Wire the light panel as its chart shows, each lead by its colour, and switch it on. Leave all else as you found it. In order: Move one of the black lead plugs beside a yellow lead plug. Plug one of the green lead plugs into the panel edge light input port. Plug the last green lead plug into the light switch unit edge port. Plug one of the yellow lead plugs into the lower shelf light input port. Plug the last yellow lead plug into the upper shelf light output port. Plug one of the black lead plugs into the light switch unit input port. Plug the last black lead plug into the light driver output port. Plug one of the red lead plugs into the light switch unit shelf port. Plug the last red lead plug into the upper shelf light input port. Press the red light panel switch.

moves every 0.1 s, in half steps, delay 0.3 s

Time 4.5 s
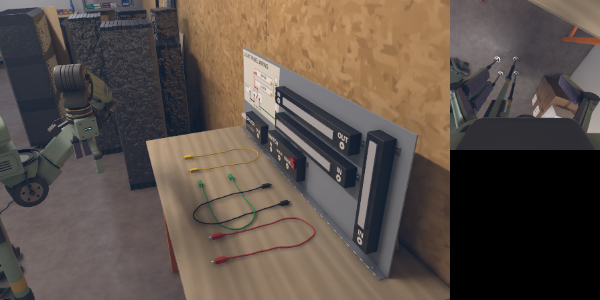C526 R401618475500600500562500421120e386601553

hold
R500496500
R500484500e500484500
R500468500e500466500
R500452500e500454500
R500444500e499450496
R500448500e499452498
R500454500e500454500
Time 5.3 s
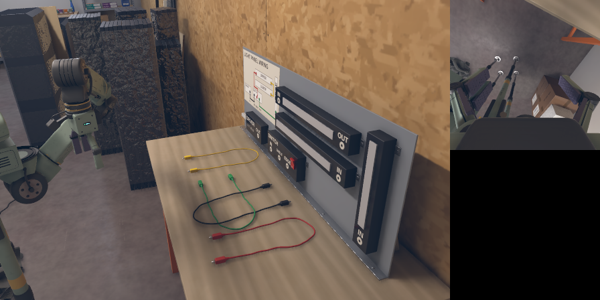C526 R401613475500600500562500421120e386597553

R500456500e500456500
R500458500e500458500
R498458499e500458500
R500458500e500456500
R500466500e501460502
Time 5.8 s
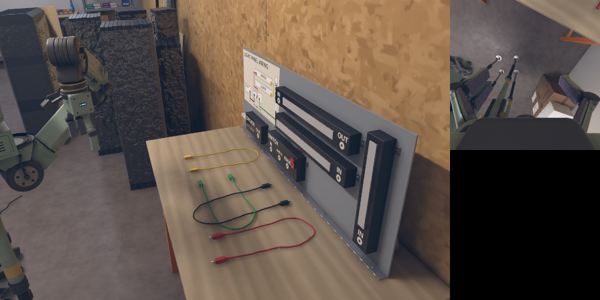C526 R401601475500600500562500421120e386585552

R500480500e503472505
R500494500
hold
hold
hold
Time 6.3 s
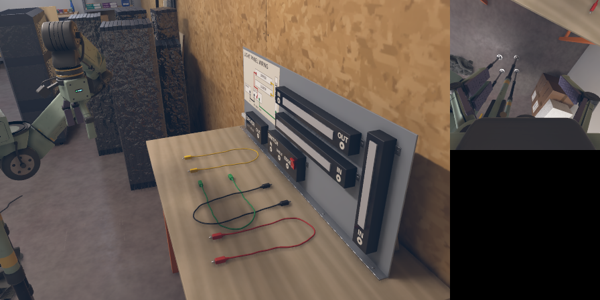C526 R401592475500600500562500421120e386575553

hold
B502498498
B506493493
B512486486
B517479478
B523472471
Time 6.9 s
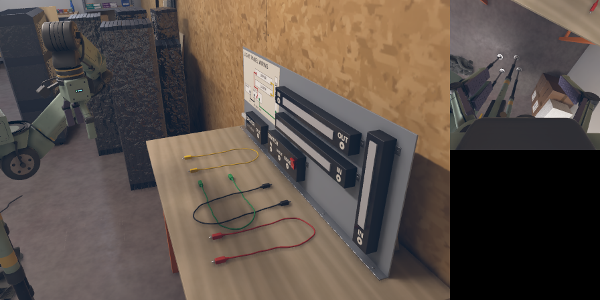C526 R401593475500600500562500421120e387575553

B527467466
B531462461
B533459458
B536456455
B536456455
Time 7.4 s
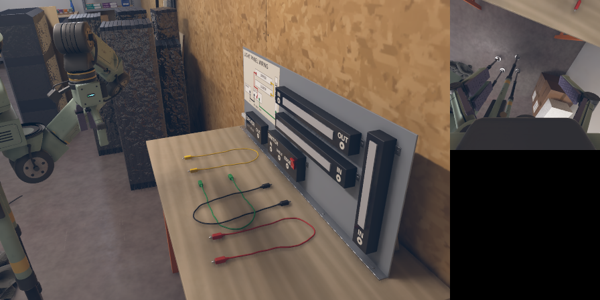C526 R415592462500600500555500416120e407575541

B535456456
B533458458
B532460459
B528465464
B524470469
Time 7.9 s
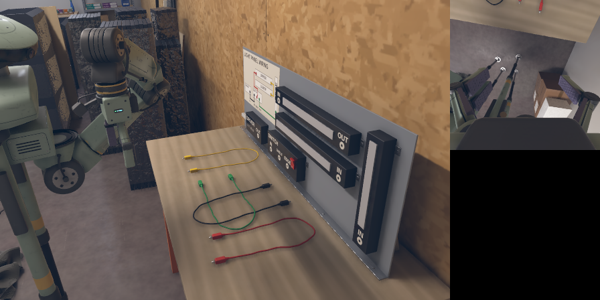C526 R439593434500600500541500409120e443575513

B520476475
B514484482
B509490489
hold
hold
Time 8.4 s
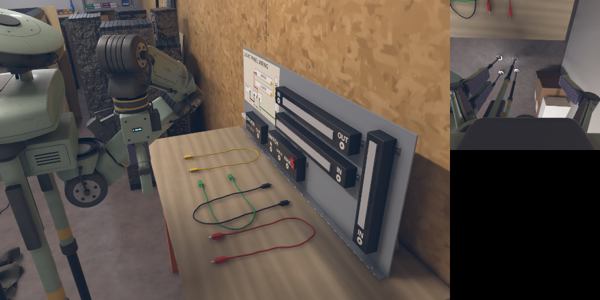C526 R455593409500600500530500405120e468575488

hold
hold
hold
hold
hold
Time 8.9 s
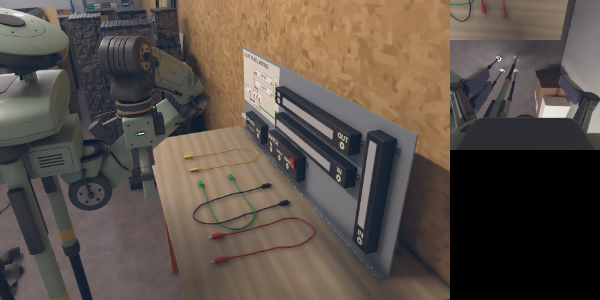C526 R457593406500600500528500404120e472575484

hold
R498502499499500502500
R494502500499500504500
R490504499498498508500e498502508
R484506500496496514500e496500514
R478508498493496517500e497502518
R471508498492496521500e498506522
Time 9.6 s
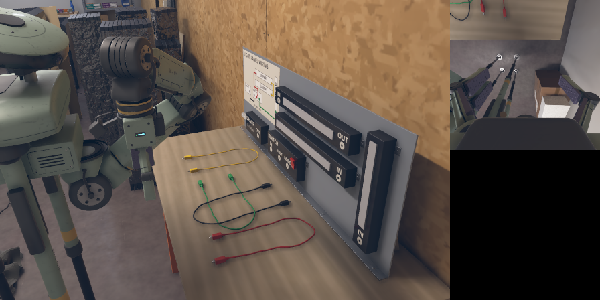C526 R456593406499600500528500404120e472576484

R466508497491494525500e498508524
R462506496492492531500e495508528
R456502494491488535500e493508531
R452496495489486539500e494510536
R448488494488484542500e493512540
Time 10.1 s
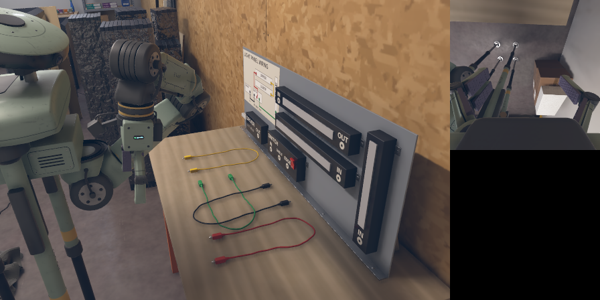C526 R450595405484598494532500405120e471576488

R446480492487482548500e490514543
R447470490486478552500e487516546
R449458488487474556500e484516550
R454446487487470563500e481516553
R461434485488468565500e479518552
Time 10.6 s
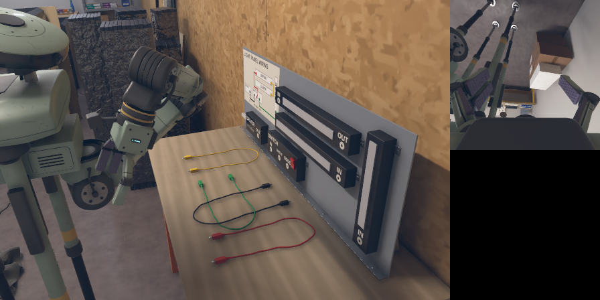C526 R437593404453586481543504410120e469578497

R471424486490468568500e478518552
R482416489491468570500e473520553
R496410493492468575500e471520554
R507408496494468575500e469520554
R519408499494470575500e465518553
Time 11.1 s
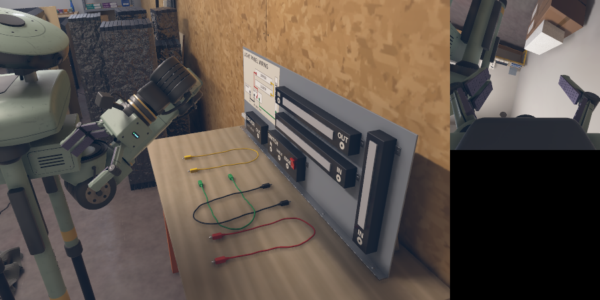C526 R426579401424550458558523422120e464582510

R531410502496472576500e463520552
R543416508497474578500e460520549
R557422511499474581500e458520549
R567434514501476579500e456520548
R576448517503476582500e452520545
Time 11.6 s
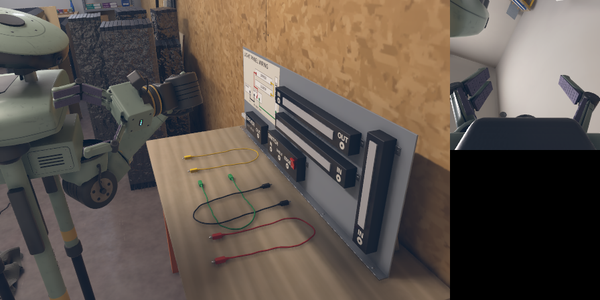C526 R428556400424497436551557436120e455586523

R586464519503478582500e449518544
R593480523505478582500e447520542
R597498524506480583500e446520539
R603518526508480585500e442520538
R604542528511480588500e439520535
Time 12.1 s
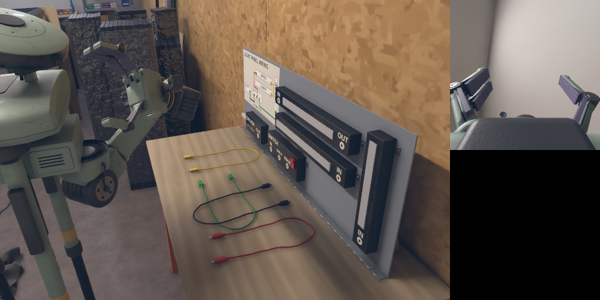C526 R446541403457455422513583445120e444589534

R614572531515480595500e430516535
R624608540521478605500e425516531
R624636546527476607500e425510525
R611644557529474599500
R598640568528472588500
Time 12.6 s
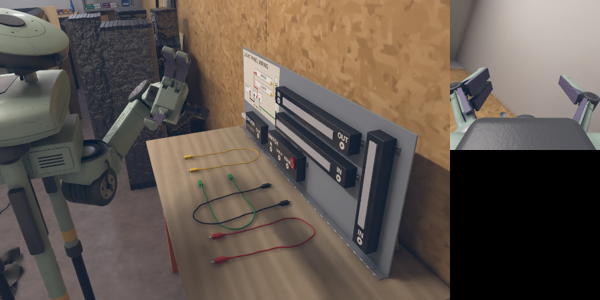C526 R472548410511450414458576451120e429594543

R591638583527468582500e450496507
R578626594526466573500e462498504
R570620608523462568500e462494502
R556616621521456568500e463490500
R542608628518454563500e467490499
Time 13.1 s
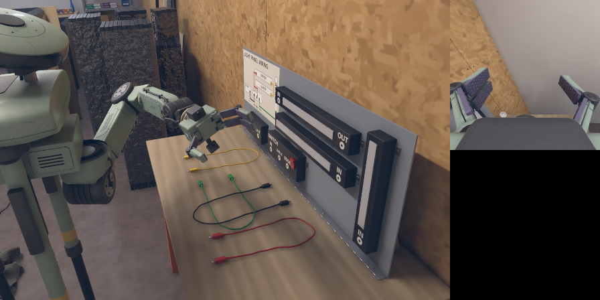C526 R500583425554500416420533449120e414597548

R530602635517450561500e469488498
R516590633514450556500e471490498
R504584638514446554500e474490497
R492576635513448549500e476492498
R482564626511450542500e478490496
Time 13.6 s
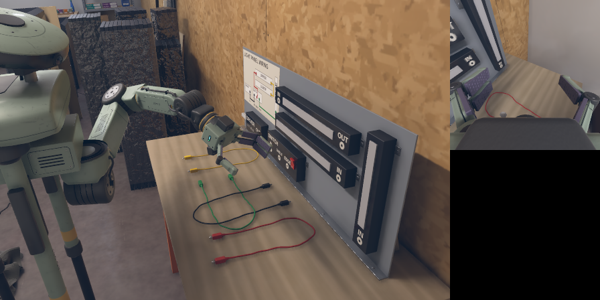C526 R513612455566548442435498424120e405598549

R474556619510450540500e480492497
R468546611511452536500e482492497
R463538604510456532500e485494496
R464532594511458528500e488494497
R463528583510462525500e490494497
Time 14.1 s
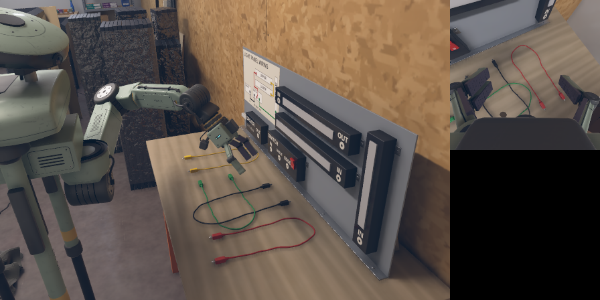C526 R510631488558578476478487403120e399597549

R464520571508466523500e492494498
R467514561507470519500e490494497
R470512550506474516500e494496498
R474510541505480512500e495496496
R481506530504484509500e496498499
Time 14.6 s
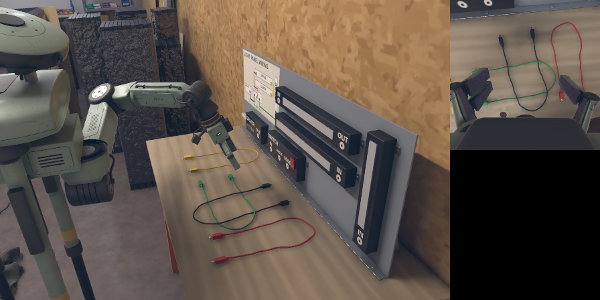C526 R500639512540592500517493402120e394597549

R486504521504488507500e498498499
R492502512
hold
hold
hold
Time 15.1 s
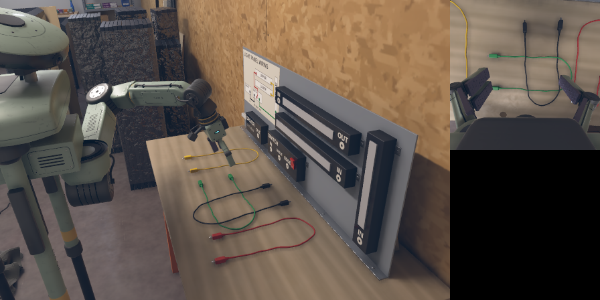C526 R494641521530595510534499406120e393596549

R517508505500500500487
R535518509500500500461
R558530516
R571536521500500500460e563510505
R581542524500500500460e570512502
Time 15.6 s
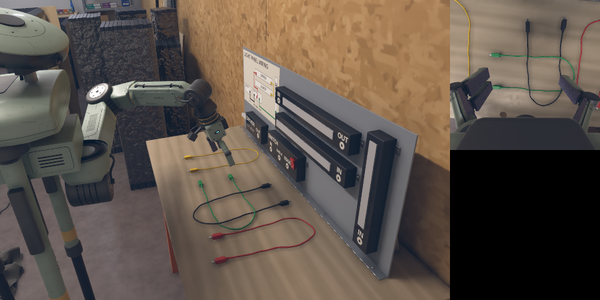C526 R495642523529595511535500406119e394597549

R584544525501498498460
R581550522501500498460
R571552519502500499460
R546552513502500499460
R523544508501500498466e516518502
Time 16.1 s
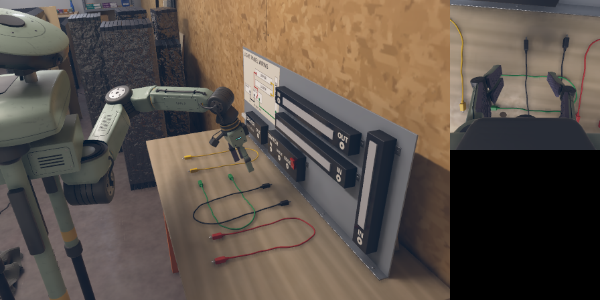C526 R512651528528595510535500406080e410600550

R507528504
hold
hold
hold
hold
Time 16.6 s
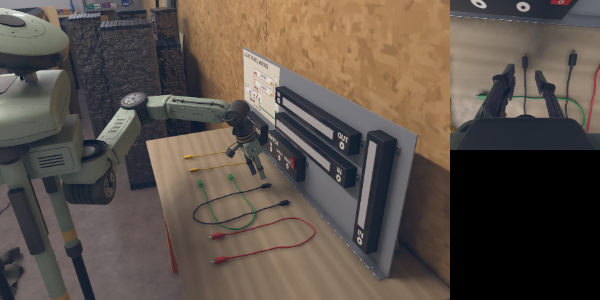C526 R523663531529595511535500406034e419606550

hold
R505516504
R509534505500498500500
R513548506
R515550506
R513540506e515516500
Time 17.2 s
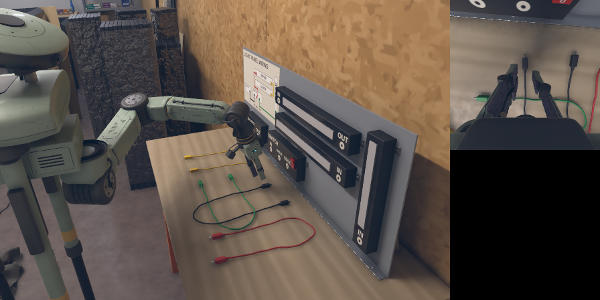C526 R524665531529595511535500406027e419607550

R507528504502500501473
R504512501
hold
hold
hold
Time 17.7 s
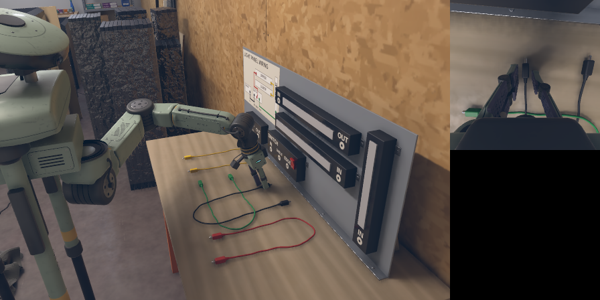C526 R527674532529595511536500407026e422612551

hold
R500498500
R496482499
R492462498500498500500
R479438502500490500500
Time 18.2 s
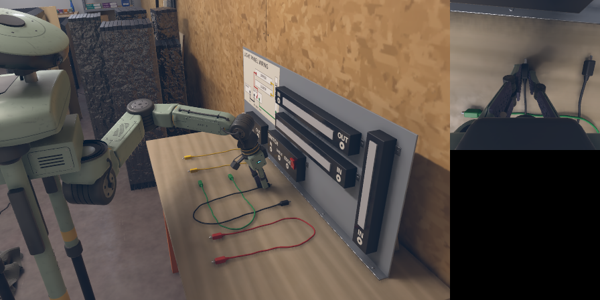C526 R527675532529595512536501407013e423612551

R461426512500480500500e464454496
R439436527498462499500e447448496
R421454539500444500500
R413472545500436500500
R410478548499432502500e439496504
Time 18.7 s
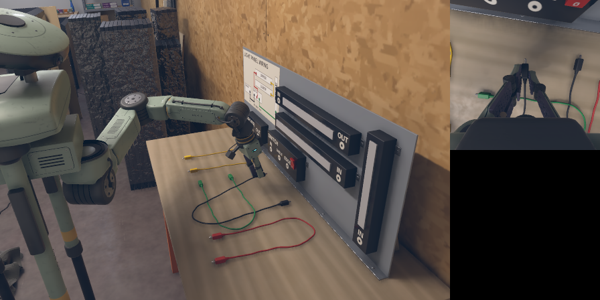C526 R521662534528595515545501411013e418606550

R406482547499432502500e441506505
R400488547499432502500e437494497
R397496544500434500500e428482491
R391504541500436500500e425484488
R390512538499442502500e423492487
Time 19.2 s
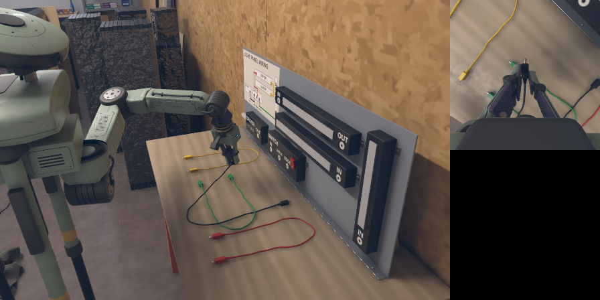C526 R499655545517595527586500448013e402601550

R391518535499446502500e424494483
R390524530499450502500e420500480
R391530526499454502500e419504478
R389534526499456502500e418510475
R396534523500458500500e424510473
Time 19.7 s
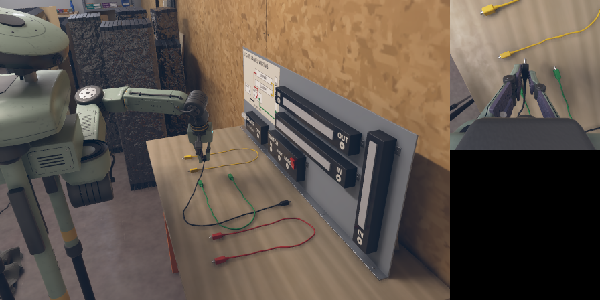C526 R471657555501595532600499498013e382598547

R407546520500462500500e434516476
R427556515499470502500e453518483
R458556509499484502500
R484542504500494500500
R498524501
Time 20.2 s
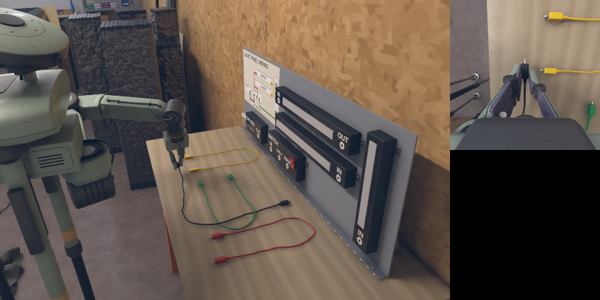C526 R445667561490595529594499534013e362600541

hold
hold
hold
R500500500500500500514
hold
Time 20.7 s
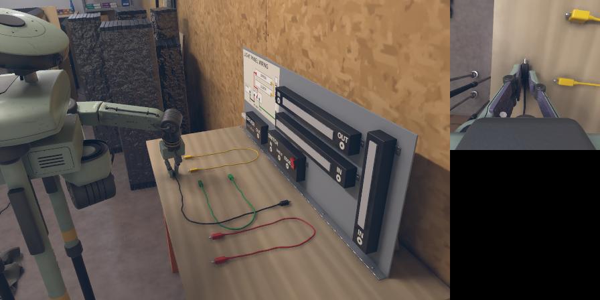C526 R441675562488595529592500539013e359604541

hold
hold
hold
hold
R500488500
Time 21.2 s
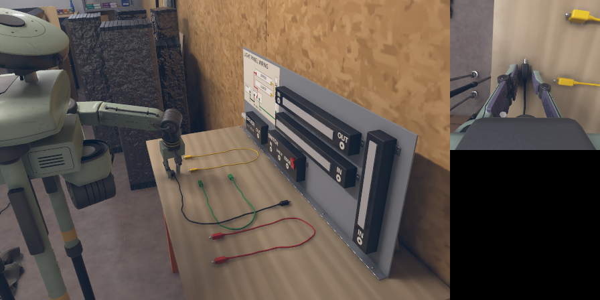C526 R441675562488595529592500539027e359604541

R500466500
R509440498499500502500
R522420494e521458498
R549422487498502499500e546456506
R576442479500504500500e569464519
R597460472500504500500e594474528
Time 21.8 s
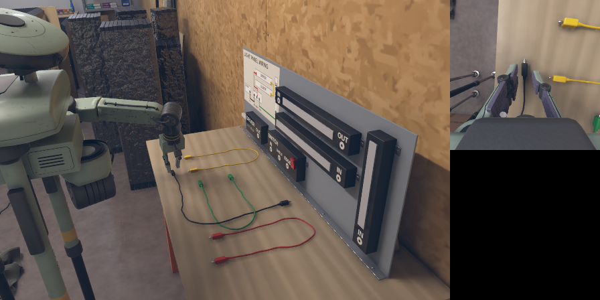C526 R442666562488595529592500539027e359602540

R605472471500504500500e604478528
R605482471500504500500e605486525
R605490471500504500500e607490519
R608500469500504500500e606498514
R608508469501504498500e608504509
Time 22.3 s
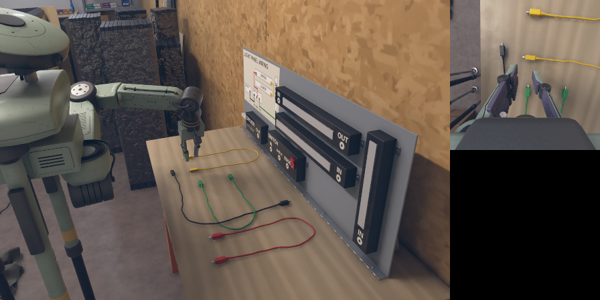C526 R464654556489595529593500536027e378593544

R601518472501504498500e602510505
R599528471501504498500e601516501
R581536478501504498500
R549544487
R522538496501502498500
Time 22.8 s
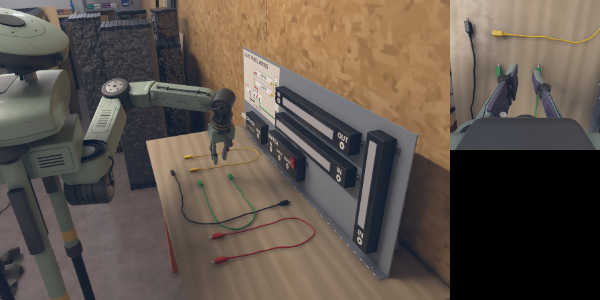C526 R488655548489595529594501533027e406593547

hold
R500504500
hold
hold
hold
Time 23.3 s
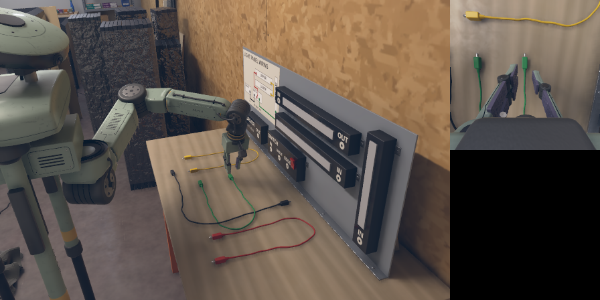C526 R500663545490595529595500531027e418598548

R498518506
R495536511
R494550515e494522509
R496548515e496518507
R497540512e496514505
R498528508
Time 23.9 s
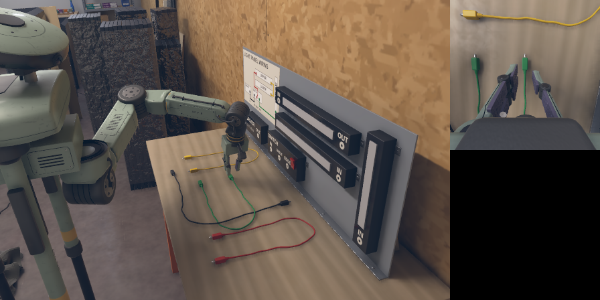C526 R500666546490595529595500531027e418600549

R497514503
hold
hold
R500500500500500500473
hold
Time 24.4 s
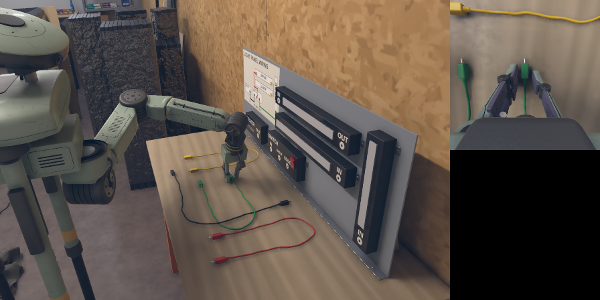C526 R499675549490595529595500531027e417603550

hold
hold
hold
hold
R500496500
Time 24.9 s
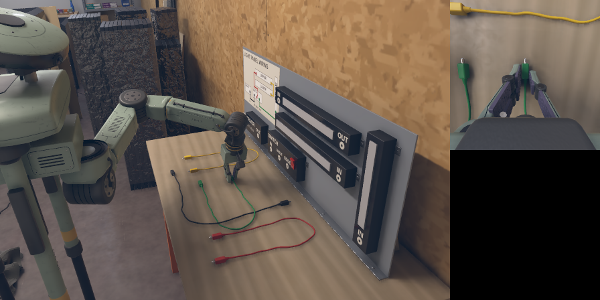C526 R499675549490595529595500531014e417603550

R500482500
R502462499500502500500
R509440482500508500500
R520430458500516500500
R532444428500528500500e529468483
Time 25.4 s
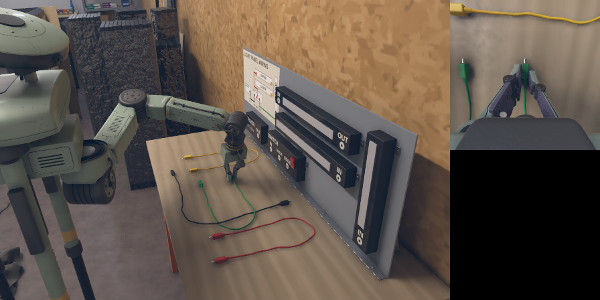C526 R499674549490595529595500531013e417602550

R542466408500536500500e545476481
R546480399500538500500e553486481
R550482393500540500500e558492478
R549482395500540500500e560494477
R549484395500542500500e561494473
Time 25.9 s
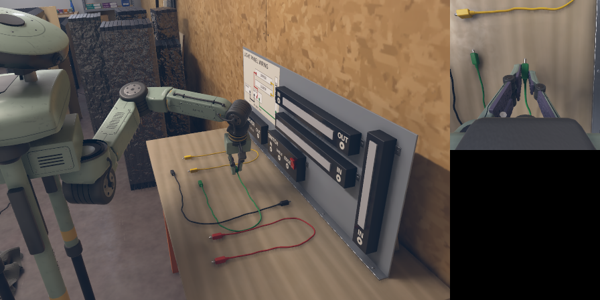C526 R504660536496595531599500514013e422596546

R547486397498540499500e561498473
R547488395498540499500e562498469
R549490395498540499500e570520471
R549492395500540500500e574534471
R547496395500540500500e572528464
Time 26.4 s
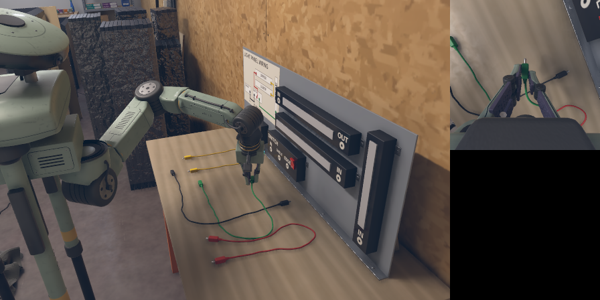C526 R517656509507595531598500478013e437594540

R548498393500542500500e568512454
R548500393498542499500e563508451
R547502395498540499500e560508448
R547506395499540498500e559510444
R547506395501540498500e558510439
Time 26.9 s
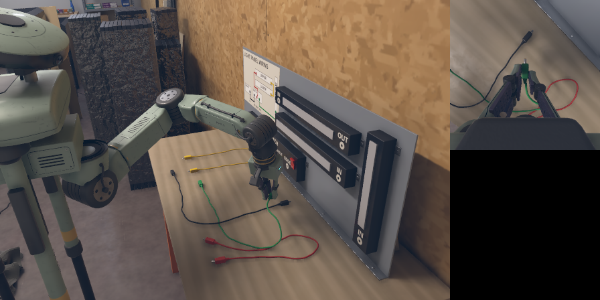C526 R529654481516595526583501445013e456599530

R547508397501542498500e554512438
R547510395498542499500e553516436
R551510396498540499500e549518433
R555510403499538498500e546518430
R571512422499534498500e542522431
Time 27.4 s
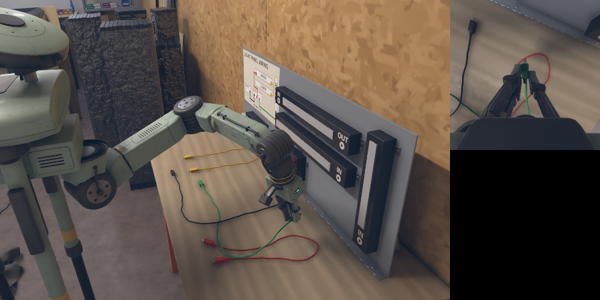C526 R541655454524595519559501419013e471601515

R582514450499526498500e536526437
R578512482499514498500e525520453
R561512504501506498500e514514471
R534504511
hold
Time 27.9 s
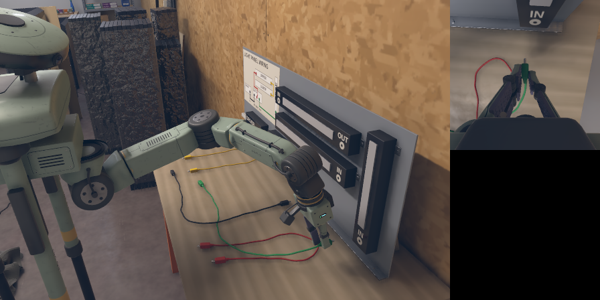C526 R557658432528595509531500405013e483606496

hold
hold
hold
R514500504
R523502508498500499500
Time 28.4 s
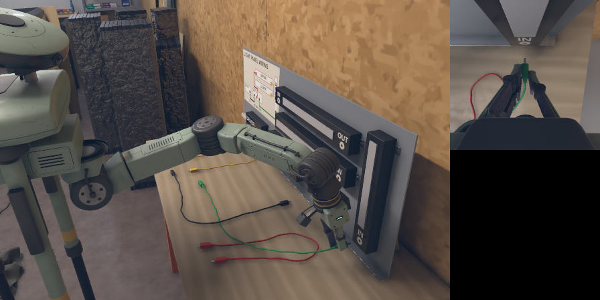C526 R565660433530595509528500404013e485608492

R526502509
R525502509
R519498505
R515500504
R514500504
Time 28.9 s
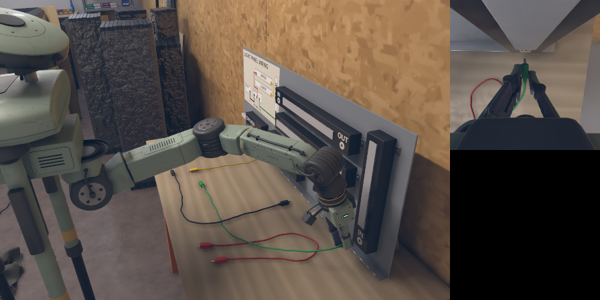C526 R570660434530595508528499404013e486609491

R514500504
R517500505
R519502507
R521502508
R523502508
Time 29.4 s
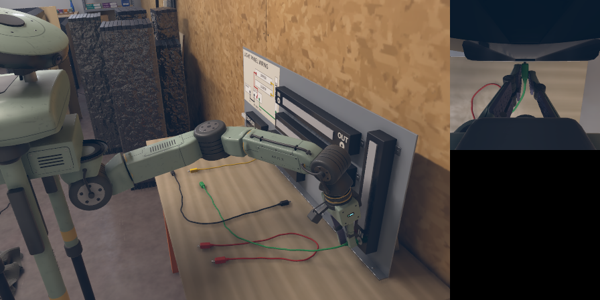C526 R573660435529595508528500404013e486610488

R517502505
hold
R508502502
R499502502
R498502501
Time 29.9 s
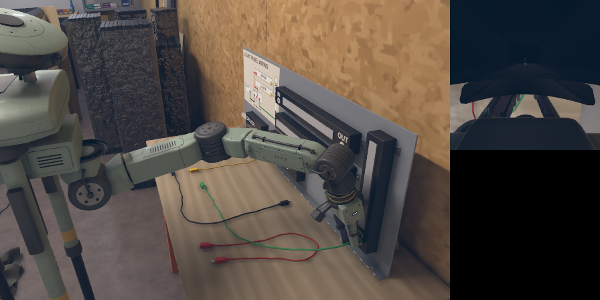C526 R574660435528596508528500404013e487611486

hold
hold
R500500500500500500515
Re498492499
hold
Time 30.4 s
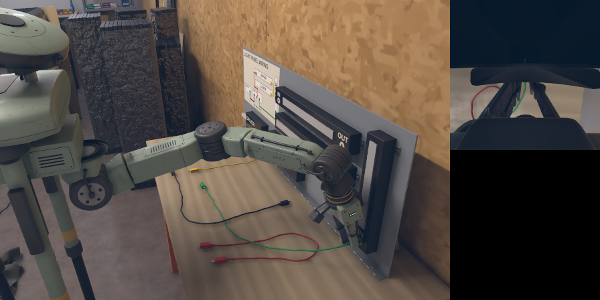C526 R574660435530595508528499404013e487611488

hold
R498498499
R490480497501500502500
R475460493
R444452485502498501500
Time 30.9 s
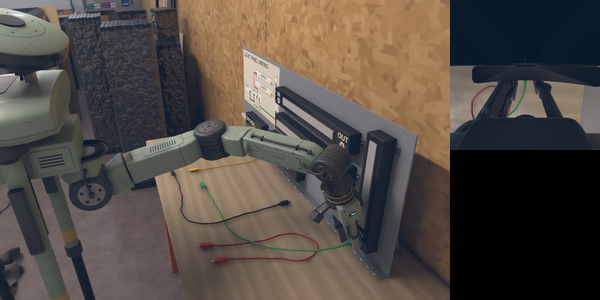C526 R574660435530595508528499404028e486610488

R417460486500496500500e478466542
R404476509500484500500e467466561
R404488542499472502500e462472571
R408496570499462502500e456478577
R417500585499458502500e452482576
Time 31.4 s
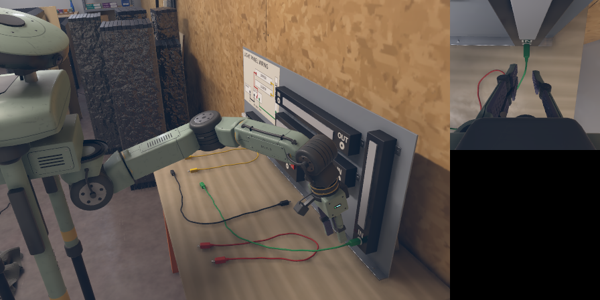C526 R561651433530595509530500405028e484604493

R423502591501456502500e449484571
R425502592501456502500e449486567
R425502592499456502500e442486567
R425502592499456502500e439488564
R425504593499454502500e436490559
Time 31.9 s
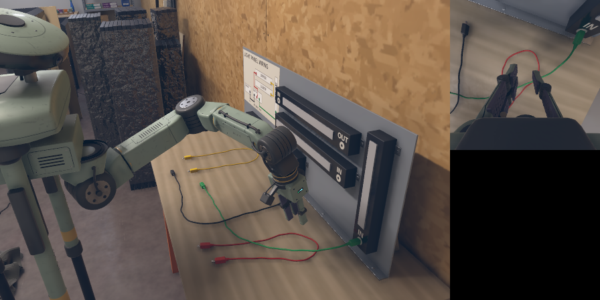C526 R540650452525595519560500420028e472598512

R425506592501454502500e435492557
R425506592501456502500e429492555
R423506593499456502500e423492554
R426506590499456502500e422496549
R426506590499456502500e419496544
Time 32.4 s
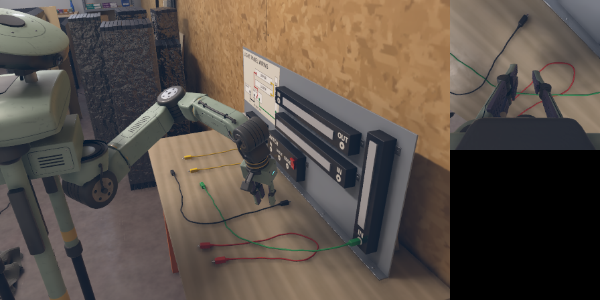C526 R521651475516595527586500449028e456596528

R423508591501454502500e414498541
R426508590501456502500e413500536
R426510590499456502500e410504533
R426510590499456502500e407502529
R426510590500456500500
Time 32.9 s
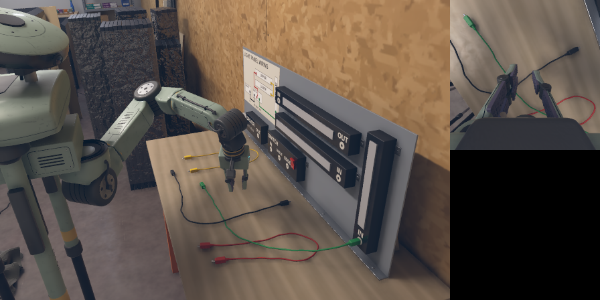C526 R501653498505595531599500485028e435594541

R425510592502456501500
R426514588501458502500
R433520579501460502500e421508508
R452532555500472500500e445510504
R472540534500484500500
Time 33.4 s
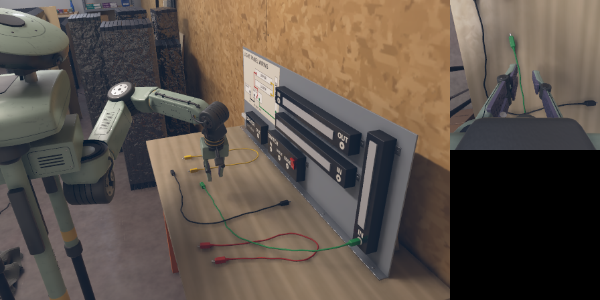C526 R482655522493595530597500523028e411596548

R491530512
hold
R501500498502500501500
hold
hold
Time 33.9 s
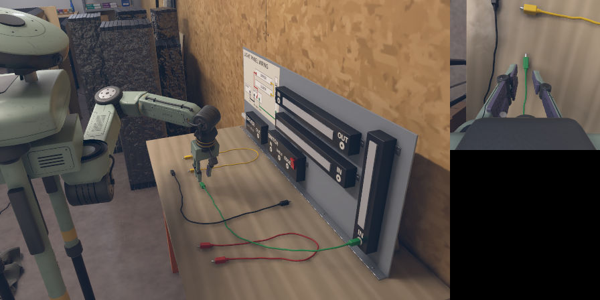C526 R474663532487595528592500540028e398600550

R498518506
R497536512498500499500
R495550517
R495552517
R495542511
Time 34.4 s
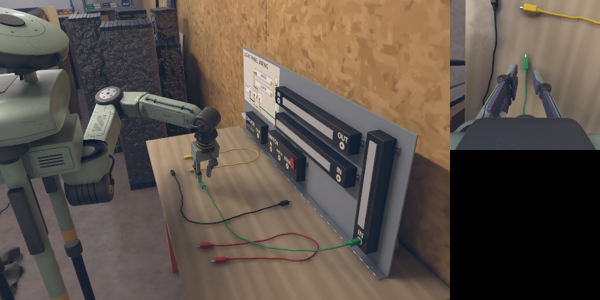C526 R473665533487595529592500540028e398600550

R498528508501500498472
R499512504
R499504502500500500500
R500500500
hold
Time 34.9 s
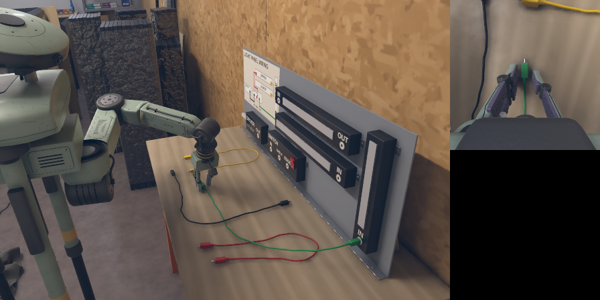C526 R473675536488595528591500540026e397606552

hold
R500498500
R500482500e495484496
R502462501500502500500
R515436500500514500500
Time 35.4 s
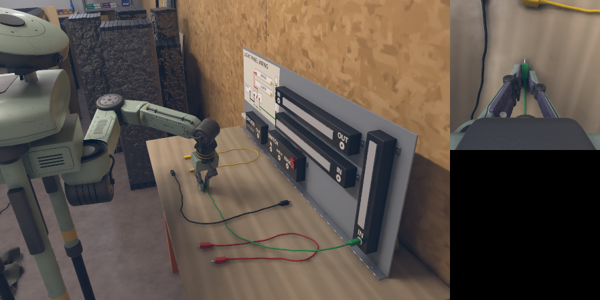C526 R473675536488595528592500540013e397607552

R531424500500530500500
R550434499500548500500
R561458498500558500500e528490497
R569472498500566500500e529498500
R567476498500566500500e527504501
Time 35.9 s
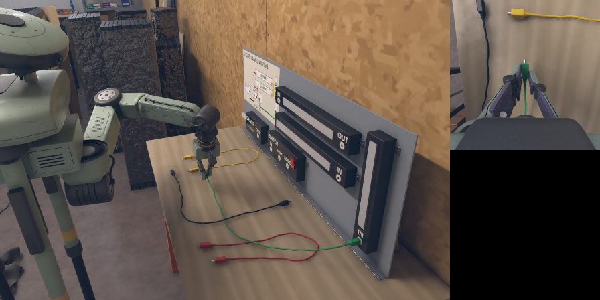C526 R477662536492595529596500527013e397602551

R569480496501568498500e524512504
R568486496501568498500e524516504
R567492498501568498500e524522504
R569498498501568498500e526526505
R568504496501568498500e528530505
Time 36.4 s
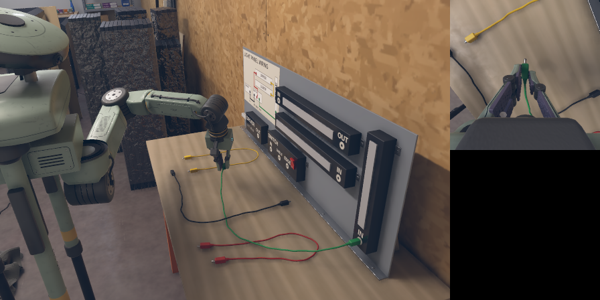C526 R494655535509595529595500470013e404601551

R566510495500566500500e528530505
R569512496500566500500e532534505
R575516500501566498500e541532501
R587518507501556498500e555530496
R594518513501542498500e569522490
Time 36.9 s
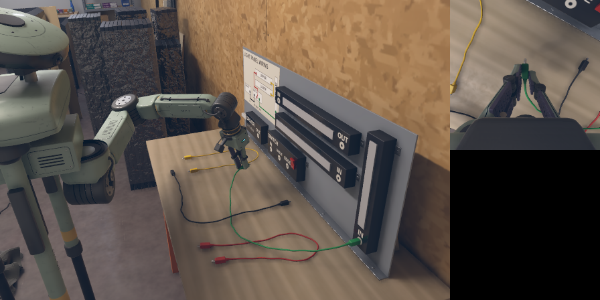C526 R511656534523595519562500422013e411608552

R585514517501524498500
R562510515
R533504509
hold
R499500502500500500500
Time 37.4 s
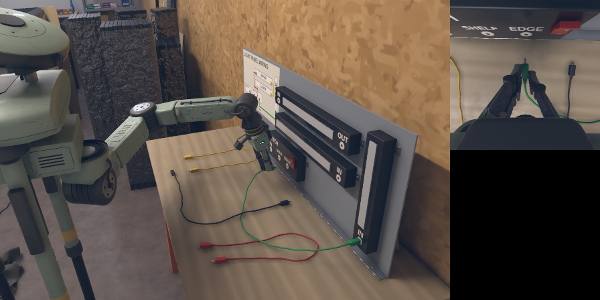C526 R532660537529595508529500404013e426614550

hold
hold
R512500503
R522500504502500501500
R526500505
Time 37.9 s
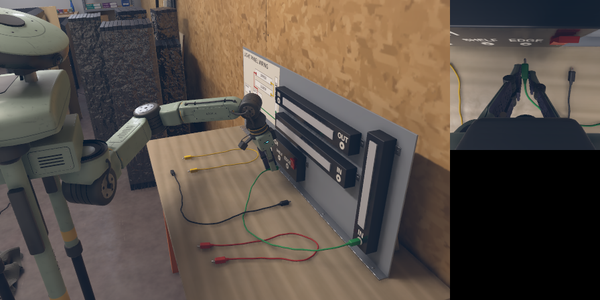C526 R535660537529595508529500404013e429615549

R523500506
R519500507
R515500504
R514500504
R514500504
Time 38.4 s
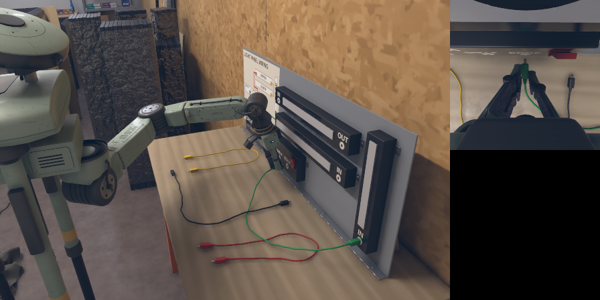C526 R540660539529595509529500404013e433615548

R515500504
R517500505
R519502507e510492494
R523502508e510494494
hold
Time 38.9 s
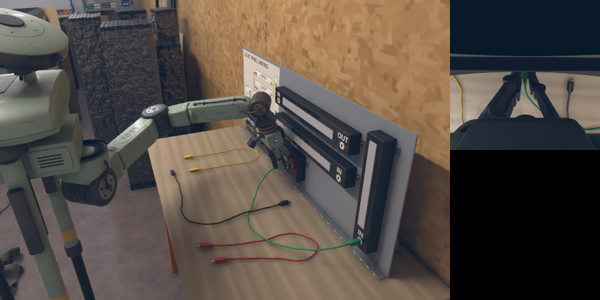C526 R542660539528596509529500404013e437616547

hold
R506502502
R498502499
R496502499
hold
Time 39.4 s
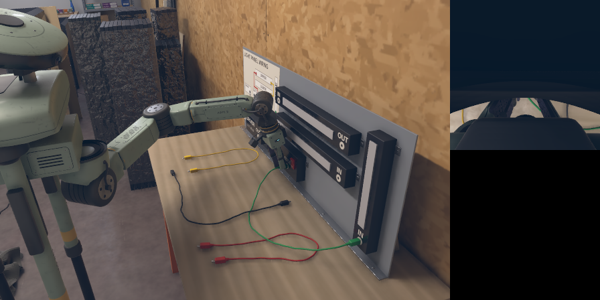C526 R543660540527596508528500404013e438615546

R498500499
hold
hold
R498500499500500500515
hold
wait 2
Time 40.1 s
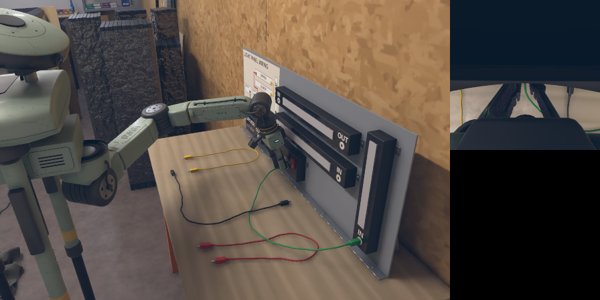C526 R543660539530595509529500404013e437615547

hold
hold
R494488498
R486468496
R463456490498500499500
R432458482498502499500e441478517
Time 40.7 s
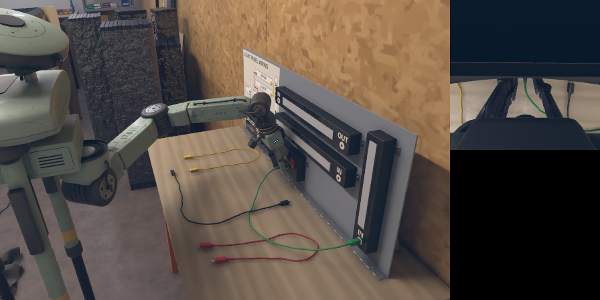C526 R543660539530595509529500404028e436615547

R411468484499516502500e419486523
R410480494499538502500e419508523
R423492508498556501500e424522521
R441502519498564501500
R452502524499568502500
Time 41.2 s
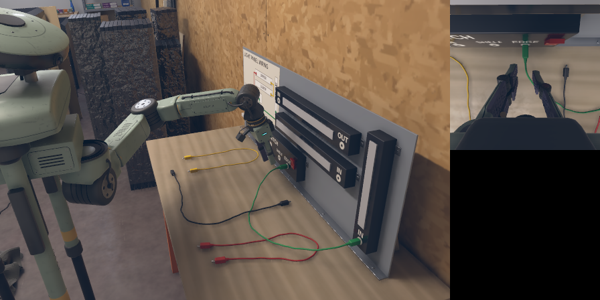C526 R531651537530595508525500403028e426611550

R456502523500568500500
R458502526500566500500e476528506
R458504526499564502500e482520504
R456502525499566502500e485514502
R456504525500566500500e491514502
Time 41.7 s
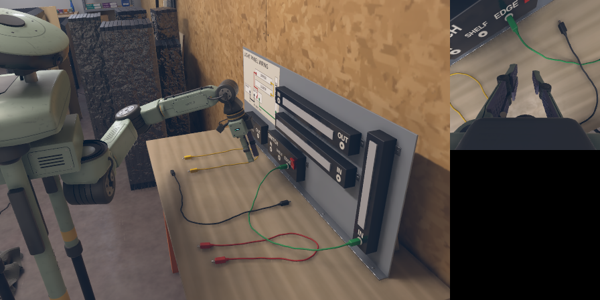C526 R516650541530595491471500404028e411619554

R456504525500566500500e498514501
R456504523500566500500e502508501
R456504523500566500500e492484500
R456504525500566500500e492462498
R457504528500566500500e491444495
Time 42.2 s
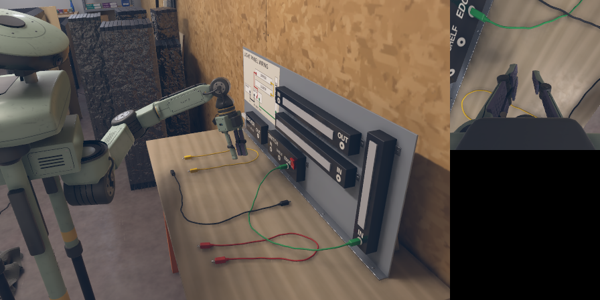C526 R505651547521595477427500432028e407624554

R455508527500566500500e495450495
R458504526502566501500e496448493
R456506525502566501500e498450491
R455506527500566500500e499448489
R455508527500566500500e498462491
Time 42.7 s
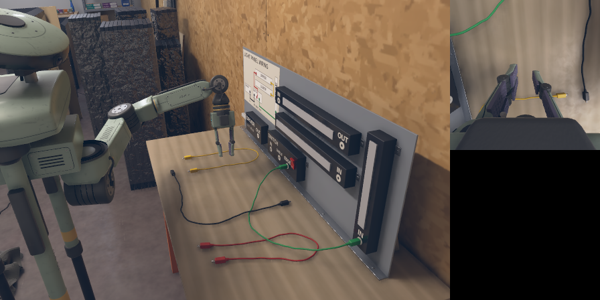C526 R493652554503595468401500489028e405615554

R455508527500566500500e497480495
R457508528500566500500e495478495
R457508528500564500500e493482496
R457508528500566500500e488490497
R458512526500566500500e484502500
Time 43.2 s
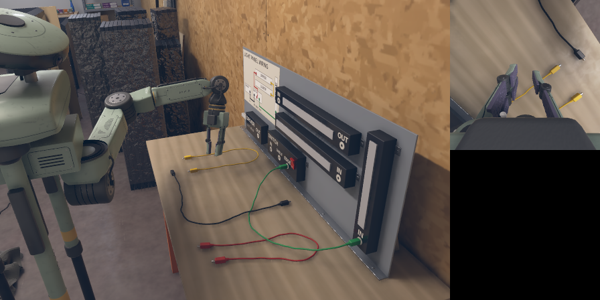C526 R482654561486595472411500547028e404605552

R457514528500564500500e479504501
R465524522500554500500
R477538515500536500500
R490538508500518500500
R495520503
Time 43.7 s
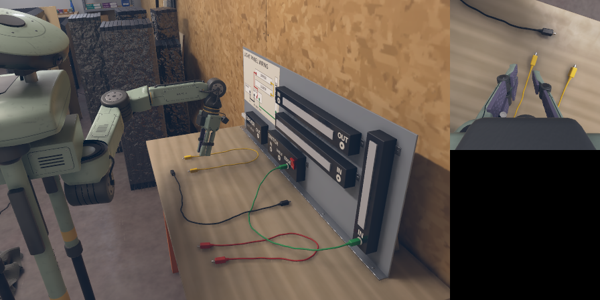C526 R471657568473595484451501587028e401603551

R498506499502502501500
hold
hold
R496516499
R493534496
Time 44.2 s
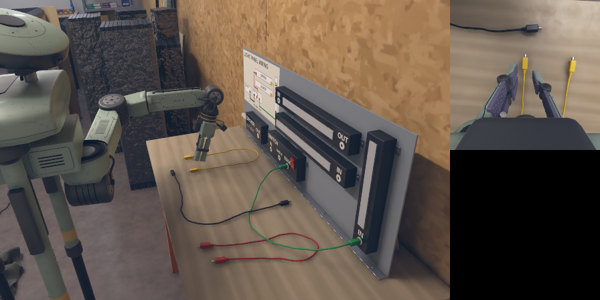C526 R467663570471595489467500594028e398607552

R487548494e482520504
R487548494e483514502
R489538495
R493526496501500498472
R496512499
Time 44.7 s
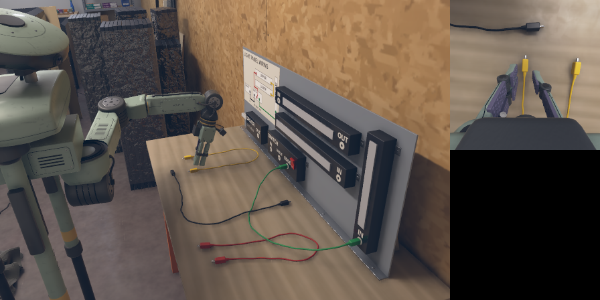C526 R466669569470595490467500594028e397609553

R498504499500500500500
hold
hold
hold
R500498500
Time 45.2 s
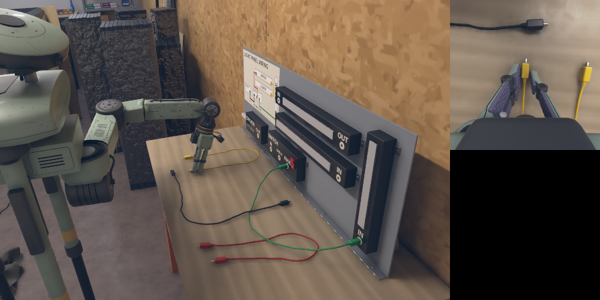C526 R464675569471595490467500594015e394612553

R500482500
R501462498500498500500
R511438484500486500500
R524426465500472500500e517458492
R542438443500456500500e525462492
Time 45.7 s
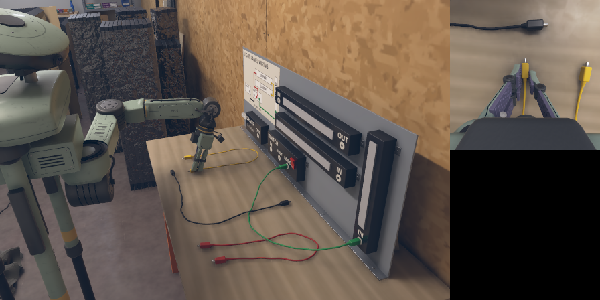C526 R464674569471595490467500594013e394611553

R555456426500442500500e528474495
R560470417498434499500e526482497
R561474415498434499500e522482496
R561476415498434499500e519478493
R561474415498432499500e517472490
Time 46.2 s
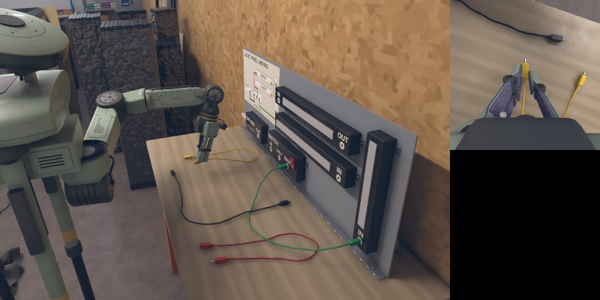C526 R472659558475595483441499581013e398604551

R561472415500432500500e517472490
R562472417500432500500e515494498
R562474415499434498500e517514505
R562476415499432498500e521520506
R560474417498432499500e526514503
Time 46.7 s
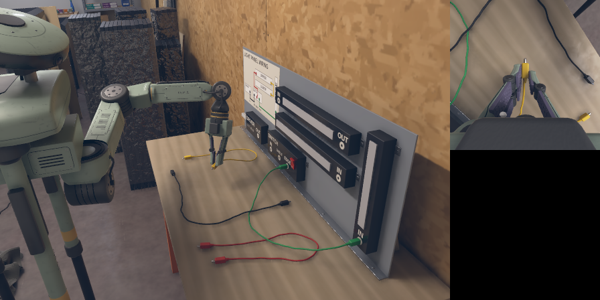C526 R487652536489595472406499534013e404597549

R559474419498432499500e530496496
R562474417500432500500e537494494
R559474419500434500500e543496493
R562472417499432498500e553494489
R560472417501432498500e559496487
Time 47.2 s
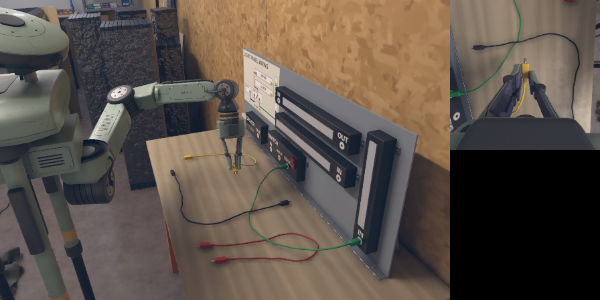C526 R503645515507595470403500476013e410599549

R560472417501432498500e571500482
R559474419500434500500e580496474
R561474419498434499500e590498467
R561472419499434498500e593492457
R560474417501432498500e600494446
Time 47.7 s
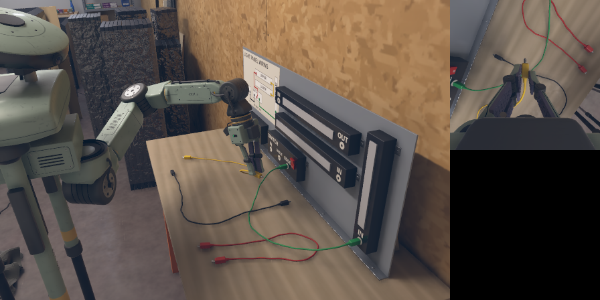C526 R518638494523595480433500426013e425597546

R559474419501432498500e605498435
R561474419501432498500e600490424
R566476425501434498500e598492413
R580482443500446500500
R590494467500460500500
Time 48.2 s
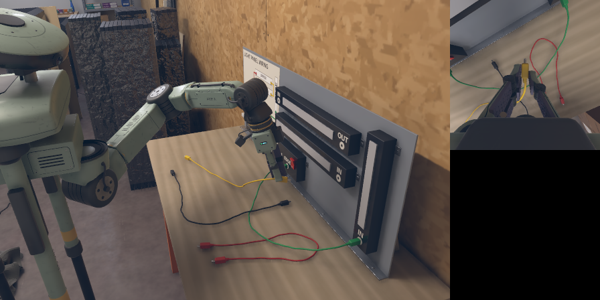C526 R533632473530595496485500401013e450596534

R583500492501476498500
R561504506501490496500
R532504511
hold
R501500502
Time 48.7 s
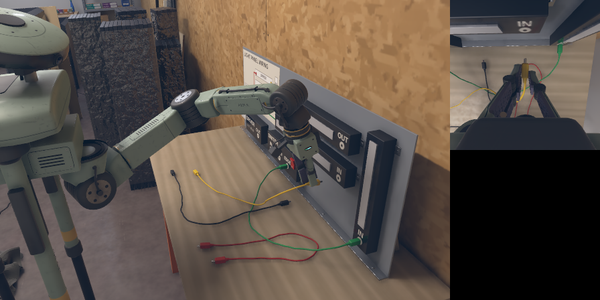C526 R553628460528595509527501404013e470594512

hold
R501500502
R509500505498498499500
R519498507498496499500
R523498508
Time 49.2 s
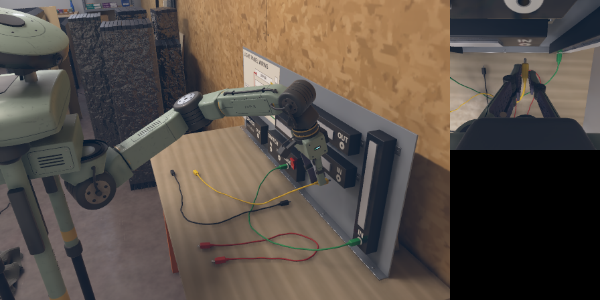C526 R557629461530595509528501404013e472595510

R523500506
R519500505
R515500504
R514500504
R515500506e502496492
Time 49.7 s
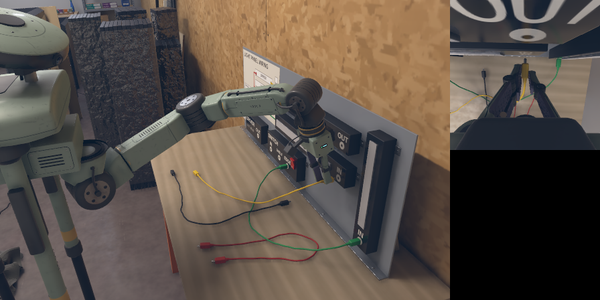C526 R562628463529595509530500405013e473596508

R515500506
R517502507
R521502508
R525502509
hold
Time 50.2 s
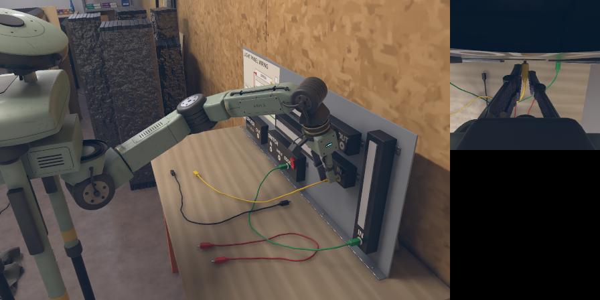C526 R565628464528596509530500405013e475596506

R515502506
R507502504
R499502502
R498502501
hold
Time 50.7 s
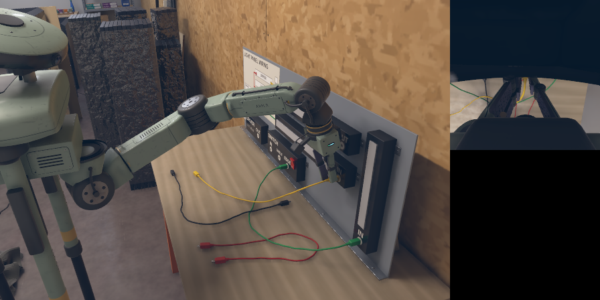C526 R566628464528596509530500404013e476596504

hold
R499500502500500500515
hold
hold
hold
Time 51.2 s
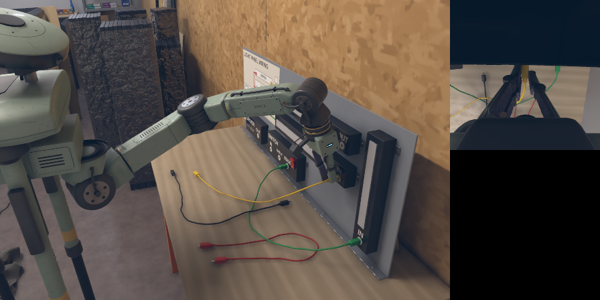C526 R566628464530595509530500404014e475596506

R499498498
R489480495
R475460491
R444456485e474468518
R416468475e464470534
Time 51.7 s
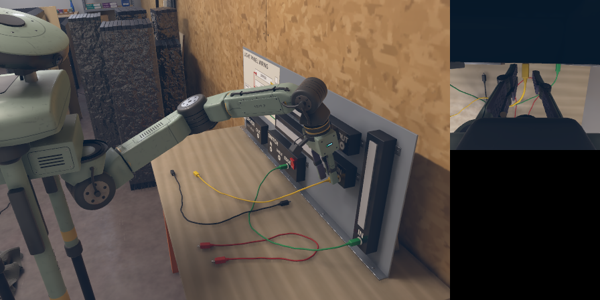C526 R565628464530595509530500404028e475596506

R396482470e460476541
R392490470499498502500e460482541
R390498486499490502500e455484544
R390506507499482502500e450486546
R400516539499470504500e444492553
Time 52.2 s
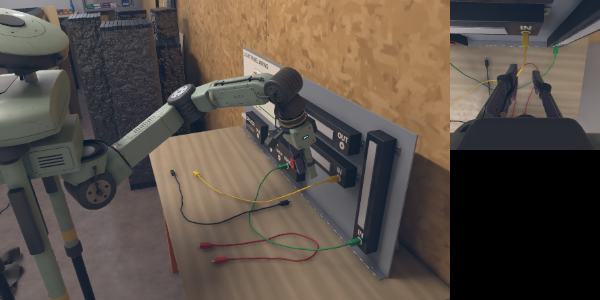C526 R547620459531595509530500405028e468590512

R416526564499462504500e439498556
R430534582499456504500e437504555
R437536593499452502500e433508554
R441536596499450502500e432508550
R441536596499450502500e430508545
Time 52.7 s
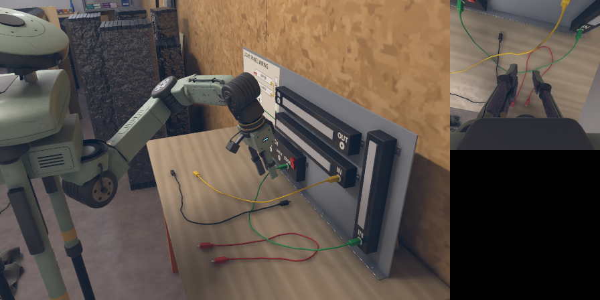C526 R522623466528595516551499414028e454587525

R441538594499450502500e429510541
R441538596499450502500e425512540
R441536594499450502500e426512534
R441534594501452502500e428512530
R441536594501452502500e427514526
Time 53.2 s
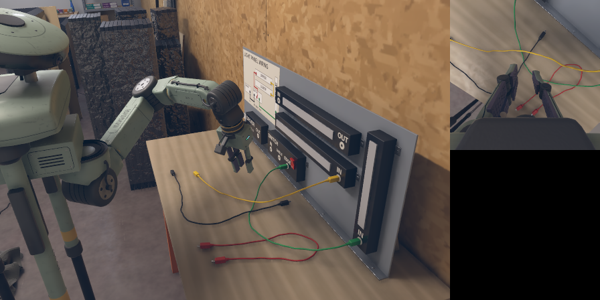C526 R507633491518595525583499444028e436589538

R441536594500450500500e423514523
R441536596500450500500e424516519
R442534592499452502500e430514514
R441536594501452502500e433516511
R441536596502450501500e431516508
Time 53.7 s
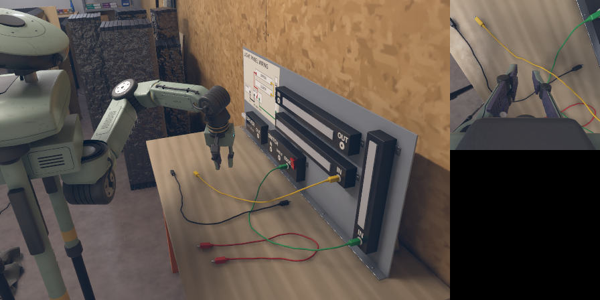C526 R492642515506595530599499484028e416593546

R441536594500450500500e434518505
R442536592500452500500e439518502
R443540588502454501500e446520502
R449544581502456501500e454520502
R463548558500468500500
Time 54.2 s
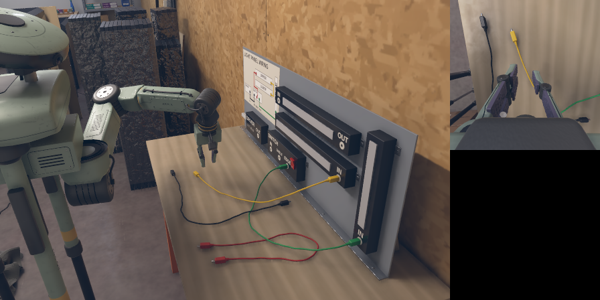C526 R477651539492595529596500527028e398598549

R478548533500482500500
R493532511
hold
hold
hold
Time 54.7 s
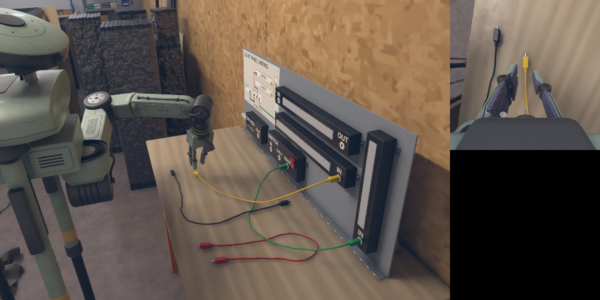C526 R467663554484595525585500553028e387604550

R499516504
R497534510
R494546515501500502500
R494546515e497514503
R495538511
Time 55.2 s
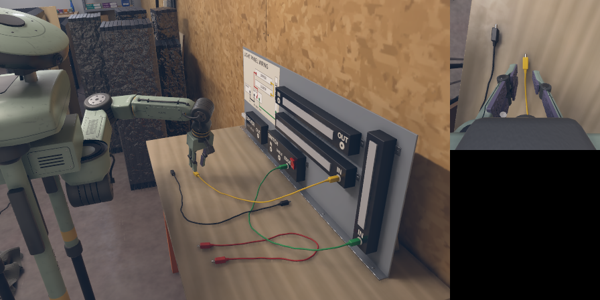C526 R467664554484595526585500552028e387605551

R496528507500502500472
R497514503
hold
hold
hold
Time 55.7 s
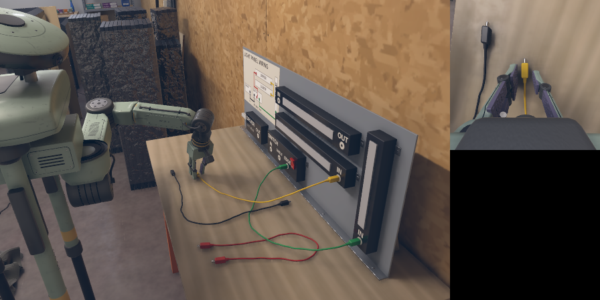C526 R466675558483595527586501552026e387610552

hold
R500496500
R500480500
R502462499
R512438487500506500500
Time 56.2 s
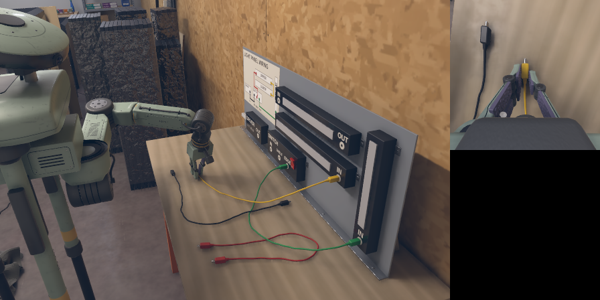C526 R466675558483595527586501552013e386610552

R522422471500514500500e517460492
R541424449500528500500e531458494
R554438432500536500500e547466496
R565448420500542500500e559474497
R566452418499542502500e563476497
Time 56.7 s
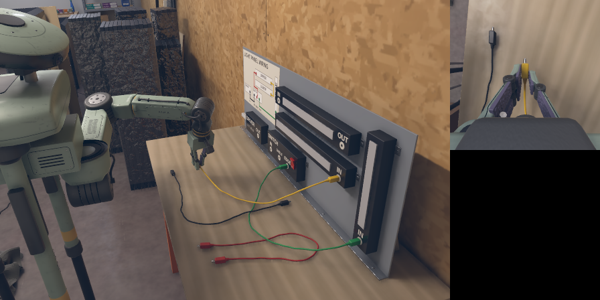C526 R469661554486595528589500546013e388605551

R564450418498544499500e566478493
R564450418498544499500e567478491
R565452420498544499500e568478487
R565452420500542500500
R566450418500542500500
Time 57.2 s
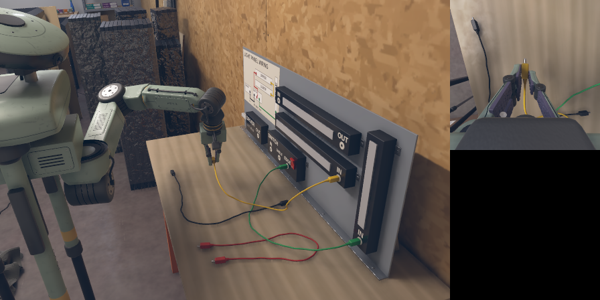C526 R485647533497595531599500510013e402597549

R566450417500544500500
R565452420498544499500e569480473
R566452418498544499500e569478469
R564450418501542498500e570480465
R563452420501542498500e568484463
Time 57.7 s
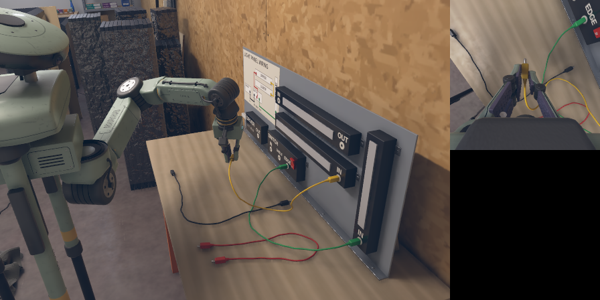C526 R501635512508595530596501472013e421592545

R566450418501544498500e569484459
R566450418498544499500e568486456
R564452418498544499500e565486451
R564452418501544498500
R564452418501544498500
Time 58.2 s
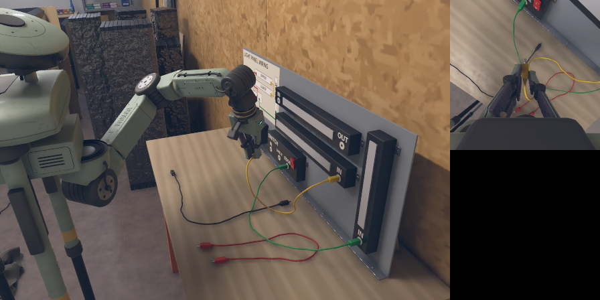C526 R518622491518595525579501438013e439586535

R566450418499542498500
R568452419498542499500e560488433
R572456424501540498500e555488428
R584466444501534498500e552496429
R592480467499526498500e552504431
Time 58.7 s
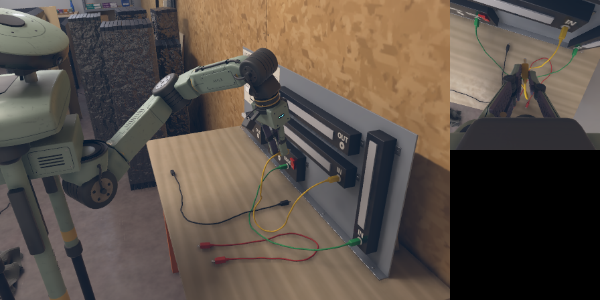C526 R533611472525595517553501415013e456584521

R583494492499516498500
R562504507
R534504511
hold
hold
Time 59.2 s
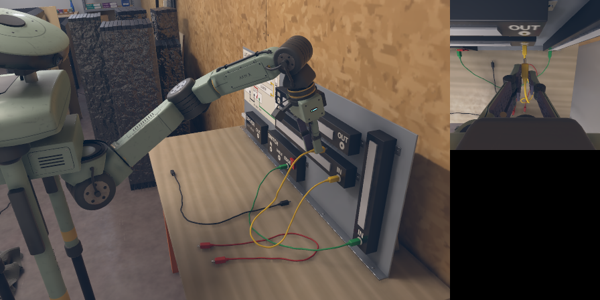C526 R554604460528596509528500404013e469583503

hold
hold
hold
R500500500
hold
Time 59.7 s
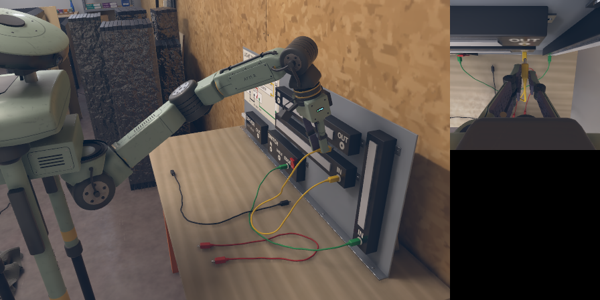C526 R557604461529595509528500404013e471584501

hold
hold
hold
hold
hold
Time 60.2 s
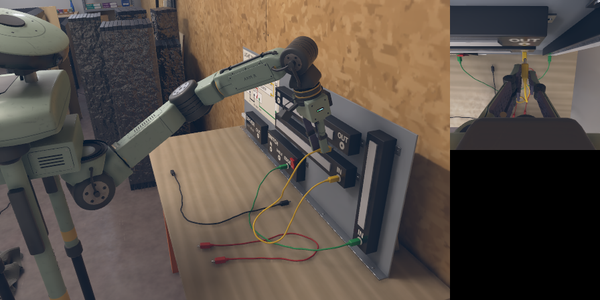C526 R557604461529595509528500404013e471584501

hold
hold
hold
hold
hold
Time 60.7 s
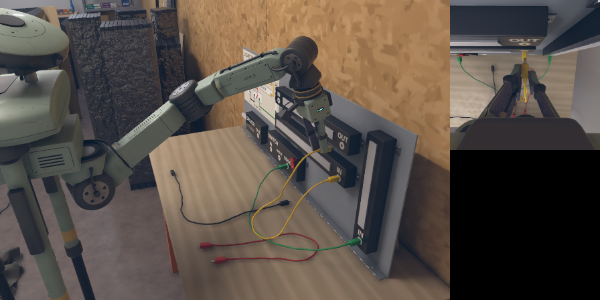C526 R557604461529595509528500404013e471584501

hold
hold
hold
hold
hold
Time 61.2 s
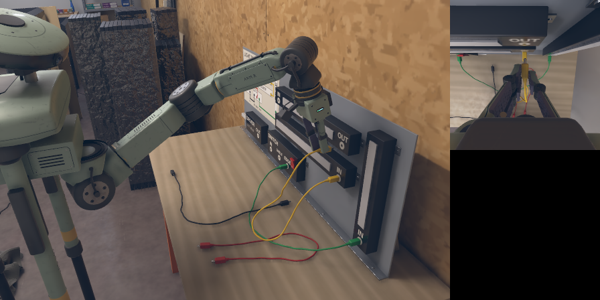C526 R557604461529595509528500404013e471584501

R509500505
R519498507
R525498509
R523500506
R521500508
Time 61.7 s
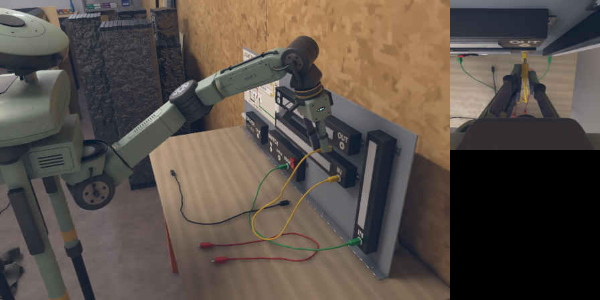C526 R558604462529595509528500404013e471584501

R517500505
R515500504
R514500504
R515502504
R517502505
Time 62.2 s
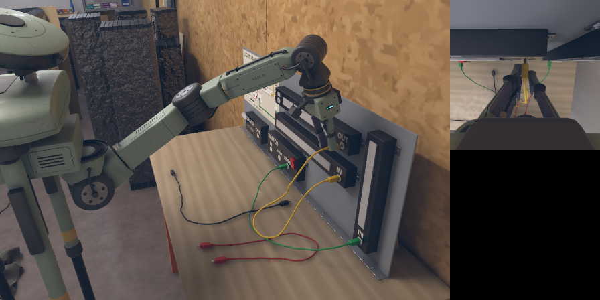C526 R564604463529595509528500404013e474585496

R521502506
R523502506
R517502505
R515502504
R508502502
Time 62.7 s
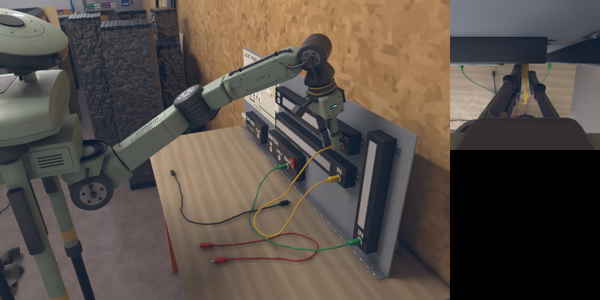C526 R566603464527596509528500404013e476585493

R498502499
R498502499
hold
hold
hold
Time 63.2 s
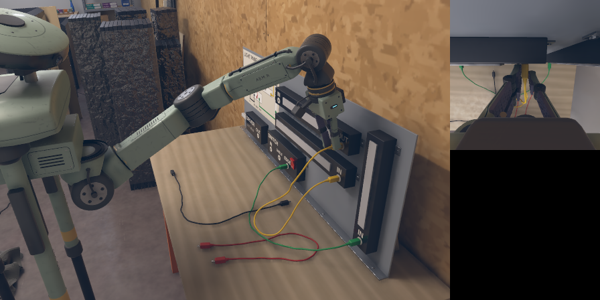C526 R566604464529595509528500404013e475585494

hold
R498502499e495494503
hold
hold
hold
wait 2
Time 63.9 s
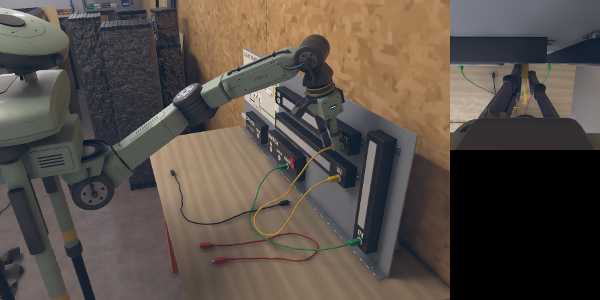C526 R566604464530595509528500404013e474585495

R500500500500500500500
hold
hold
hold
R500500500500500500515
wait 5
R496492499
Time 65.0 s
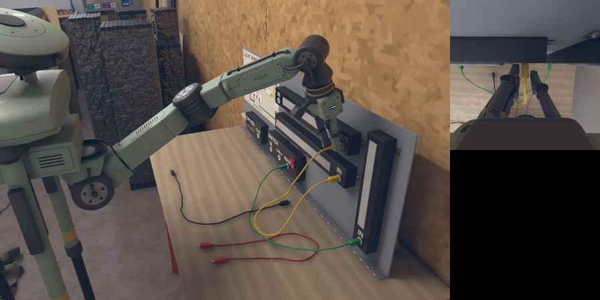C526 R566604464530595509528500404024e474585495

R485472496499500502500
R461458489
R431462479
R406474472e457476551
R394484469e452476555
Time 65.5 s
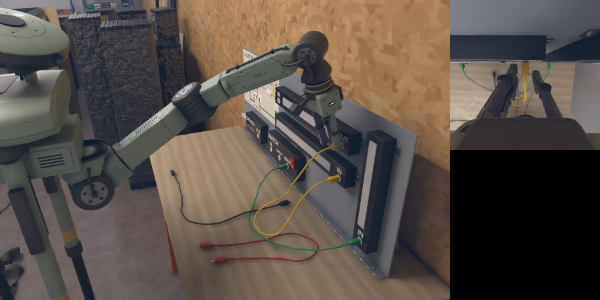C526 R564600463530595509528500404028e474584495

R389498474e453484558
R396522492e455500566
R416550519e457518573
R454574546e465536573
R485588564
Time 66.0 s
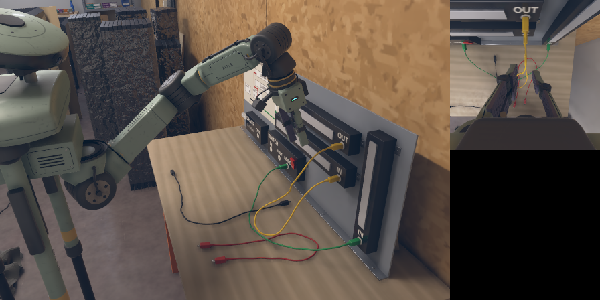C526 R539596457531595509528500404028e464578506

R501596573499498504500
R507594572
R508592571e473554553
R507594574e467552551
R507590574e468554547
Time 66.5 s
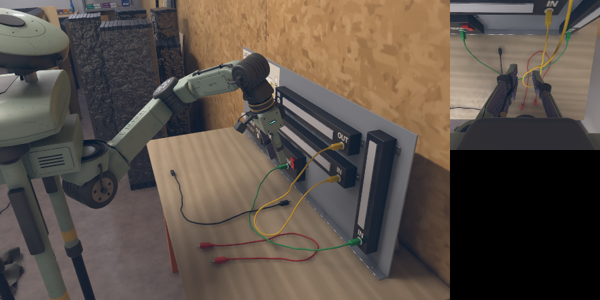C526 R531616470529595509529500404028e455588525

R505590572e468552543
R507594572
R506590568
R506592568
R506588555e475548524
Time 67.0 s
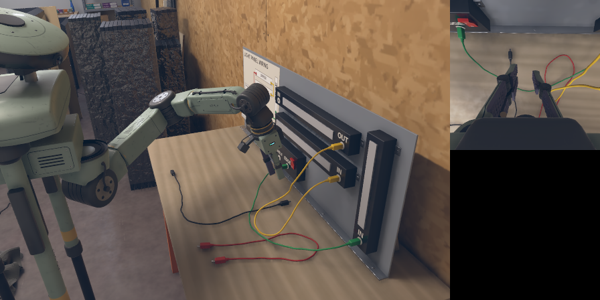C526 R533639489529595509529500404028e448602537

R503576536e483538516
R500556516e489526509
R499528504
hold
R500498500
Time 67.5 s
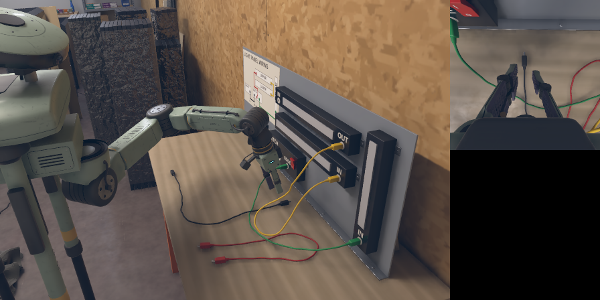C526 R535661502529595509529500404028e441615544

hold
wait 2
R502498501
hold
R502500501
hold
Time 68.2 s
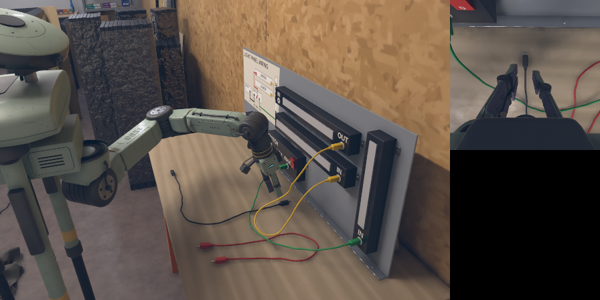C526 R534663503529595509529500404028e441617545

hold
R508516502500498500500
R514534502
R518548503
R517550505501500498500
R513540506
R509528505e502506499
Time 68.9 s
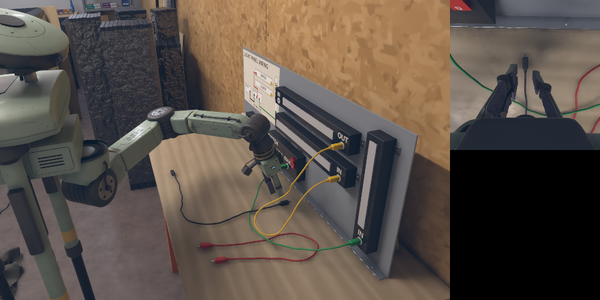C526 R536666503529595509530500405028e442618545

R504512501e502498499
hold
hold
R500502500500500500472
hold
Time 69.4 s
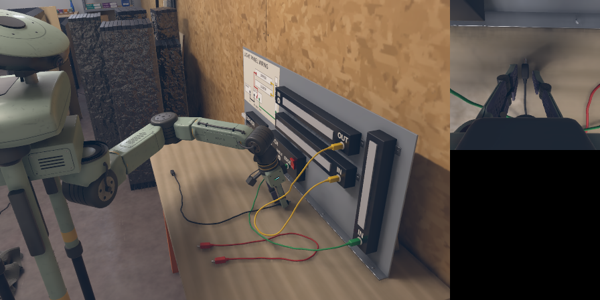C526 R539675504530595510530500405028e443622544

hold
hold
hold
hold
R500498500
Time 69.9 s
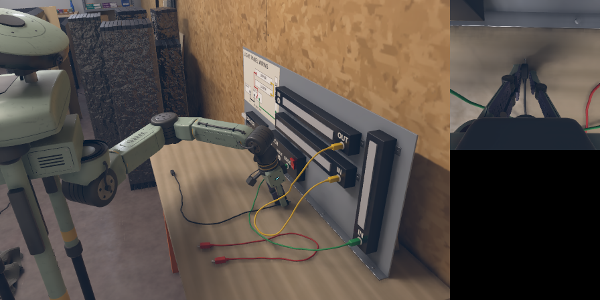C526 R539675504530595509530500405014e443622544

R500482500
R497460503
R487436517
R471426538
R452436562e440470523
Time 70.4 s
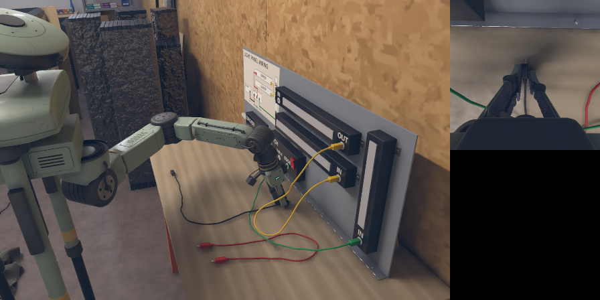C526 R539674504530595509530500405013e443622544

R439454579e422480528
R433468592e411492530
R435474594e412502526
R442482598e420504520
R446488606e425506515
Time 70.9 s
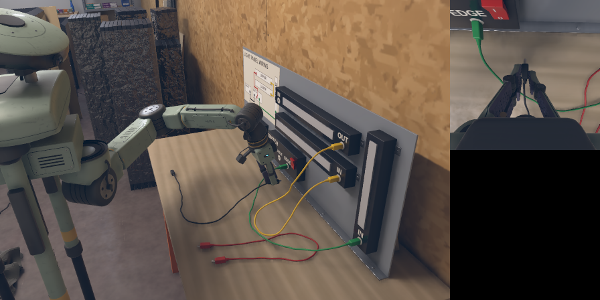C526 R530658515530595510530500405013e432616548

R458498609e439512510
R465504613e452518508
R475512615500502500500e465516505
R487516615e481514503
R515520604e516514500
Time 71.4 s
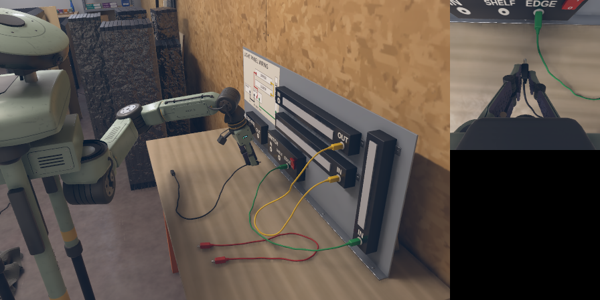C526 R516654541530595509530500405013e412617553

R541520592e542508497
R556518561
R554510531
R536504512
hold
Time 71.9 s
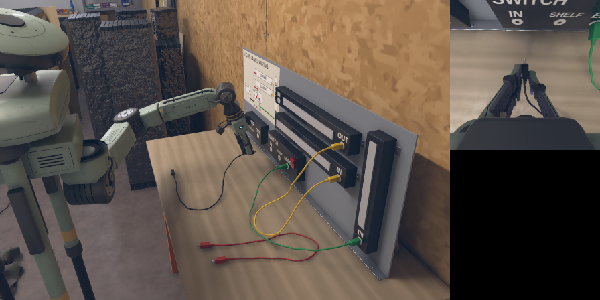C526 R517658569530595508528499404013e411621554

hold
hold
hold
R514502504
R523502506499502502500
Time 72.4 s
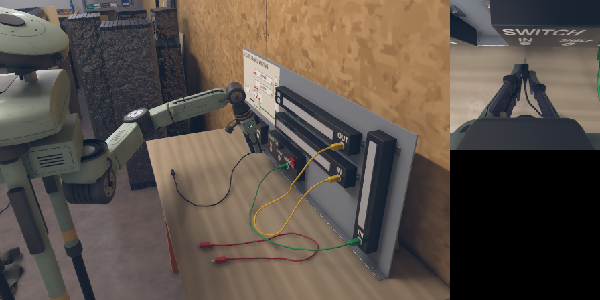C526 R524660573530595509529500404013e418621553

R527500507
R525500507
R519500505
R515500504
R514500504
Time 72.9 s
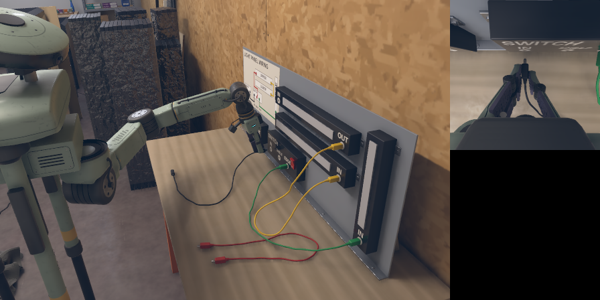C526 R528660574529595508528500404013e423621552

R514498504
R515500504
R517500505
R521502506
R523502506
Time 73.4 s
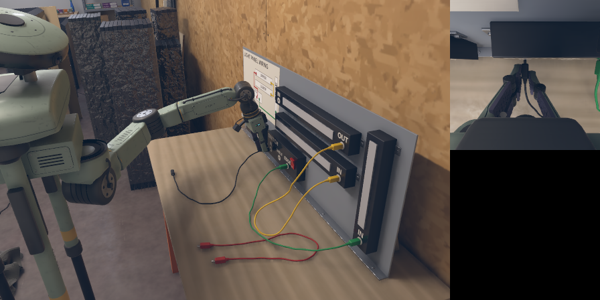C526 R531660575529595508528500404013e428621551

R517502505503500497500
R515502504
R506502502e489496503
R499502498
R497502497
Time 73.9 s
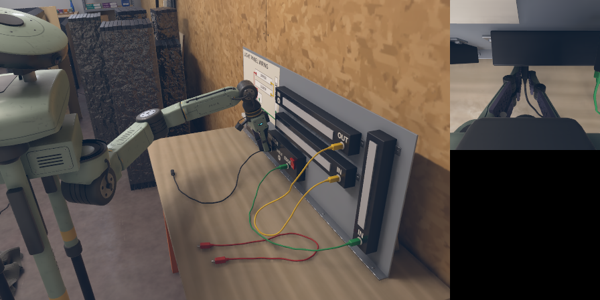C526 R533660576527596508528500404013e431621549

R499500498
hold
hold
R499500498498502499515
hold
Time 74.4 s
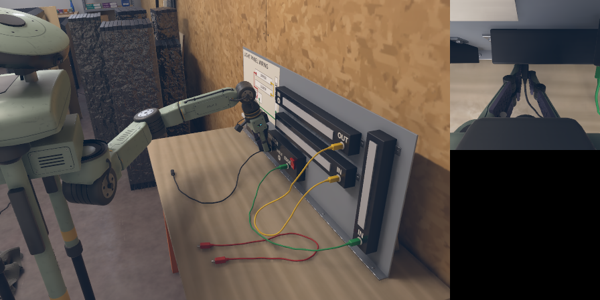C526 R533660575529595509528501404013e428620550

R498500499500500500500
R500500500
hold
hold
R496490499
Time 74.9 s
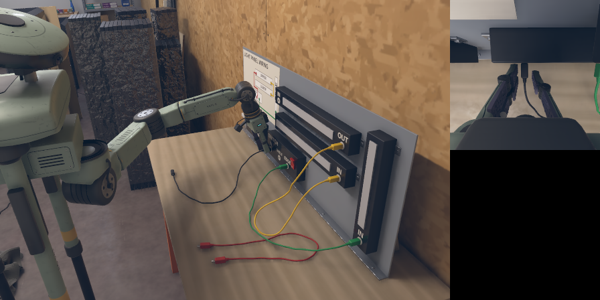C526 R532660575530595509528500404028e428621550

R486470496498500499500
R463456490
R434456482e436478514
R411468478500490500500
R397482476500476500500
R392494477498460501500e400494508
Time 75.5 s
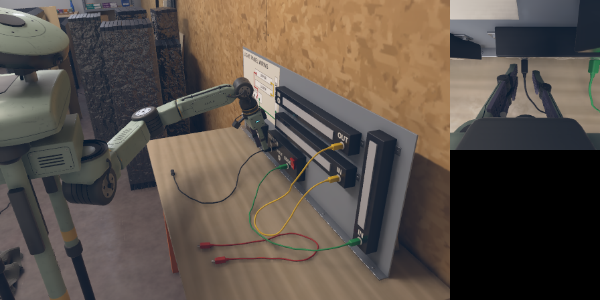C526 R529655574530595508528500404028e425619551

R390500478498448501500e400492502
R391504481498440501500e410486496
R391504483498438501500e415486491
R390508485498436501500e421484487
R393510483498436501500
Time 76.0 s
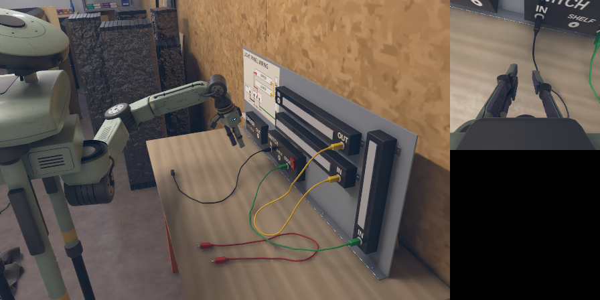C526 R504650569527595516551500414028e400616554

R391510483498434501500
R391512483499436502500
R391514483499436504500e432490477
R391516481498436501500e431462465
R391520481498434501500e427450457
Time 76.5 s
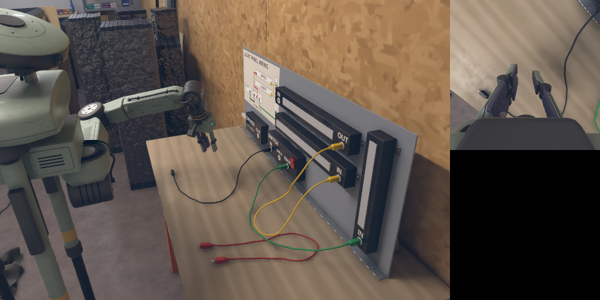C526 R476652564515595527589499455028e379613551

R393524481498436501500e432468459
R417532486498450501500e450496472
R446544492499468502500e467512485
R474540495499484502500e489510495
Re498504499
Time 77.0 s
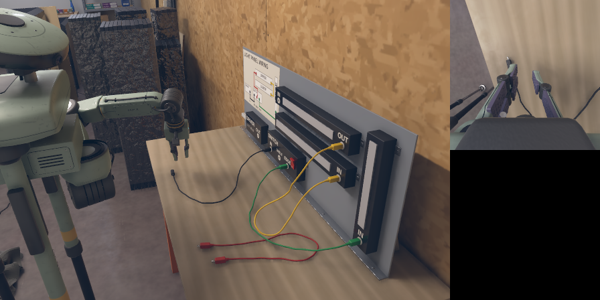C526 R449656560498595531600499509028e360607542

hold
hold
R498518506
R499536510
R498548514500498500500
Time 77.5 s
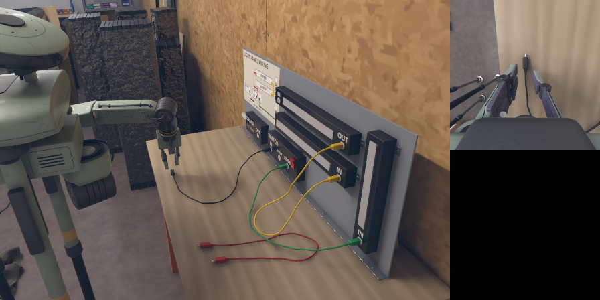C526 R441663558493595530597500524028e355608540

R498546514
R497538512
R498526508500500500472
R499512504
R499504502
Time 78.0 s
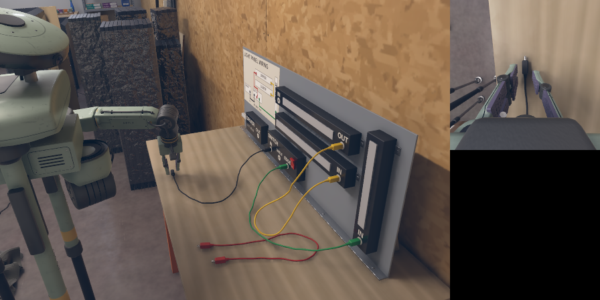C526 R441671561492595529597500525028e355613541

hold
hold
hold
R500498500
R500482500
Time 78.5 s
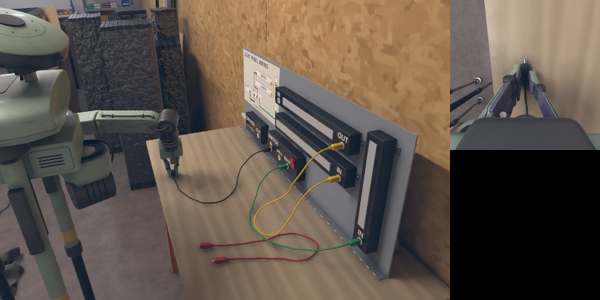C526 R441675562492595529597500525014e355615541

R504464501500502500500e503474497
R514440510500510500500
R532428521500524500500
R555436540500540500500
R576454554500554500500e546492523
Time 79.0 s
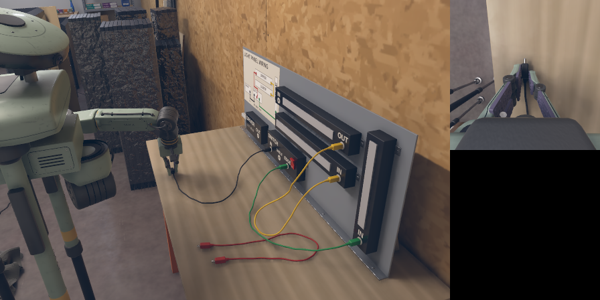C526 R441671562492595530597500525013e355613541

R589468562500564500500e553500527
R589474562502566499500e553510527
R588480559502566499500e555512525
R588486559502564499500e558514524
R589494562502564499500e564518524
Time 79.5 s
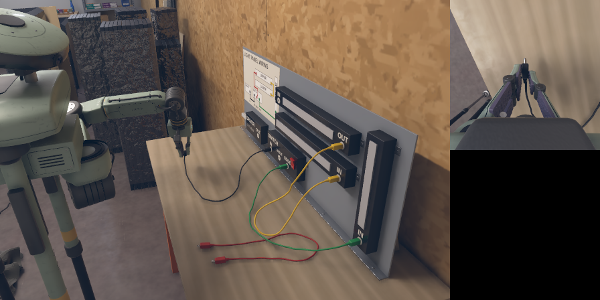C526 R456657572503596529599501488013e364609545

R589500562502566499500e568524523
R589508562501566498500e577530523
R588514559501564498500e582530520
R590516558502560499500e591522515
R592520556502556499500e603520510
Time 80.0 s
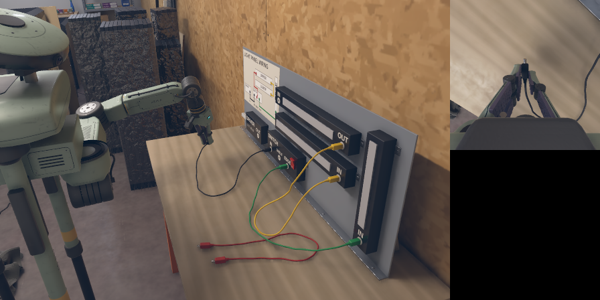C526 R479654588519595523576500435013e381613551

R594518551502544499500e612514501
R592516544502530499500e614506494
R578516532504516499500e600502490
R560512523
R532506513
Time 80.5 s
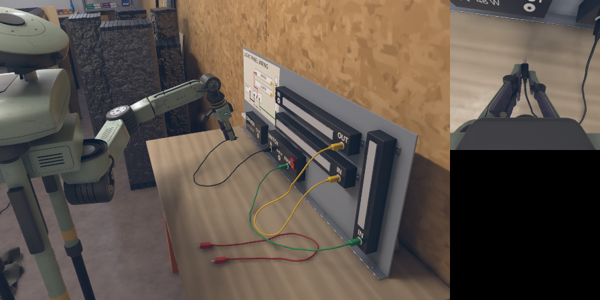C526 R502658602528595509535499407013e406618554

hold
hold
hold
R510500503498502499500
R519500505
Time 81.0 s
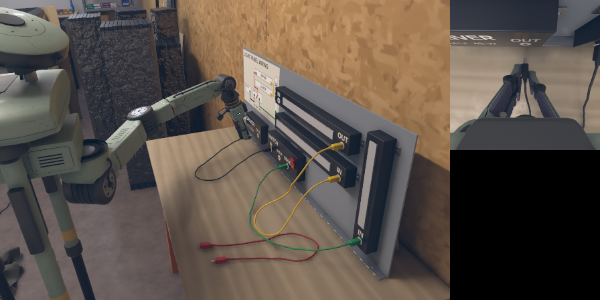C526 R514660607529595509529500404013e422619552

R526500505500502500500
R523498506
R519498505
R517500505
R515500506
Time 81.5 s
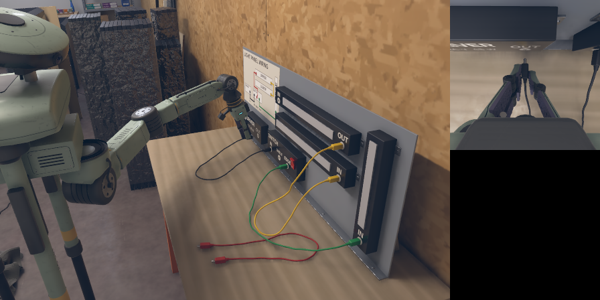C526 R517660607530595508528499404013e427619551

R513500506
R515500504
R517500505
R519500505
R523502506
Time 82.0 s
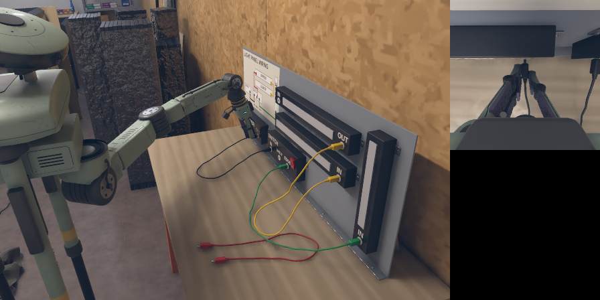C526 R521660609529595508527499404013e434618548

hold
R514502504
R506502502
R498502499
R496500499
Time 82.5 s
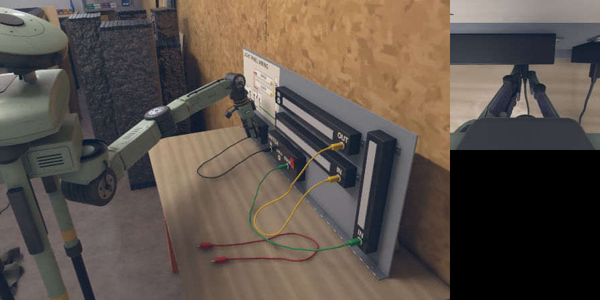C526 R523660609528596507528499404013e439617546

R496500499
hold
hold
R498500499500500500515
hold
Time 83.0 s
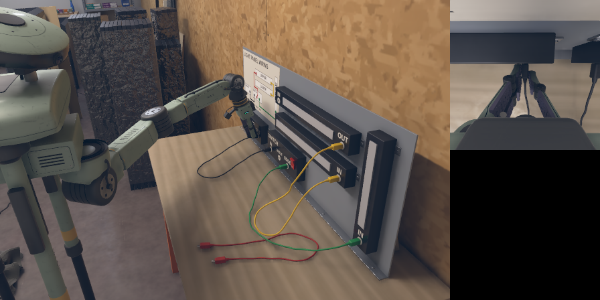C526 R523660609530595509528500404013e435618548

hold
hold
hold
hold
R498496499
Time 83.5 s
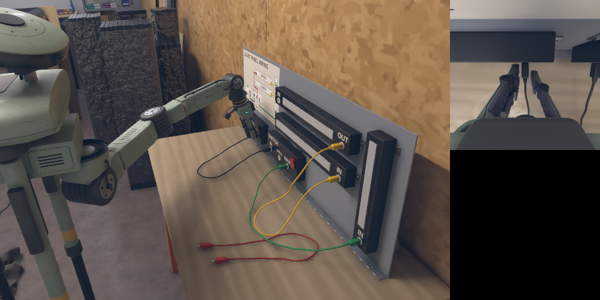C526 R522660609530595509528500404026e435618548

R488478497
R475458491498502499500
R445454481e426478521
R420462466500508500500e388484530
R417476438499526502500e377498525
R439486413498548499500e402510517
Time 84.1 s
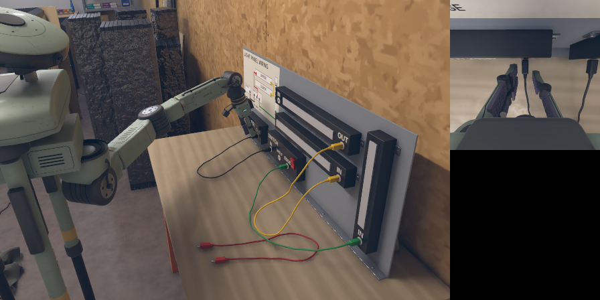C526 R520656608530595508527500404028e432617549

R465498399498562501500e432518506
R478502397498566501500e459520505
R486502392498570501500e474520503
R485500394498570501500e483516502
R485504394498570501500e489518501
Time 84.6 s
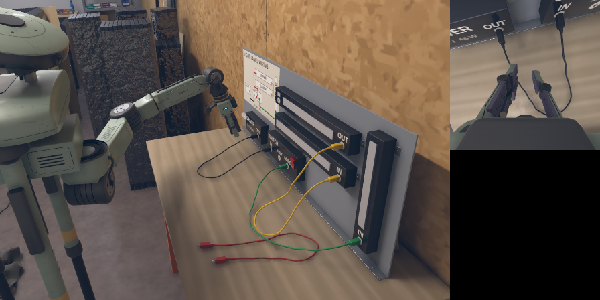C526 R504650592531595501500501400028e406616554

R487502397498568499500e493516502
R487500395498570499500e499514502
R485502396498570501500e510514501
R487504395498570501500e516516500
R487504395498570501500e523508500
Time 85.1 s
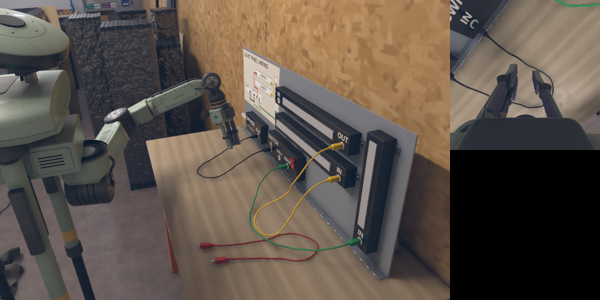C526 R500650565526595483443501418028e401621554

R487502395498570499500e519486499
R485504394498570499500e523480498
R485504394498570499500e526474497
R485504396498568501500e530474496
R486504399498568501500e541478495
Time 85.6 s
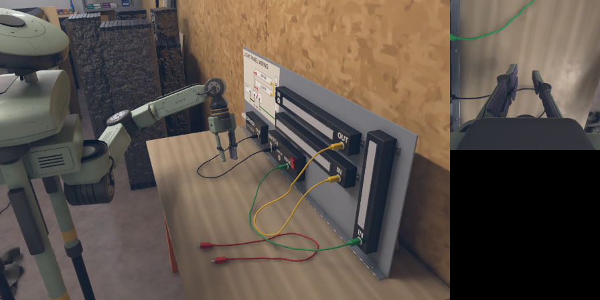C526 R496651539511595472407500464028e404622555

R486506399498568499500e541472493
R486506399498568499500e548474490
R484506398500568500500e557482489
R484506398500568500500e561470483
R486508399500568500500e565472481
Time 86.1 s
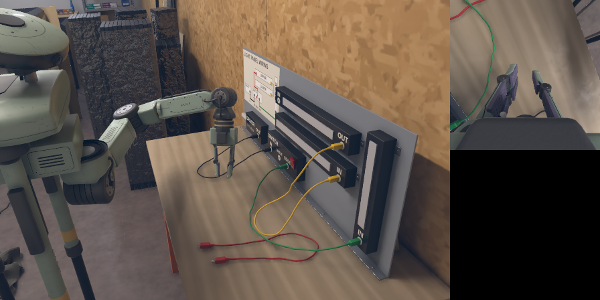C526 R492652512493595470403500525028e411616553

R486506399498568499500e575486477
R486508401498566501500e584502473
R485506403499566502500e582480464
R486508399500566500500e585468455
R486512399498566499500e586476449
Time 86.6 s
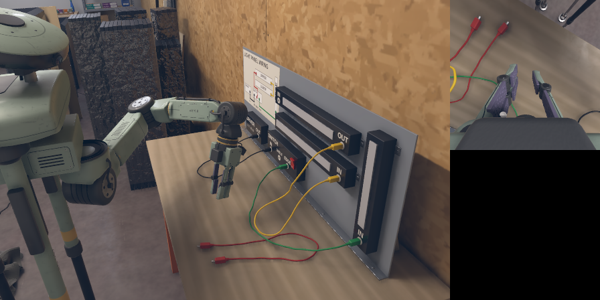C526 R488654486477595480435500576028e428610549

R487518409498562499500e584500450
R491530433498546499500e564514464
R494540461498526499500
R496530482498510499500
R499514496
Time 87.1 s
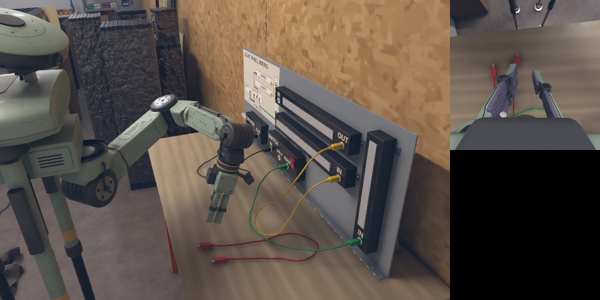C526 R484657461469595496487500599028e450605537

hold
hold
R498518499
R496536501502500499500
R491550502e501518502
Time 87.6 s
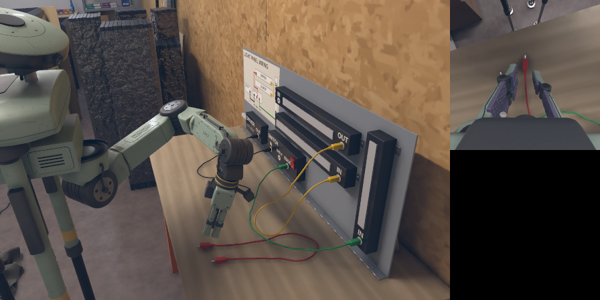C526 R483662456469595499499501600028e455609534

R487550501e499518504
R488542499e496516507
R492528500500498500472
R496514499
R498504499500500500500
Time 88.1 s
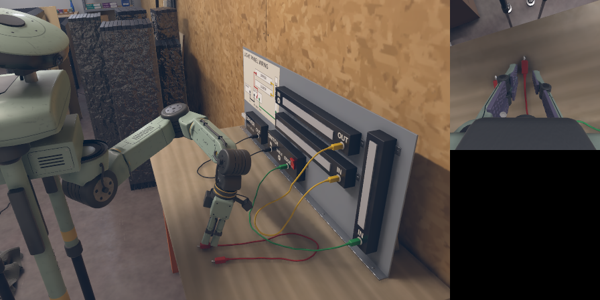C526 R481671456469595500499500600028e455612535

R500500500
hold
hold
R500496500
R500482500
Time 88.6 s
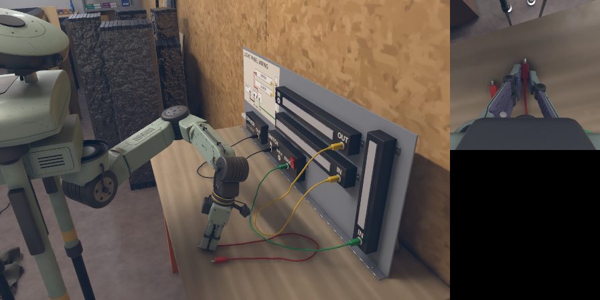C526 R480675456469595500499500600014e455614535

R501462502500498500500
R506440516500484500500e476468510
R512430530500468500500e459460520
R518444548499450502500e442468530
R520470555499440502500e435482534
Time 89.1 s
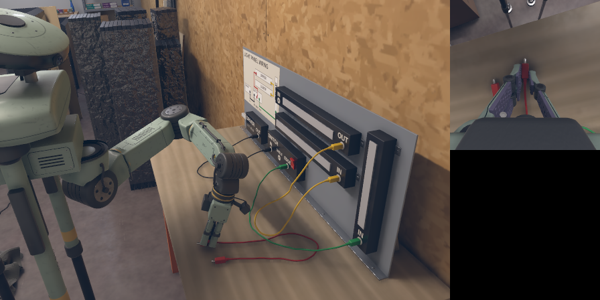C526 R480671456470595500499500600013e455613536

R522484562500434500500e430492535
R524486563500432500500e431492531
R524486563500432500500e431488527
R526488565500432500500e432484521
R524488565500432500500e435484518
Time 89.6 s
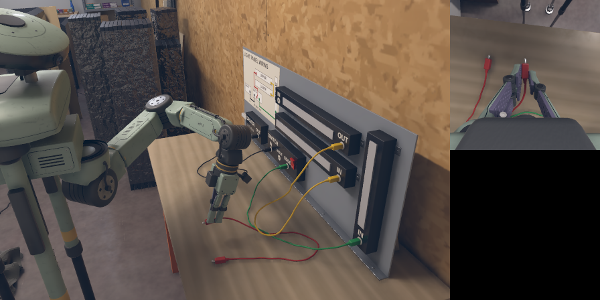C526 R484660466471595488462500593013e441606543

R524488563500432500500e438486514
R526488563502432499500e441484511
R526490563502432499500e444484508
R524492563500434500500e449484505
R526494565500434500500e452482501
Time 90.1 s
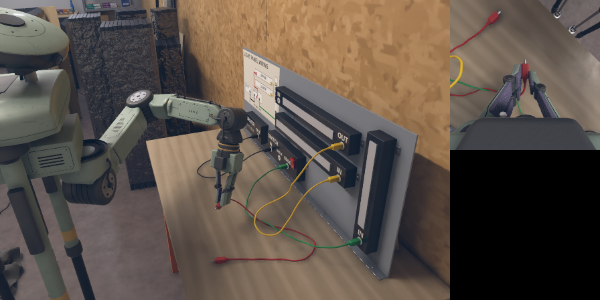C526 R491657483483595474416500555013e424603548

R526494565501434498500
R524496563501434498500e463508506
R524496565500432500500e465510507
R524500563500434500500e471496500
R526502565502432501500e476484496
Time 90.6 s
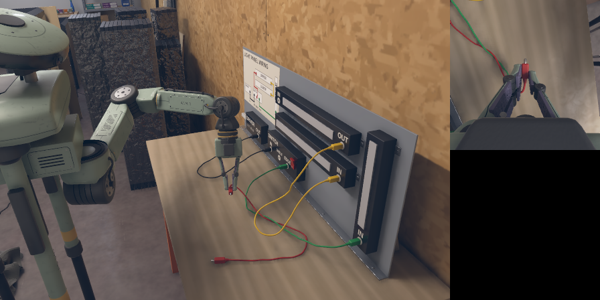C526 R498654501503595469400500492013e411599549

R526502565502432499500e479504502
R524502565501434498500
R524504565501434498500
R524506565500432500500e492494498
R524506565500432500500e502504501
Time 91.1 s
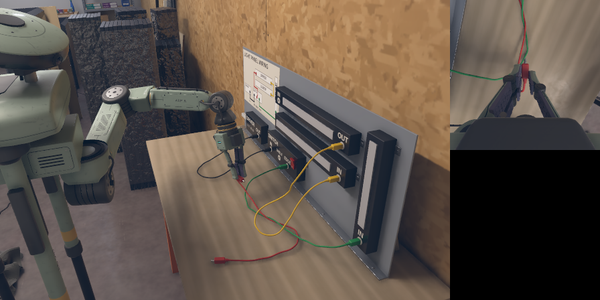C526 R505654517520595477423500436013e404600550

R523508566500432500500e504498499
R525506567501432498500e511498499
R526508565501432498500e516504500
R530510564500436500500
R550512566502442501500
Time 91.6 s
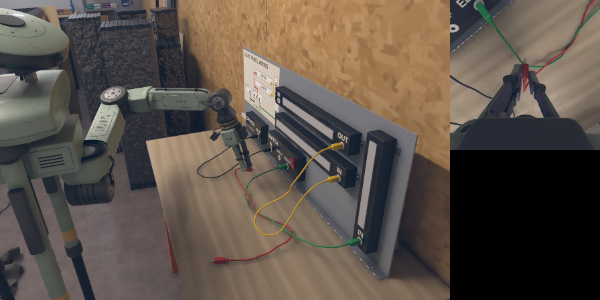C526 R511656534530595491472500404013e403600550

R569512560502454501500
R571512544502472499500e575502491
R559508527e558506493
R534502511e533502494
hold
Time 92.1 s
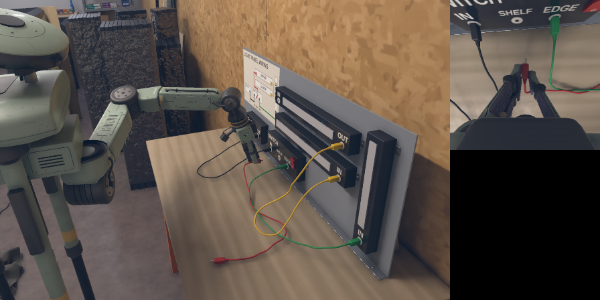C526 R522658550530595507524500403013e413600549

R500502500500500500500
hold
hold
hold
hold
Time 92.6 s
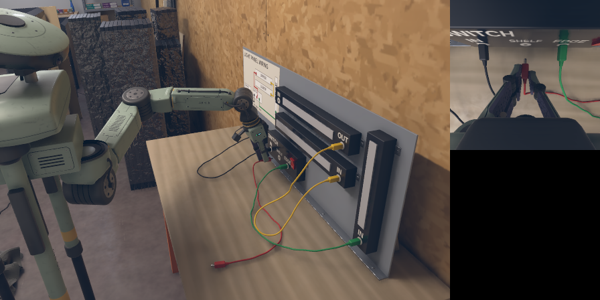C526 R530659554530595509529500404013e421601548

R512500503
R521502506500498500500
R526502505
R524500504500498500500
R521498506
R517500507
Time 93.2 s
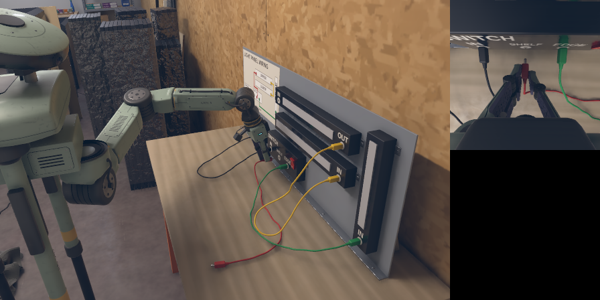C526 R532660554530595509529500404013e423602548

R515500506
R514500504
R515500504
R517500505
R519500505
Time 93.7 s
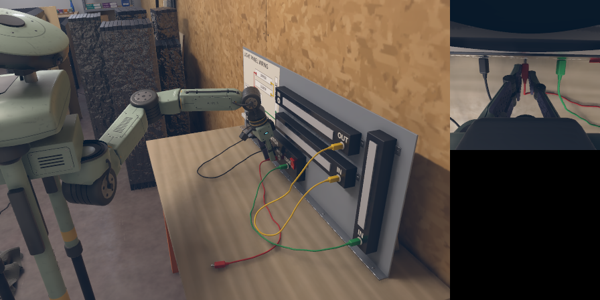C526 R537660556529595509530500405013e428603547

R523502506
hold
hold
R506502502
R498502499e482492504
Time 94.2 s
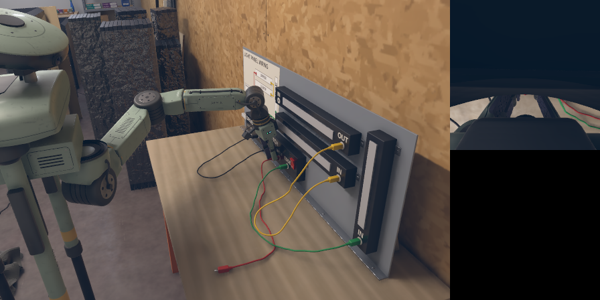C526 R538660556528596509530500405013e432604546

R496502499
R498500499
hold
hold
R498500499500500500515
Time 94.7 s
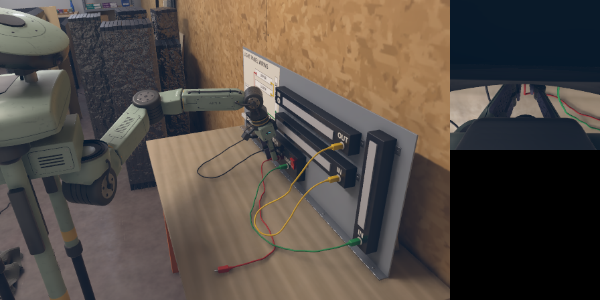C526 R538660556530595509530500405013e430603546

hold
hold
hold
hold
hold
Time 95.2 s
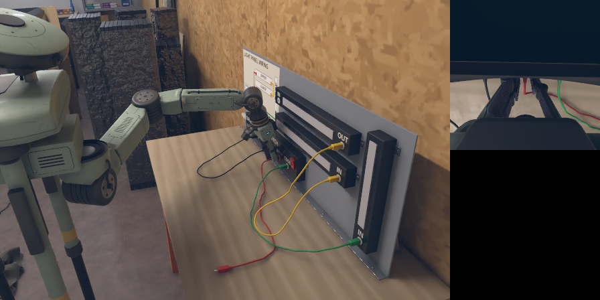C526 R538660556530595509530500405023e429603546

R496488499
R486470496
R464456488
R434458478499502502500
R420468458499514502500e425498517
R425478432499532502500e427510517
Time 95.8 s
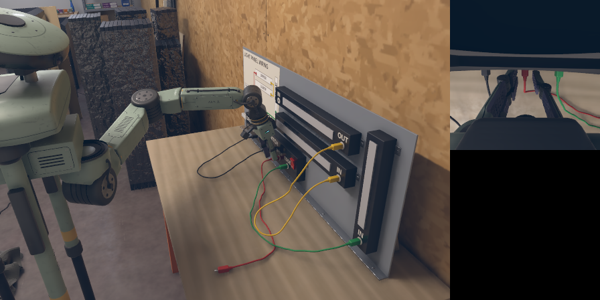C526 R537657556530595509530500405028e428602546

R443490412498548501500e447514512
R460496402498560501500e466514509
R470500396498566501500e483520508
R475500396498568501500e496522507
R476500398498566501500e507524506
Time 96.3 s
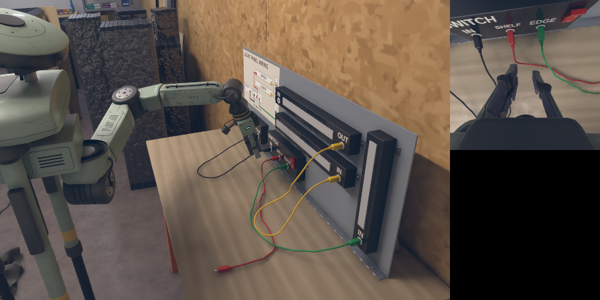C526 R520649543531595504512500401028e412600550

R477498396500568500500e513524506
R477500396500568500500e522522504
R477500396498566501500e531522502
R476500398498566501500e537522500
R476500398498566501500e542518497
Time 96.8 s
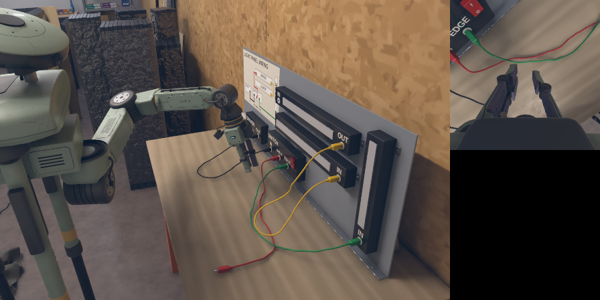C526 R513649517528595487456500410028e411605551

R475500400499564502500e550512493
R475498400500564500500e556514491
R477498402498566499500e561516488
R477500402498566501500e569514482
R478500407499564502500e573510476
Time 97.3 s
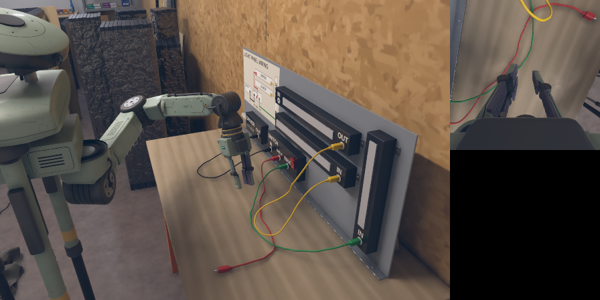C526 R507649491515595474414500450028e420609551

R477500409500564500500e574504471
R479502411498564499500e572494466
R482504414498564499500e575498460
R483504417498566499500e579504455
R486506424500564500500e580508449
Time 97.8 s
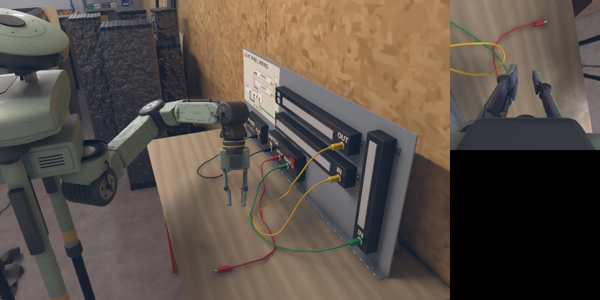C526 R501648467498595469400500505028e438612546

R486510430500566500500e577510446
R491512435500564500500e571512447
R496514447498564499500e565516445
R501516459500564500500e558518447
R505524468500562500500e549512449
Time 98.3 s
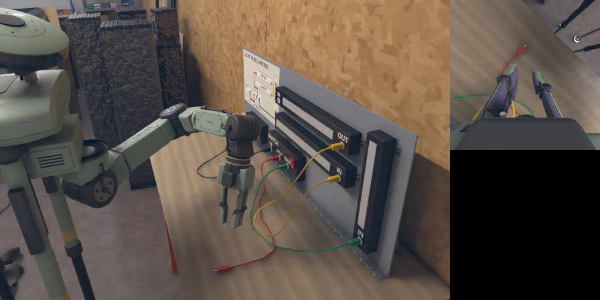C526 R496650446482595475420500559028e457612534

R506530471500562500500e543500449
R504536476500552500500e527484464
R504544485500536500500e514486479
R502540494500516500500e506500491
R501522498e502506499
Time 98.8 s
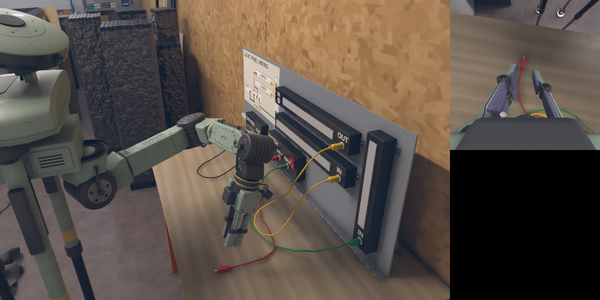C526 R496655436471595489464500593028e471615520

R500506500e499504502
Re497498503
hold
hold
R496516499
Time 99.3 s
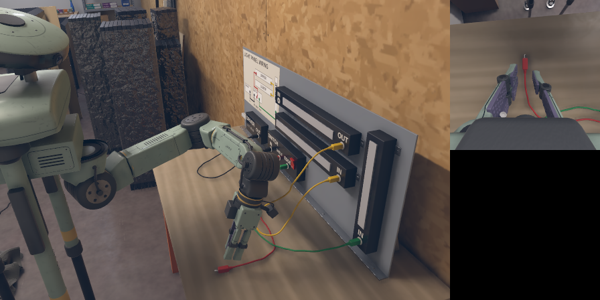C526 R497663433469595494480500598028e474614517

R492536498499500498500
R488550497
R486550496e498524508
R488540497e499514504
R492528498500500500472
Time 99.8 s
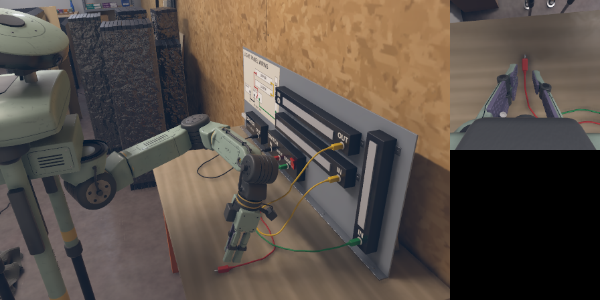C526 R496666433469595494480500598028e473616517

hold
R498504499
R500500500
hold
hold
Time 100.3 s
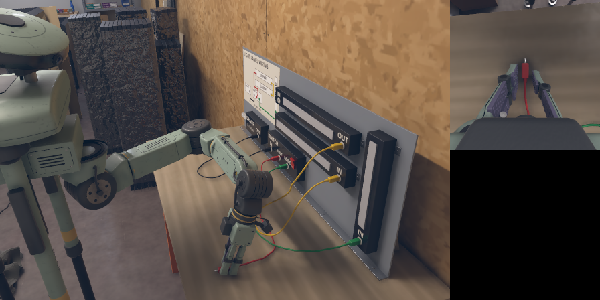C526 R494675433470595493480500598024e473620519

R500496500
R500482500
R501464502500498500500
R502440515500488500500e487466509
R504422530500476500500e473456524
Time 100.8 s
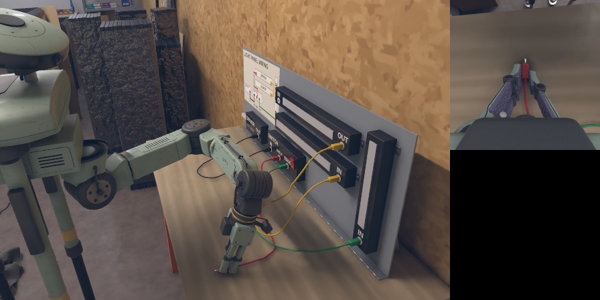C526 R493675433470595493480501598013e473620519

R508426554500460500500e452460545
R512442572500444500500e436470559
R515456581499438502500e424476566
R517456583499434502500e421478561
R515458583499436502500e421476553
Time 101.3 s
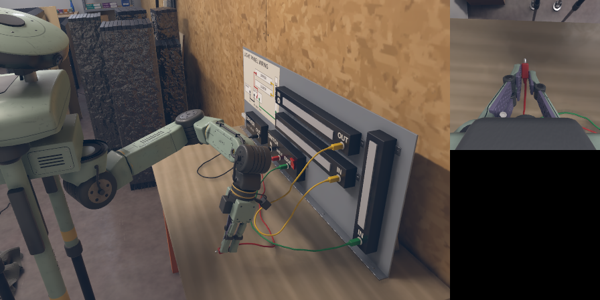C526 R495660439472595489464501593013e467612524

R515460583500436500500e419474546
R516458585502436501500e419470540
R515458583500436500500e423476533
R515458583500434500500e422470526
R515460583500436500500e426472521
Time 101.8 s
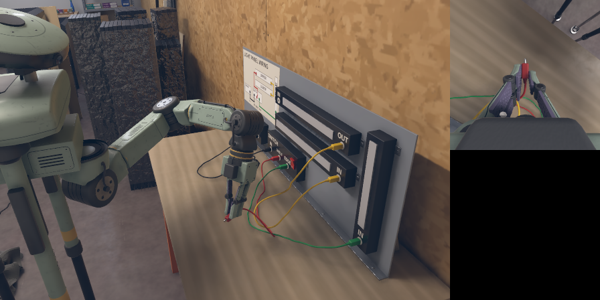C526 R499649460482595474420501559013e447606539

R517458583500436500500e432470515
R517458583500436500500e435470509
R516458585500436500500e444484509
R514456587502436501500e456498509
R516458587499434502500e459492505
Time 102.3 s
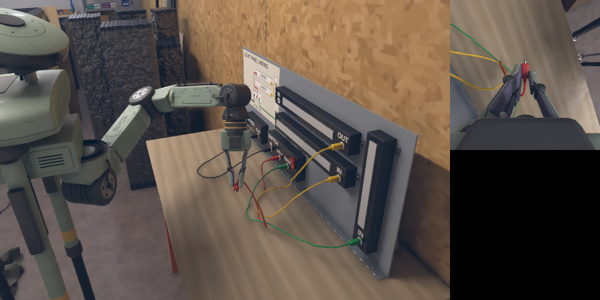C526 R503638481499595469400501506013e428599546

R516458585500434500500e464490503
R517458583500436500500e472492503
R515458581502438501500e476484498
R515460583502436501500e480484497
R514460585502436501500e488490497
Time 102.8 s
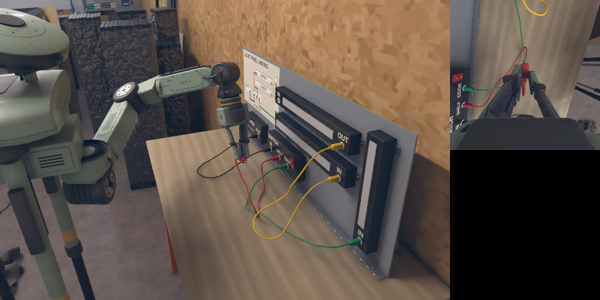C526 R507627503516595472413500450013e415596548

R514460585500436500500e491488495
R516458585500436500500e502488494
R516456585500434500500e505482491
R516458585500436500500e509476488
R518460586502436501500e518482488
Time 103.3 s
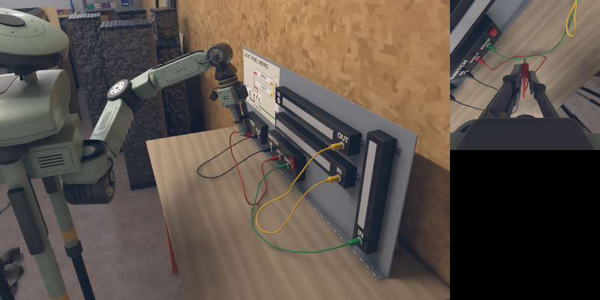C526 R511616525528595485454499411013e412593547

R525462584502438501500e533482486
R545472577502448501500e553480479
R563482567502460499500e569480473
R566496547502478499500e569490475
R557502528
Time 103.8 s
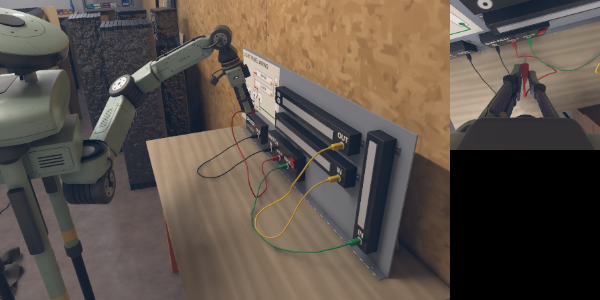C526 R515605547531595502510499400013e416589544

R535504509
R512502501502500499500
hold
R501500498
hold
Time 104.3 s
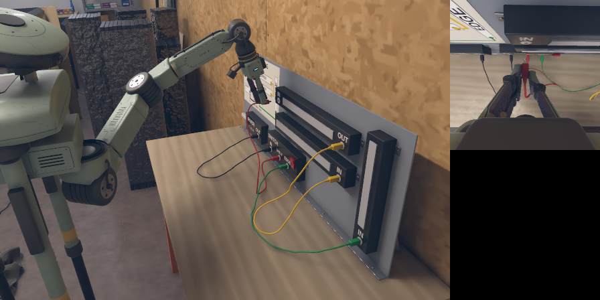C526 R528603558530595508528499404013e431586539

hold
hold
R502500499
hold
hold
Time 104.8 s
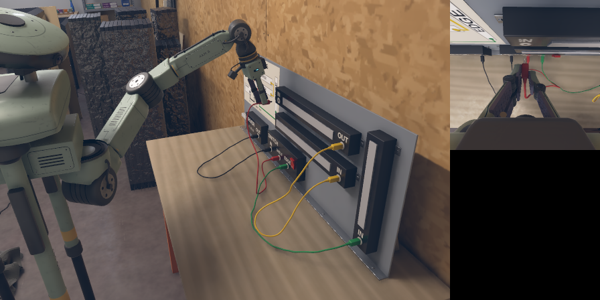C526 R529604558530595509529500404013e431586539

hold
hold
R508500502
R517500507501498502500
R523500508
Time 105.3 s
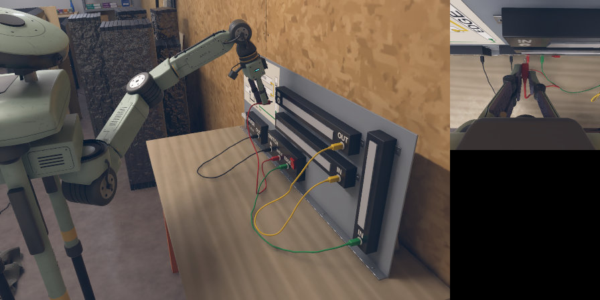C526 R529604557530595509528500404013e431586539

R523500506
R519500505
R515500504
R515500504
R513500506
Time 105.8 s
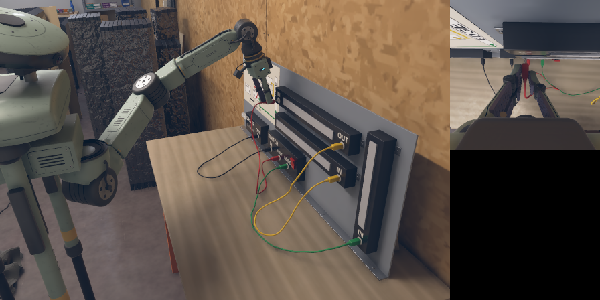C526 R534604559529595509529500404013e436586537

R515502504
R517502505
R519502505
R523502506
R519502505
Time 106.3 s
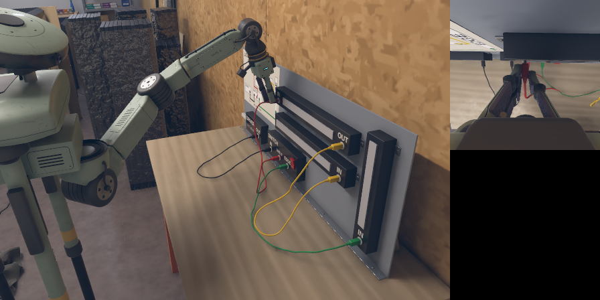C526 R536603560528596509529500404013e441587534

R514502504
R506502502
R498502499
R496502499
hold
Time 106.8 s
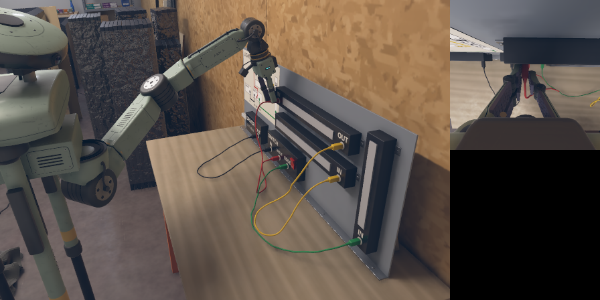C526 R537603560527596509529500404013e444587532

hold
R498500499498500499515
hold
hold
hold
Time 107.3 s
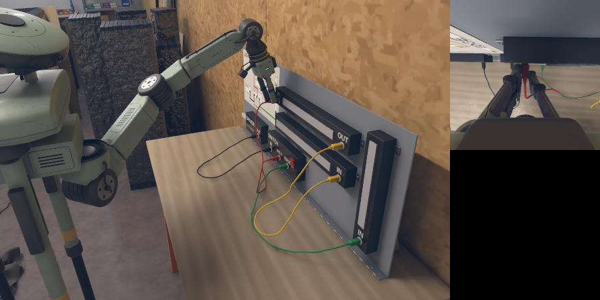C526 R537604560530595510529501404013e441587534

hold
hold
hold
hold
hold
hold
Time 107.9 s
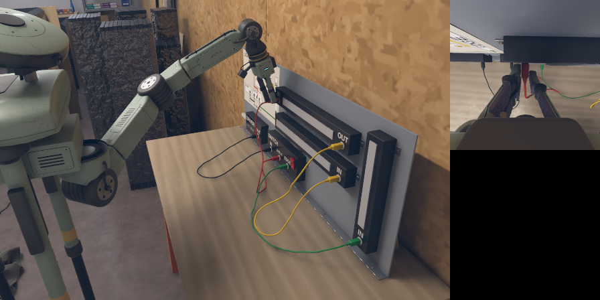C526 R537604560530595509529500404019e441587535

R498498499
R493480496
R485462488e493476488
R471456461e472470496
R462466436500500500493
R469496417502500494500e448508531
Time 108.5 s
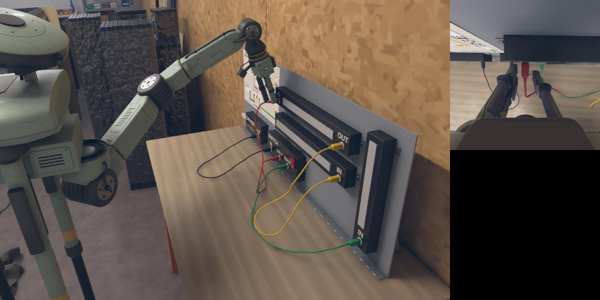C526 R536603560530595509529500404028e441587534

R481528410503500490484e450530540
R497554412502500484500e454538539
R507568415503502482492e465548536
R514578427503502482500e478556533
R520588435505502483491e486554529
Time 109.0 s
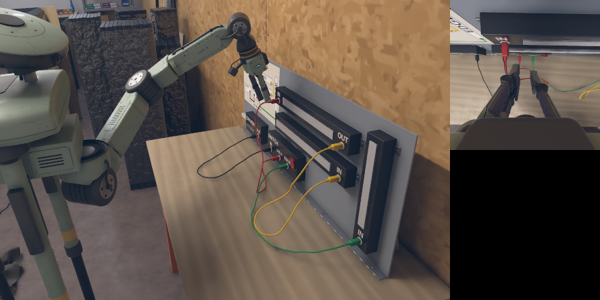C526 R529598544533594511530500404016e430585538

R522592450504500485500e492548523
R523600461504502486500e495550519
R527604478501502488500e502554517
R529602493500500492500e504556516
R529598502500500494500e507552512
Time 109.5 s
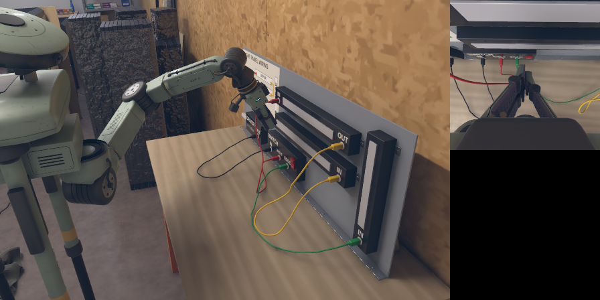C526 R533618526547587515529500404000e424597546

R526592503502502494500e506548510
R521574506e504540507
R515554504501500498500e505526504
R508528502e501514502
R502510501
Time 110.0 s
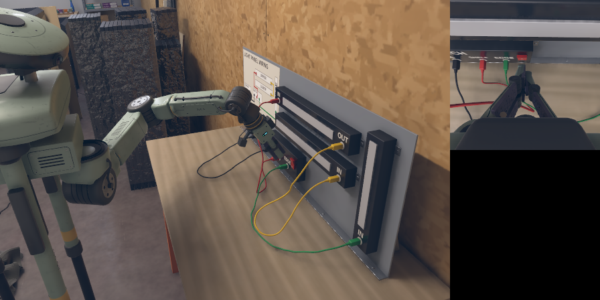C526 R540644523554583516529500404000e425610550

hold
hold
hold
hold
R497498503
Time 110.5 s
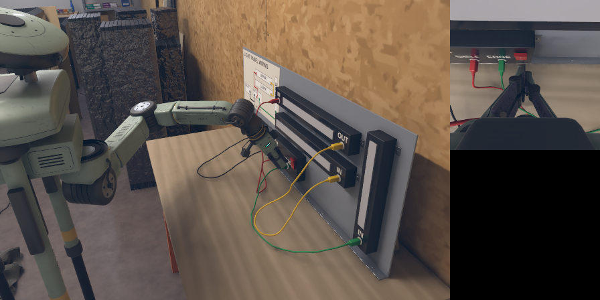C526 R542651524554582516529499404000e426614550

hold
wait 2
R510504501501500498500
R518508503
R518508503
R514502504
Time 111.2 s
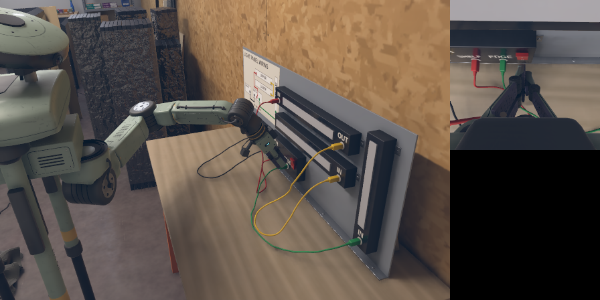C526 R541651524554582516529500404000e426614550

R512500503
R512500503
R510500503
hold
hold
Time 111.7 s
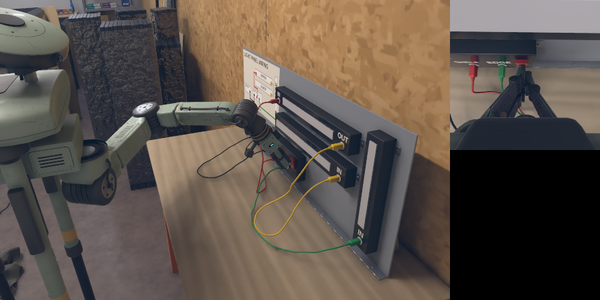C526 R545652525555582516529499404000e429615549

hold
R494502498
R485498496
R477486494
R475474493
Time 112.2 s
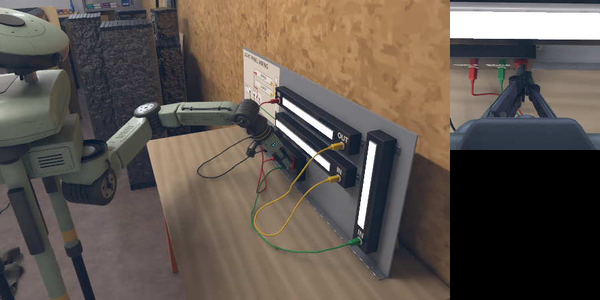C526 R546651525555582516529500404000e430615549

R485478496
R494490498
hold
hold
hold
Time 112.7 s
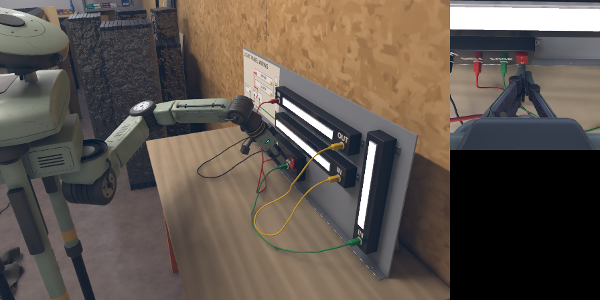C526 R542648524555582516529499404000e426614550

hold
R494480498502500501500e497480497
R485458496501500502500e493468496
R475432491501500504500e491458494
R470418490498500506510e490454491
R462412488498500508508e486452490
R450412484497500510519e482454491
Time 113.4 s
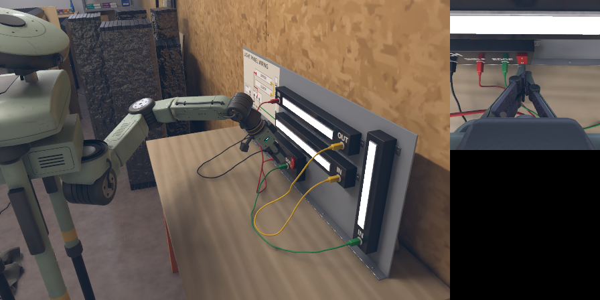C526 R540644524555582517529500404000e425610550

R439422481497500512500e475456491
R427432478495500511529e469460493
R418446475494500513500e462468496
R410456473496500515534e460470495
R404464472495500517500e460476495
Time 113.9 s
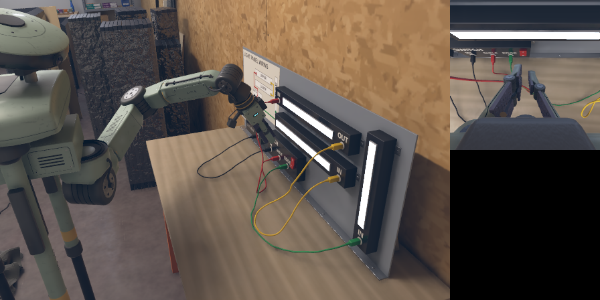C526 R529623520549586515529501404016e421599547

R402466471495500517534e460478495
R405468474495500517500e460480495
R414470474496500515525e464480494
R433478480494500513500e474486495
R454484485497500510500
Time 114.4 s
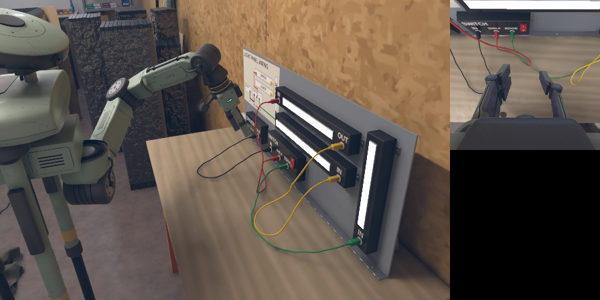C526 R506611514539591512528500404060e410592547

R475492493498500506500
hold
hold
hold
hold
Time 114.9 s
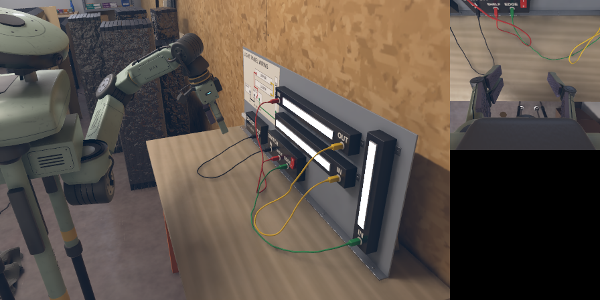C526 R491606509531595510528501404085e404588546

hold
hold
hold
hold
hold
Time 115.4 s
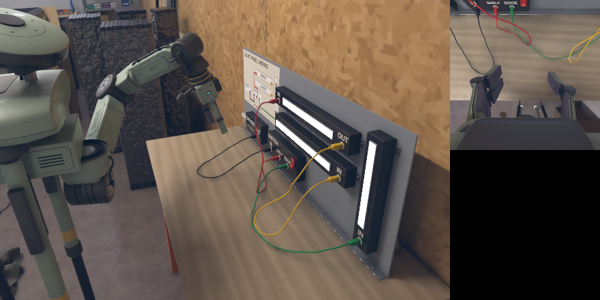C526 R491606509530595509528501404085e404589546

hold
hold
hold
hold
hold
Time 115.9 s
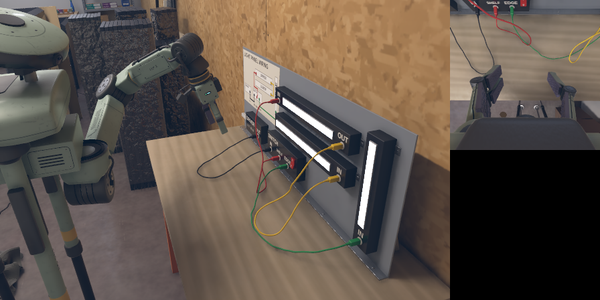C526 R491606509530595509528501404085e404589546

done
